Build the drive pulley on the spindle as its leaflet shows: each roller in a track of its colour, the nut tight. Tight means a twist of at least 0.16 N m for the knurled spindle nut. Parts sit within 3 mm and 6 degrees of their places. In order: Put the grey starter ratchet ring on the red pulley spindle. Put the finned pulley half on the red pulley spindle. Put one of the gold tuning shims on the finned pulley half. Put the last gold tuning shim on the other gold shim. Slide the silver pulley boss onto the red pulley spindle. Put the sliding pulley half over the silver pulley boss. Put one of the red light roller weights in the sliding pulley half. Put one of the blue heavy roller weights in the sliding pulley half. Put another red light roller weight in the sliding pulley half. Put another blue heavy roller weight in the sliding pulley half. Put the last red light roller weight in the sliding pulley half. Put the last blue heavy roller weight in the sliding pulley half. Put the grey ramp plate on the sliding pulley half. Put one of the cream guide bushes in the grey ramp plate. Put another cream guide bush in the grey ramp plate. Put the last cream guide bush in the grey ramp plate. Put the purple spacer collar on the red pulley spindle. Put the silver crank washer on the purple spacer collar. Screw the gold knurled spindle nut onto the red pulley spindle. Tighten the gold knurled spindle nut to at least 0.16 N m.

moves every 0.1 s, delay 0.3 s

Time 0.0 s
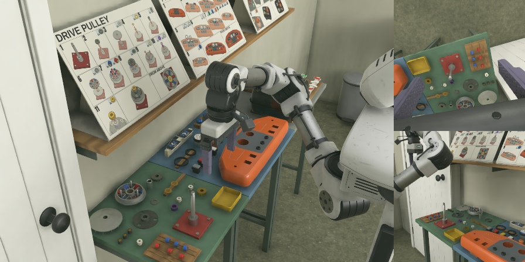C532 R515656462500600500446500416110e567635527

hold
R499499502500501500500
R498498504499502501500
R496504510498505502500
R492515518497509503500
R489528525495513504500
R487537529494515504500
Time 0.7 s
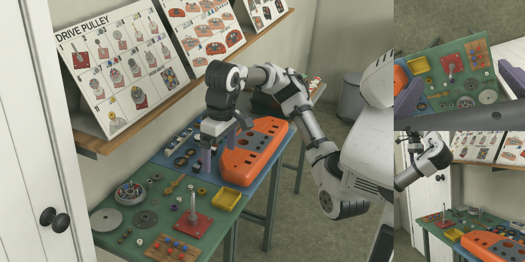C532 R514656463499600499444498417110e567635527

R487540531494516504500
R487541531493516504500
R486542531493516504500e524531517
R486542531493516504460e523530514
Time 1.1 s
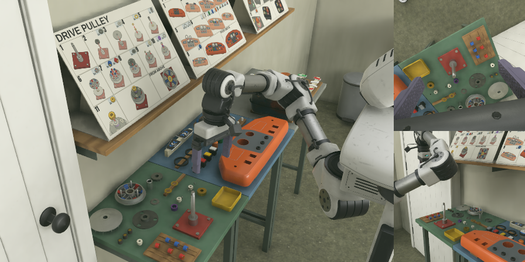C532 R509669474493599492429489430110e574644535

R485541531493516503460
R485540532492516502460
R484539533492516502500
R484538533492516502500
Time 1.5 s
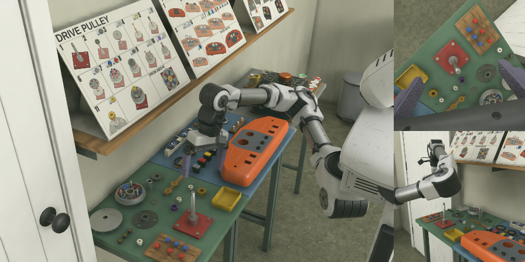C532 R503686488485598484416479451110e583657542

R483538533492515501461
R482537534491515500500
R480535535491516499500
R479532537491516498500
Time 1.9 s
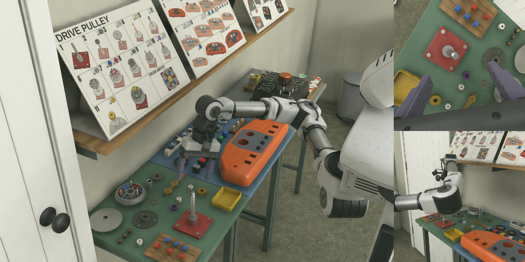C532 R496703502478595477407473474076e590671546

R477529538491515497500
R475526539491515496500
R473522540491516495500
R471518541491515494500
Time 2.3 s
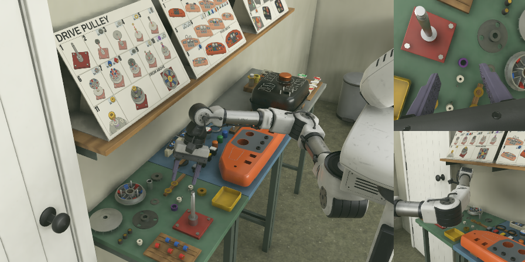C532 R487717517475592469404473500059e590682547

R470516542491515493500
R470514542492515493500
R471514540492514493500
R472515537493512493500
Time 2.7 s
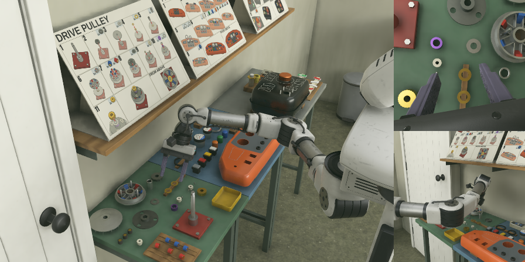C532 R475726535474589462405483525059e581688545

R479515528495509494500
R487512516498506496500
R494507507
R497502502500501500500
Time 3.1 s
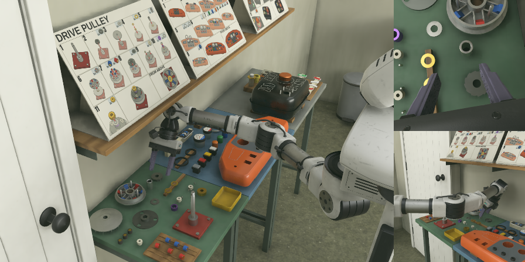C532 R463733551476587456410497544059e562688539

R499500501
hold
hold
hold
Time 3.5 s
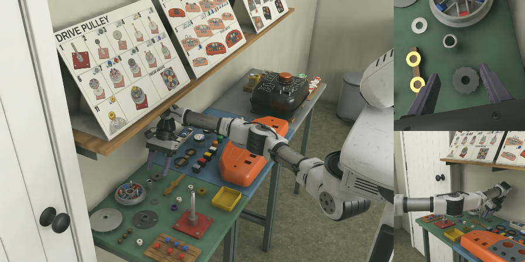C532 R461736554476586456412500547059e554689535

R499502502
R499506504
R499511504
R499514502
R499513501
R500510500
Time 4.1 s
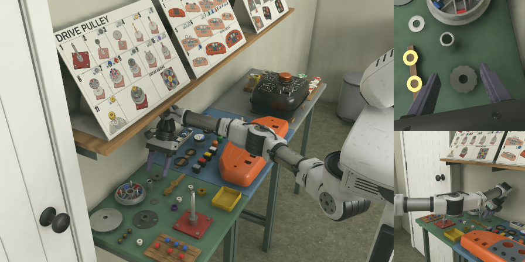C532 R461737555476586456412500547059e553689535

R500505500
hold
hold
R500500500500500500460
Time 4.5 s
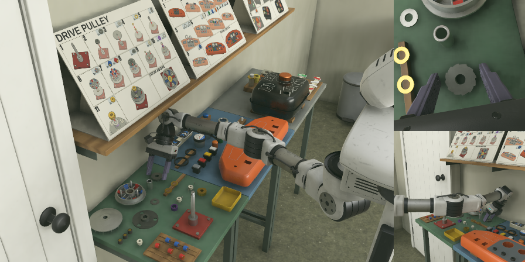C532 R460742555476586456412500547059e551691534

R500500500500500500460
R500500500500500500460
R500500500500500500460
R500500500500500500490
R500500500500500500490
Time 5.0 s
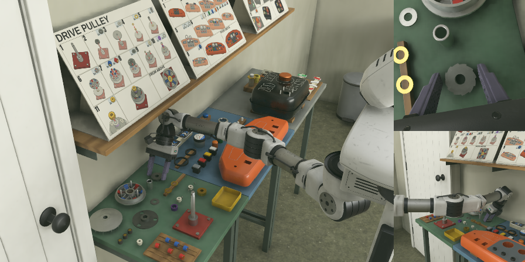C532 R460742555476586456412500547047e551691534

R500500500500500500490
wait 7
R501493499
R504486496
R511478486500500502500
R519475475499500503500
R526474467499501504500
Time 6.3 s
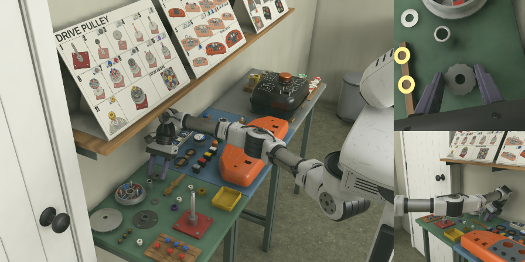C532 R461741555476587456412500547045e552691534

R530475462498501504500
R531475459498501504500
R529473459498500504500
R527471459
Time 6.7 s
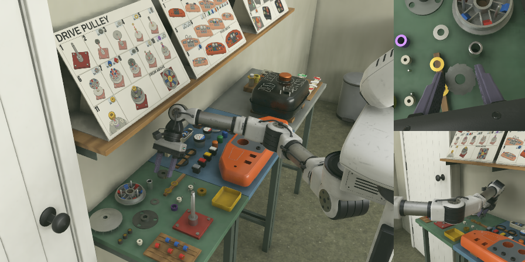C532 R469731544472586456412496548045e569690542

R526469459499500501500
R524469458
R522469457499500499500
R520472455499499497500
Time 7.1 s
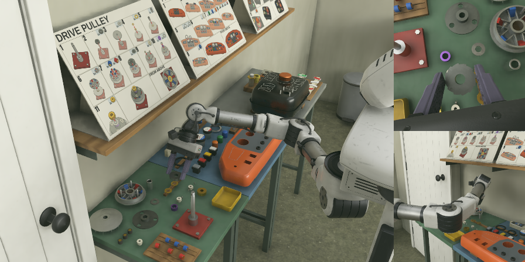C532 R482720527468584455413493549045e588689546

R517475453500499496500
R514480454501499495500
R512486457501498495500
R508496470
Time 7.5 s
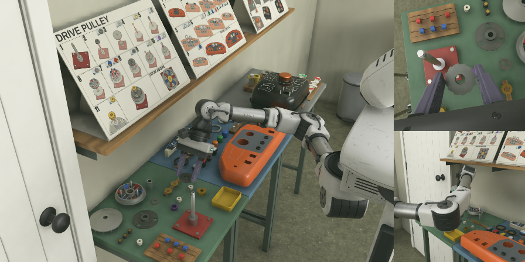C532 R491708509470584455413495549045e595684547

R504503483500499498500
R501504493
R500502498
hold
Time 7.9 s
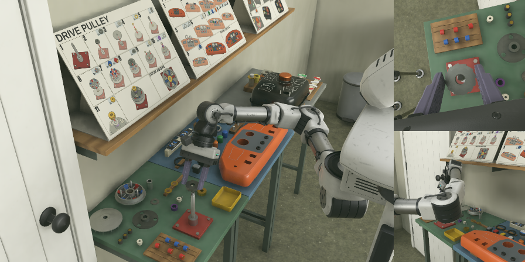C532 R495703494476586456412499547045e593677547

hold
R500504502499500500500
R500508503
R499512503e501504500
R499514501e501503500
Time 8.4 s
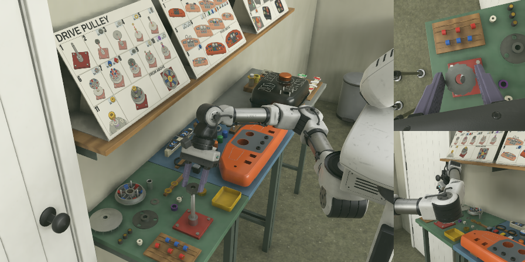C532 R496705492477587456412500547045e593677547

R500516500
R501517500
R500521500
R500527500
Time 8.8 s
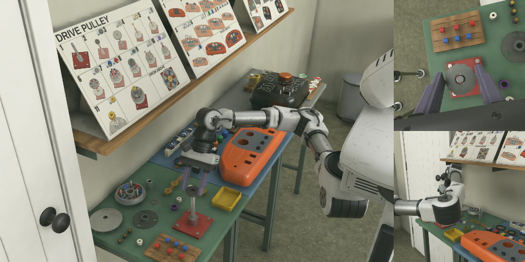C532 R495709493477586455412501547045e593679547

R500530500
R500530500
R501529499
R501527499
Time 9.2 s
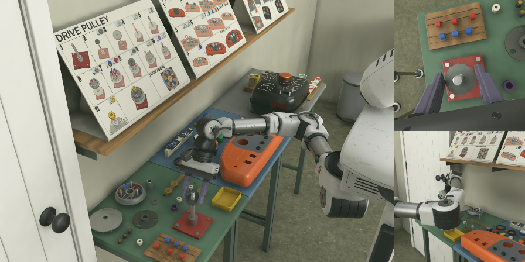C532 R496719493477586455412501547045e594684547

R500520499
R500512499
R500505499
hold
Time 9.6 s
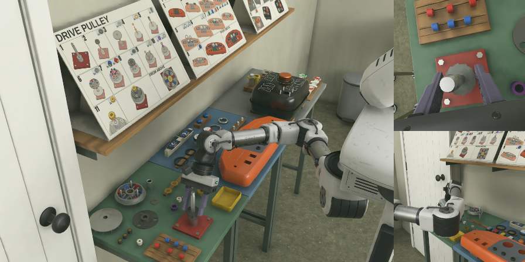C532 R496731494477586455412500547045e596690547

hold
R500500500500500500510
hold
hold
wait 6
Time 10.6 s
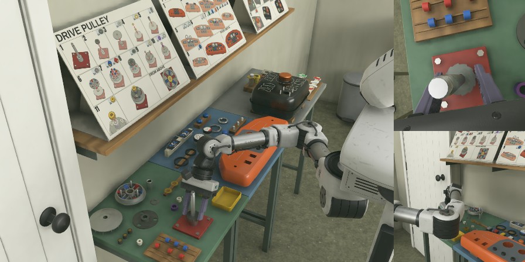C532 R495735494477586455412500547045e596692546

hold
hold
R500494499
R499486498
R495474492500501501500
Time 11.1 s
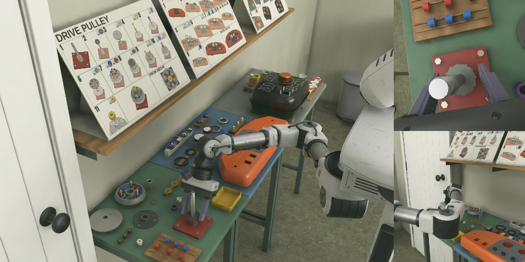C532 R495735493477586455412500547055e596692546

R490467486499503501500
R484467484500503501500
R477473485500502501540
R465484491500502501540
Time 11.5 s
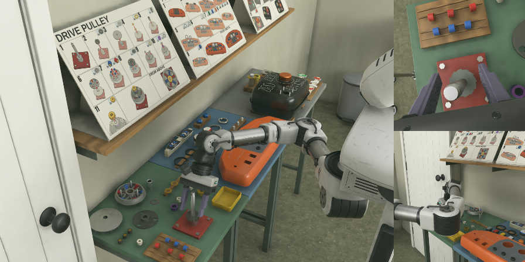C532 R494727491475586456412500548055e594689547

R455495498500501501540
R450504504500500500540
R449510508500500500540
R449514510500499500540
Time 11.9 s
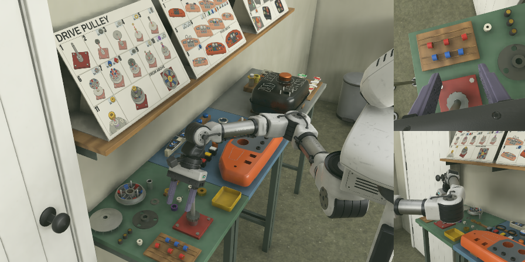C532 R482717486473586456414499551055e583682546

R450515512500499500531
R450515514501499500500
R451516516501499500500
R451517516
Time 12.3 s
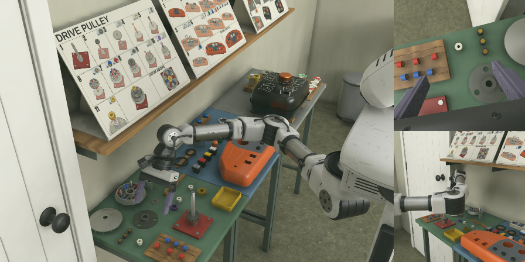C532 R461721489474586455413500550095e565683541

R452518517501499500500
R456519516501499499500
R462520514
R474518510
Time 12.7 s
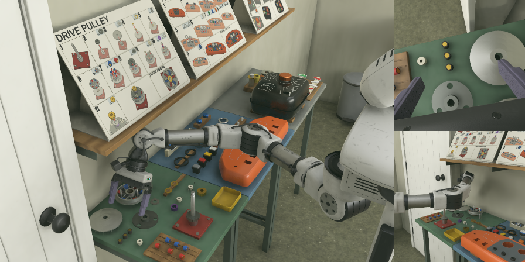C532 R440727495475586455413500548110e547685531

R486515506
R495509503
R499504501500499500500
R500500501500499500500
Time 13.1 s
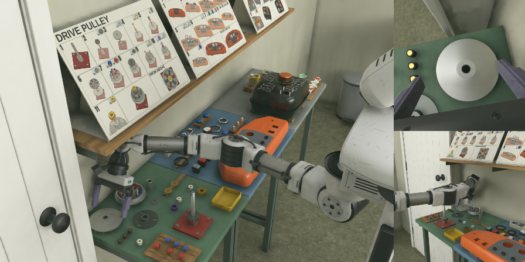C532 R426734499476586455412501548110e530687517

R500500500
R500501501
R500505501
R499509502
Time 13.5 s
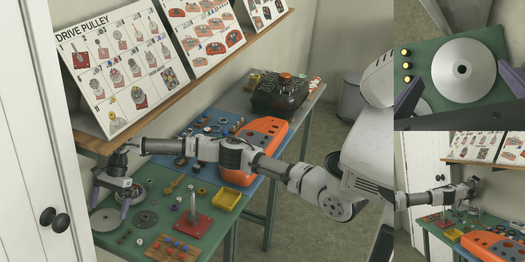C532 R425735500477586455412501547110e529688515

R498511500
R497511499
R497509496
R497507495
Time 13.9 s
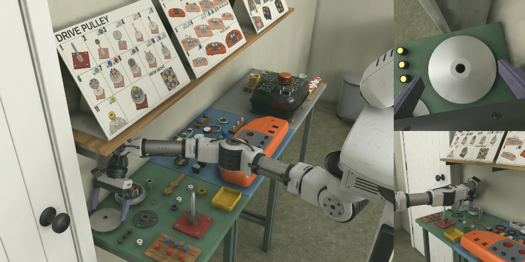C532 R425738501476586455412500547110e529689515

R497506494
R497506495
R498504496500500500460
R499501499501500500460
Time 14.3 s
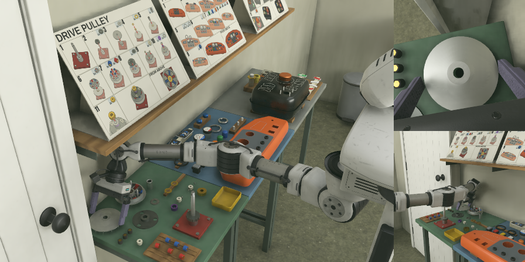C532 R424741499476586455412500547110e527690513

R500500500501500500460
hold
hold
hold
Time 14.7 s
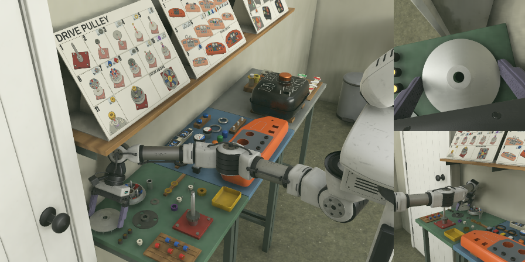C532 R423742498476586456412500547110e527691512

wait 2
R502495500
R505488498500501501500
R514479494500501502500
R526475490500501504500
R536475486500501505500
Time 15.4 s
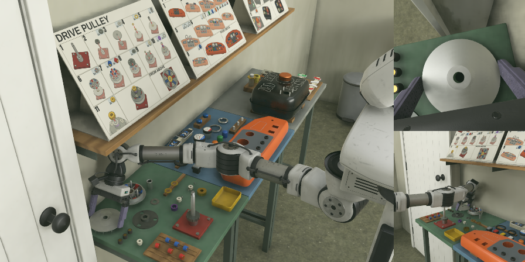C532 R423742498476587456412500547110e527691513

R542476483499501505500
R544476483499501505500
R544476484499501504500
R544474486500501503500
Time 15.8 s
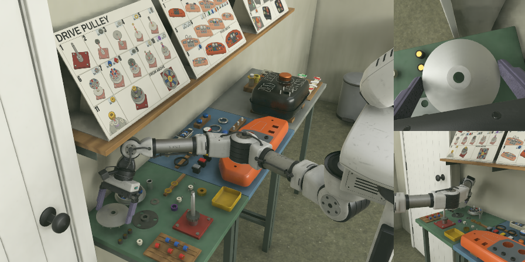C532 R433733494471586457413495549110e540688526

R543471488500501502500
R541467491
R540465494
R541466498499500498500
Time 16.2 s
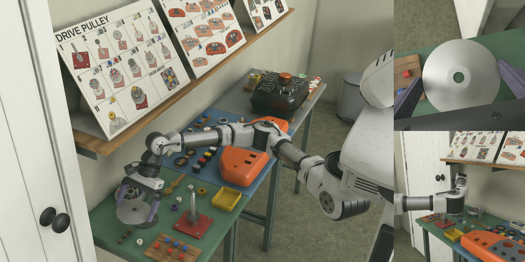C532 R452724487465584458414490551110e558685538

R543469502500499497500
R545475509499498496500
R547481514499497494500
R544490517499497494500
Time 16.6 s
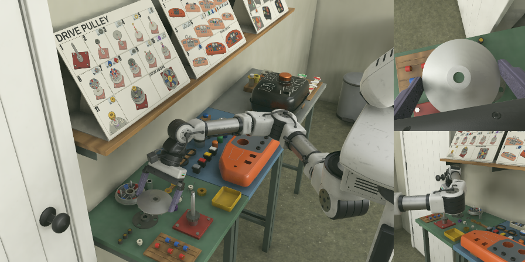C532 R469710485465584458415490551110e572678543

R539497517499497494500
R527504513
R514507507499499498500
R505505502
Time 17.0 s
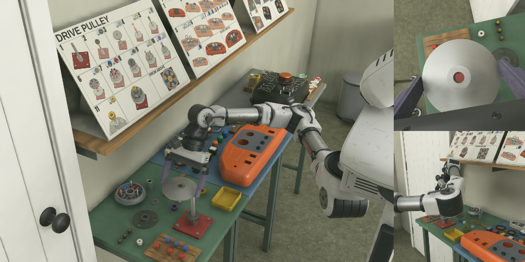C532 R488702490472586457413496549110e587675546

R501502500
R500500500
hold
R500500500
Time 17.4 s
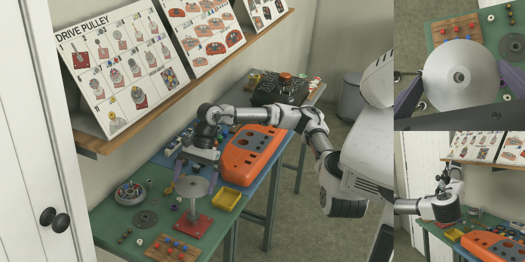C532 R496705494476586456412500547110e594677547

R500504501500500499500
R501510501501500499500
R500514501
R500515500
R500518500
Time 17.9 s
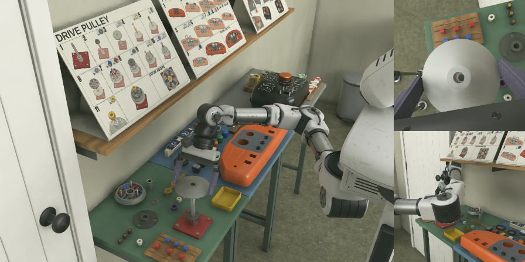C532 R496706494476586456412500547110e593677547

R500522500
R500527500
R500530500
R500531499
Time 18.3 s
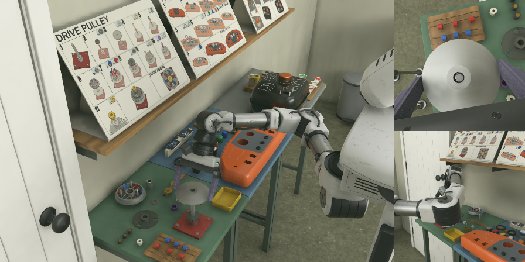C532 R496712494477587456412500547110e594680547

R500530499
R500523499
R500514499
R500506500
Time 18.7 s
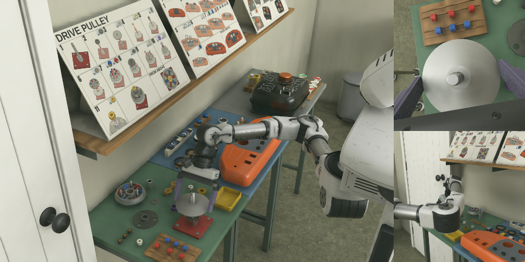C532 R496725494477587456412500547110e595687547

hold
hold
R500499499
R500500499500500500510
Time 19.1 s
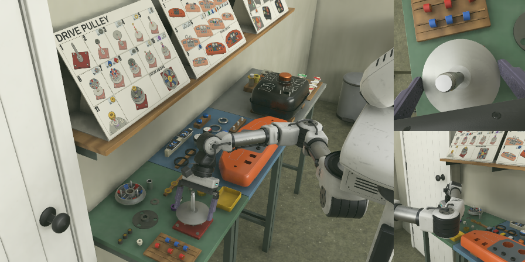C532 R496732494477587457412500547110e596690547

hold
R500500500
hold
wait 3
R502496504
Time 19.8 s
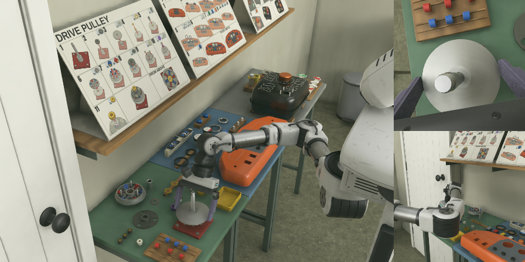C532 R496732494477587457412500547110e596690547

R504490508
R505484509
R504480510
R497485514503500498500
R490492519506500496500
R483501526509500495500
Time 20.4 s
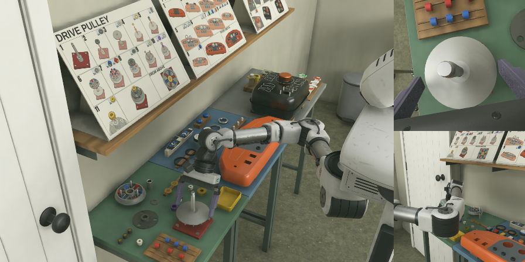C532 R497728497477587457412500547110e597689547

R480506531511500494460
R481507529511500494460
R483505525510500495460
R485505523509500496460
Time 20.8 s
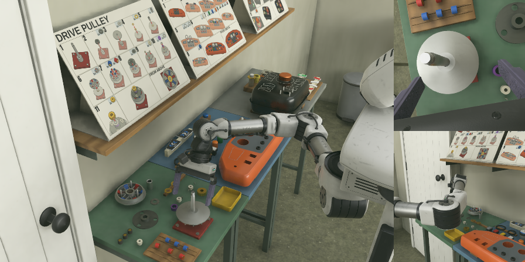C532 R493724504481591463412500547110e592682547

R485505522508500496460
R486506522508500496460
R485506523509500496500
R485505523509500496500
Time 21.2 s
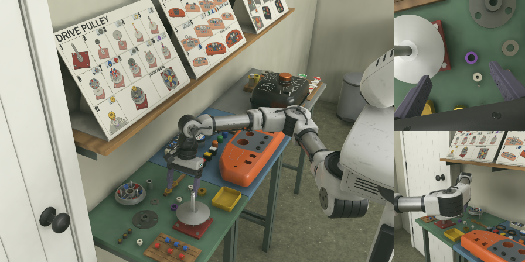C532 R486727516488597477412500547079e582676545

R486505522508500495500
R486507521508500496500
R487510520508500496500
R491512514506500498500
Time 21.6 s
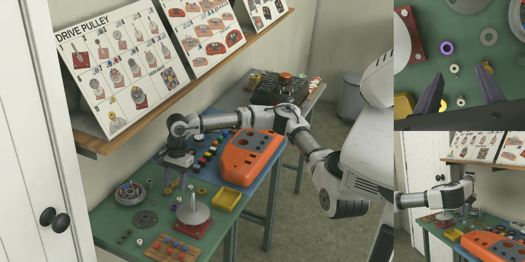C532 R480729524493599487412500547047e573673543

R495513507503500499500
R498508503
hold
R500500500
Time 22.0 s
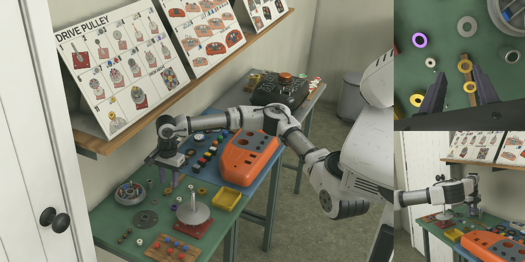C532 R474733533499600499412500547039e565672540

hold
hold
R500503501
R499506502
R499512503
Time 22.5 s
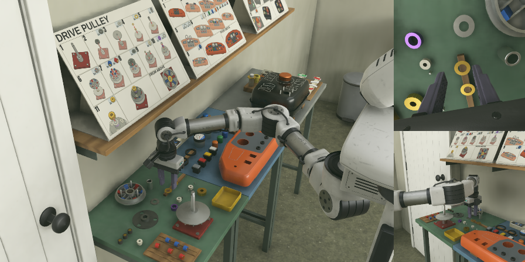C532 R474735534499600499412500547039e564673540

R499515503
R500514502
R500510501
R500505500
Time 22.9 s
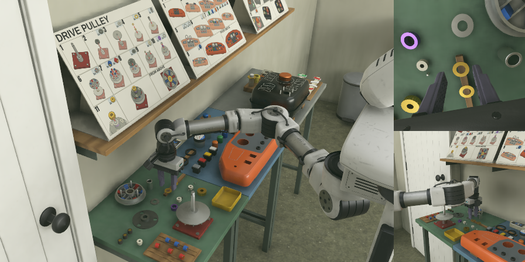C532 R473737534499600499412500547039e564674540

hold
hold
R500500500500500500461
hold
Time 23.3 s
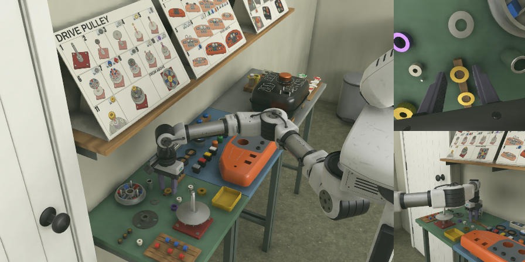C532 R473742535499600499412500547039e564677540

hold
hold
hold
hold
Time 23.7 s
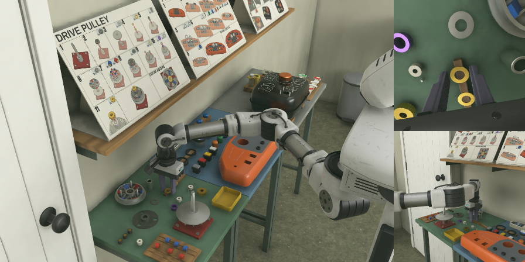C532 R473742535499600499412500547026e564677540

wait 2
R501494499
R502487497
R509479489501500501500
R516474480
R523472472501500502500
R526473467501500502500
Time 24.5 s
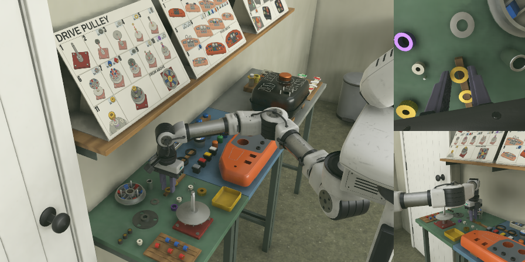C532 R474739534499600499412500547026e564675540

R525472466
R523469466
R520465466499500500500
R517463467499500499500
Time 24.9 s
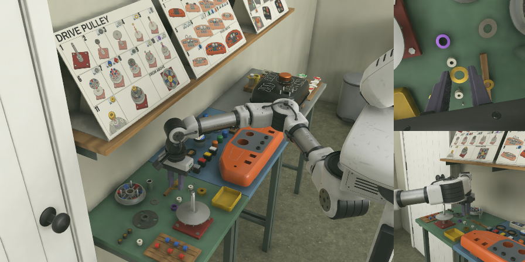C532 R483729524496600502412496547026e573668542

R514462467
R511464468498500498500
R509470471498500498500
R507478476498500498500
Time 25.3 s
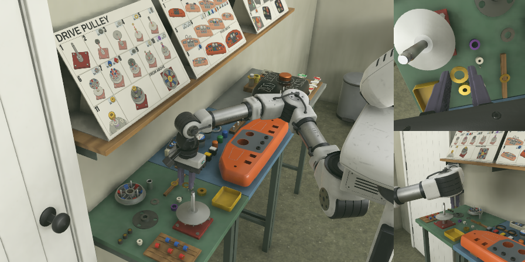C532 R491714509496600502412496547026e578659542

R504491484
R502501491
hold
hold
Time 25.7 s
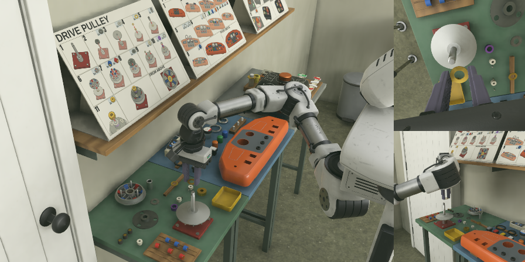C532 R495703498498600500412499547026e577652539

hold
R500507499
R500514499
R500519499501500500500
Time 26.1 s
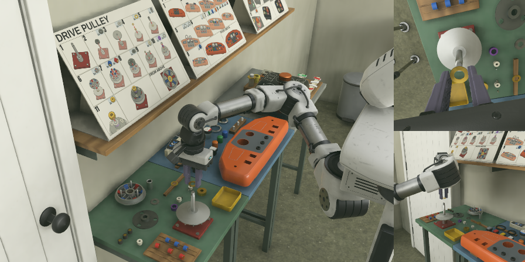C532 R496702495499600499412500547026e576651539

R500520499
R500519499
R500519499
R500521499
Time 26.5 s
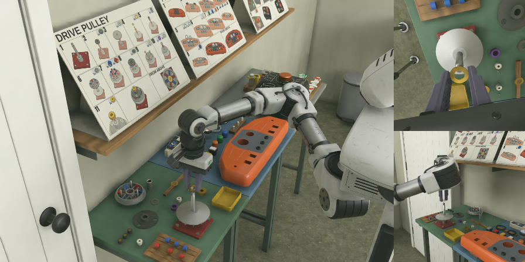C532 R496707495499600500412500547026e576653539

R500525499
R501532499
R500535499
R501526499
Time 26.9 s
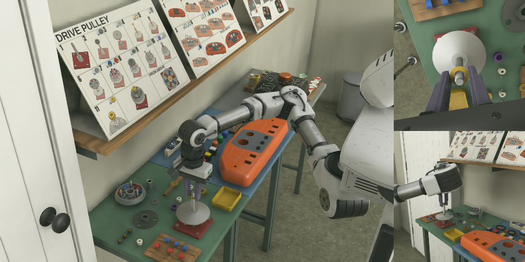C532 R496715494499600500412499547025e575657540

R501516499
R500507499
hold
hold
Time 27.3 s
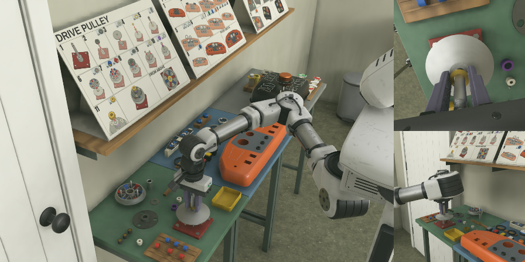C532 R496727494499600500412499548025e574662541

R501502499500500500512
hold
hold
hold
hold
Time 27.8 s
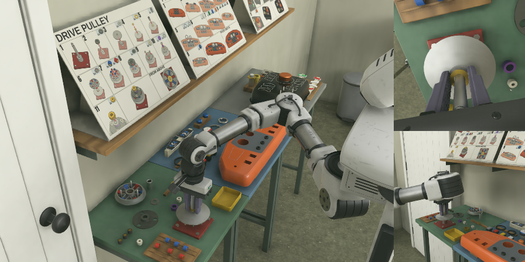C532 R496729495499600500412499548025e574663541

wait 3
R499496502
R499491506
R499490519
R498494532
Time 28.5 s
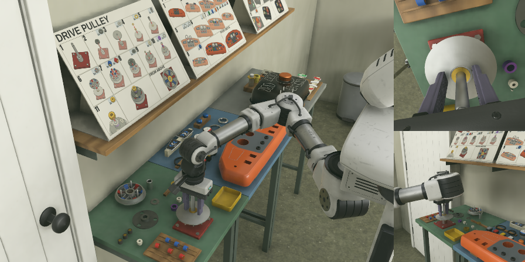C532 R496729494499600500412499547037e574663542

R494500543
R490506548
R486508550
R482508549500500499500
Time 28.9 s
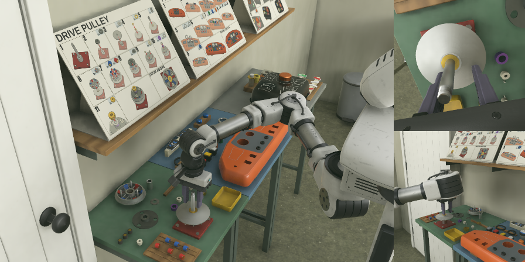C532 R496726502499600500412499548037e577662542

R479507548
R478508547
R479510544
R480511538
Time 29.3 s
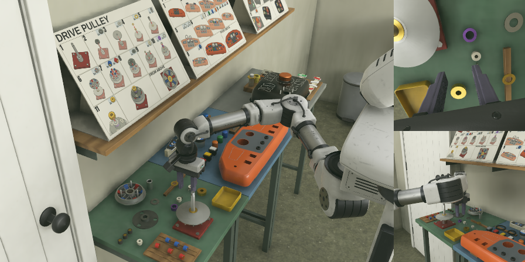C532 R490728522500600500412500548037e578666543

R486512525
R493512512
R497507503
R499503501500500500500
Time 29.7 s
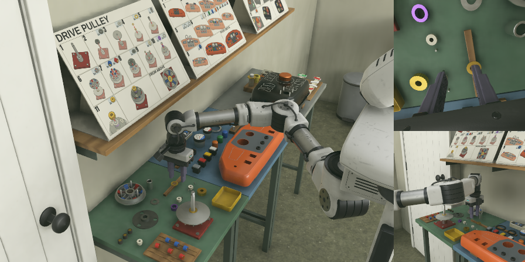C532 R481732541500600499412500548037e571670542

hold
hold
R500503501
R499507502
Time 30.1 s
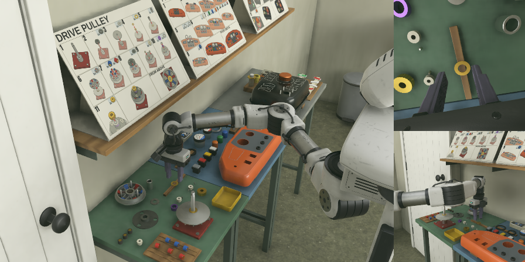C532 R479735544500600500412500547037e569672542

R499512503
R499515503
R500513502
R500509500
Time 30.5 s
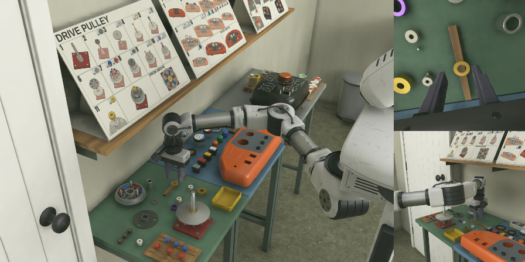C532 R479736544500600500412500548037e569673542

R500505500
hold
hold
R500500500500500500463
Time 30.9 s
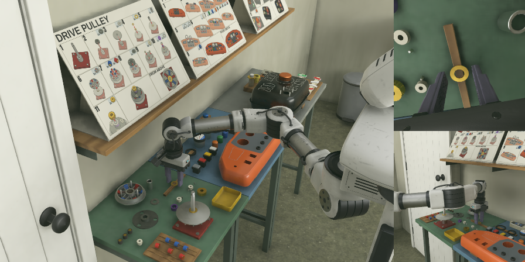C532 R479742545500600500412500548037e569676542

hold
hold
hold
hold
hold
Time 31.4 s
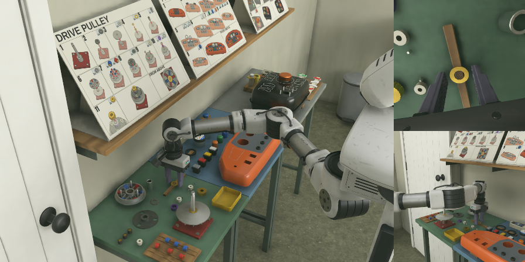C532 R479742545500600500412500548031e569676542

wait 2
R500494498
R502486495
R508478485501500501500
R513474473501500502500
R517474462501500502500
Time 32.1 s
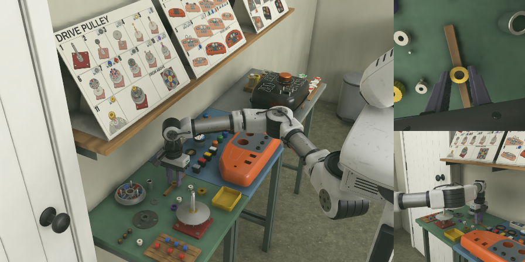C532 R479741545500600500412500548026e569675542

R519475457
R518474456500500501500
R516470456
R515467458
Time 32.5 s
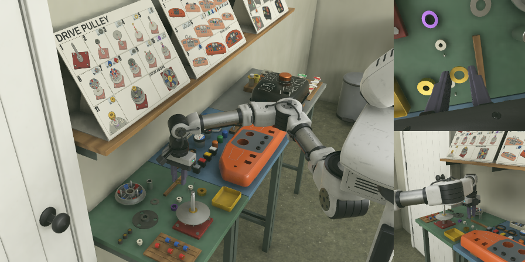C532 R485730532497600502412497547026e575669543

R513465459499500499500
R510463460498500498500
R508462462498500498500
R507467466499500498500
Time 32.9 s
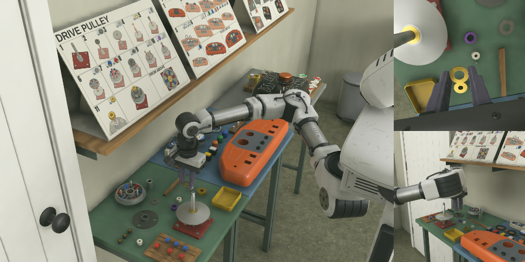C532 R492718514496600502412496547026e580660542

R506476472499500498500
R504489481
R502499489499500499500
R501503496
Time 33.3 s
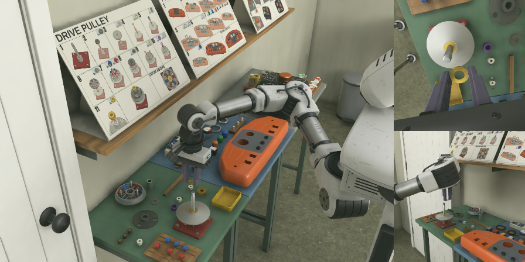C532 R495703499499600500412499547026e578651539

hold
hold
hold
R500507500
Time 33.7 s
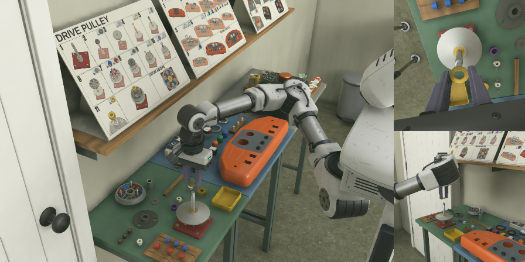C532 R496702495500600499412500548026e576650538

R500514499
R500518499
R500519500
R500519500
R500518500
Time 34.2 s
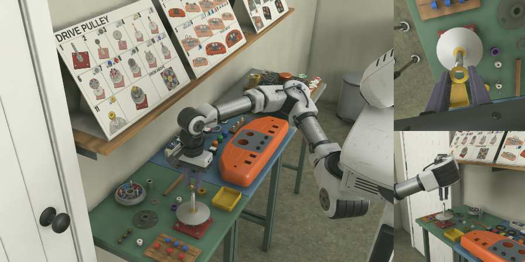C532 R496705495500600499412501548026e576651538

R500521500
R500525500
R500529500
R500530500
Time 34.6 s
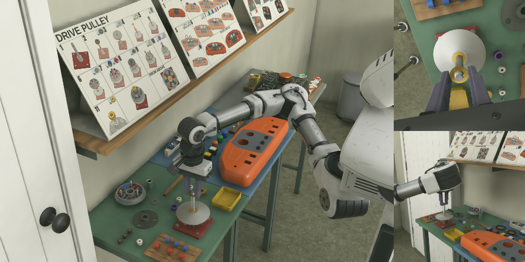C532 R496713495500600499412501548026e575654540

R500524500
R500515500
R500507500
hold
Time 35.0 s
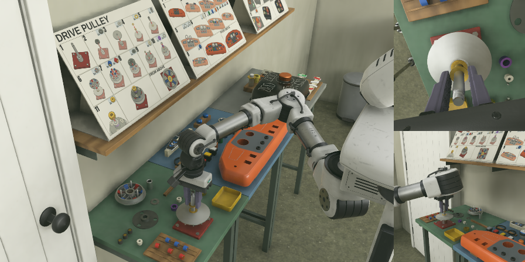C532 R496725495500600499412501548026e574660541

hold
R500502500500500500511
R500501500
hold
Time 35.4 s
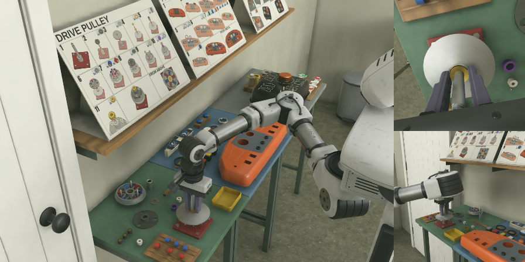C532 R496728495500600499412500548026e574661541

hold
hold
hold
hold
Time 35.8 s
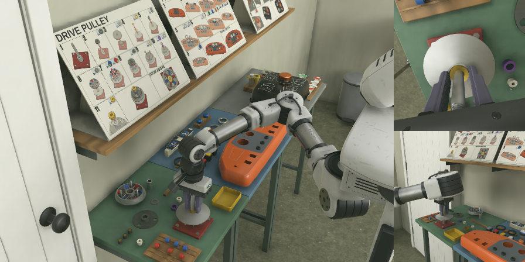C532 R496728495500600499412501548036e574661541

hold
R500494502
R500490507
R501492519
R501498531500499500500
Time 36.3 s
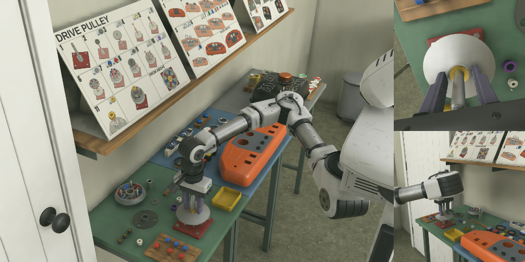C532 R496728495500600499412500548037e574661541

R494505542499499500500
R486510546
R475512544
R466511539
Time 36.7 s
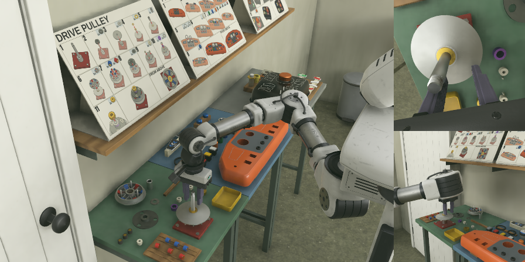C532 R496726505500600499412500547037e578661542

R460508535501500500500
R457505533
R455501532
R455498531501501500500
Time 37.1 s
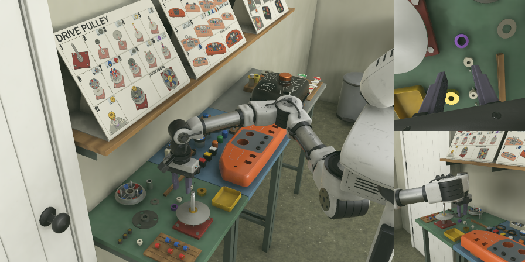C532 R485730523500600498412501547037e575666542

R457498528502501500500
R462501524
R473505516
R485508508
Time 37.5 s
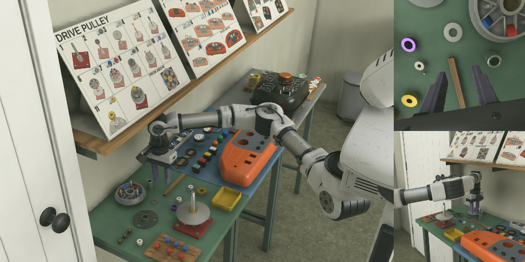C532 R466730536501600498412501548037e558670537

R494506503
R498502501
hold
hold
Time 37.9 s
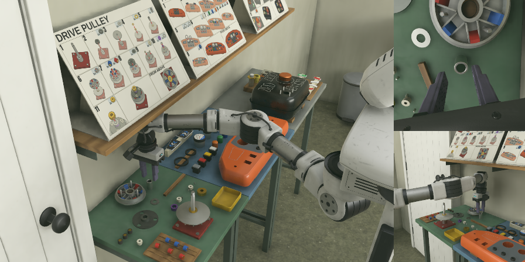C532 R456732542501600499412501548037e546673530

hold
R499504499
R498509499
R499514499
R500516500
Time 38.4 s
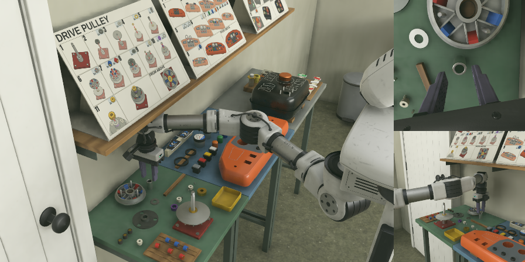C532 R456733542500600500412500548037e546673530

R500515500
R500511500
R500506500
hold
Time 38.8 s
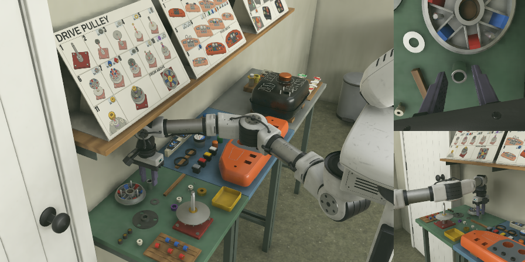C532 R456738542500600500412500548037e545675530

hold
R500499500500500500463
hold
hold
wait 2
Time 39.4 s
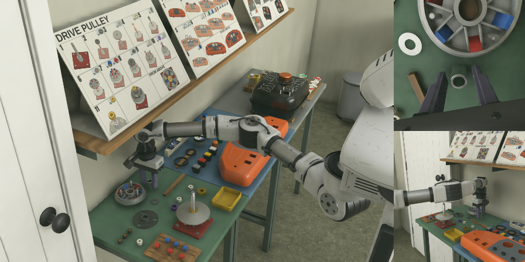C532 R456741542500600500412500548037e545677530

hold
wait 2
R501494499
R504488496500500501500
R514483486501500502500
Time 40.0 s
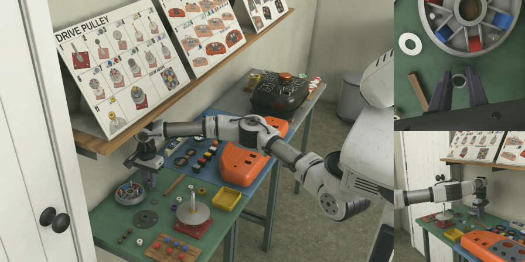C532 R456740542500600500412500548021e545677530

R525482477502500503500
R533484470502500504500
R536487465501500504500
R536485463501500503500e537488513
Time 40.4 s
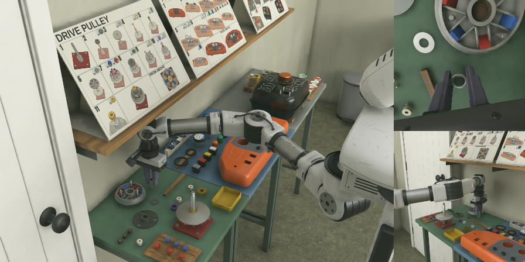C532 R460736538498600501412498548021e549674533

R535481463501500502500
R533475464
R531470465
R527466466498500498500
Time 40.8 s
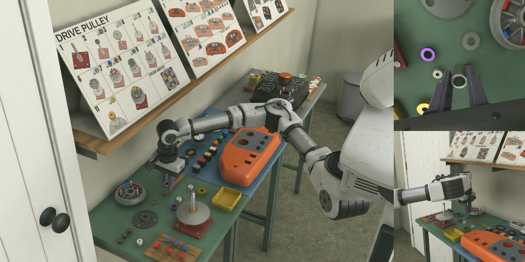C532 R475729524492600504412491547021e566667540

R524462467498500497500
R521459469498500496500
R518458471497500496500
R515463475497500496500
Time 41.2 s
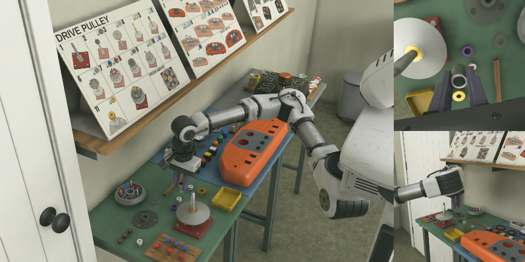C532 R487716509493600504412492547021e575659541

R512471480498500496500
R507485486
R504496492499500499500
hold
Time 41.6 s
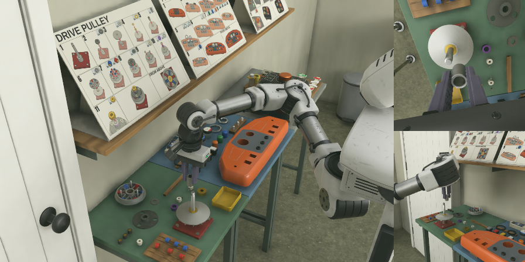C532 R495700498498600501412498548021e577650538

R500501499
hold
hold
R500507500
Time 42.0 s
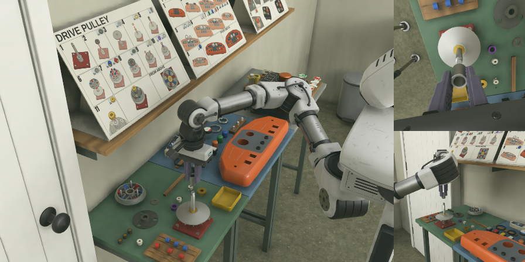C532 R496698495500600500412500547021e577648537

R500514500500500499500
R500518500
R500519499
R500518499
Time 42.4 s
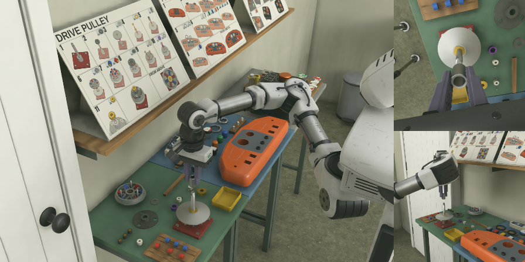C532 R496700495500600500412500547021e576648537

R500518500
R500520500
R500524500
R500528500
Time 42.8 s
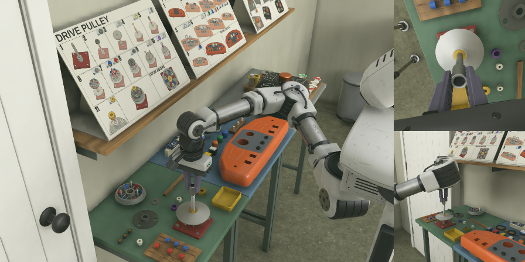C532 R496708494501600500412501548021e575652538

R500529500
R500523500
R500515500
hold
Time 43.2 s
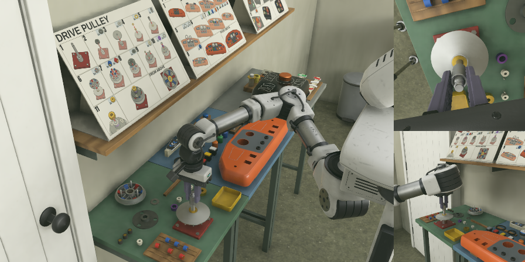C532 R496718495501600500412501548021e574656540

R500502500
hold
hold
R500501500500500500511
hold
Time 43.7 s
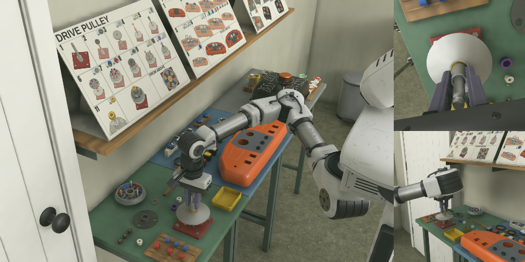C532 R496724495500600500412500548021e574659541

hold
hold
hold
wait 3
R501494502499500500500
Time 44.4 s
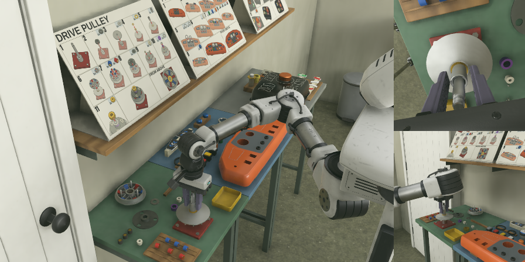C532 R496725495500600500412500548032e574659541

R503490504498500501500
R507494511494499504500
R509501518491498506540
R500507523489498506540
R486509524488499506540
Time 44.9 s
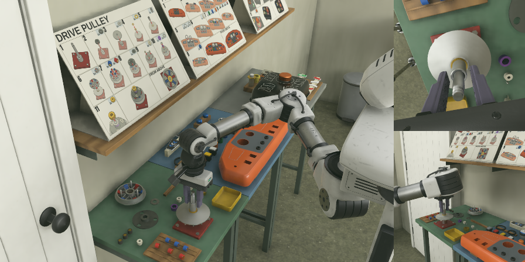C532 R497722496499600498412500547032e576659541

R469509524489500506540
R457507524490500505540
R450505523491500504540
R448503521492501504540
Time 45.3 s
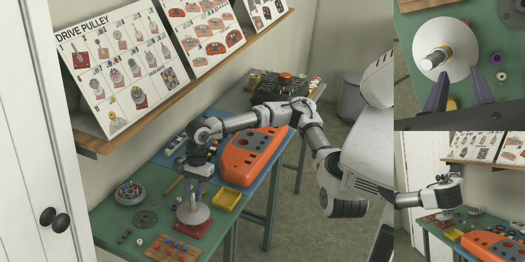C532 R494725506490598481411500546038e586668545

R448501520493501504538
R448501519494501504500
R448500519494501504500
R448500518494501504500
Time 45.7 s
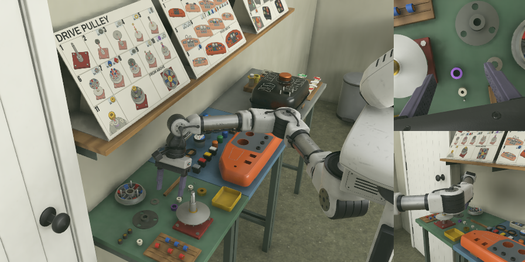C532 R473726515484594468411501546073e575677544

R449502517495501504500
R453505515495501503500
R467508511497501502500
R481508506499501502500
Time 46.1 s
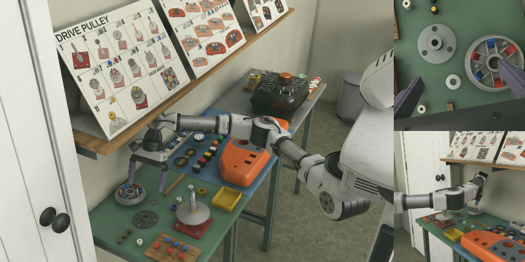C532 R454726522480590460411501546110e556682537

R492505502
hold
hold
hold
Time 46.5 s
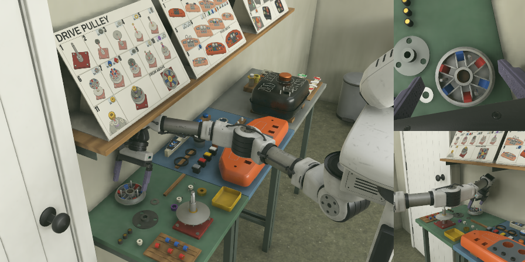C532 R440729527477586456412500547110e540684527

R500504500
R499509500
R499514499
R499516499
R500515500
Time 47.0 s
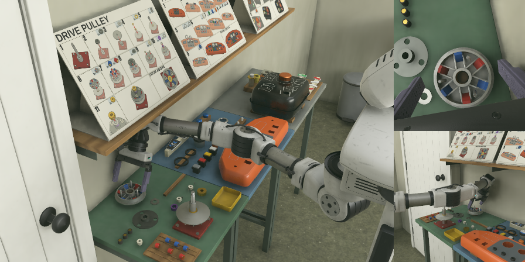C532 R440730527476587456412500548110e540685526

R500511500
R500506500
hold
hold
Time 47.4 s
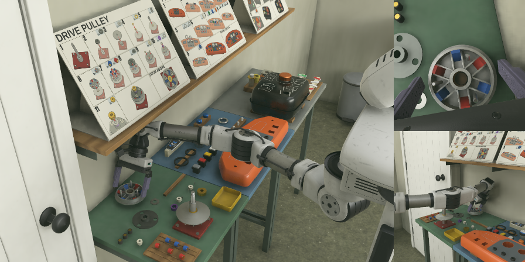C532 R439736527476587456412500547110e540688526

R500500500500500500460
R500500500500500500460
R500500500500500500460
hold
R500500500500500500460
R500500500499500500490
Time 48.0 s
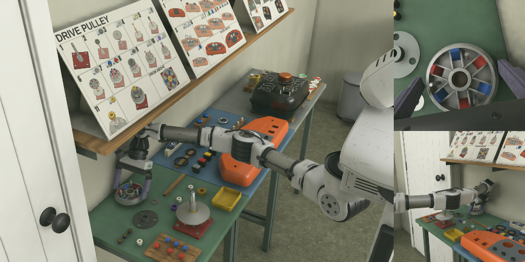C532 R439738527476587456412500548110e540688526

R500500500500500500490
R500500500500500500490
hold
hold
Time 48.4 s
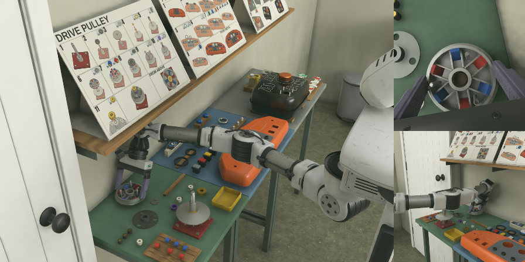C532 R439738527476586456412500548095e540689526

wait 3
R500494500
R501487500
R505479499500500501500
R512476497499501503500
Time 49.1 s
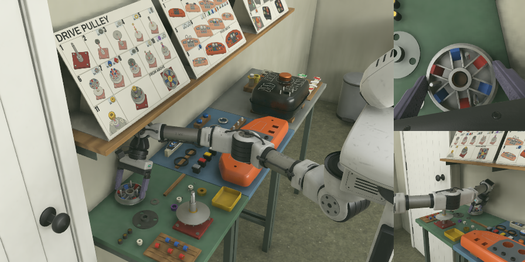C532 R439738527476586456412500548095e540689526

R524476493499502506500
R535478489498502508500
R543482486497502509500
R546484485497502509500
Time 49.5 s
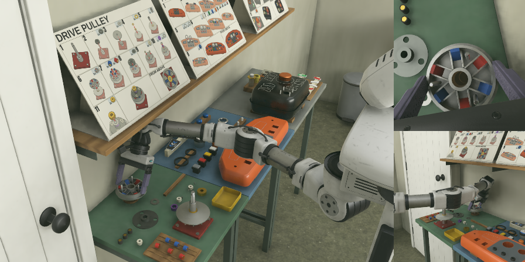C532 R441731526474586456412499548095e544686530

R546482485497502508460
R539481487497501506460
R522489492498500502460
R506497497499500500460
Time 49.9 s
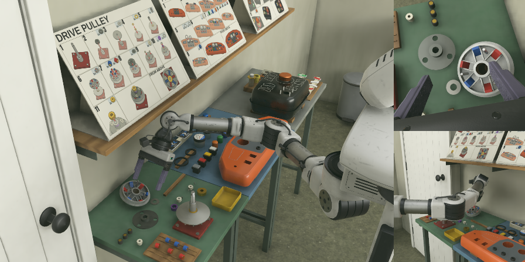C532 R458723521462581455415489551085e570688543

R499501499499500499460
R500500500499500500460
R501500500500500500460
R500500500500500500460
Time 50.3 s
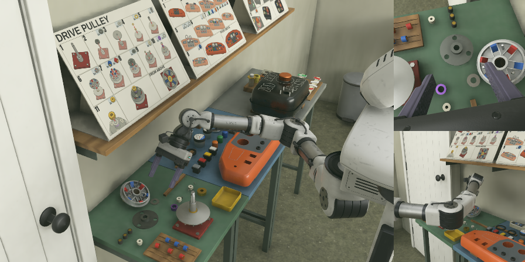C532 R469718518458578454416486553066e583689546

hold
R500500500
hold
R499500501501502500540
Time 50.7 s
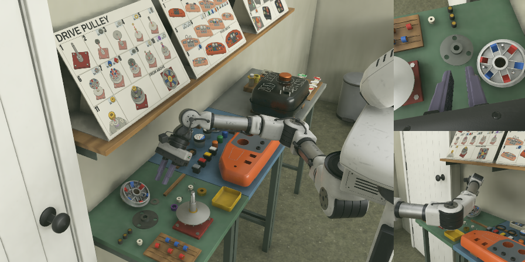C532 R469718518458578454416486553012e583689546

R495500502501505501540
R488502504502512503540
R481507506503520505540
R475510508503526508540
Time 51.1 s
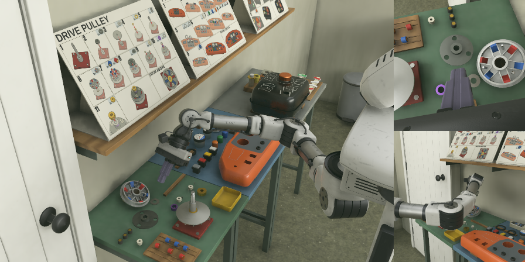C532 R469718518457578455417486554000e583688546

R471512509502530511540
R471512509500530513540
R473511508498527514540
R478510506498520513540
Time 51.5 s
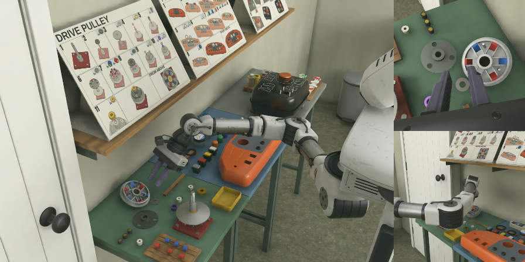C532 R461720520442576470435479573032e585687546

R486510503498513509535
R493509501499507505500
hold
R499501501
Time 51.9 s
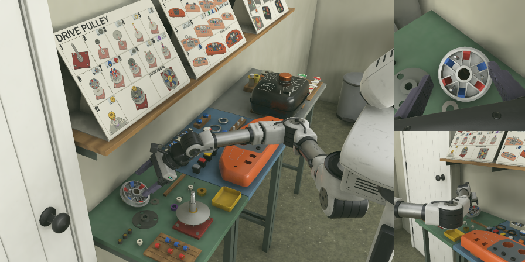C532 R450725524423563495471472591090e584689546

hold
hold
R498505501
R497510502
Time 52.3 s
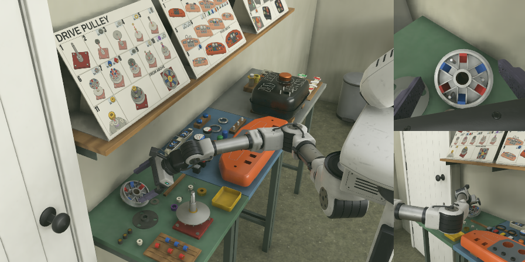C532 R448727524420560499478471593110e584693545

R495514503
R493515503
R493514503
R495511502
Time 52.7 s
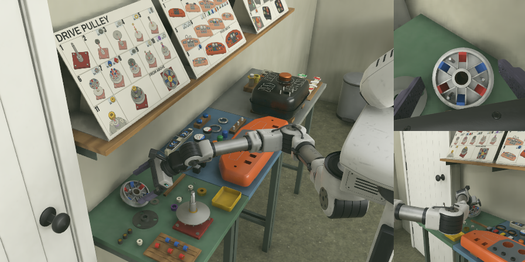C532 R447730525420560499478471593110e583694545

R498506501
hold
hold
R500500500500500500460
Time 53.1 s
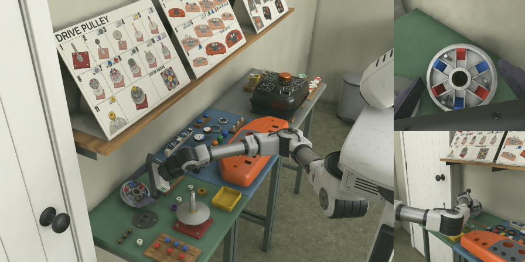C532 R445735526420560499478471593110e581697544

R500500500500500500460
R500500500500500500460
hold
R500500500500500500460
R500500500500500500490
R500500500500500500490
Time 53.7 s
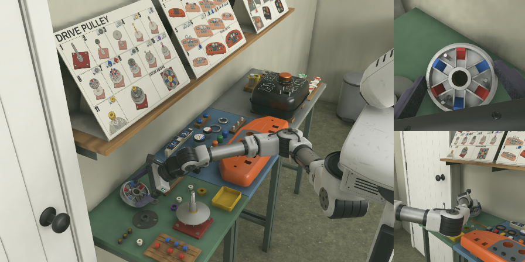C532 R445736526420560499478471593095e581698544

R500500500500500500490
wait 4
R500493500
R501484499
R507471495499500499500
R516463491498500497500
R527461484498500495500
R535463479497501494500e519468504
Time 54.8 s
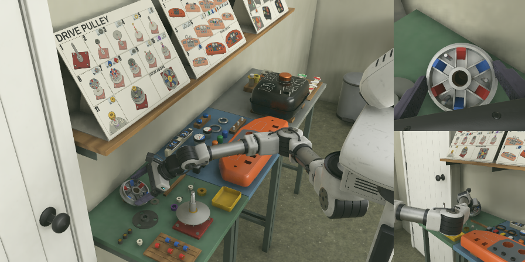C532 R445733526420560499477472593095e581696544

R539464476496501493500
R540464475496500492500
R540465475496500491500
R541467474495501490500
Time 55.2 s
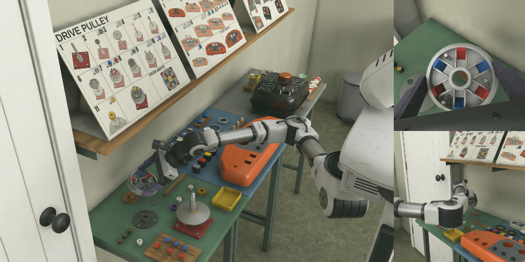C532 R455718520424565498477476594095e587685546

R543471472495501489500
R545478471495501488500
R544488470495501488500
R541498472495501488500
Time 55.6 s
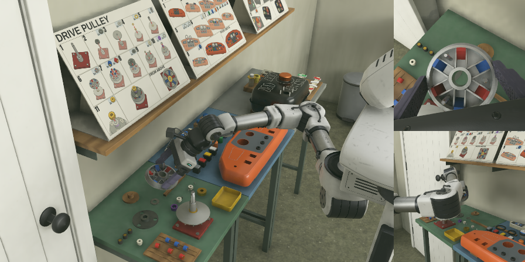C532 R472703509433574494475485596095e595672546

R529506480497501492500
R515510490498501496500
R505508496
R502503499499500499500
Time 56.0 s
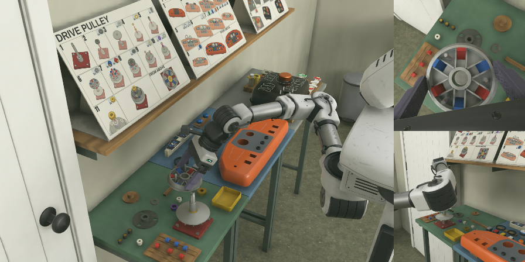C532 R491698497447584490475496597095e602663545

hold
hold
R500504501500500499500
R501510502
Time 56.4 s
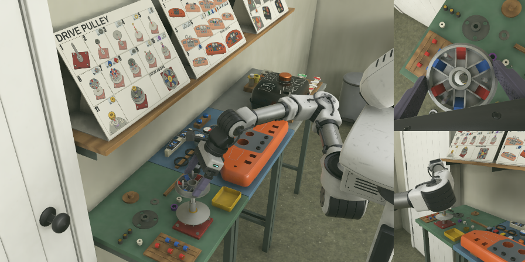C532 R495701494450586489476499597095e603664545

R501514501
R501516500
R501518500
R501520500
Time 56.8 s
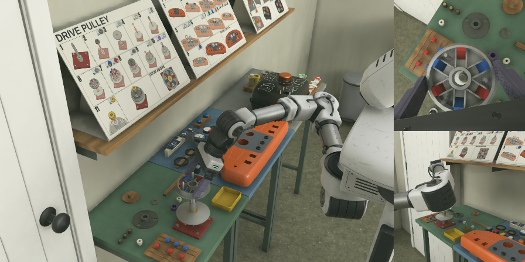C532 R495703494451586488476499597095e603664545

R500518500
R500516500
R501517500
R501519500
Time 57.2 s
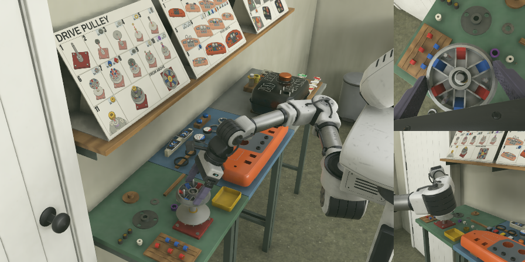C532 R495711495451586488476499597095e603668545

R500517500
R500512500
R500506500
hold
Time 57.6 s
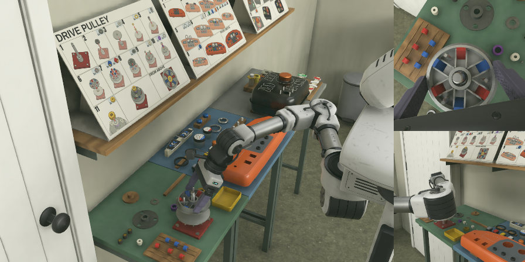C532 R495718495451586489476499597095e603671546

hold
hold
R500500500500500500511
hold
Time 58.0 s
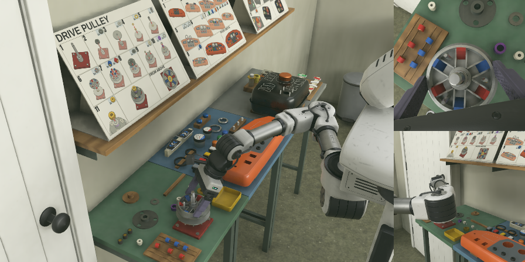C532 R495723495451586489476499597095e603673546

hold
hold
hold
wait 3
R501494499
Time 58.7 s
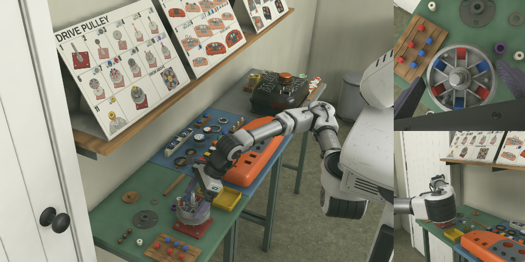C532 R495723495451586489476499597106e603673546

R502486497502498499500
R505474491505495496500
R508467484509491494460
R510467476511487491460
R510474471512484489460
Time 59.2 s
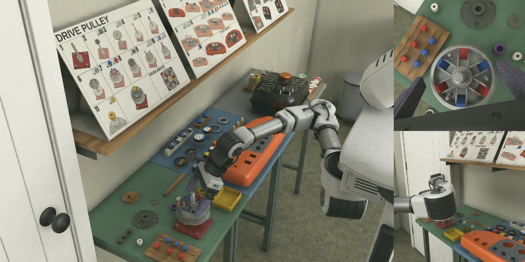C532 R496719494452587489474497596106e603671546

R503490466511483487460
R496506462510482487460
R488520462507482486460
R484529464505483487460
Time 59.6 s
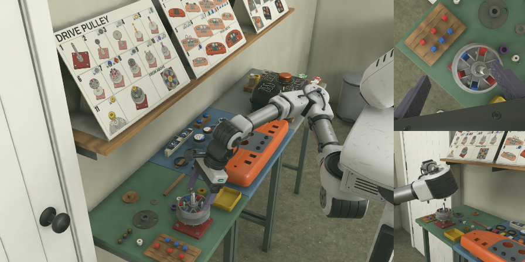C532 R500706483466594496454487588082e593656543

R481535467504485488470
R479537470502486489500
R480537474501488490500
R483535479500490492500
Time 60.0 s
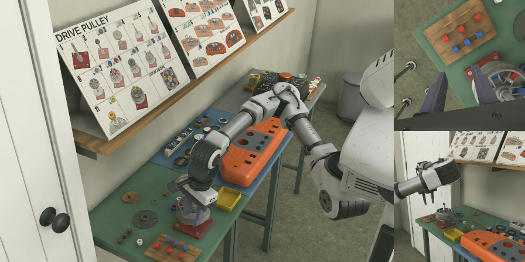C532 R495716467485599500432490572029e567651536

R489527487500493495500
R495518494
R498508498500499500500
hold
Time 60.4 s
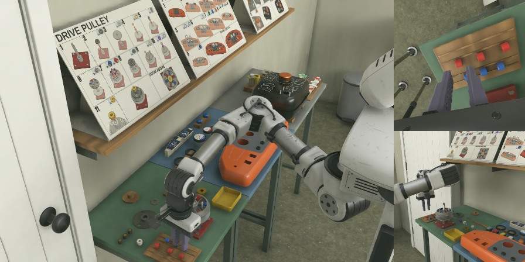C532 R487731457499600500420499560021e546658527

R500500500
hold
R500501500
R500506499
R500512498500501500500
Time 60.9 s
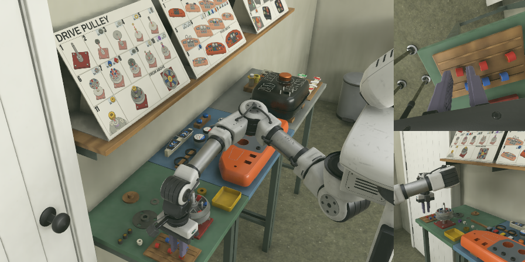C532 R486734456500600500419500558021e543661525

R500515498
R500514499
R500509500
hold
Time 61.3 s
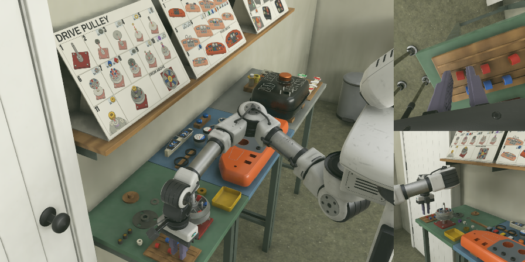C532 R486737456500600500419500559021e542662525

hold
R500500500500500500479
hold
hold
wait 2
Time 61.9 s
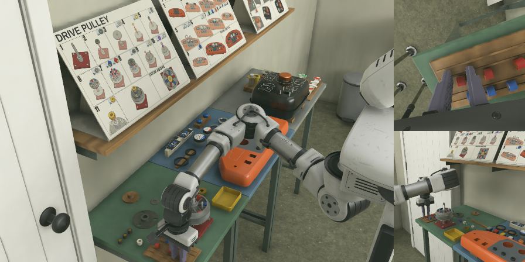C532 R486741456500600500419500559021e541664525

hold
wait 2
R500493501500501500500
R499485504500502500500
R497475514500507500500
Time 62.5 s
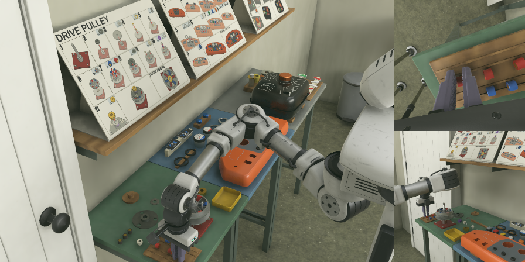C532 R486741456500600500419500559011e541664525

R495468526500513500500
R494466537500519500500
R493467542500522500500
R494469545500523499500
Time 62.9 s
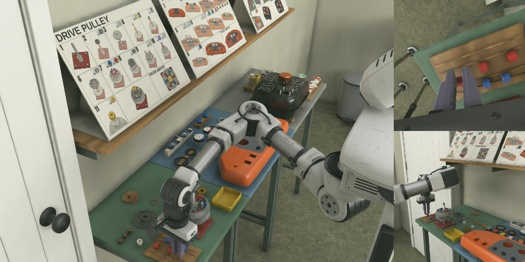C532 R485735458500600500422500563011e544661526

R495470546501525499500e522490509
R498474544501528500500e521502512
R502480540501531500500e520503511
R507491532500529500500
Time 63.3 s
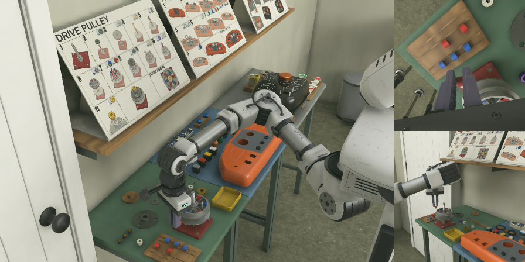C532 R483721475500600499444500583011e554654530

R509500522500524500500
R507508512501516500500
R504511505501508500500
R501508502500503500500
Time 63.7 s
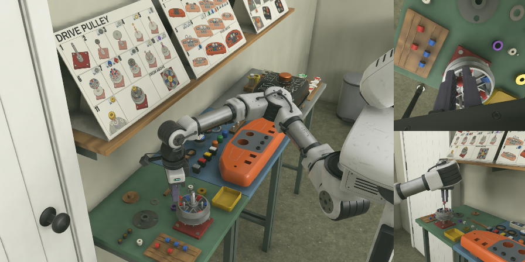C532 R483712491500600500484500599011e563654535

hold
hold
hold
R501503499
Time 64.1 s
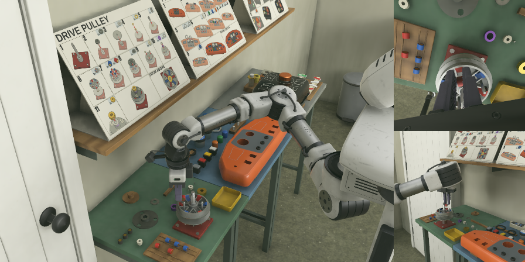C532 R485715495500600500500500600011e566654536

R501507499
R501511499
R501512499
R501509500
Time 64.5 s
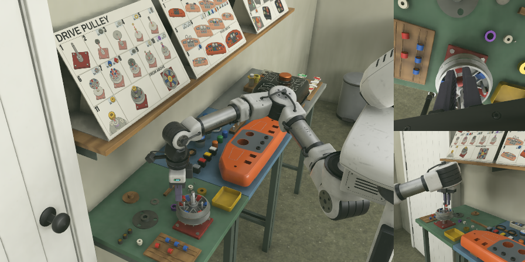C532 R485716495500600500500500600011e566654536

R501506500
hold
R500501500
hold
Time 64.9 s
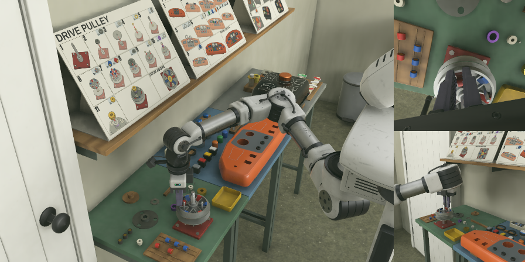C532 R486720495500600500500500600011e566656537

hold
R500500500500500500510
R500500500500500500505
hold
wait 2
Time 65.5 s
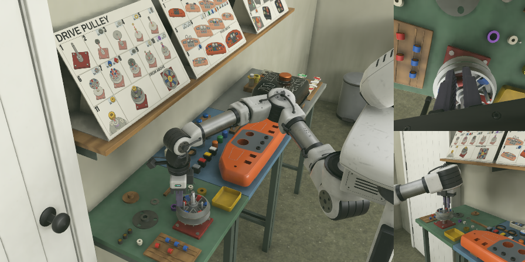C532 R486721495500600500500500600011e566657537

hold
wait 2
R499493500
R499487499
R498487495500496500500
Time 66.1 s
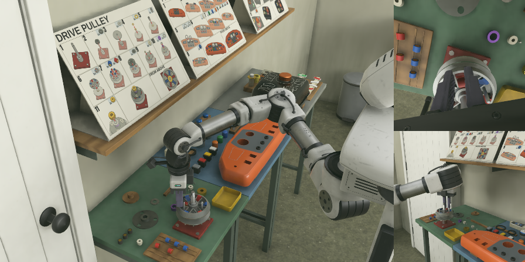C532 R486721495500600500500500600016e566657537

R497492490500490500500
R496501481500482500500
R496509473500474500505
R498514468500469500500
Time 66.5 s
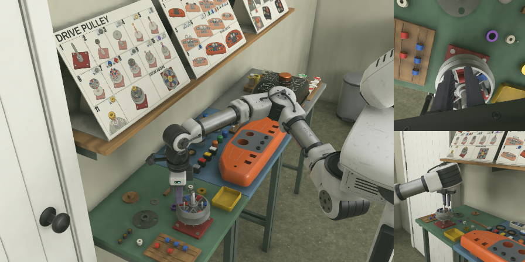C532 R485717494500600500498500600016e565655536

R501515466500467500500
R505517465500466500500
R508518465500466500500
R510519467499468500500
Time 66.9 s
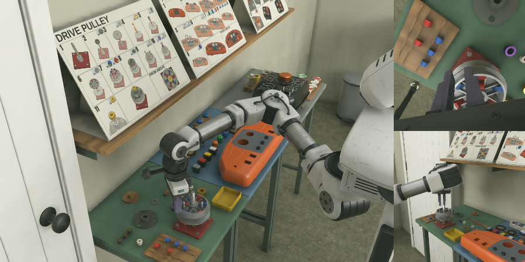C532 R484720484500600500464500593016e559658534

R510520471499472500500
R507519481500482500500
R504517490500491500500
R501510497
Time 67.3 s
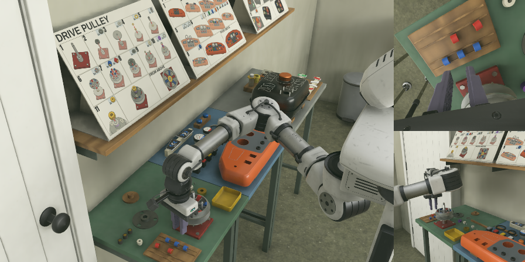C532 R487727469500600500424500565021e552663532

R500503499499499500500
hold
hold
R500506499
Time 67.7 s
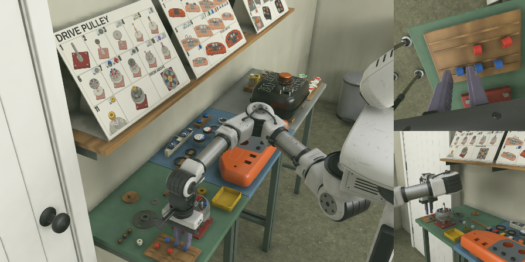C532 R489734464500600500413500550021e549666531

R500512498
R500515498
R499514499
R500509500
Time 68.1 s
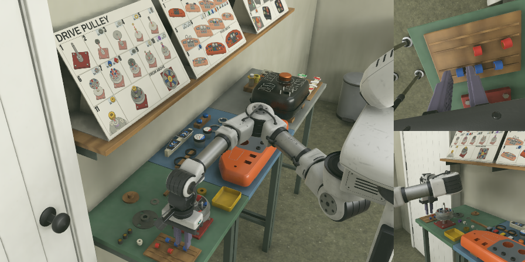C532 R489735464500600500413500550021e549667531

R500503500
hold
R500500500500500500479
hold
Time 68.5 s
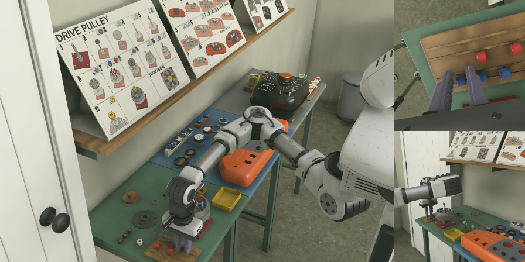C532 R489740463500600500413500550021e548669531

hold
hold
hold
hold
hold
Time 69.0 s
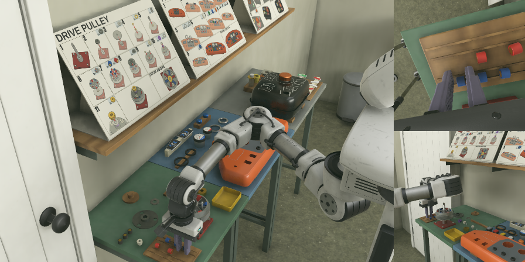C532 R489740463500600500413500550012e548670531

hold
R500495500
R500488501
R500477507
R501469514
R502464522
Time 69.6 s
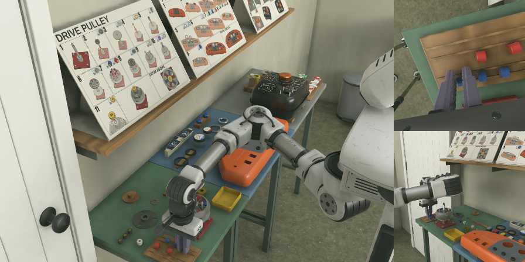C532 R489739463500600500413500550011e548669531

R502463528
R503465532
R503469531
R503477527
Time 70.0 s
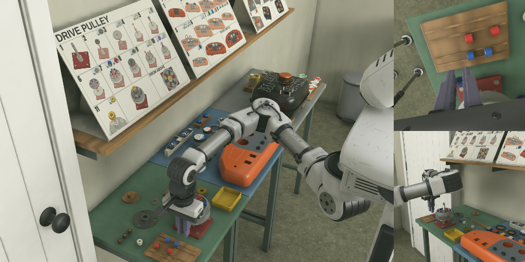C532 R489726470500600500413500550011e553663533

R502487521
R501498513
R500506506
R500506502
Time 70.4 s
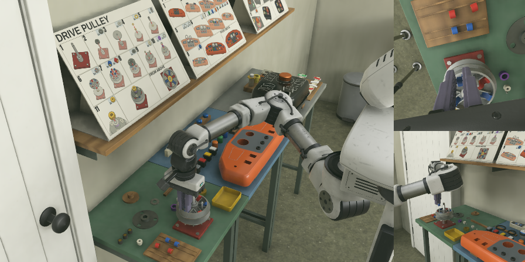C532 R491714482500600499413500550011e563658536

hold
hold
R501504501
R501508501
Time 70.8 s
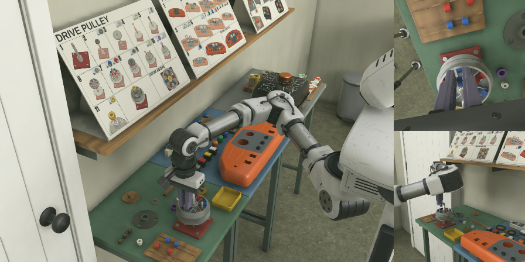C532 R491715485500600500413500550011e565659537

R501511502
R501512502
R500510502
R500507501
hold
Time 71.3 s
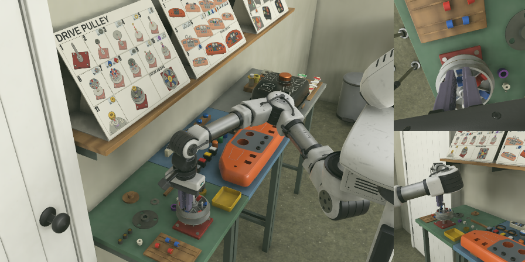C532 R491718485500600500413500550011e565660538

hold
hold
R500500500500501500510
R500500500500501500505
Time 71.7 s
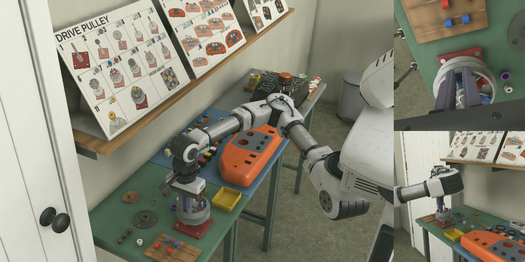C532 R491721486500600500413500550011e565662538

hold
hold
hold
hold
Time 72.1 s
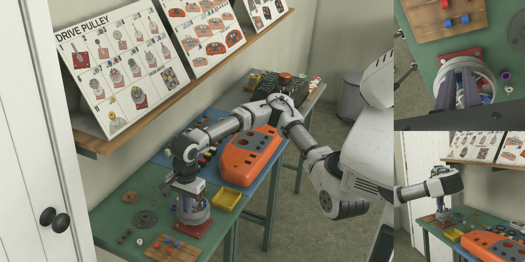C532 R491721486500600500414500550011e565662538

hold
hold
R500494499
R499488498
R495488496501499500500
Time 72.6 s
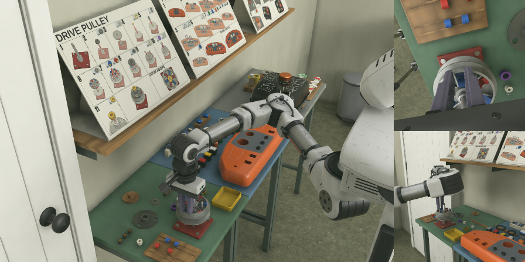C532 R491721486500600500414500550016e565662538

R491493492500498500505
R482504485500496500500
R474514479500495500500
R467521473500494500500e460516483
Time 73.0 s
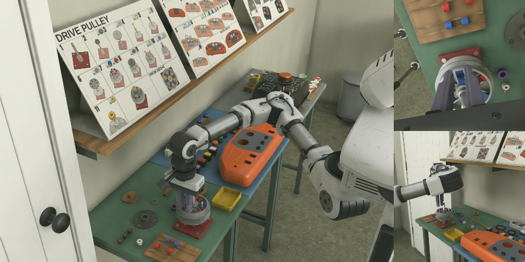C532 R490717485500600500413500550016e564660537

R465524471500493500500
R466525473500493500500
R471525477500495501500
R482521485500497501500
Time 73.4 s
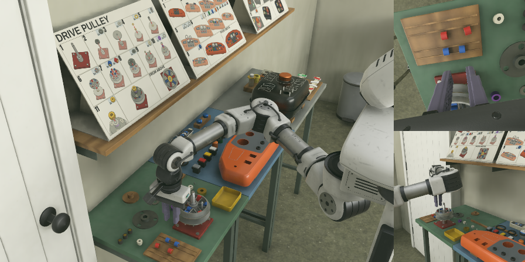C532 R480722476500600500410500544021e552663532

R492516493
R497509498
R499503500
hold
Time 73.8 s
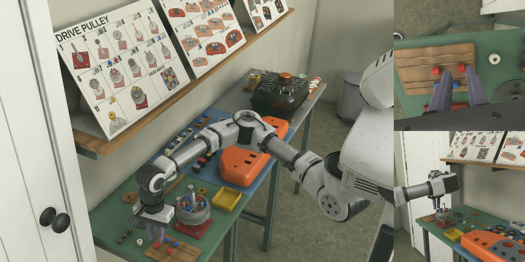C532 R468733466500600500407500537021e539669524

hold
R500506499
R499512498
R499515498
R500514500
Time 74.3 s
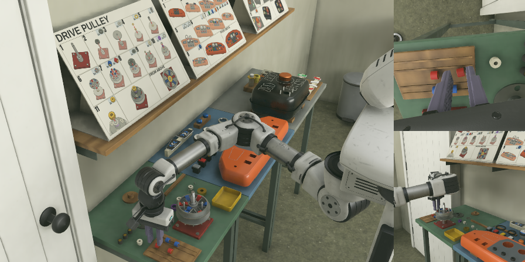C532 R468734466500600500407500537021e538670524

R500508500
R500503500
hold
R500500500500500500479
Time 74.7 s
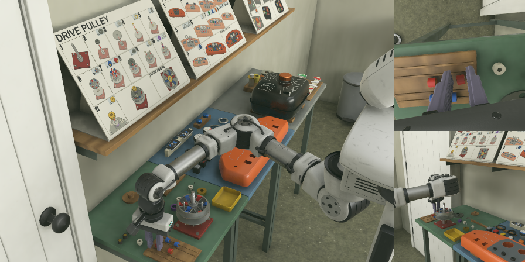C532 R468740466500600500407500537021e537673523

hold
hold
hold
hold
hold
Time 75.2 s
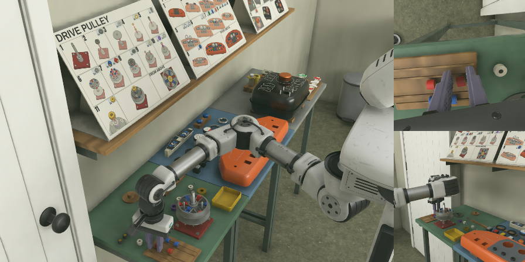C532 R468740466500600500407500537021e537673523

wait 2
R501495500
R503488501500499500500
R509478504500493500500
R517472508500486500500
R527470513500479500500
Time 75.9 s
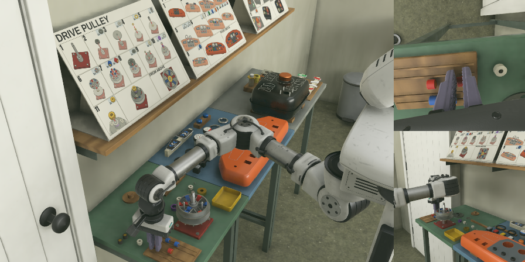C532 R468740466500600500407500537011e537673523

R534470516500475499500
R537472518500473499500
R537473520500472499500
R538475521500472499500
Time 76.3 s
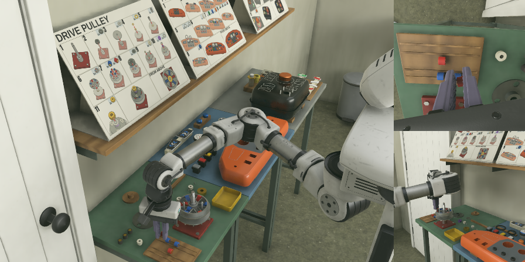C532 R475729469499600500402499519012e544668528

R537478522500472499500
R532485520500476499500
R526492517500481499500
R517500511500487500500
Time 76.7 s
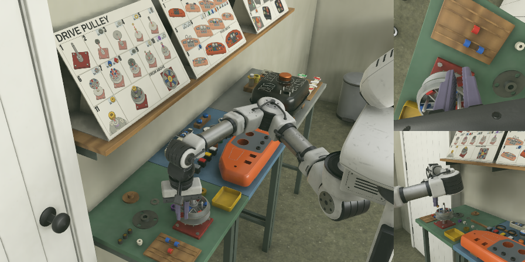C532 R490718477499600500402499479011e560663536

R509506505500493500500
R503506501
hold
hold
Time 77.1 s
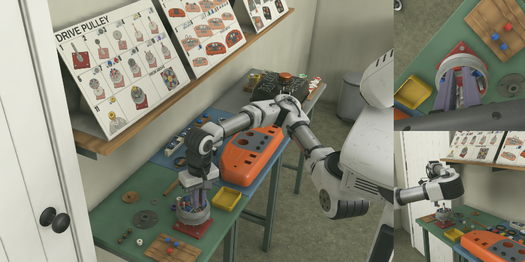C532 R502714484499600500413500452011e572664541

hold
R499504501
R499508502
R499511502
R500512502
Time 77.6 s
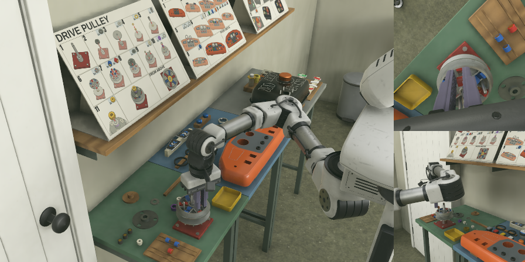C532 R502715485500600500414500450011e573665542

R500510501
R499506501
R499503500
hold
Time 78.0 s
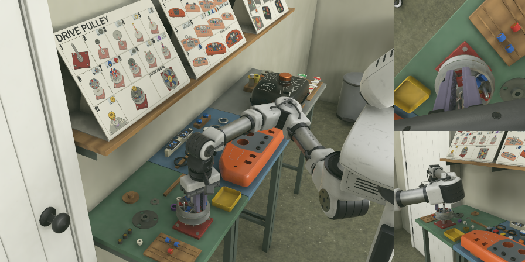C532 R502719486500600500413500450011e573667542

R500501500
hold
R500499500499500500510
R500500500499500500505
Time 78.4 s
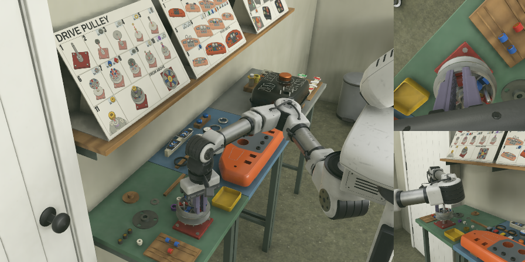C532 R502721486500600500413500450011e573668542

R500500500500500500500
hold
hold
hold
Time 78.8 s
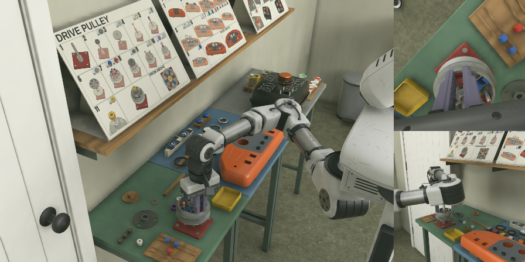C532 R502721486500600499413499450019e573669542

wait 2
R500494500
R500489499
R499488498500503500500
R498490496500506500500
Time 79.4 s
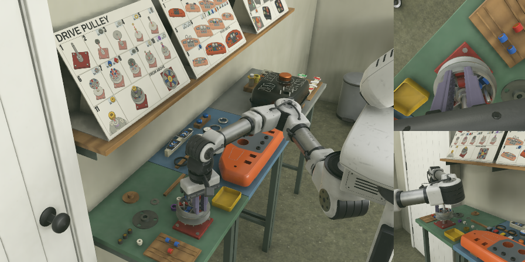C532 R502721486500600500414500450016e573668542

R494496493500512500500
R491503490500519500505
R487509487500525500500
R485513487500528500500
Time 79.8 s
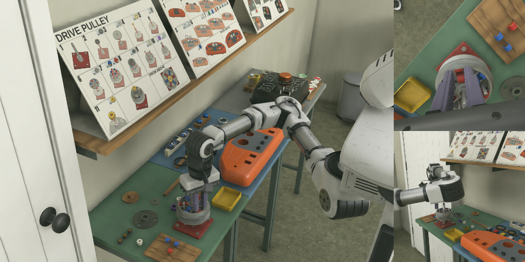C532 R502717485500600500411499454016e572666542

R484515488500530500500
R484516489500530500500
R483516490500530500500
R483516491500529500500
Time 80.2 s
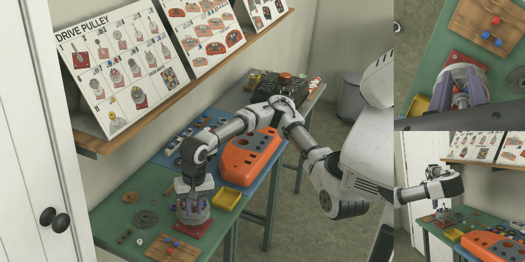C532 R497720480500600500401500486021e565664539

R485517493500526501500
R488518495500521501500
R492517497500514500500
R496514499500507500500
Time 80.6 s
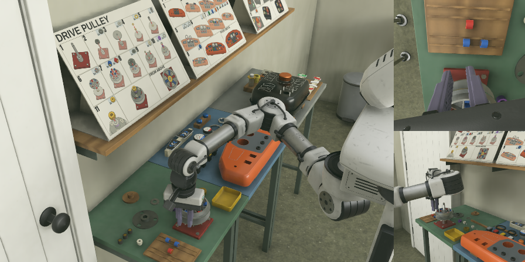C532 R489726475500600500404500529021e557664535

R499508499
hold
hold
hold
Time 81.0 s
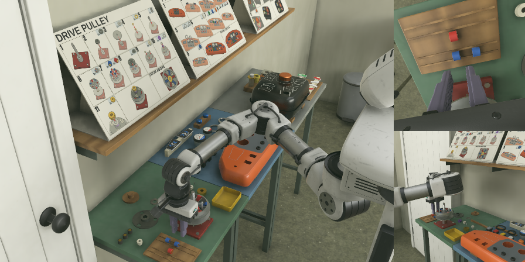C532 R486733474500600500413500550021e553666534

R499506499e499507501
R499512498
R500515499
R500514499
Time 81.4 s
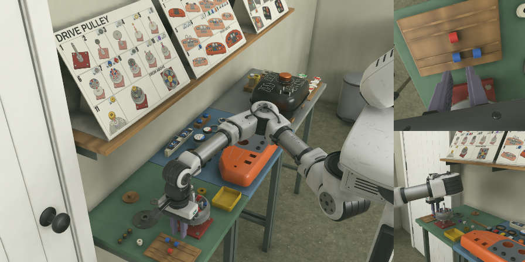C532 R486734474500600500413500550021e553667534

R500509500
hold
hold
R500500500500500500479
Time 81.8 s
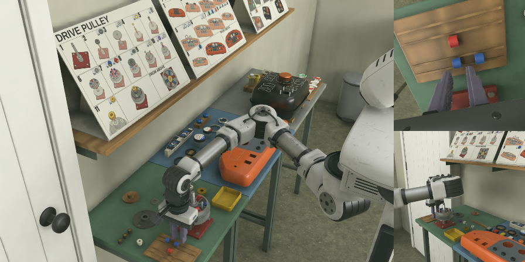C532 R485740473500600500413500550021e552670534

hold
hold
hold
hold
hold
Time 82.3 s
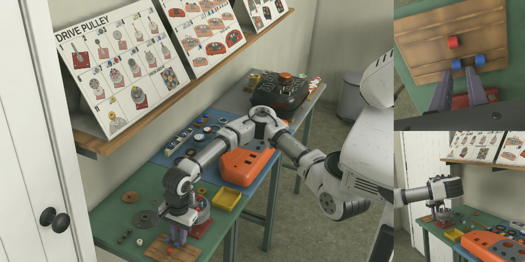C532 R485740473500600500413500550014e552671534

R500494500
R500486501500498500500
R499473506500492500500
R497463511500486500500
R496457517500479499500
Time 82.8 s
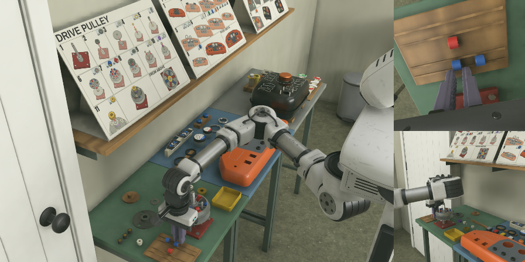C532 R485740473500600500413500550011e552670534

R496456522500473499500
R498461527500470499500
R501468531500469500500
R506478535500468500500
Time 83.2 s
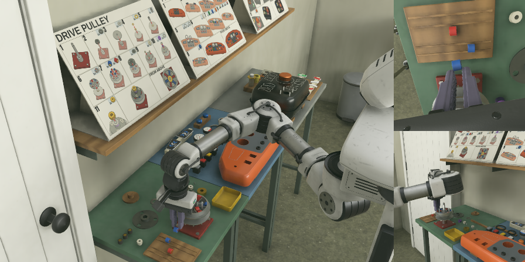C532 R484725477500600500405500532011e555664534

R511488537500468500500
R514500537500470500500
R515508534500474500500
R511512523500483500500
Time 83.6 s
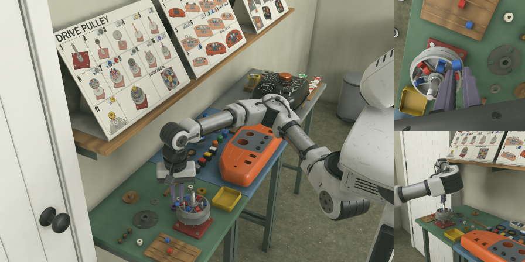C532 R485711490500600500401500487011e562662537

R505512511500491500500
R501508503
hold
hold
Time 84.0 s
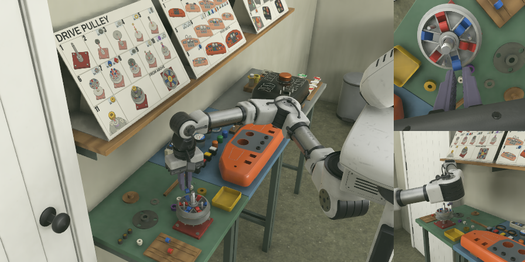C532 R490713504500600499412499453011e572666542

hold
R500504500
R501508500
R501511499
R501511499
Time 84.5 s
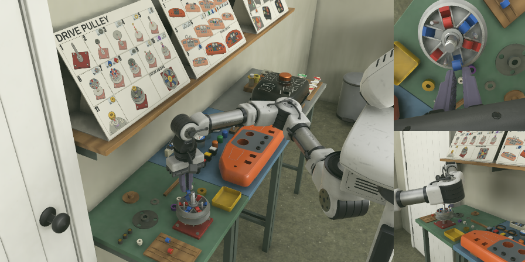C532 R491715505500600500413500450011e573667542

R500509499
R500506500
R500503500
hold
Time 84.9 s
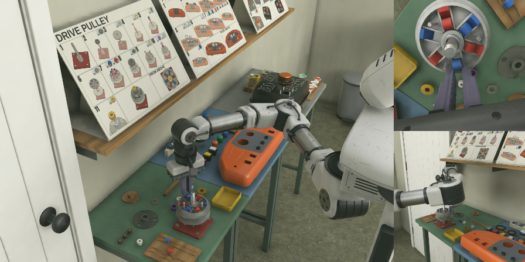C532 R491719505500600500413500450011e573669543

R500501500
hold
hold
hold
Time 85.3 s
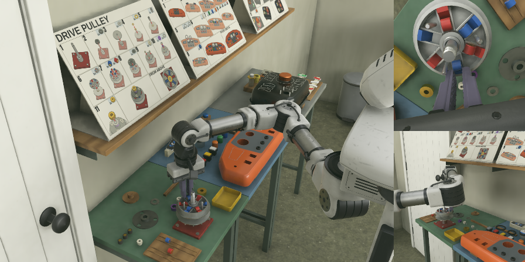C532 R491721504500600500413500450011e573670543

hold
hold
R500500500500500500510
R500500500500500500505
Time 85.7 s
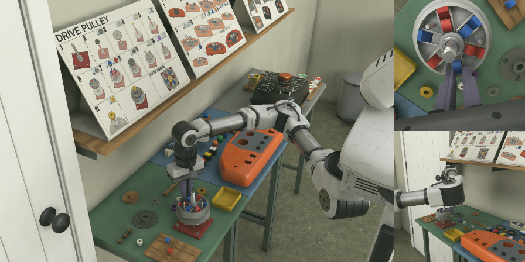C532 R491721504500600500413500450011e573670543

hold
hold
hold
hold
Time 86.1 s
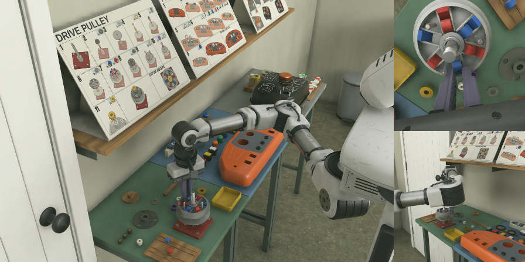C532 R491721504500600500413500450016e573670543

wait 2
R500493501
R498487500500501500500
R492486497500505500500
R485491492500511500500
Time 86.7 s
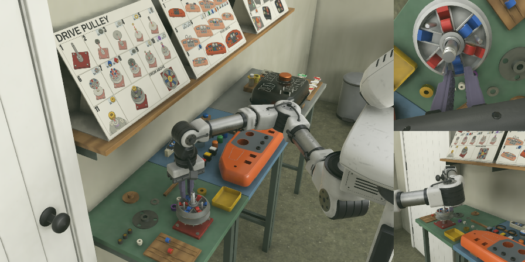C532 R491721504500600500413500450016e573670543

R475498484501520500500
R469505476501527500505
R473510466500532500500
R483513459500534500500
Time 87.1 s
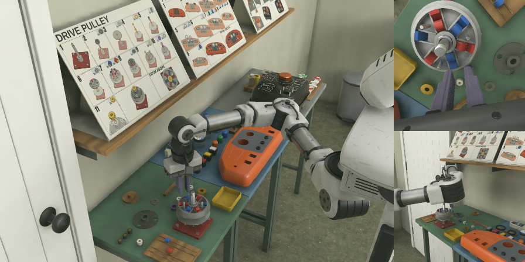C532 R488716503500600500410500457016e570667541

R494517454500534500500
R502520452500533501500
R508524455500530501500e483507491
R511525461500526501500
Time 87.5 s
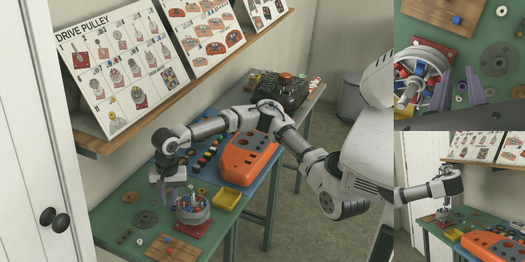C532 R477720489500600500400500500021e556666535

R508523474500517500500
R504517487500508500500
R502509496499503500500
hold
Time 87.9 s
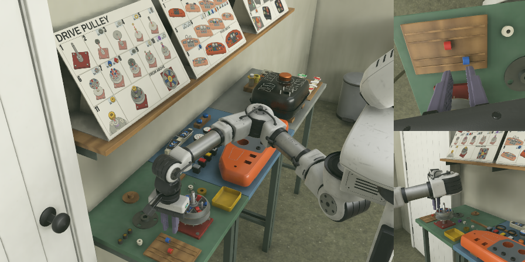C532 R480729471500600500409500543021e548668531

R500500500
hold
R499501500
R499506499
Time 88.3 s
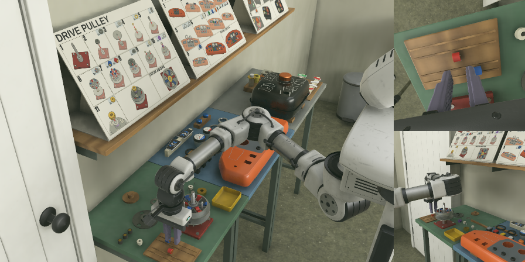C532 R481734467500600500413500549021e547669530

R500512498
R500515498
R500514499
R500509500
hold
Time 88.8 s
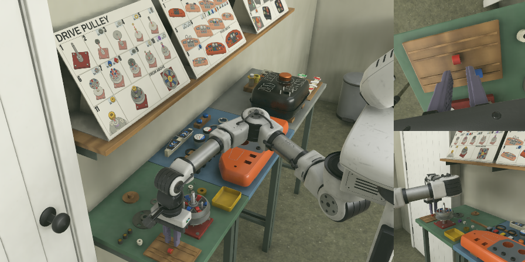C532 R481737467500600499413500549021e546671530

hold
R500499500500500500479
hold
hold
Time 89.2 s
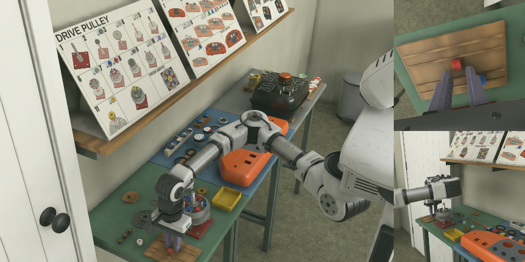C532 R481741467500600500413500549021e546673530

hold
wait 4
R501494501
R503487502
R510477506
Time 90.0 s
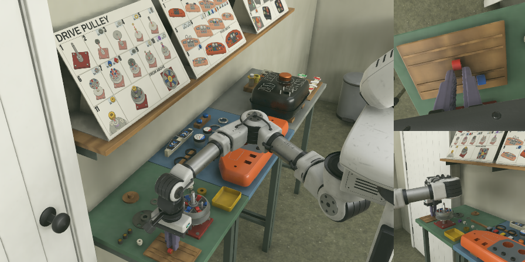C532 R481740467500600500413500549011e546672530

R517470511
R525466517
R531466521500500500500
R533468524
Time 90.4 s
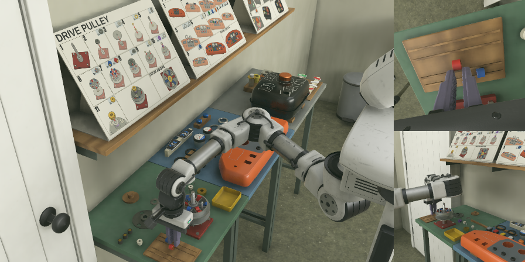C532 R483735468500600500413500549011e548670531

R533470527
R532473530
R529476534
R519483537
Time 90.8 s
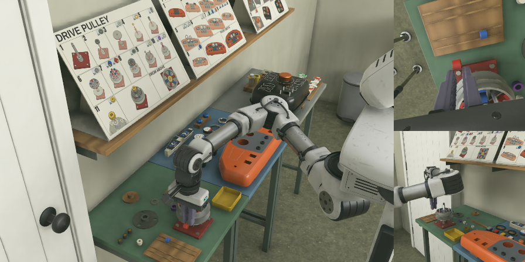C532 R495721476499600500413499549011e563662537

R507491539
R494501538500501499500
R487509534
R489513523
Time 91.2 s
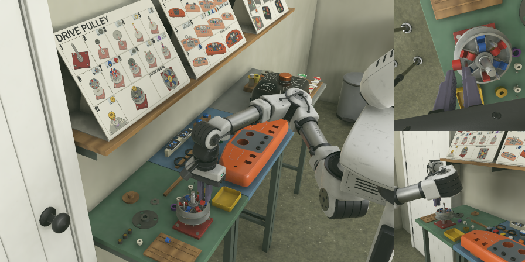C532 R506711490499600500413499549011e581659542

R494512512
R498507504
hold
hold
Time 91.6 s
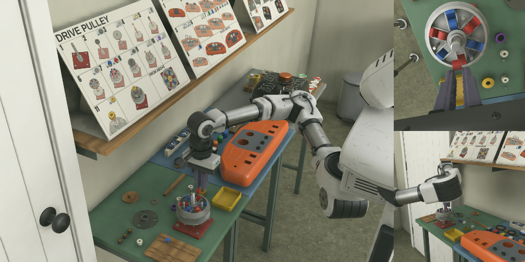C532 R503713504500600499413501550011e584662544

hold
R500504499
R500508499
R499512499
R499512498
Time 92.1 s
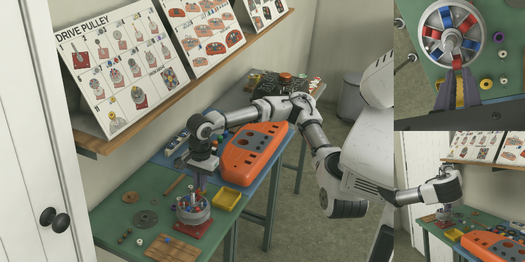C532 R502715505500600500413500550011e584663544

R499510498
R500507499
hold
R500501500
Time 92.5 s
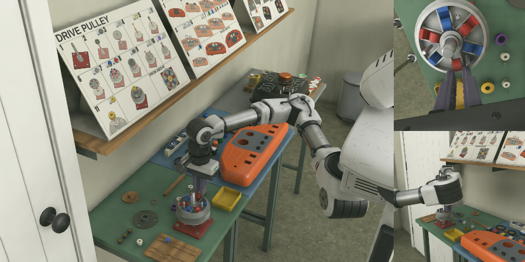C532 R502719505500600500413500550011e584665544

hold
hold
R500500500501500500510
R500500500501500500505
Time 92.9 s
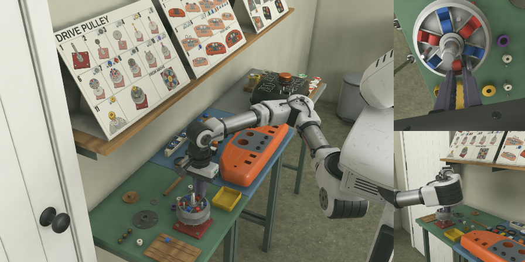C532 R502721504500600500413500550011e583666544

R500500501500500500500
hold
R500500500
hold
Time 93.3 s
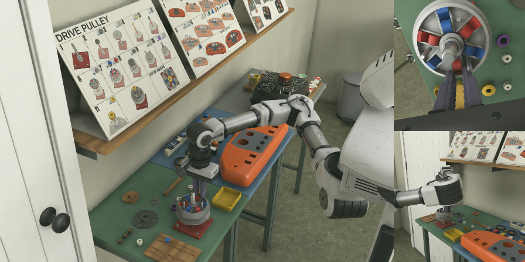C532 R502721504500600500413500550019e583666544

hold
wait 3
R500494501e499501500
R500488502
R496483505500501500500
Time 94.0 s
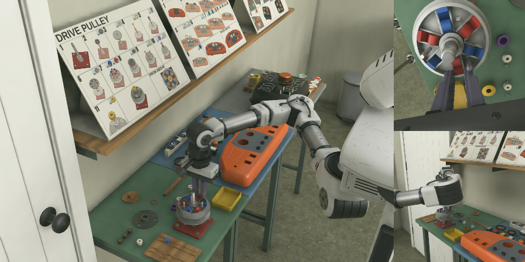C532 R502721504500600500413500550016e583666544

R490483508
R482487508500502500500
R476493505500502499505
R468498492500502499500
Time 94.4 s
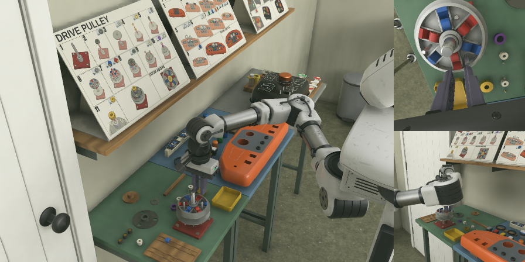C532 R501717505500600500414500550016e583665544

R463501477
R464506466
R470512461
R480522459
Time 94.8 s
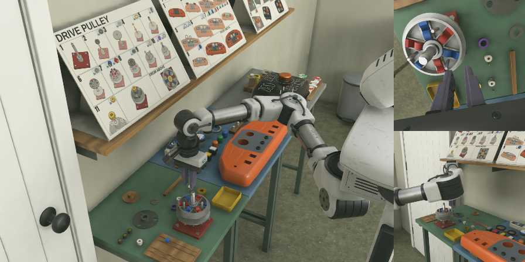C532 R491713506501600500415501553016e574663542

R490530461
R498534465500500501500
R501534472
R502527482
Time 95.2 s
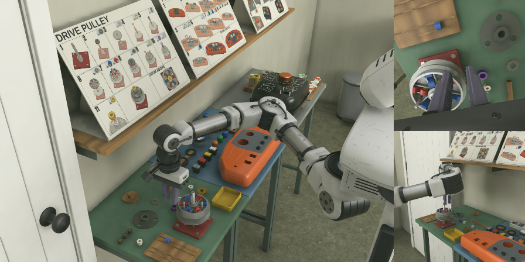C532 R479717492501600500415501553021e557664535

R501518492
R500509497
hold
hold
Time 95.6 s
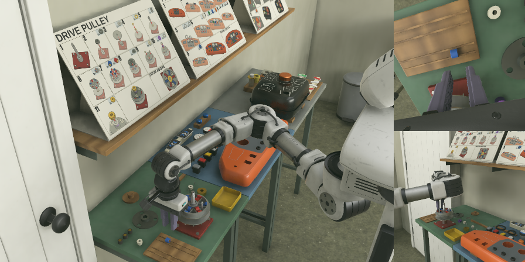C532 R478732479500600500415500553021e551670533

hold
R500506500
R500512499
R500515498
R500514499
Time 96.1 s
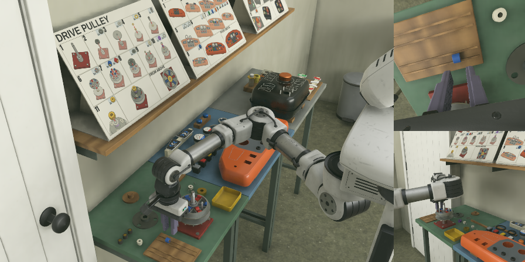C532 R478734478500600500415500553021e550671533

R500509500
hold
R500500500
R500500500500500501479
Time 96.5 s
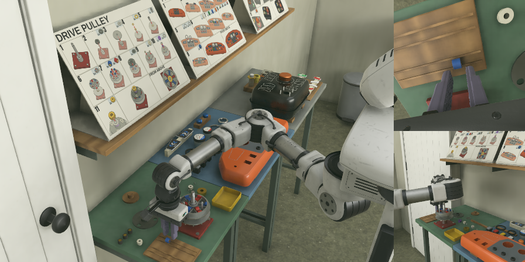C532 R478740477500600500415500553021e550673533

hold
hold
hold
hold
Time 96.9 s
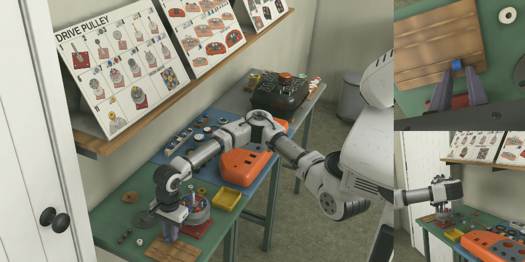C532 R478741477499600500415500553021e550674533

hold
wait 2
R501494500
R502486500500501500500
R508475501501505500500
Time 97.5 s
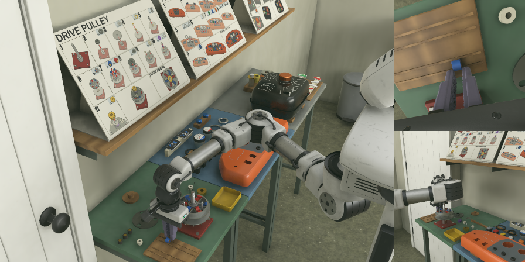C532 R478741477499600500415499553011e550674533

R514466501501510500500
R521460503500514500500
R527459505500518500500
R530460509500520500500
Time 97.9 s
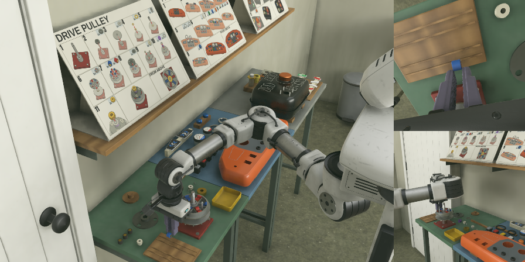C532 R481733477499600501418499557011e551671533

R531463514500522500500
R531468520500525500500
R530475524500527499500e539486508
R527487524499528499500
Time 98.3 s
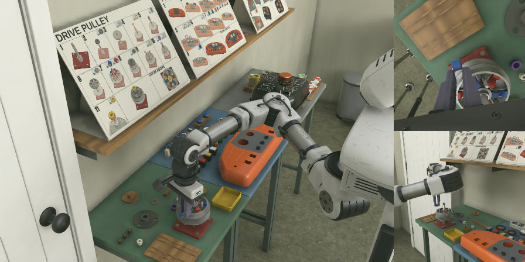C532 R492716480498600501436498577011e562660536

R521499522499529499500
R515510517499527499500
R510517513500522500500
R506518508500514500500
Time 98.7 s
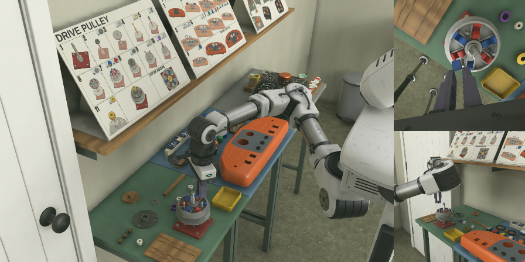C532 R504708490499600501471499596011e578654540

R503514504500507500500
R501508501500503500500
hold
hold
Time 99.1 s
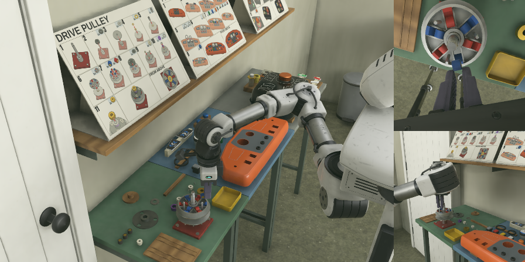C532 R508714495500600500498500600011e586654541

hold
R500504500
R499508500
R499512500
R499513500
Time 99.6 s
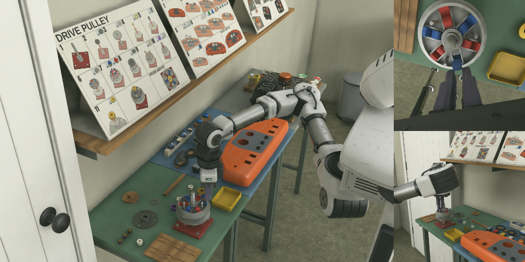C532 R508715495499600500500500600011e586654542

R499510499
R499506499
R499503500
hold
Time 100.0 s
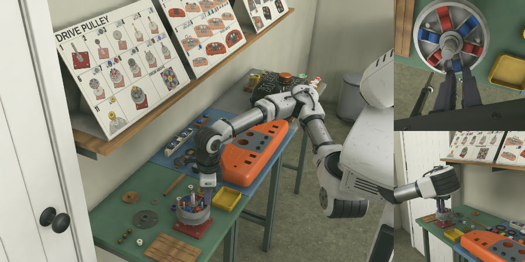C532 R508720495500600500500500600011e585656542

hold
hold
R500500500500500500510
R500500500500500500505
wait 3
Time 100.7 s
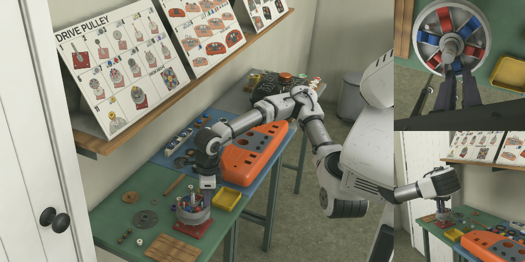C532 R507721495500600500500500600011e585657542

hold
hold
hold
hold
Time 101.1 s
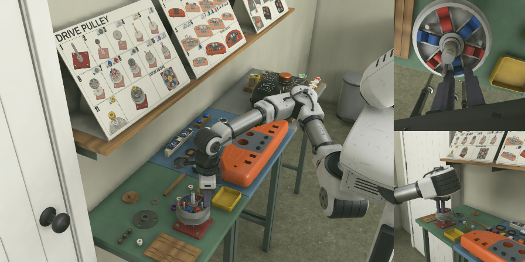C532 R507721495499600500500500600016e585657542

hold
R501494500
R501488501
R499486507
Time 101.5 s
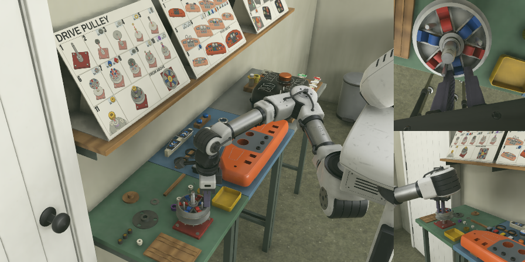C532 R507721495499600500500500600016e585657542

R496488515
R491493530500500502500
R486499542500501502528
R479505546500501503500
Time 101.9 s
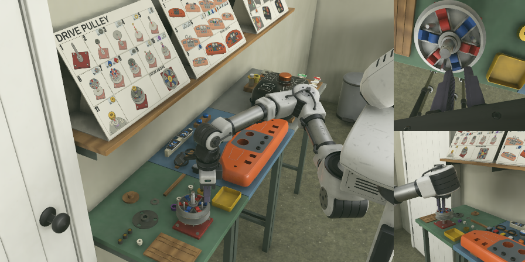C532 R507717497499600500500500600016e586655542

R471510540500501503500
R463518525501501502500
R456523509501501502500
R451524494501501501500
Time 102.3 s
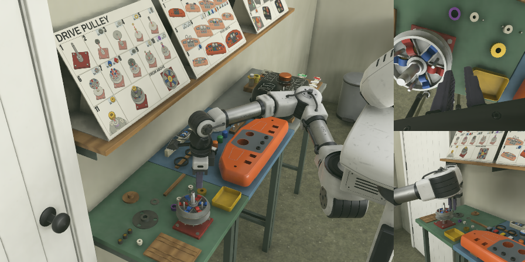C532 R500717514496600500501500600018e588658543

R450522485501501500500
R451519477501502499500
R452515473500502498500
R455514471500501497500
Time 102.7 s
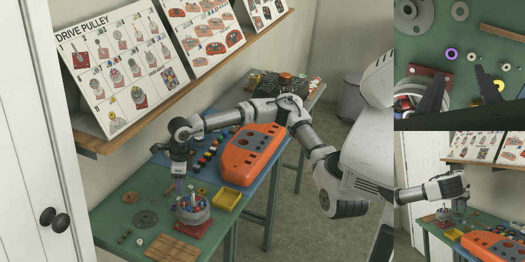C532 R481726516495600500502500600044e574664542

R461516473500501497500
R473516481
R486514490500500500500
R494508495
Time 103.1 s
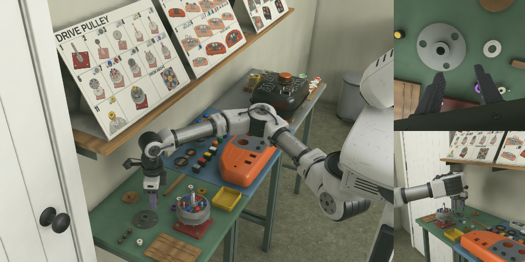C532 R464731507498600500504500600044e552668533

R498502498500500500500
hold
R500500500
R500501499
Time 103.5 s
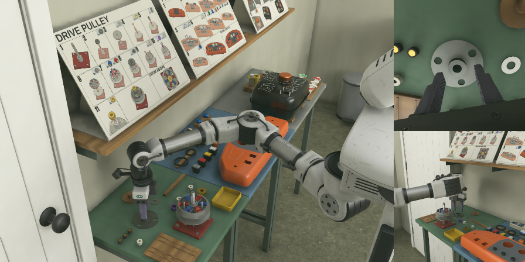C532 R456737502500600500505500600044e543671528

R500506498
R500512498
R500516499500501500500
R500515500
R500509500
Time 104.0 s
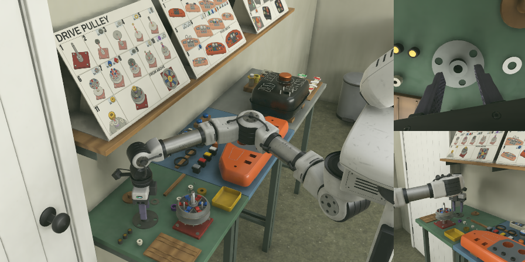C532 R456738501500600500505500600044e543672528

hold
hold
R500500500500500500460
R500500500500500500460
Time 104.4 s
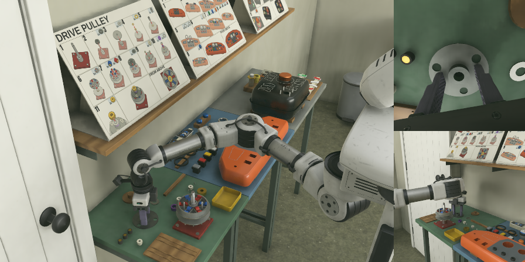C532 R456743501500600500506500600044e542675528

R500500500500500500460
R500500500500500500460
R500500500500500500470
hold
hold
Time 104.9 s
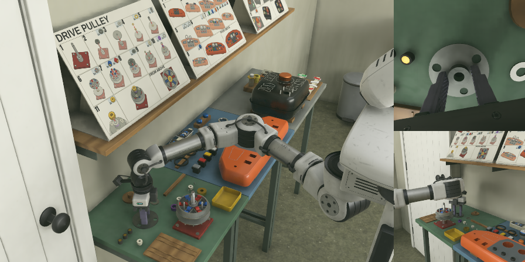C532 R456743501500600500506500600030e542675528

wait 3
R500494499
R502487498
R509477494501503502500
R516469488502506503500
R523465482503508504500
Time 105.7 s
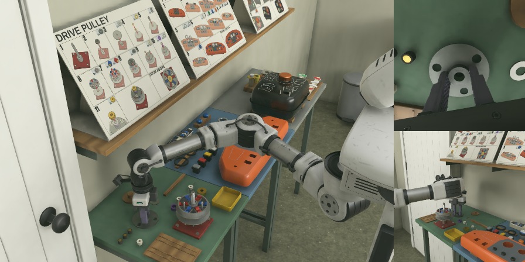C532 R456742501500600500506500600030e542674528

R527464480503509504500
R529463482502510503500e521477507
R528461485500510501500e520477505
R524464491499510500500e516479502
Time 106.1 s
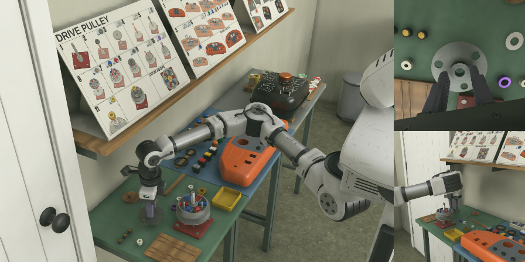C532 R464729495495600504515497599031e548666530

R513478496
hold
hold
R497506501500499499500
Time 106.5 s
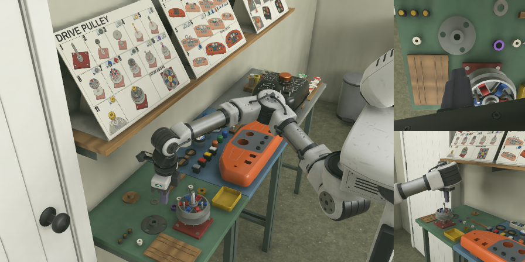C532 R475714490493600506529497596000e556656532

R494512503499497499540
R488525506498494498540
R483535509498492497540
R480541510498492496540
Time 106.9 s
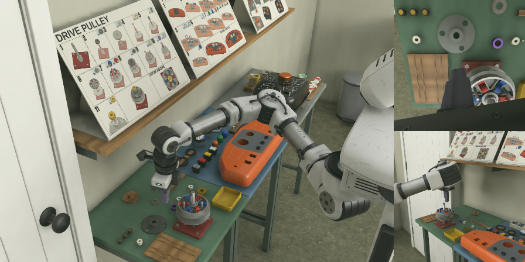C532 R474715490494600505528497596000e557655532

R481540509498492497540
R486530507498494498529
R492519505499496499500
R497508502
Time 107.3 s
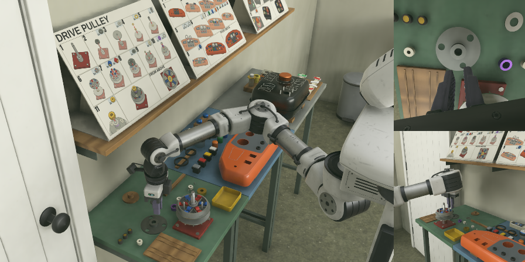C532 R467730494499600501517499599022e551664532

R499503500
hold
R500500500
R500501500
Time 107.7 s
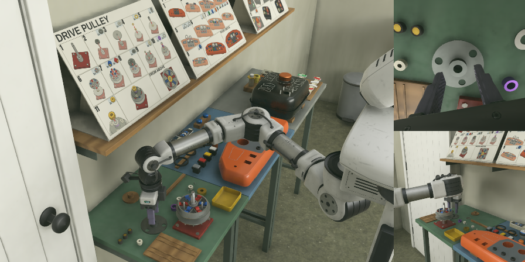C532 R464737495500600500512500599044e547670530

R500506499
R499512498500501500500
R499515498
R500515500
R501510500
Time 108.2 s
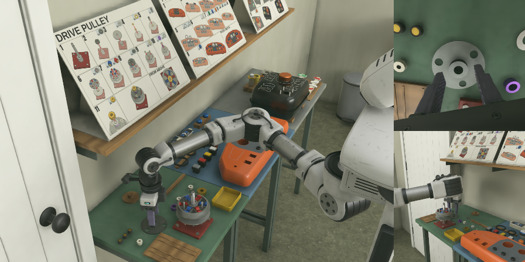C532 R464739495500600500512500599044e547671530

hold
hold
R500500500500500500460
R499500500500500500460
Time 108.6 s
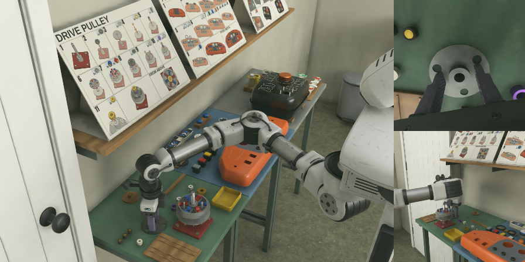C532 R464744495500600500513500599044e546673530

R499500500500500500460
R500500500
R500500500500500500460
hold
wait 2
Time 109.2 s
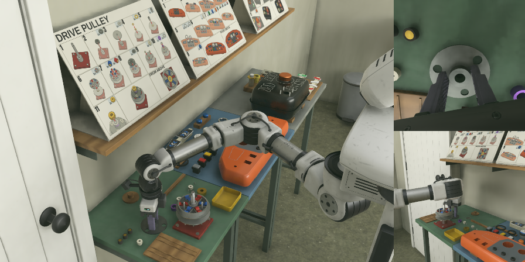C532 R463744495500600500513500599034e546673530

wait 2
R501493500
R502484498500501501500
R505470494501503502500
R509459491502506502500
R514453488502508502500
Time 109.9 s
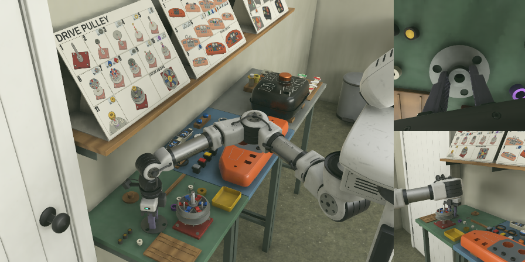C532 R464742495500600500513500599030e546673530

R518451487502510502500
R523451492501511502500
R528453497500511500500
R535459504499512499500
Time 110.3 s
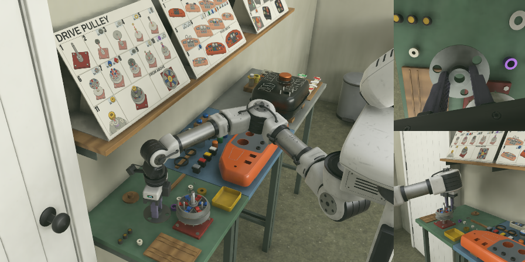C532 R468725490496600503522498597030e550664531

R541467508498512498500
R543479512497511497500e538497514
R539490513497510497500e533514517
R527502510498507498500e522518514
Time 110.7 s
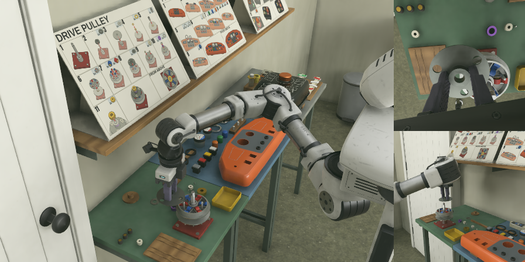C532 R481707490496600504538498592030e560651533

R514508506499504499500
R506506502
R502502501
hold
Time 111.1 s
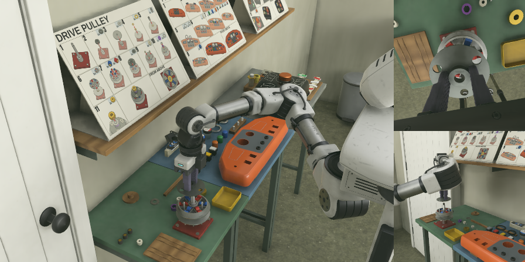C532 R495704494499600500549500587030e574654539

hold
R500505500500500499500
R500511500
R500515500
R500516500
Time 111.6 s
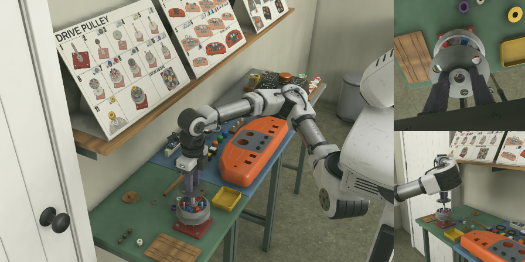C532 R496705495499600500550500587030e575655540

R500518500
R500520500
R500518501
R500514500
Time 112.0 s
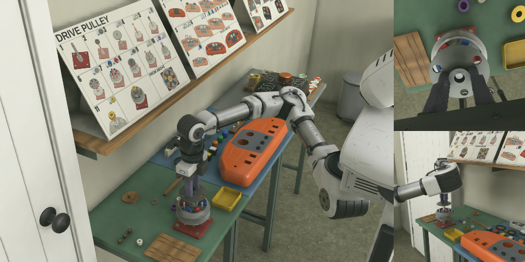C532 R496711495500600500550500587030e574657540

R500507500500499500500
hold
hold
R500501500500500500510
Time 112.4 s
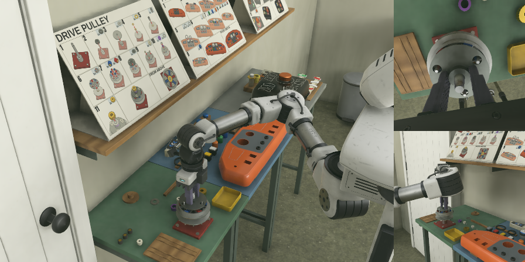C532 R496718495500600500550500587030e574660541

R500500500500500500507
hold
hold
hold
hold
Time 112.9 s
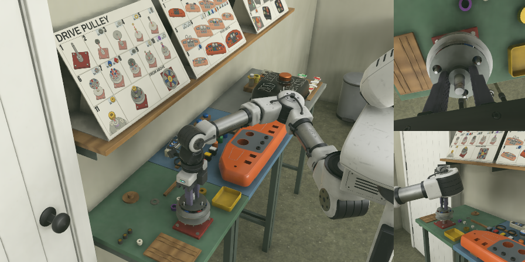C532 R496719495500600500549500587032e574661541

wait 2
R499495501
R498489503500498500500
R493483510501491501500
R487481518502484503493
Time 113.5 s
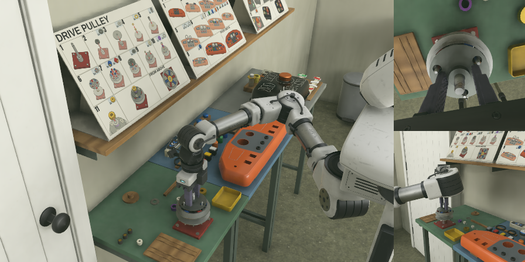C532 R496719495500600500549500587037e574661541

R483488526502478504500
R483499531503473503500
R485513534503471502500
R487524534502470501500
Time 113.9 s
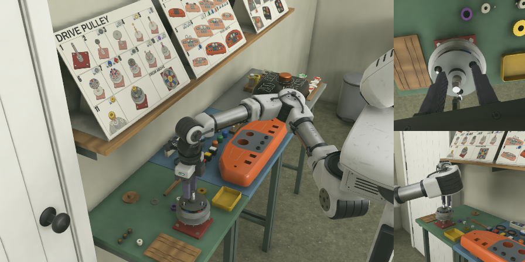C532 R493712499498600501538499592037e574659541

R490533532500470498500
R493537528500471496500
R495539522499475496500
R496536516499480497500
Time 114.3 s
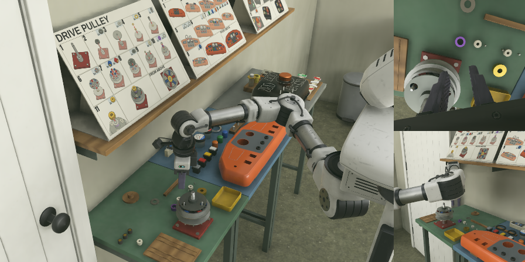C532 R486716513494600503498497600030e575665542

R498527510499487498500
R500517504500494499500
R500508501
hold
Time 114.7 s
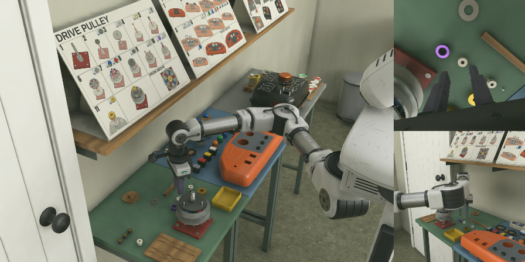C532 R484732523499600500462500593030e573674543

R500500500
hold
R500501500
R500506500
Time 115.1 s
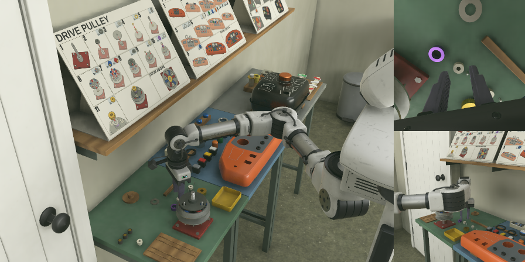C532 R484737524500600500457500590030e572677543

R500512499
R500515499
R500514500
R500508500
hold
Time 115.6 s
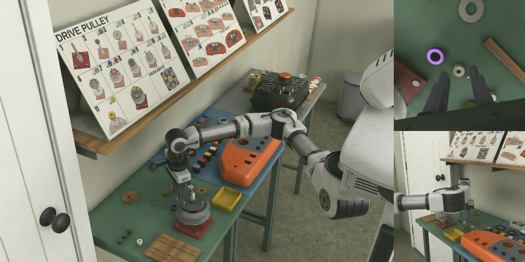C532 R484740524500600500457500590030e572678543

hold
R500500500500500500470
hold
hold
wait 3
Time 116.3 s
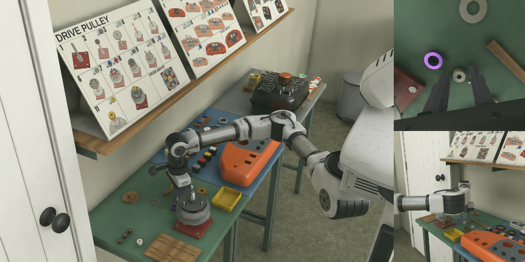C532 R484743524500600500457500590030e572680543

hold
hold
R500493500e500500500
R501485499
R508473496500503500500
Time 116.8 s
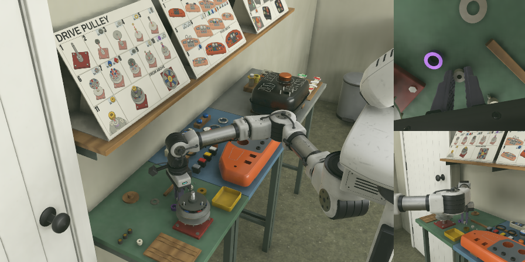C532 R484743524500600500457500590016e572680543

R516463493500506500500
R524458488499509500500
R529459482499511500500
R529461476500512500500
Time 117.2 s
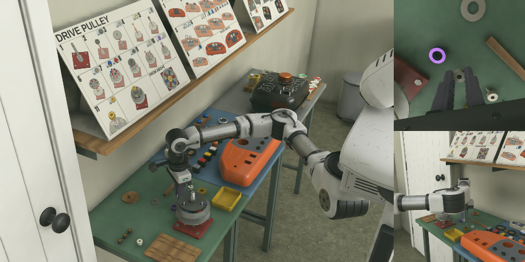C532 R485737523500600500459500591016e573677543

R527463470500513499500
R521468462500514499500
R515474457500514499500
R509482456499513499500
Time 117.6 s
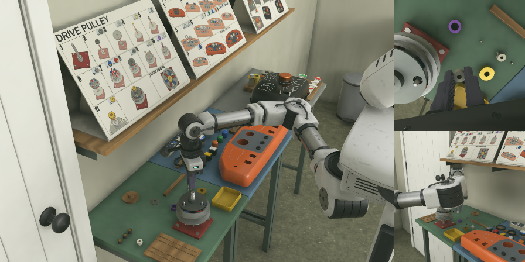C532 R496720516499600500473500596016e583668544

R504491460499511499500
R501500472500507500500
R500506485500504500500
R500506494
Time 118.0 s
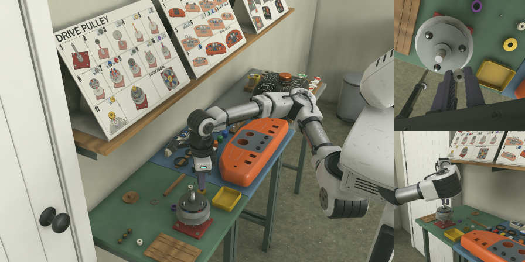C532 R503708499500600500492500600016e583658542

hold
hold
hold
R500505500
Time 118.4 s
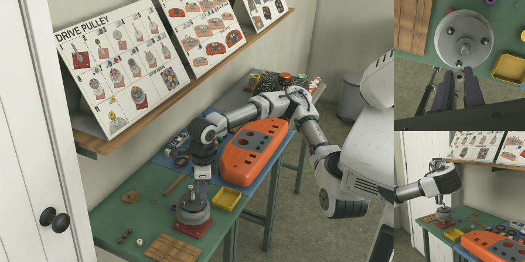C532 R504709491500600500500500600016e579657541

R500509500
R500512500
R500513500
R500512500
R499511501
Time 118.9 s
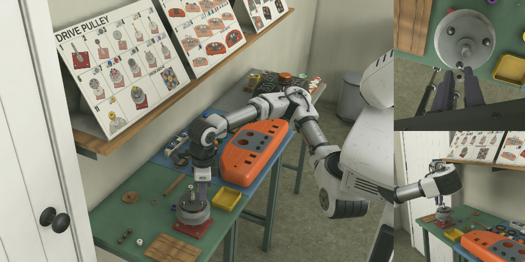C532 R504711491500600500500500600016e579658541

R500510501
R500508500
hold
hold
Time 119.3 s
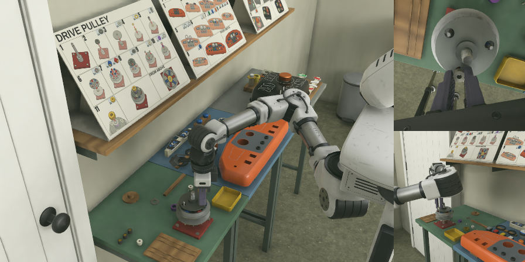C532 R504717491500600500500500600016e578660542

hold
hold
R500500500500500500510
hold
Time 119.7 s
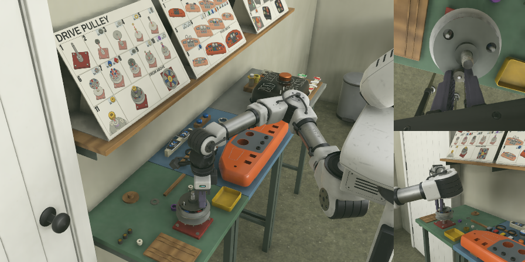C532 R504719491500600500500500600016e578661542

hold
hold
hold
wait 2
R498494498
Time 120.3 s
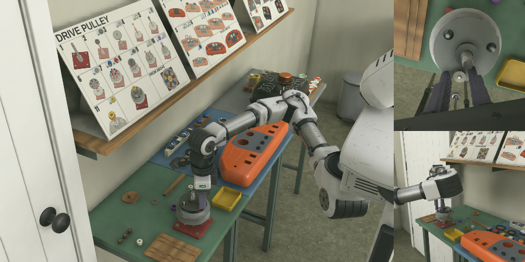C532 R504719491500600500500500600026e578661542

R495489494
R486488483
R476493472501500500504e463496488
R464502468
R456510472
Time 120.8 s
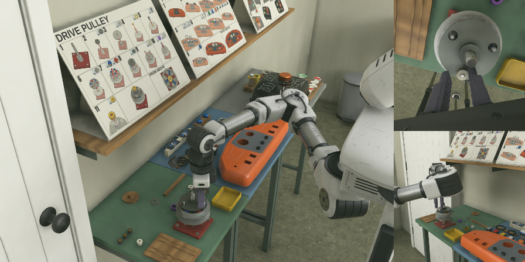C532 R502716489500600500500500600026e577659541

R451516481
R449521489
R448525495
R449527498
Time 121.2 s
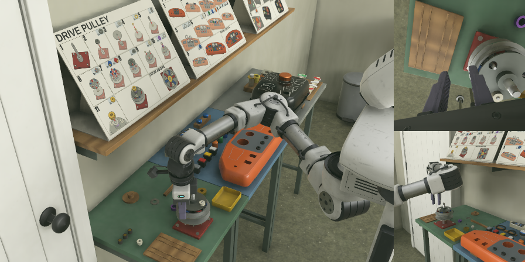C532 R486717477500600501500499600030e559659535

R453529500
R460529502
R473525502499500501500
R486518502
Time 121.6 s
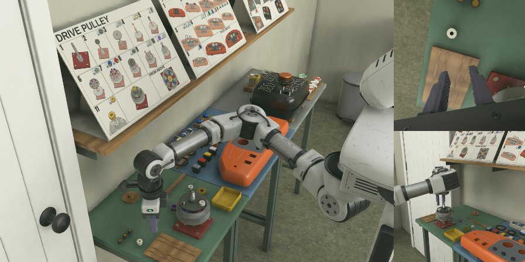C532 R465727474501600501500499600030e542665525

R495510501
hold
hold
hold
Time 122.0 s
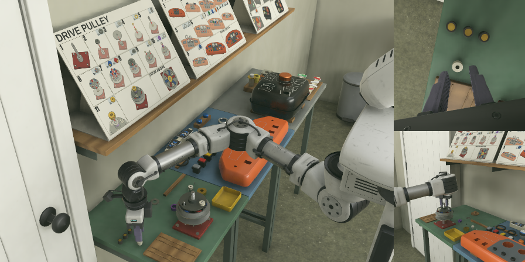C532 R455736475500600500500500600030e533672519

R500506499
R499512498
R499515498
R500514499
R500509500
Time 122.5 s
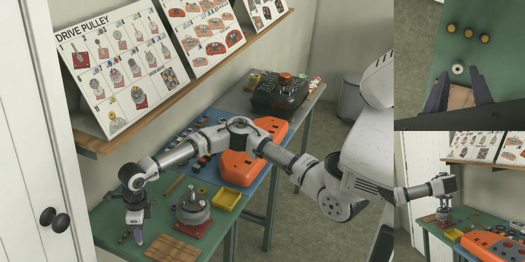C532 R455737474500600500500500600030e533673519

R500503500
hold
R500500500500500500470
R500500500
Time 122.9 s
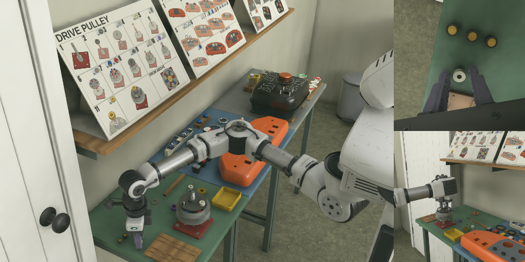C532 R454743474500600500500500600030e533675519

hold
hold
hold
hold
hold
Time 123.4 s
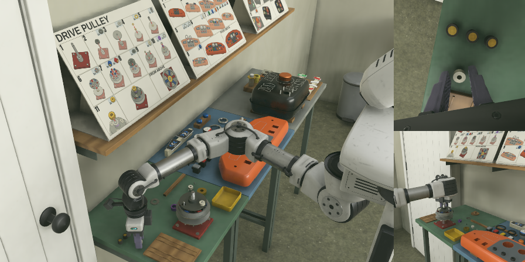C532 R454743474500600500500500600020e533675519

hold
R500494500
R502486501
R509475504
R517467508
R527465513
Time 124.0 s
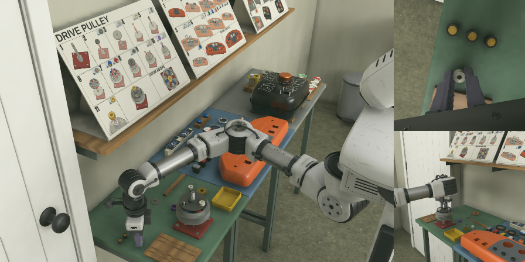C532 R454741474500600500500500600017e533675519

R534466516
R537467518
R538467518
R538468518
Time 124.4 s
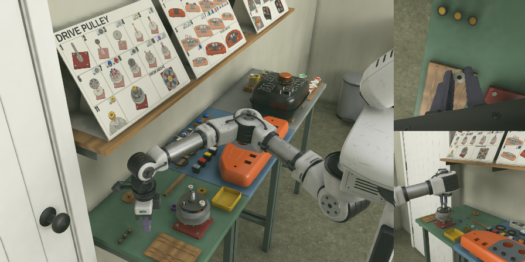C532 R463728478499600500500500600017e539668524

R537469518e536487516
R532475516
R526483513
R517494508
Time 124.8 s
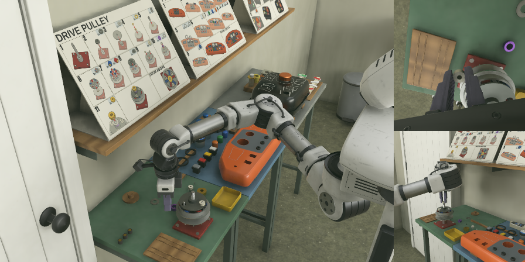C532 R479714486499600500500500600017e555659533

R509502504
R503504501
R501503500
hold
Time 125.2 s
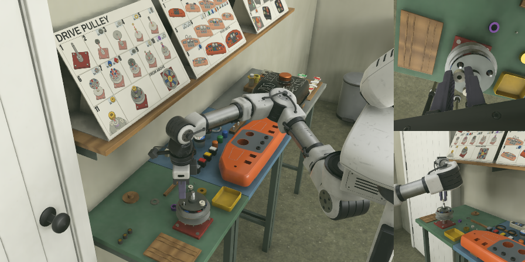C532 R489709490500600500500500600017e566657537

R500500500
R500500500
R500504500
R500509500
R500512500
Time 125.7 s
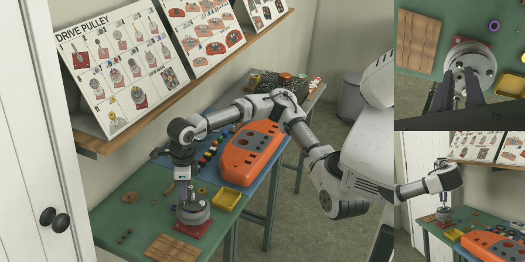C532 R489710491500600500500500600017e567657538

R500513500
R500512500
R500511500
R500510500
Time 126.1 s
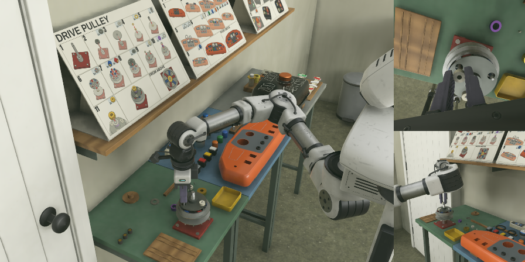C532 R489714491500600500500500600017e567658538

R500508500
R500504500
hold
hold
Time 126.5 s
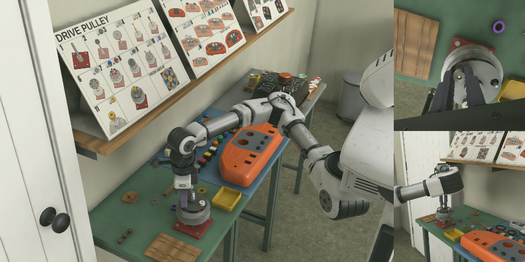C532 R489718491500600500500500600017e566661539

hold
R500500500500500500510
R500500500500500500508
hold
hold
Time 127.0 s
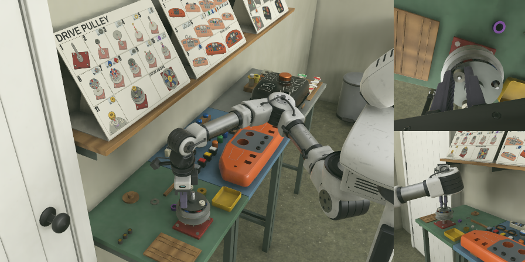C532 R489719491500600500500500600017e566661539

hold
hold
hold
hold
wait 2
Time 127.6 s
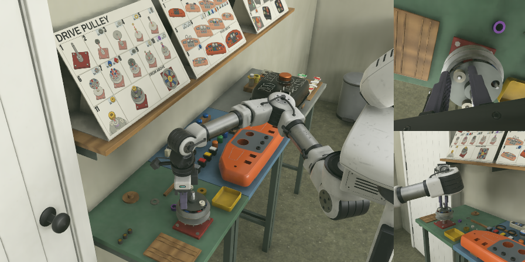C532 R489719491500600500500500600027e566661539

R500494502500499500500
R500489507500496500500
R499488520500489501500
R499492535500481501505
R501499546500474501500
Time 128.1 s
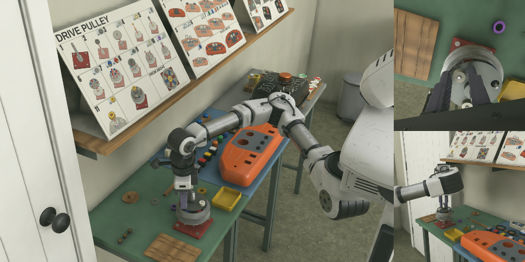C532 R489718491500600500499500600025e566661539

R503507550501470501500
R505516550501470501500
R507522549501470500500
R507526548500470500500
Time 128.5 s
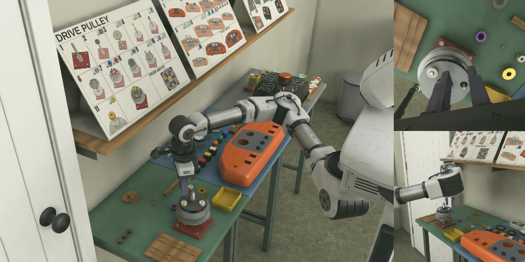C532 R489714504499600500474500597029e572662541

R507528545500470499500
R507529541500473499500
R506529534500477499500
R504524522500485499500
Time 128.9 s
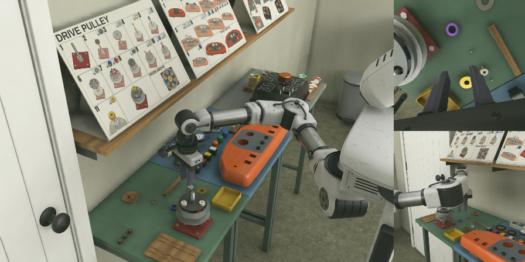C532 R491721523498600500439498579030e581670545

R502517510501493499500
R500508503501498500500
hold
R500500500
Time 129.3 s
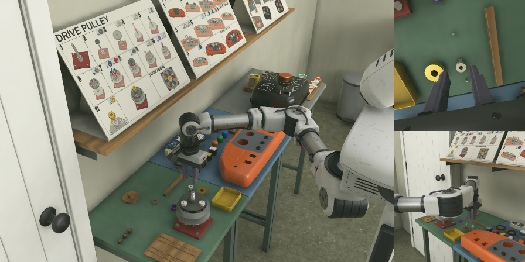C532 R494734540500600499414500551030e584677546

hold
R500501500
R500506500
R501512500
R500515500
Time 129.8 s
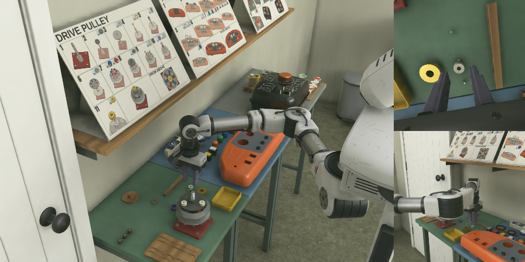C532 R494737540500600500413500550030e584678546

R500514500
R500509500
R500503500
hold
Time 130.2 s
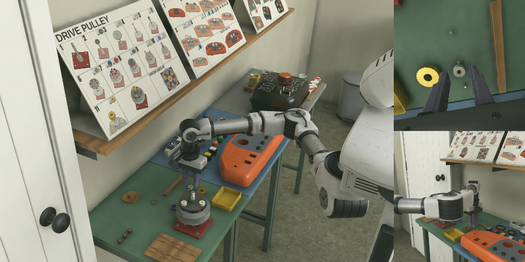C532 R494741540500600500413500550030e584680546

R500499500500500500470
hold
R500500500
hold
hold
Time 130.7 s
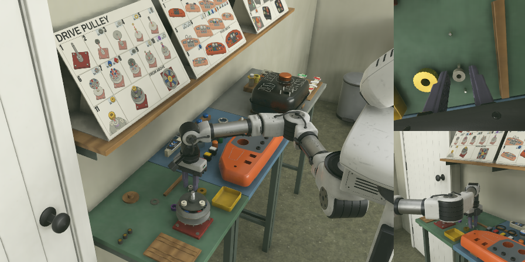C532 R494743540500600500413500550030e584681546

hold
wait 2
R500494500
R500486499e501496500
R501476491e502493500
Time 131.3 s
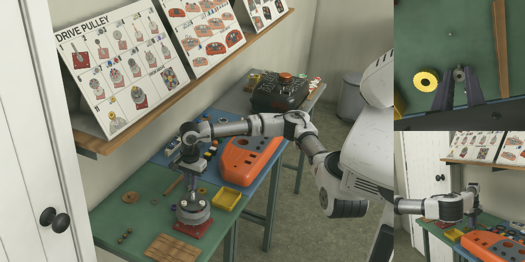C532 R494743540500600500413500550017e584681546

R501468482e499485499
R502465471e499482499
R502466463e496482498
R502467460
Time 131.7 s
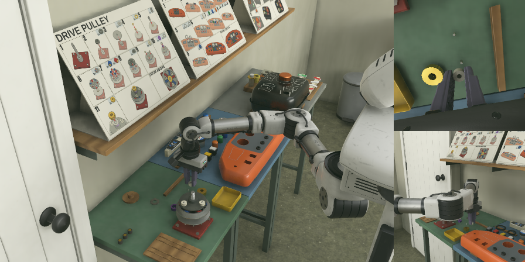C532 R494736538500600500413500550017e585680546

R503468459
R503467459
R502469460
R502475466
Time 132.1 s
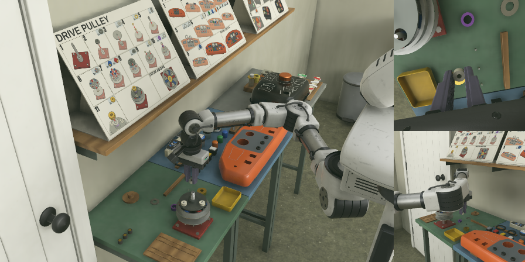C532 R495721522500600500413500550017e583672545

R502483473
R501495482
R500503490
R500505497
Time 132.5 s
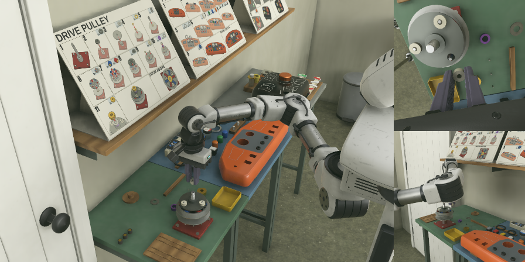C532 R496709507500600500413500550017e579664543

hold
hold
R500500500
R500501500
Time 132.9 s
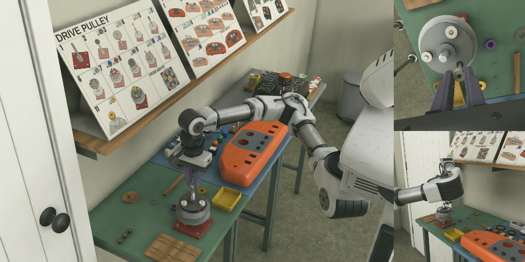C532 R497710503500600500413500550017e577663542

R500504500
R500508501
R500511501
R500512501
R500512501
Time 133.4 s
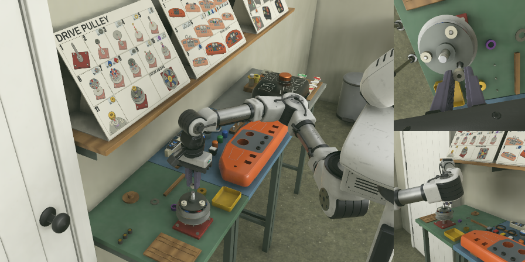C532 R497711503500600500413500550017e577664543

R500510501
R500509500
R500508500
hold
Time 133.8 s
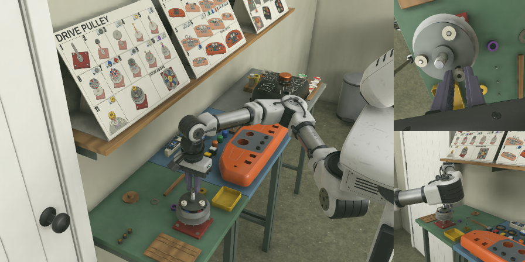C532 R497716503500600500413500550017e578666543

hold
R500500500
hold
R500500500500500500510
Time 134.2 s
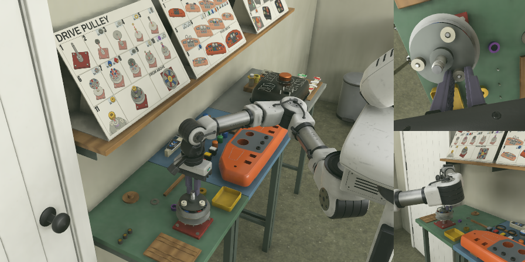C532 R496718503500600500413500550017e578667543

R500500500500500500508
hold
hold
hold
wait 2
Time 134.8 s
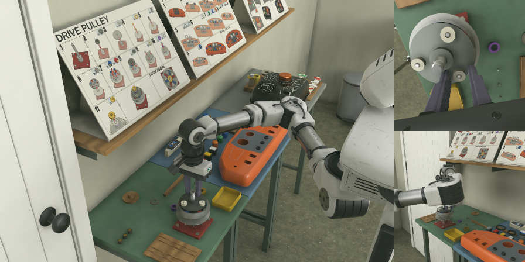C532 R496718503500600500413500550027e578667543

R499495501500499500500
R498490503500498500500
R496489510500493500500
R492493517500487500513
R486504522500481500500
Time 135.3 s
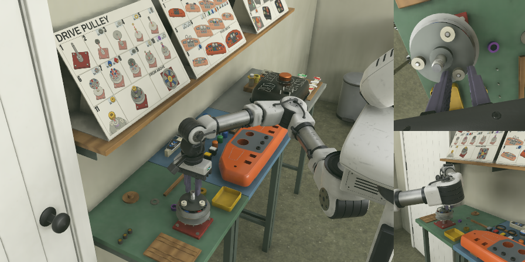C532 R496717504500600500413500549025e578667543

R481516523500477500500
R477528517500476500500
R474536509500476500500
R477539502500479500500
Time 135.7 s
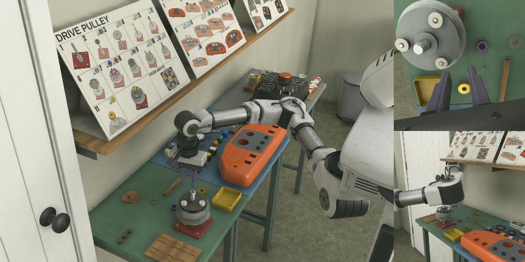C532 R492716511500600500404500529030e577667543

R482536499500484501500
R490527499500490501500
R495517499
R498508500
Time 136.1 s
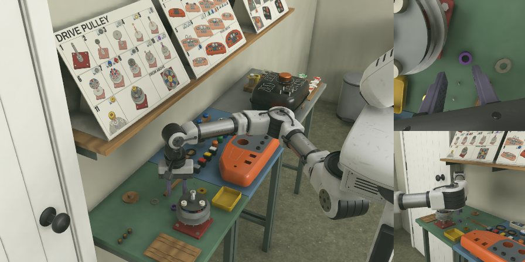C532 R482731515501600499400501497038e569676542

hold
hold
hold
R500506500
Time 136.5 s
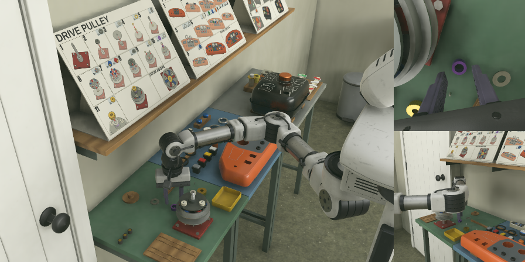C532 R480737514500600499400500491038e566680541

R500513499
R500517499
R500515500501499500500
R500509500
R500503500500500500500
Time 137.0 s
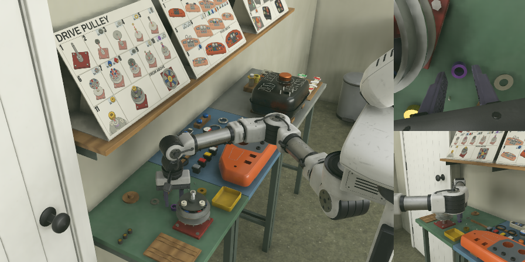C532 R480741514500600499400500491038e566681541

hold
R500500500500500500462
hold
hold
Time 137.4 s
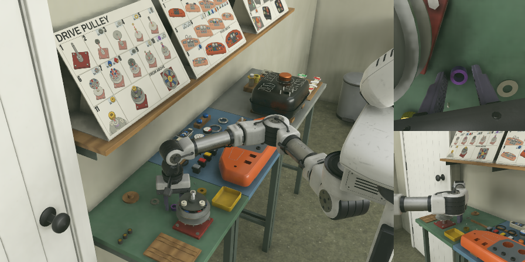C532 R480744514500600500400500491038e566683541

hold
hold
hold
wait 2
R500494500
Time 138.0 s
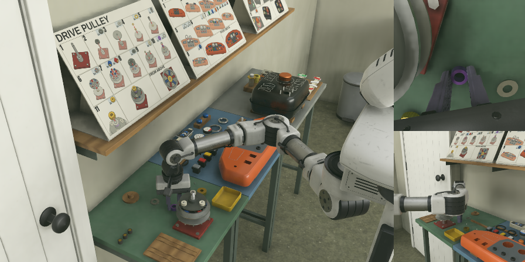C532 R480744514500600500400500491023e566683541

R501486500
R504473499
R508462498500500501500e507485502
R512454495
R514451492
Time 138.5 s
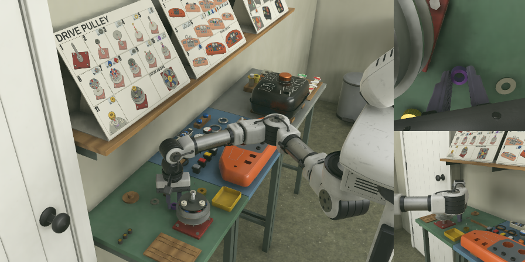C532 R480741514500600500400500491023e566682541

R516452486501500500500
R518455480
R518458475
R518462472499500499500
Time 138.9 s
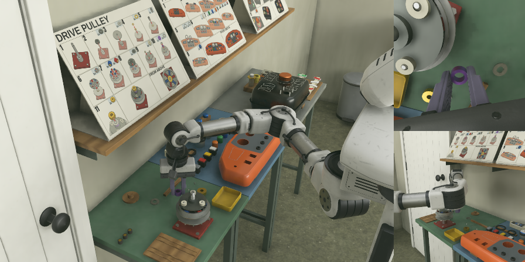C532 R484723512499600500400499490023e570673542

R516470473
R513480477499500499500
R509493485
R504502492
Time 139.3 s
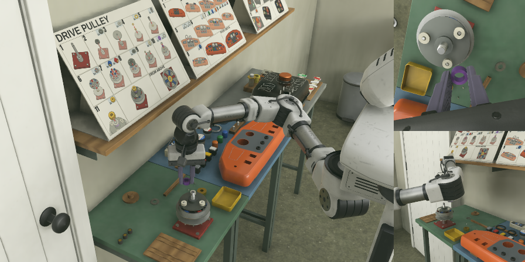C532 R492705502499600501400499490023e573663541

R501505497
R500502499
hold
hold
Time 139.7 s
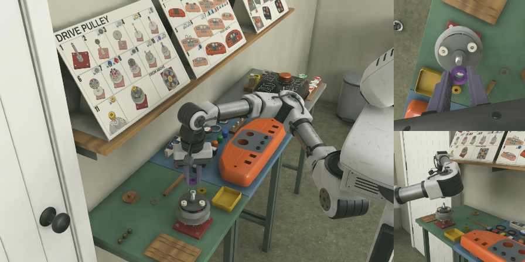C532 R496701495499600500400499490023e573660541

R500505500
R500510500
R500515501
R500517501500500499500
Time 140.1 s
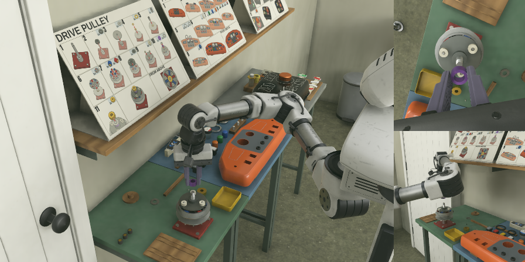C532 R496701495499600500400499490023e573661541

R500517500
R500515499
R500514500
R500514500
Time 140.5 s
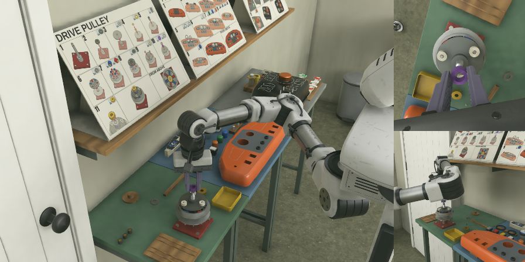C532 R496708495501600500400501490023e573663541

R500512500
R500509500
R500505500
hold
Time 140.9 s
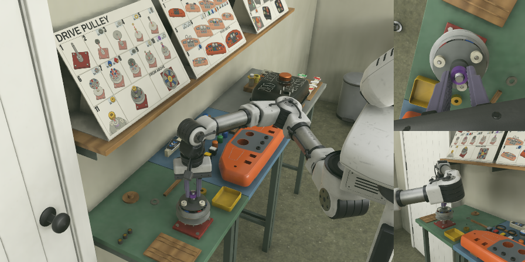C532 R496714495500600500400500490023e573666542

hold
R500500500500500500511
hold
hold
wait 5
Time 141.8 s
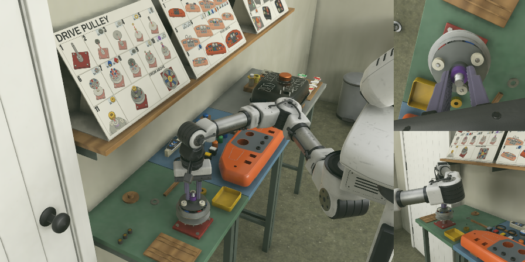C532 R496716495500600500400500490023e573668542

hold
R500495503
R500490508
R499492521500499501500
R498500534501499502510
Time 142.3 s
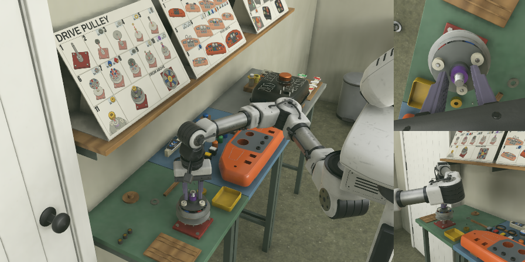C532 R496716495500600500400500490034e573668542

R492513541501499502500
R484523540501499502500
R474531532
R465534523
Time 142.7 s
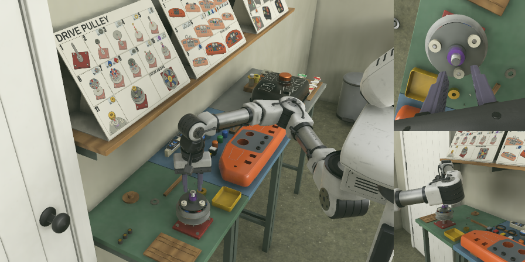C532 R496713501499600500401499490034e577667543

R456531517
R452525514500501499500
R453521511499501499500
R457520509499501499500
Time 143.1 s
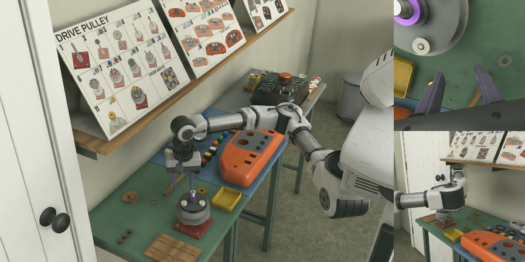C532 R486725517497600501401497489044e573674543

R470518506500501499500
R484514503
R494508501
hold
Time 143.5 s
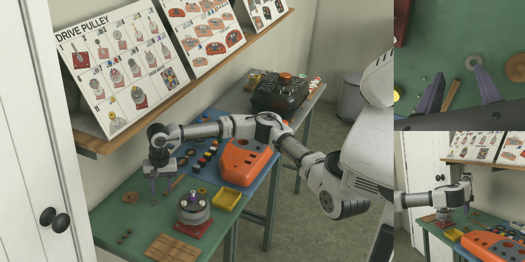C532 R466734523499600499400499490044e556679537

hold
hold
R499506499
R499513499
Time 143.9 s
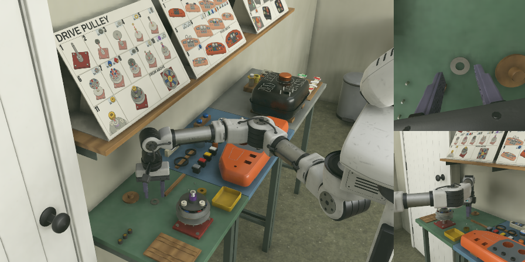C532 R462738523500600500400500491044e552681535

R499516499
R499514499
R500509499
hold
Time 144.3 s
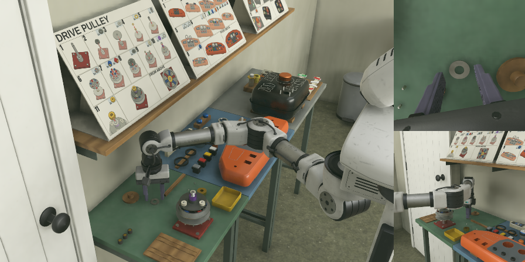C532 R462742523500600500400500491044e552682535

hold
R500501500500500499460
R500501500500500499460
R500501500500500500460
R501501501500500500465
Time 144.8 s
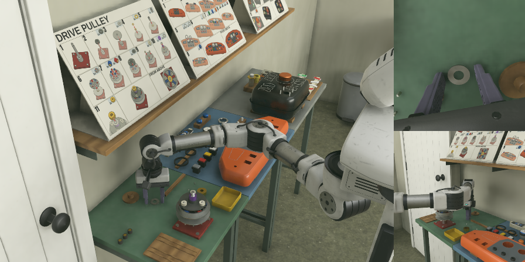C532 R462744523499600500400499491044e552684535

hold
hold
hold
hold
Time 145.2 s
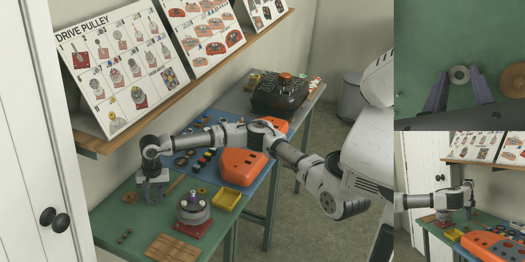C532 R462744523499600500400499491031e552684535

hold
R501495499e501500501
R504488498e504497503
R512478494501499501500e514491507
R521470488502499503500
R530469483502500504500
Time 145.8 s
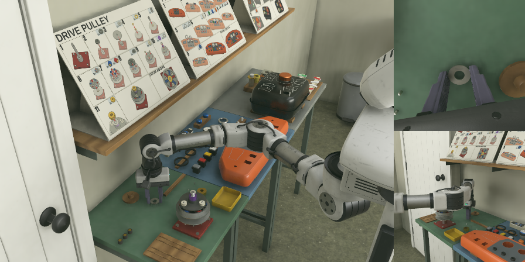C532 R462743523500600500400500491031e552684535

R534469480501500504500
R534467479501500502500
R532463478
R528461477
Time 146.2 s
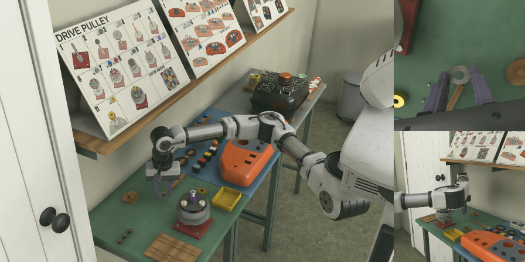C532 R472731517495600503401495490031e561678539

R526460477499500498500
R524459475498500497500
R522460473497500497500
R519467475497500497500
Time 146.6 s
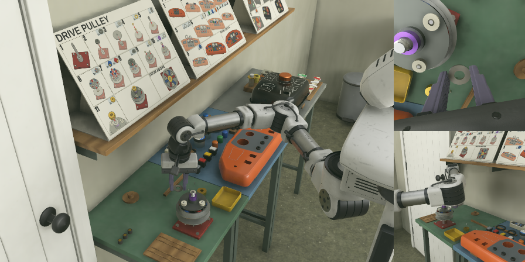C532 R485716508494600504401494490031e571670542

R515476479498501496500
R509490486
R505500493
R502503497
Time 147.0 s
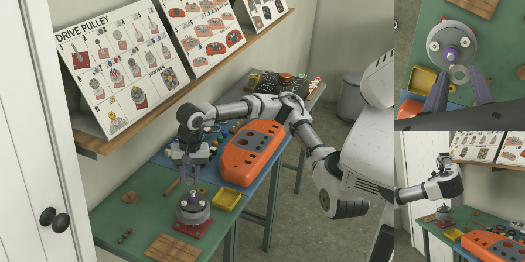C532 R494702499497600501401497490031e573662541

R501501499499500500500
hold
hold
R500505500
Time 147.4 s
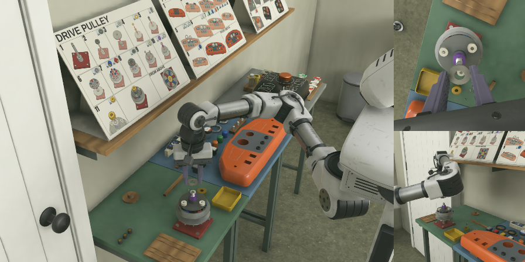C532 R496700495499600500400499490031e573660541

R500511500500500499500
R500518500
R500521499500500499500
R500520500
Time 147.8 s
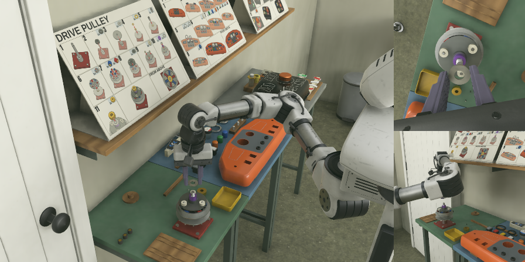C532 R497702495499600500400499490031e573661541

R500516500
R500513500
R500510500
R500505500
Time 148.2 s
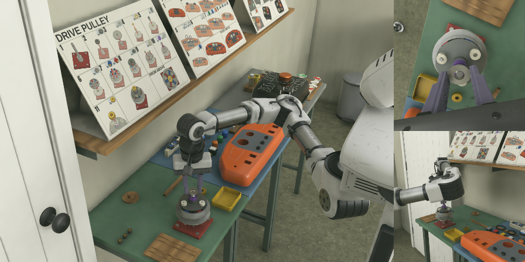C532 R496710495501600500400501491031e573664541

hold
hold
R500500500500500500511
hold
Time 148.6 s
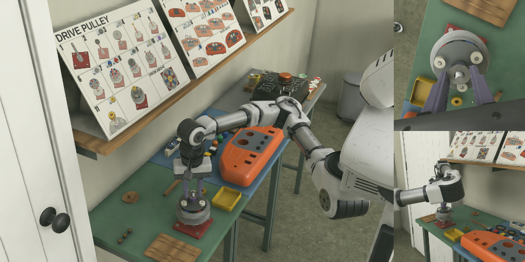C532 R496713495501600500400501491031e573666542

hold
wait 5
R500495501500499500500
R500491504500498500500
R500493513500495500500
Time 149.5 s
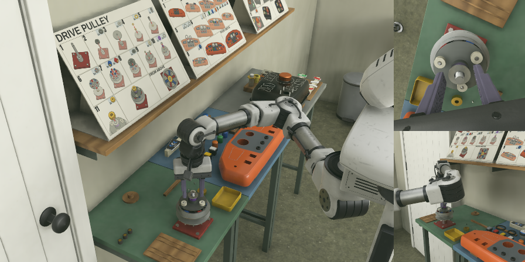C532 R496713495501600500400501491042e573666542

R500500523500491500506
R501510533500486500500
R503518540500483500500
R507524542500481500500
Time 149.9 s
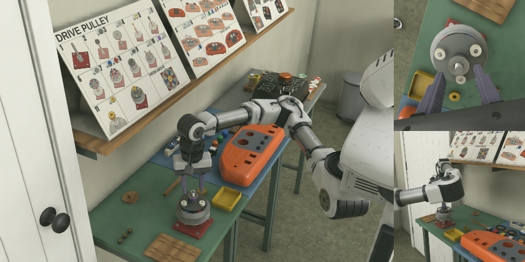C532 R496711498501600500401501485042e574666542

R510527541500481501500
R511528540500481501500e523522505
R512528538500482500500e523521504
R511529534500484500500
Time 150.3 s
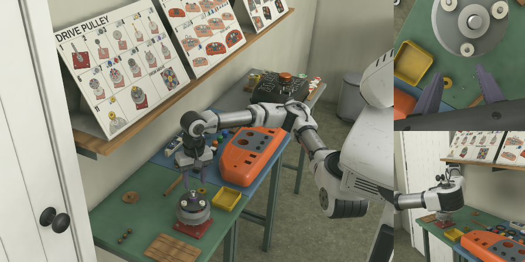C532 R498719515501600500408501461048e581672545

R509527527501487500500
R506522517501492500500
R503515508500496500500
R501508502
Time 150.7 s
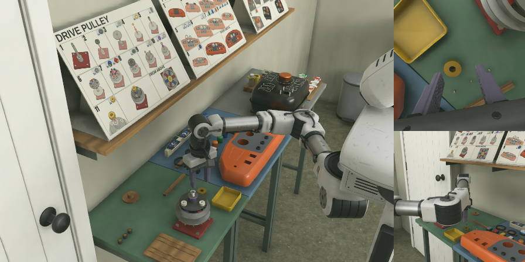C532 R503731530500600499420500439048e591681547

hold
R500500500
hold
hold
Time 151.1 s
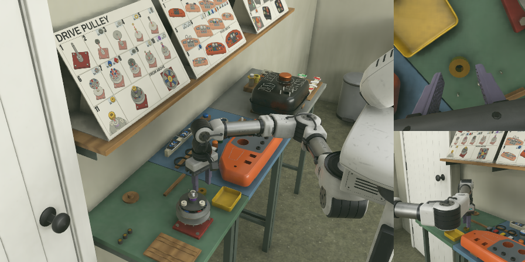C532 R504736534500600500424500435048e593684547

R500503499
R500508499
R500513500
R500515501
R500513500
R500510500
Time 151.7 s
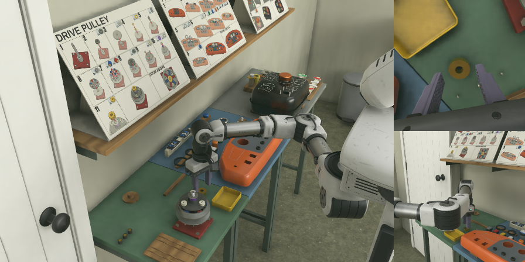C532 R504737534500600500424500435048e593685547

R500505500
hold
hold
R500500500500500500460
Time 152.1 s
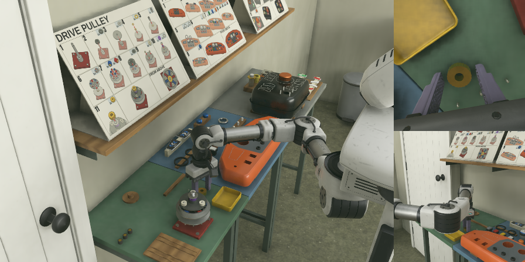C532 R504743534500600500424500435048e594687547

R500500500500500500460
R500500500500500500460
R500500500500500500460
R500500500500500500490
R500500500500500500490
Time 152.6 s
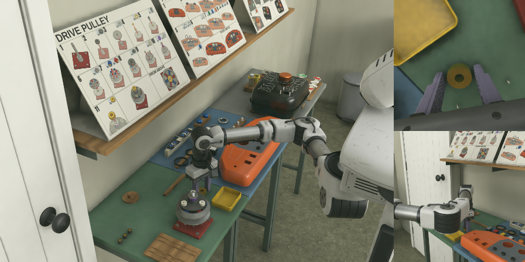C532 R504744534500600500424500435035e594688547

R500500500500500500490
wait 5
R499494499
R499487498500498500500
R498476491500492500500
R497467483500485500500
R495462475500478500500
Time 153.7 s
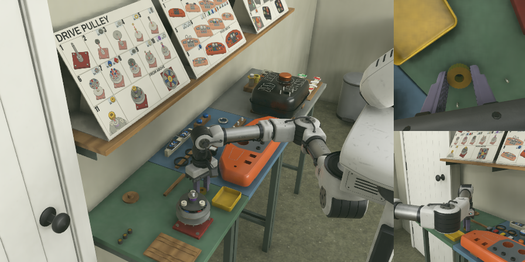C532 R504742534500600500424500435033e593687547

R494462470500473500500e486486499
R494462467500471500500
R493462466500470499500e482472496
R493462466500470499500e482465494
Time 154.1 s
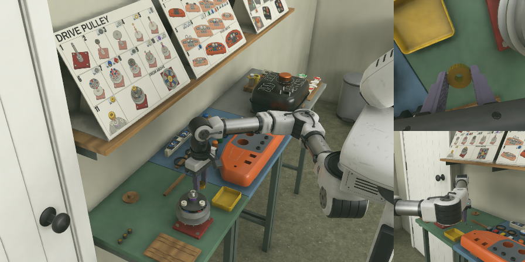C532 R502728525500600500443500418033e591681547

R493461466500471500500e481472493
R493462466500471500500e480479493
R493464467500472499500
R494471471499475499500
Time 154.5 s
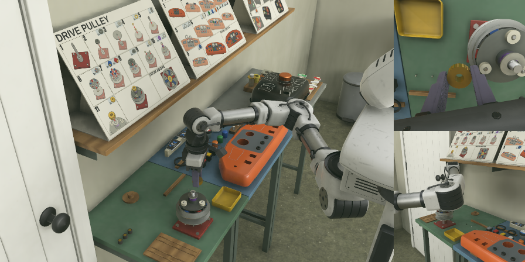C532 R500712511500600501483501401033e583670545

R495480477499480500500
R497493486500487500500
R498501493500493500500
R499504497
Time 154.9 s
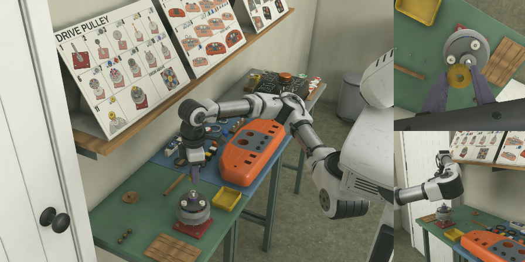C532 R497698497501600500522500403033e574662541

hold
hold
hold
R500505500
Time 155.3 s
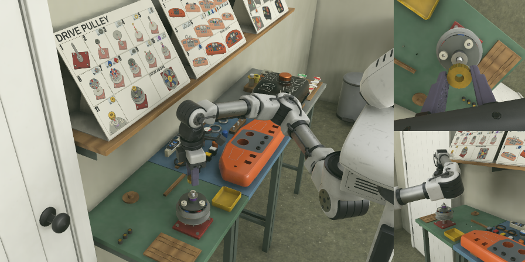C532 R496698494501600500531500405033e571662541

R500511500
R500517500
R500521501
R500519501
R499514500
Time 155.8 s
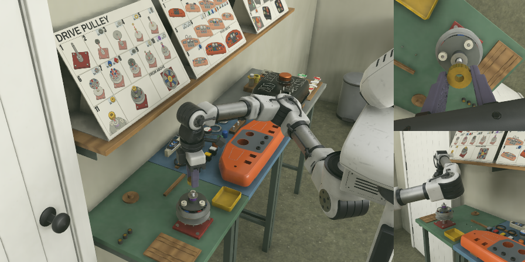C532 R496700494500600500531500405033e571664541

R500510499
R500507500
R500504500
hold
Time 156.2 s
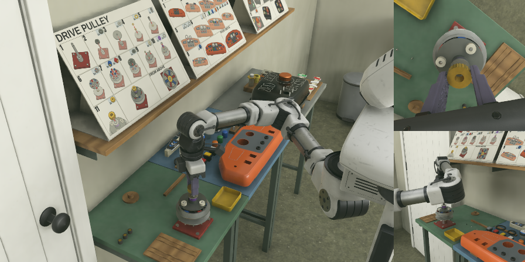C532 R496708495501600500531500405033e571668542

R500502500
hold
R500502500500501500500
R500501500500506500500
R500500500500515500500
R500500500500528500500
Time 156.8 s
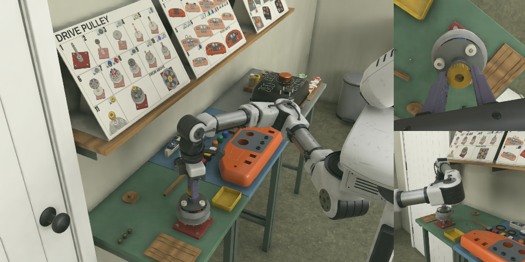C532 R496710495500600500531500405033e571669542

R500500500501540500500
R500500500501548500500
R500500500501552501500
R500500500501553501500
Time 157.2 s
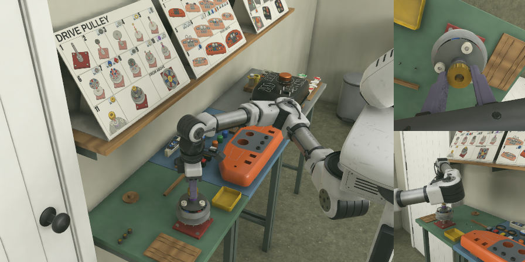C532 R496710495501600500502500400033e572667542

R500500500501553500500
R500500500500554500500
R500500500500554500500e504480495
R500500500501554500500
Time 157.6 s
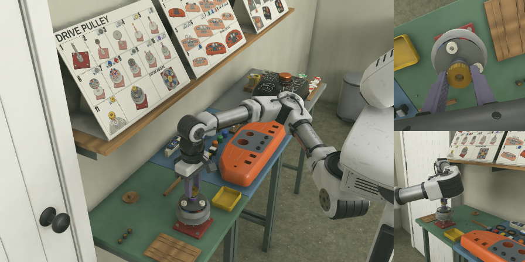C532 R496710495500600501433500426033e573662541

R500500500501554500500e503486496
R500500500501553500500e500500500
R500500500500553500500
R500500499500554501500e500500500
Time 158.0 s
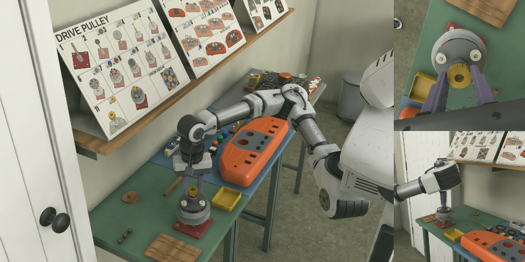C532 R496710495500600500400500496033e575654539

R500500500501554501500e501501501
R500500500501554500500e500499500
R500500500501554500500e500502501
R500500500501554501500
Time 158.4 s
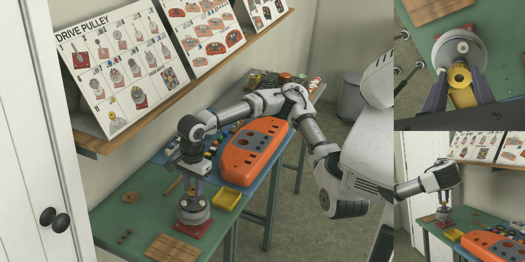C532 R496710495500600500426500568033e575653539

R499500500501554501500e501499500
R500500500501554501500e500501500
R500500500501553500500e500499500
R500500500501553500500e499503501
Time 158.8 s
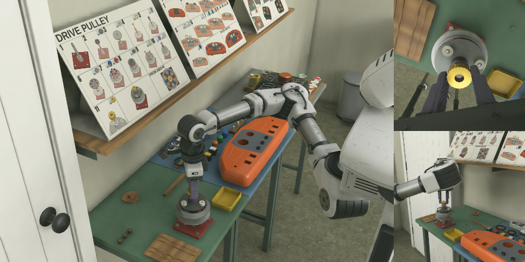C532 R496710495500600500496500600032e575653539

R500500500501554500500
R500500500501554500500e500498499
R500500500501554500500e500500500
R500500500501554500500e500499500
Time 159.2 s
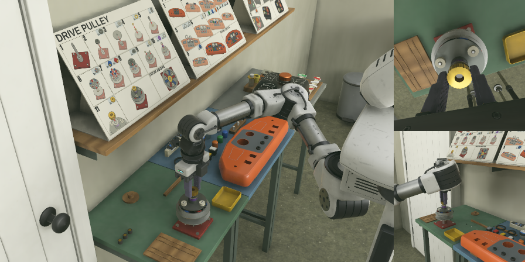C532 R496710495500600500568500574032e575654539

R500500500501553500500e499502501
R500500500500551500500
R500500500500546500500
R500500500500534500500
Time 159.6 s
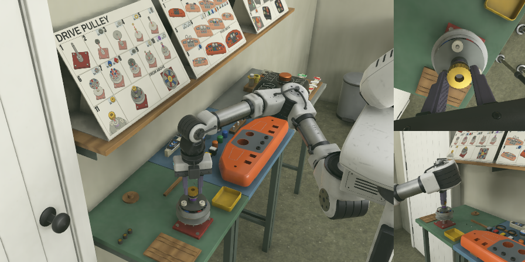C532 R496710495500600501600500504032e575653539

R500500500500522500500
R500500500500511500500
hold
hold
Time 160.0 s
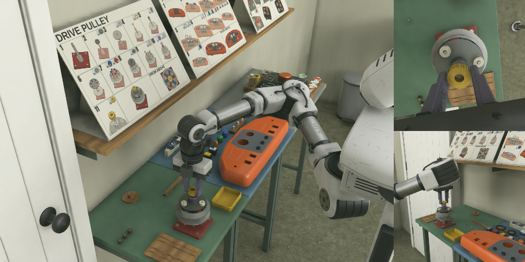C532 R496710495500600500585500448032e576650538

R500500500500500500510
R500500500500499500500
R500500500500493500500
R500500500500485500500e498508503
R500500500500472500500
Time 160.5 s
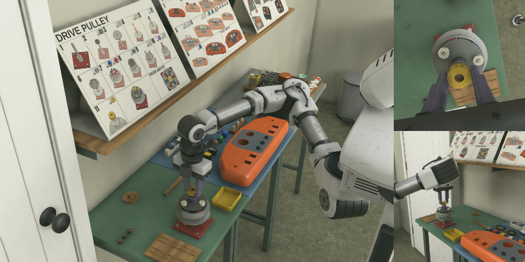C532 R496710495500600500582500443032e576649538

R499500500500461500500
R500500500500453500500
R500500500500448500500e497519505
R500500500500446500500
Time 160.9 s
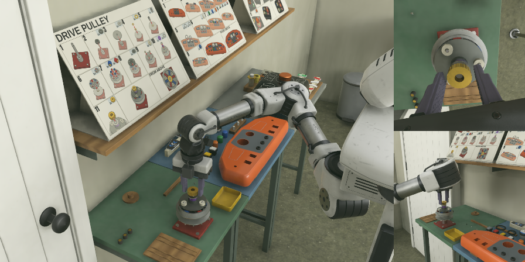C532 R496710495500600500595500470042e576652539

R500500499500446500500
R499500499500447500500
R500501500500447500500
R500500500500446500500e496518503
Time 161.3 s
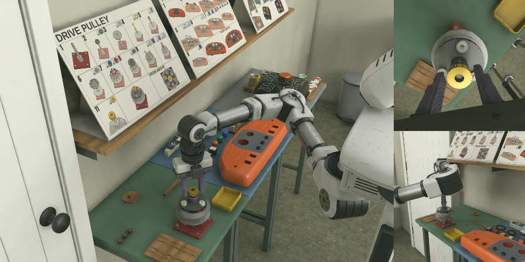C532 R496710495500600500590500543042e574659541

R500500500500446500500
R500500500500446499500e500499500
R500500501500446499500
R500500500500447500500
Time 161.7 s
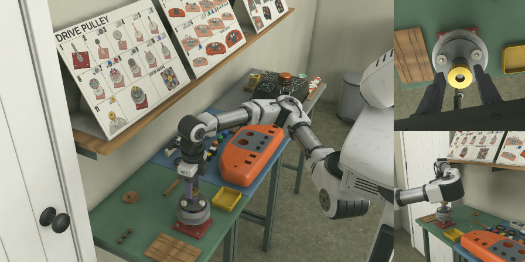C532 R496710494499600500533500594042e573665542

R500501500500447500500e500500500
R500500500500446500500e502492499
R500499500500446500500
R500500500499446500500
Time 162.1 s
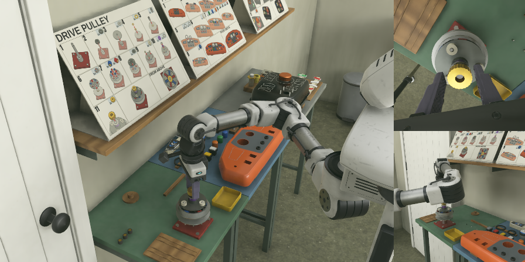C532 R496710494500600500457500590042e572667542

R500501500499446500500e501499500
R500500500500447500500
R500499500501447500500
R500500500500446499500e499501500
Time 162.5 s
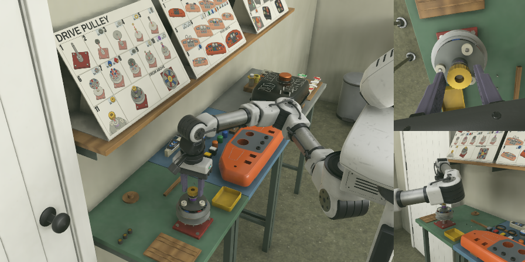C532 R496710494500600500405500532042e572667542

R500501501500446499500e502492499
R500500500500446500500
R500500500499446500500e500505501
R500500500500447500500e501498500
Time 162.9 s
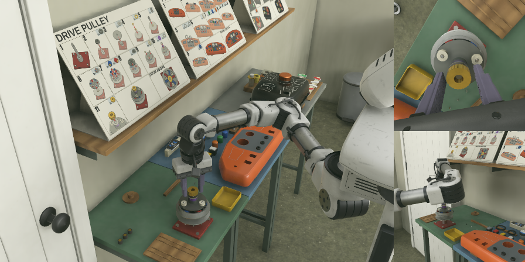C532 R496710495500600500410500456042e572667542

R500500500500447500500
R500500500500449500500
R500500500500454500500
R500500500500466500500
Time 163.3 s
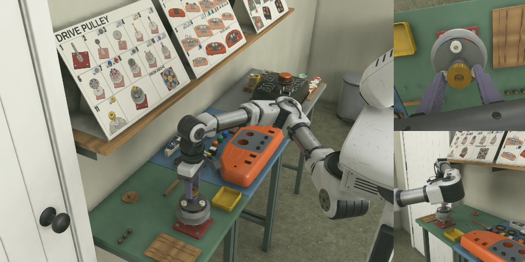C532 R496710495500600500468500405042e573666542

R500500499500479500500
R500500500500490500500
hold
hold
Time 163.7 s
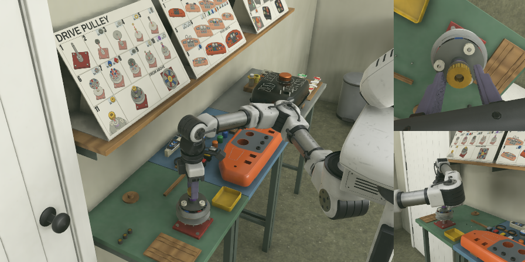C532 R496710495500600500526500403042e572670542

R500500500500500500460
R500500500500500500460
R500500500500500500460
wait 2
R500500500500500500467
R500500500500501500500
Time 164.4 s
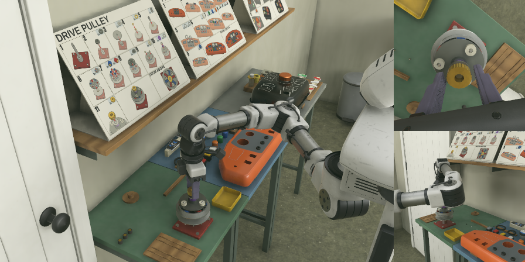C532 R496710495499600500531500405042e572671542

R500500500500507500500
R500500500500515500500
R500500500500528500500
R500500500500540500500e502486498
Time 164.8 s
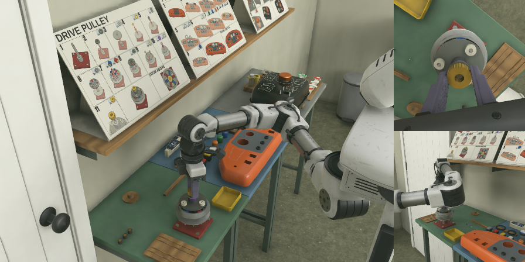C532 R496710495500600500530500404033e572671542

R500500500500548500500
R500500500500551500500
R500500500500553499500
R500500500500554500500
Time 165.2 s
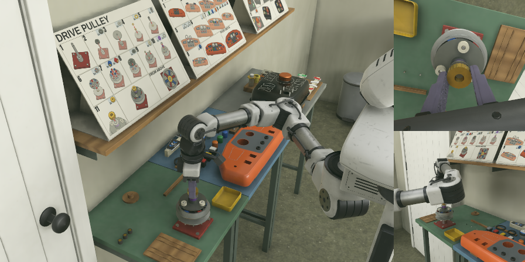C532 R496710495500600500484500401033e572668542

R500500500500554500500
R500500500500554500500
R500500499500554500500
R500500499500553500500
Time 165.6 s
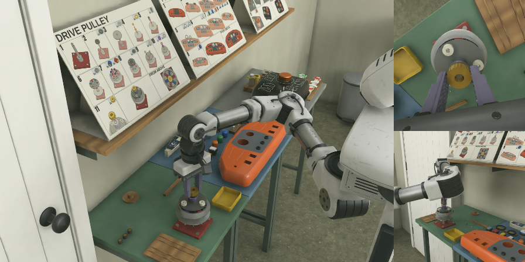C532 R496710495500600500419500441033e574661541

R500500499500553500500
R500500500500554500500e500496498
R500500500500554500500
R500500499500554500500e500500500
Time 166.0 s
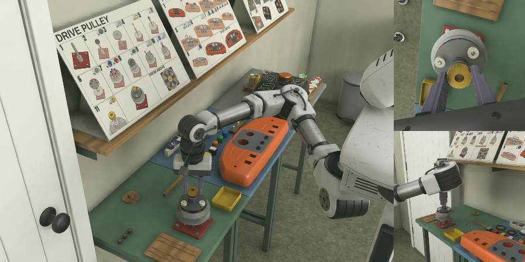C532 R496710495500600500401500515033e575655540

R499500499500554500500e498501500
R499500500500554500500e499500500
R499500500500554500500e499503501
R499500500500553500500
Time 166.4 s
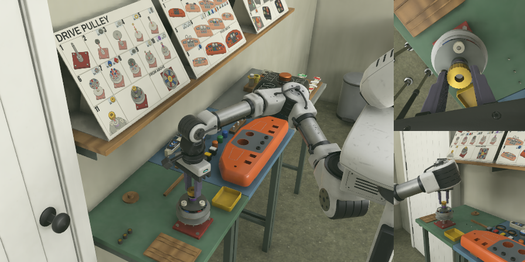C532 R496710495500600500442500581033e576653539

R499500500500553500500e499499499
R499500500501554500500e498502500
R499500500500554500500e499501500
R499500500500554500500e499503501
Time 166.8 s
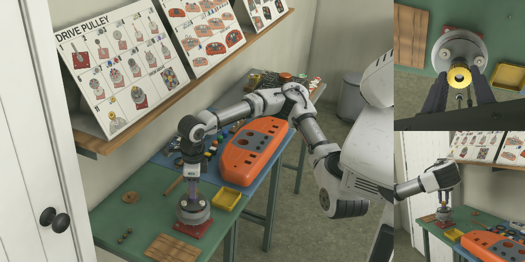C532 R496710495500600500516500599033e576653539

R499500500501554500500
R499500500501554500500e500499500
R500500500501554500500e499502500
R500500500500553500500
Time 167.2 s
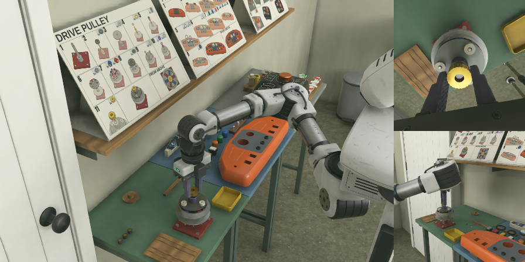C532 R496710495500600500575500566033e575653539

R500500500500551500500e500500500
R500500500500546500500e499503501
R500500500500534500500
R500500500500522500500
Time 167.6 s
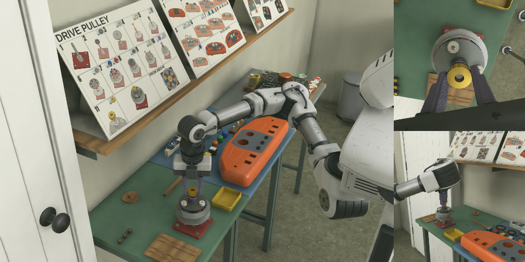C532 R496710495500600500599500484033e576652539

R500500500500511500500
hold
hold
R500500500500500500510
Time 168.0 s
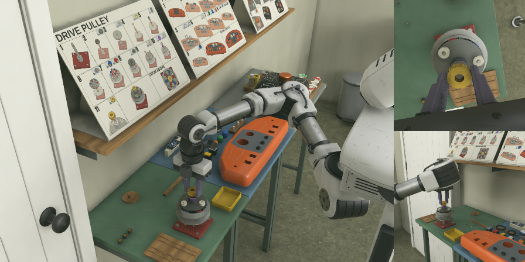C532 R496710495500600500582500443033e576651538

R500500500500499500509
R500500500500493500500
R500500500500485500500
R500500500500472500500
R500500500500461500500e497516505
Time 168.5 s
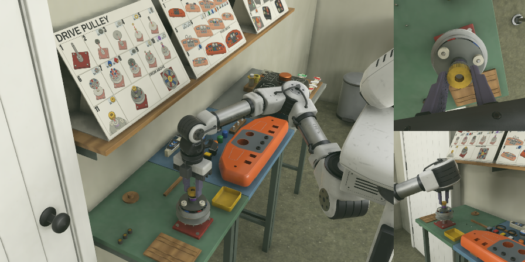C532 R496710495500600500583500444040e576651538

R500500500500453500500
R499500500500448500500
R500500499500446500500
R500500499500446500500
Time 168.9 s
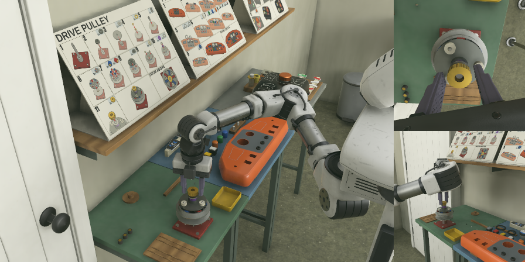C532 R496710495500600500599500486043e575655540

R500500500500446500500e496518503
R500500500500447500500
R500500500500447500500
R500500500500446500500
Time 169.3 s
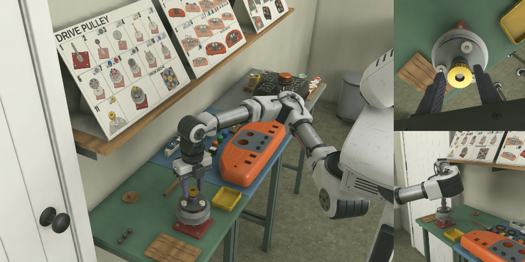C532 R496710494500600500580500560042e574661541

R500500500500446500500e501498500
R500501501500446500500
R500500500500446500500
R500500500500447500500e501497500
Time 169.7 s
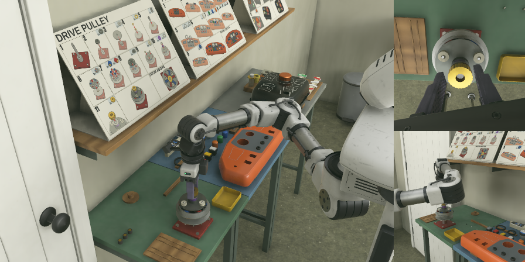C532 R496710494500600500514500599042e572668542

R500500500500447500500e501493499
R500500500500446500500
R500501500500446500500e500501500
R500500501500446500500e501495499
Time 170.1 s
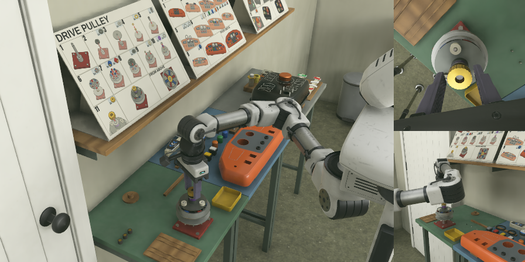C532 R496710495500600500440499580042e572667542

R500499500500446500500
R500500500500447499500e497505500
R500501500500447499500e500495499
R500500500500446500500
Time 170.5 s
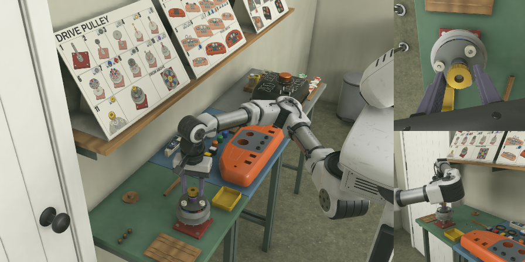C532 R496710495499600500401499513042e573666542

R500499500499446500500
R500500500499446500500e502497500
R500500500500446500500
R500499500501447500500
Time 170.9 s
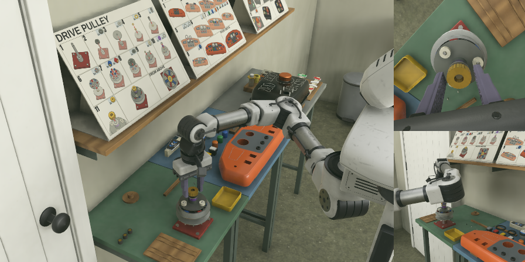C532 R496710494500600500421500439042e572666542

R500501500500450500500
R500501501500455500500
R500500500500466500500
R500500499500478500500
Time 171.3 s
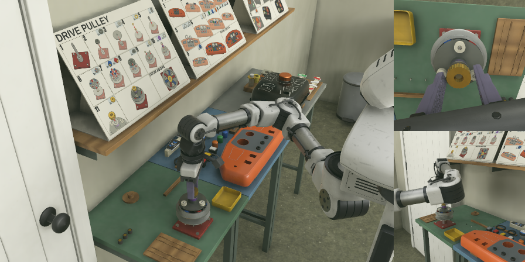C532 R496710494500600500486500401042e572668542

R500500500500489500500
hold
hold
R500500500500500500460
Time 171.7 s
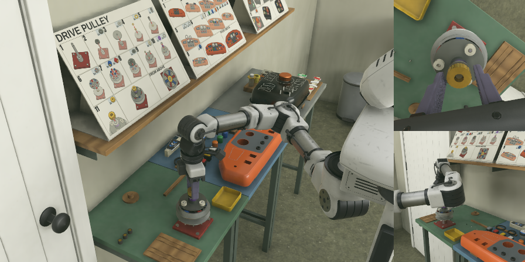C532 R496711495500600500530500405042e571671542

R500500500500500500460
R500500500500500500460
hold
R500500500500500500465
hold
R500500500500501500500
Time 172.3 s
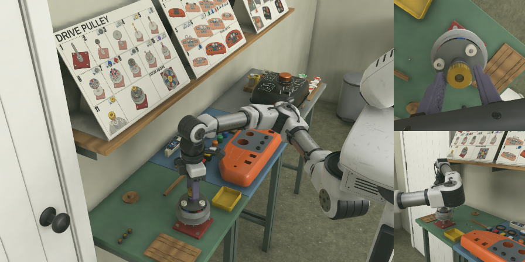C532 R496710495500600500531500405035e571671542

R500500500500507500500
R500500500500515500500
R500500500500528500500
R500500500500540500500
R500500500500548500500
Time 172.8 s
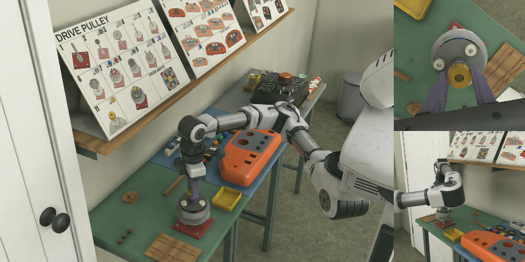C532 R496710495500600500528500404033e572671542

R500500500500552500500
R500500500500553500500e503482497
R500500500500553500500
R500500500500554500500
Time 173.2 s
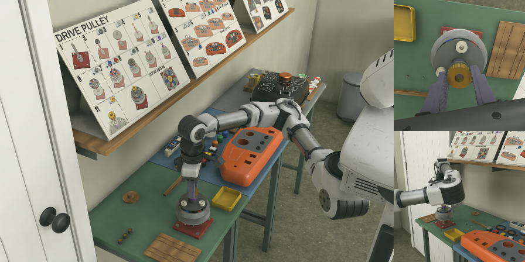C532 R496710495500600500475500403033e572668542

R500500500500554500500
R500500500500554500500
R500500500500554500500
R500500500500554500500
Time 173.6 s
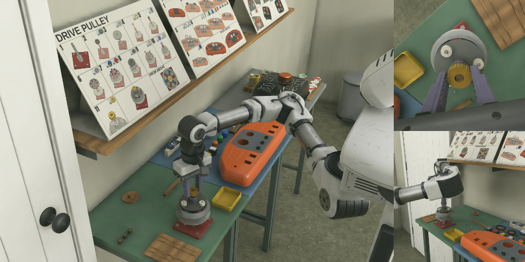C532 R496710495500600500419500441033e574661541

R500500499500553500500e501491497
R500500500500553500500e499499499
R500500500500554500500
R500500500500554500500e499501500
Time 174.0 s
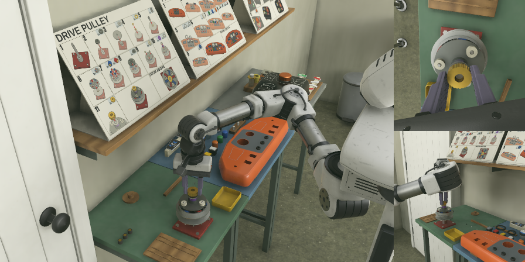C532 R496710495499600500401500516033e576654539

R499500500500554500500
R499500500500554500500e498502500
R499500500500554500500e499504501
R499500500500554500500
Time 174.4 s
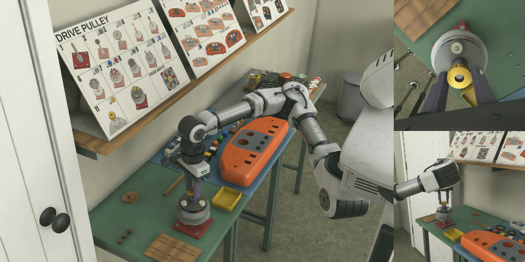C532 R496711495500600500450500586033e576653539

R499500500500554500500e499500500
R499500500500554500500e499501500
R499500500500553500500e499503501
R499500500501554500500e499503501
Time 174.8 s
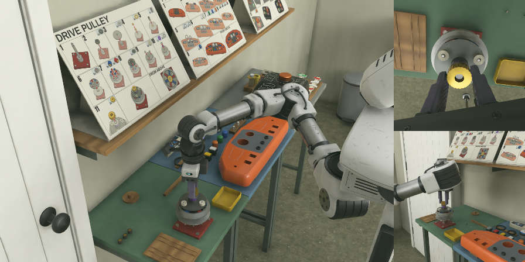C532 R496711495500600500516500599033e576652539

R499500500501554500500
R499500500500554500500e500500500
R500500500500553500500e499499499
R500500500500550500500
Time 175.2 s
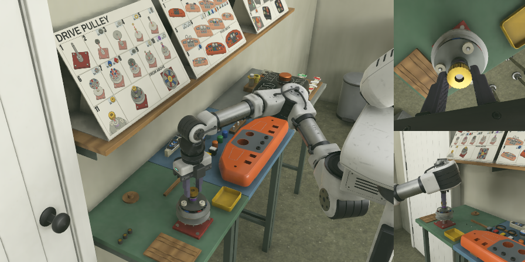C532 R496711495500600500581500559033e575654539

R500500500500546500500
R500500500501534500500
R500500500500522500500e501494498
R500500500500511500500
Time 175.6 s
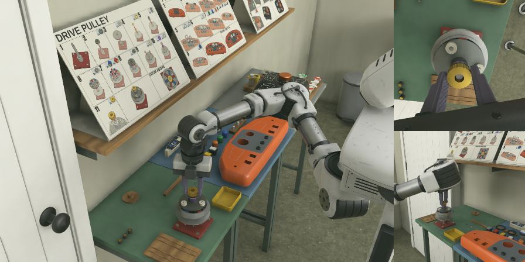C532 R496711495500600500597500476033e576651539

hold
hold
R500500500500500500510
R500500500500499500509
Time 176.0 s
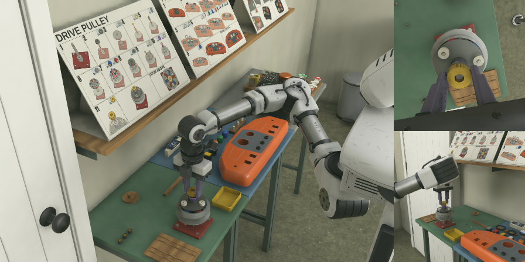C532 R496711495500600500582500443033e576648537

R500500500500493500500
R500500500500485500500
R500500500500472500500
R500500500500461500500
R500500500500453500500e497518506
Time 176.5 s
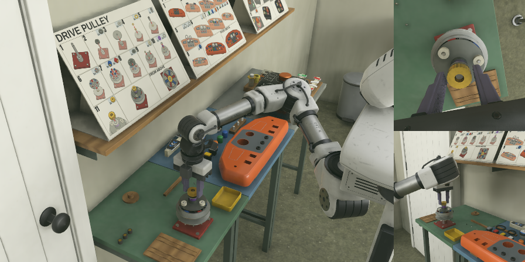C532 R496711495500600500584500446042e576648537

R499500500500448500500
R500500500500446500500
R500500500500446500500
R500500499500446500500
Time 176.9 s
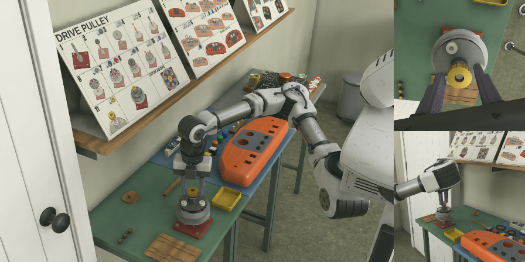C532 R496711495499600500600501495042e576654539

R499500500500447500500e495518503
R500500500500447500500
R500501500500446500500
R500500500500446500500
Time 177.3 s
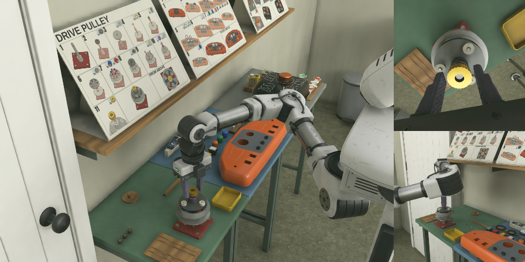C532 R496711495500600500574500568042e574660541

R500500500500446500500
R500500500500447500500e501498500
R500500500500447500500
R500500500500446500500
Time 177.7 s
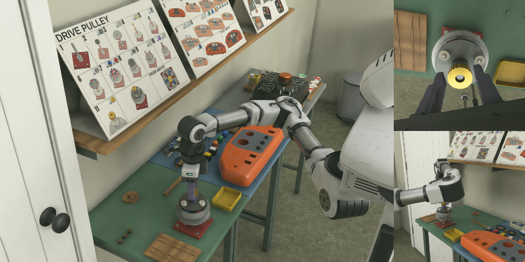C532 R496711495500600500504500600042e572667542

R500501500500446500500e501498500
R500500500500446500500e501493499
R500499500500446500500
R500500500499446500500e500501500
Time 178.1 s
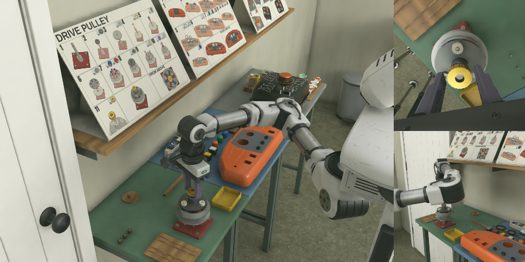C532 R496711494500600500432500573042e572668542

R500501500500447500500e501495499
R500500500500447500500
R500500500500446500500e498504500
R500500501500446500500e501495499
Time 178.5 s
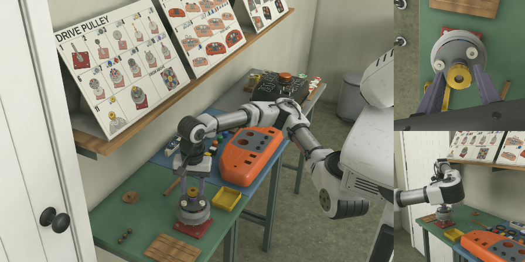C532 R496711494500600500400500503042e572667542

R500500500500446500500
R500500500500446500500
R500500500500447500500e500500500
R500500500500450499500e501492499
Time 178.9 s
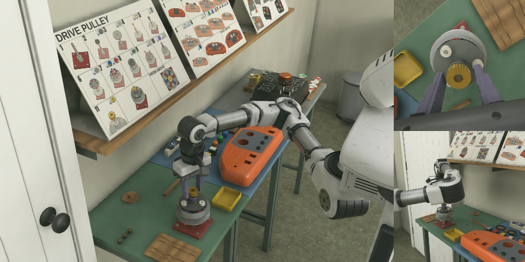C532 R496711495500600500427500432042e573666542

R501499500500455500500
R500500500500466500500
R500501500500478500500
R500500500500489500500
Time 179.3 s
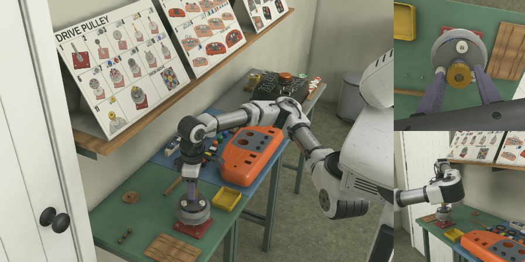C532 R496711495500600500495500400042e573666542

hold
hold
R500500500500501500460
R500500500500500500460
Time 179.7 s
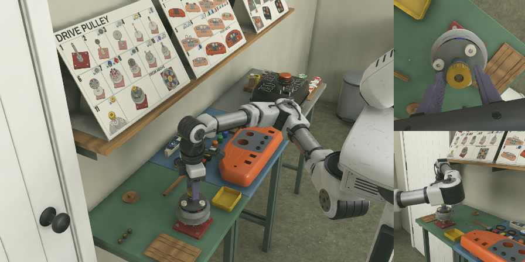C532 R496711495500600500531500405042e572668542

R500500500500500500460
hold
R500500500500500500465
hold
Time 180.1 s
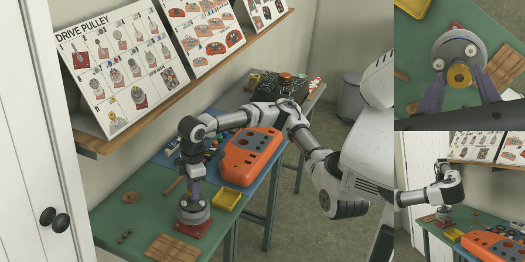C532 R496711495500600500531500405042e572668542

R500500500500501500500
R500500500500507500500
R500500500500515500500
R500500500500528500500
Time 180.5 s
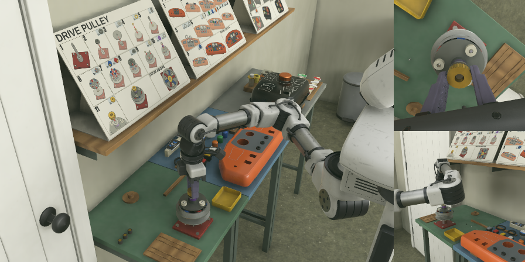C532 R496711495500600500531500405033e572668542

R500500500500540500500
R500500500500548500500
R500500500500551500500
R500500500500553500500
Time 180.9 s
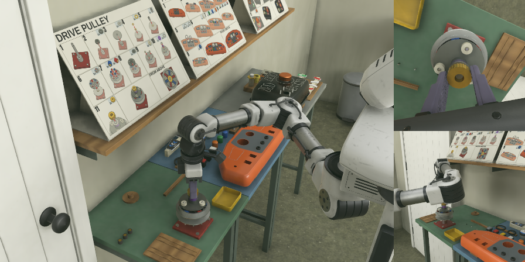C532 R496711495500600500501500400033e573667542

R500500500500554500500e503481496
R500500500500554500500
R500500500500554500500
R500500500500554499500
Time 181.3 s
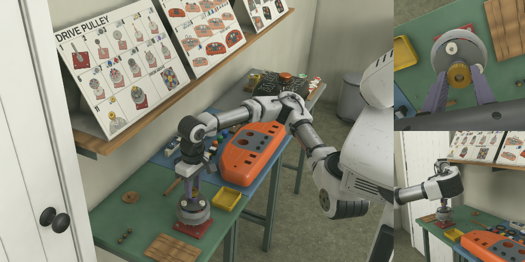C532 R496711495500600500432500426033e574662541

R500500500500553500500e500492497
R500500500501553500500e500498499
R500500500500554500500
R500500500500554500500e500501500
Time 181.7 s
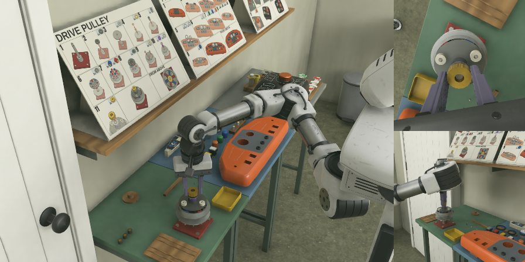C532 R496711495500600500400500496033e575654539

R500500500500554500500
R499500500500554500500e499503501
R499500500500554500500e498504501
R499500500500554500500
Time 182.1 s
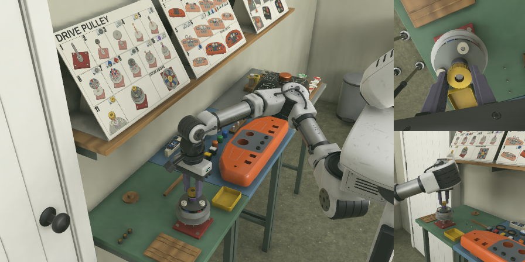C532 R496711495500600500426500568033e576653539

R499500500500554500500e499500500
R500500500501554500500e499501500
R499500500501553500500e499503501
R499500500500553500500e499502500
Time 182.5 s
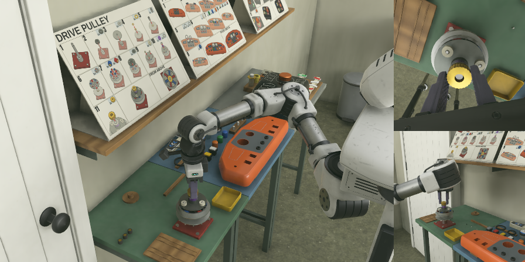C532 R496711495500600500497500600033e576652539

R499500500500554500500
R499500500501554500500e500499500
R500500500501554500500e499500500
R500500500500554500500e499504501
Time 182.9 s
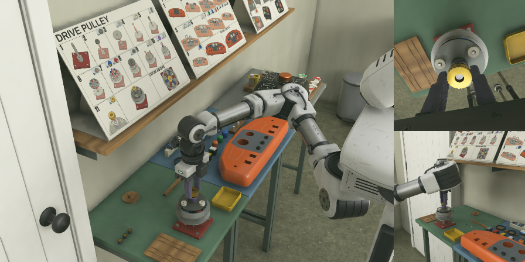C532 R496711495500600500568500573033e575654539

R500500500500553500500e499503501
R500500500500551500500
R500500500500546500500
R500500500500534500500
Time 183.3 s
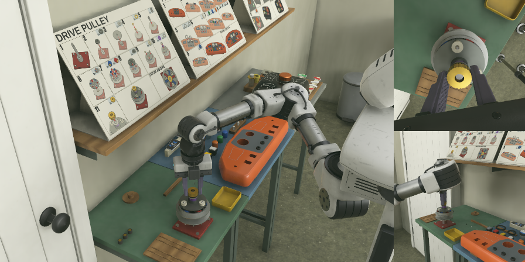C532 R496711495500600500600500503033e576653539

R500500500500522500500
R500500500501511500500
hold
R500500500500500500500
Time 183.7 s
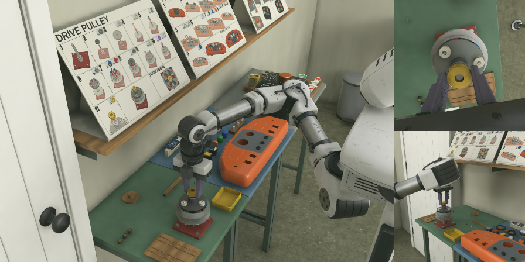C532 R496711495500600500587500451033e576650538

hold
R500500500500500500510
R500500500500500500509
R500500500500499500500
R500500500500494500500
R500500500500486500500e499509503
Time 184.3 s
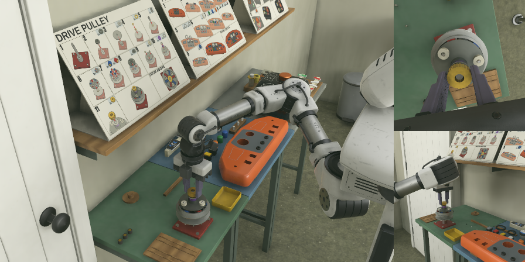C532 R496711495500600500582500442033e576648538

R500500500500473500500
R500500500500461500500
R499500500500452500500
R500500500500449500500
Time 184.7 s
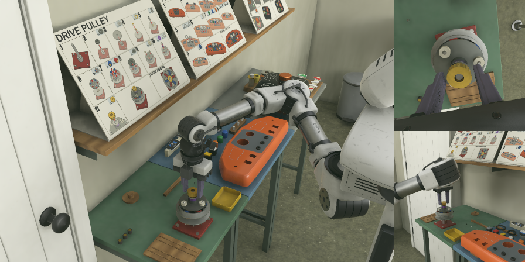C532 R496711495500600500589500455042e576650538

R500500500500447500500
R500500500500447500500e496518504
R500500500500447500500
R499500500500447500500
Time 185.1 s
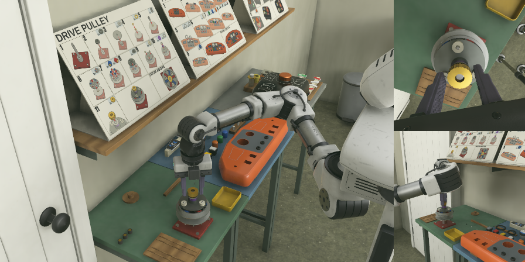C532 R496711495499600500597500523042e575656540

R500500499500447500500
R500501500500447500500
R500500500500447500500e496516502
R500500500500447500500e498504500
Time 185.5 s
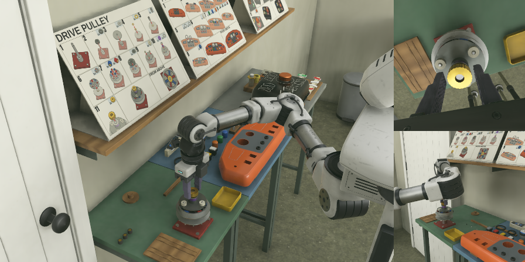C532 R496711495499600500553500585042e574663541

R500500500500447500500e500496499
R500500500500447500500
R500501500500447500500e500504501
R500501500500448500500e501494499
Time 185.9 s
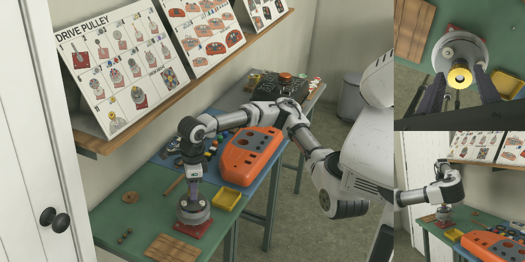C532 R496711495500600500478500598042e572667542

R500500500500450500500
R500499500500455500500
R500500501500467500500
R500500500500479500500
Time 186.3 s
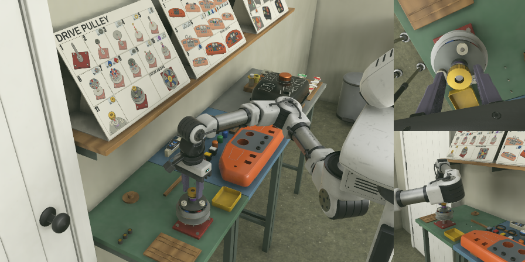C532 R496711494500600500417500555042e573666542

R500500500500490500500
R500500500
hold
R500500500500500499460
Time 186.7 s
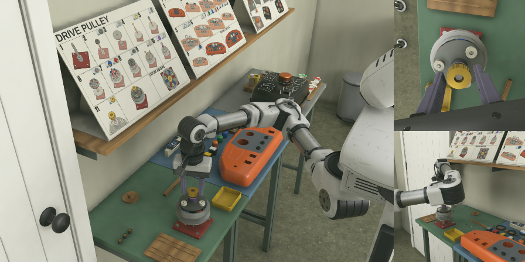C532 R496711495499600500401499515042e572669542

R500500500500500500460
R500500500500500500460
hold
R500500500500500500467
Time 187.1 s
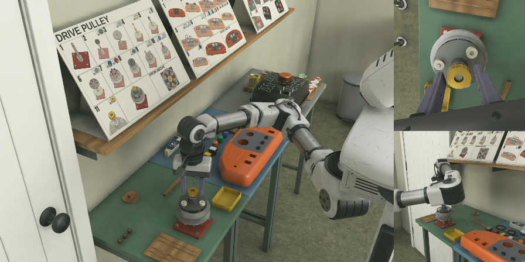C532 R496711495500600500401500514042e572669542

hold
R500500500500501500500
R500500500500507500500
R499500500500515500500
R500500500500528500500
R500500500500541500500
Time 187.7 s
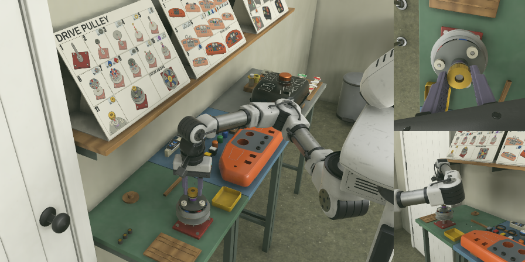C532 R496711495500600500401500514033e572669542

R500500500500549500500
R500500500500553500500
R500500500500554500500
R500500500500554500500
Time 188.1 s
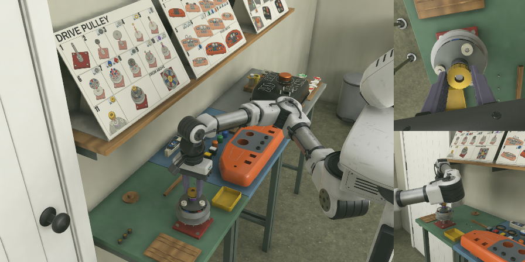C532 R496711495500600500414500551033e573666542

R500500500500555500500
R500500500501554500500
R500500500501550500500
R500500500500545500500
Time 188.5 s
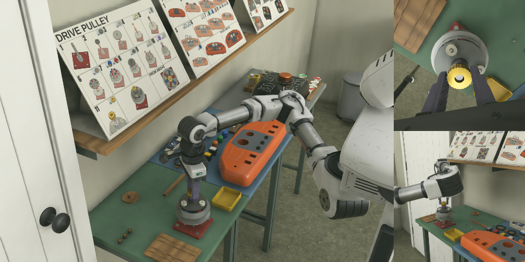C532 R496711495500600500475500597032e574660541

R500500500500538500500e501492497
R500500500501532500500e498506502
R500500500500530500500
R500500500500529500500
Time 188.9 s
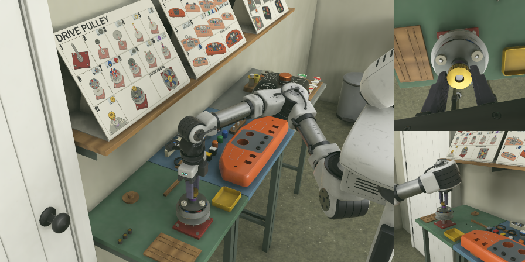C532 R496711495499600500546501589032e576653539

R500500500500529500500e500493497
R500500500500529500500e499503500
R500500499500530500500e497509502
R500500499500530500500
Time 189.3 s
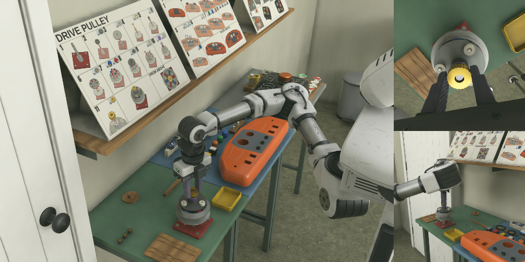C532 R496711495499600500580501559032e576653539

R500500500500530500500
R500500500500530500500e500495498
R500500500500531499500e498507502
R500500500500530500500
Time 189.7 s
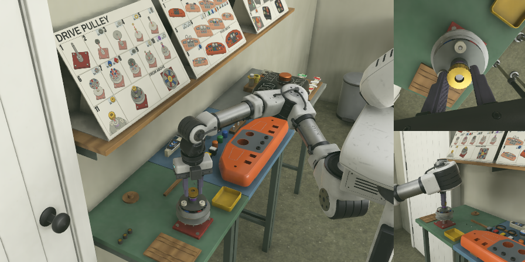C532 R496711495499600500598501521033e576654539

R500500500500530500500e500498499
R500500500500529500500
R500500500500524500500
R500500501500519500500
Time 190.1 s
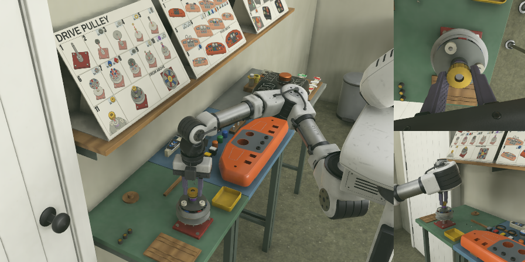C532 R496711494499600500598501478033e576654539

R500500500500511500500
hold
hold
R500500500500500500517
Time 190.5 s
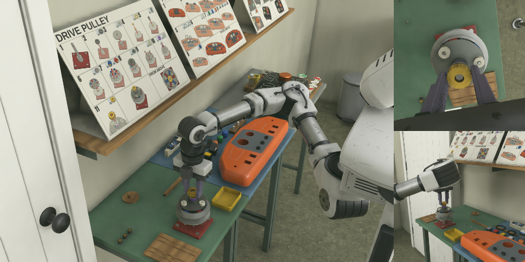C532 R496711495499600500584501446034e576651538

R500499500
R500494500
R501487499
R505474498
R510468495
R517470492
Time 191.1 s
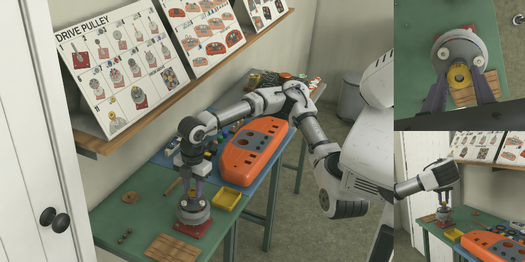C532 R496711495500600500582500443033e576651538

R522474490e517489499
R520481492e514494500
R513489494
R506496497
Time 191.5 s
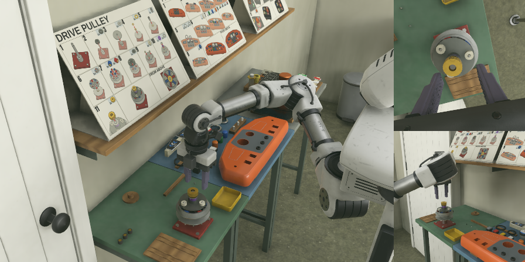C532 R500699492499600500582501443050e580645537

hold
hold
hold
hold
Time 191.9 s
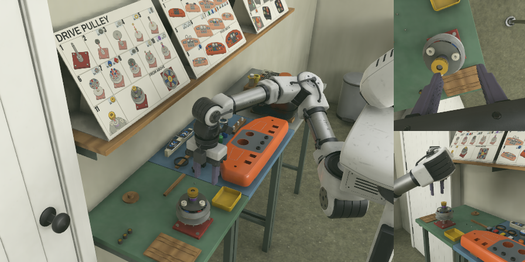C532 R507694490499600500582501443050e584643537

hold
hold
hold
hold
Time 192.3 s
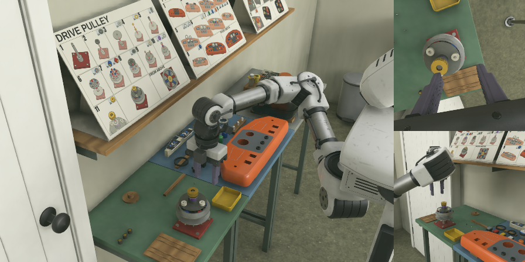C532 R507694490500600500582500443050e584643537

hold
hold
hold
hold
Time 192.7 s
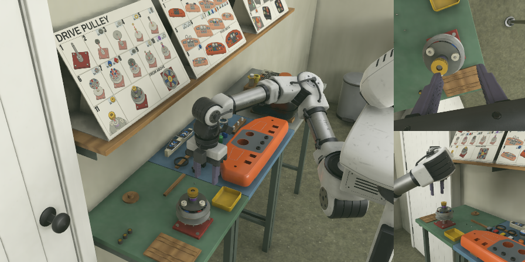C532 R507694490500600500582500443050e584643537

done
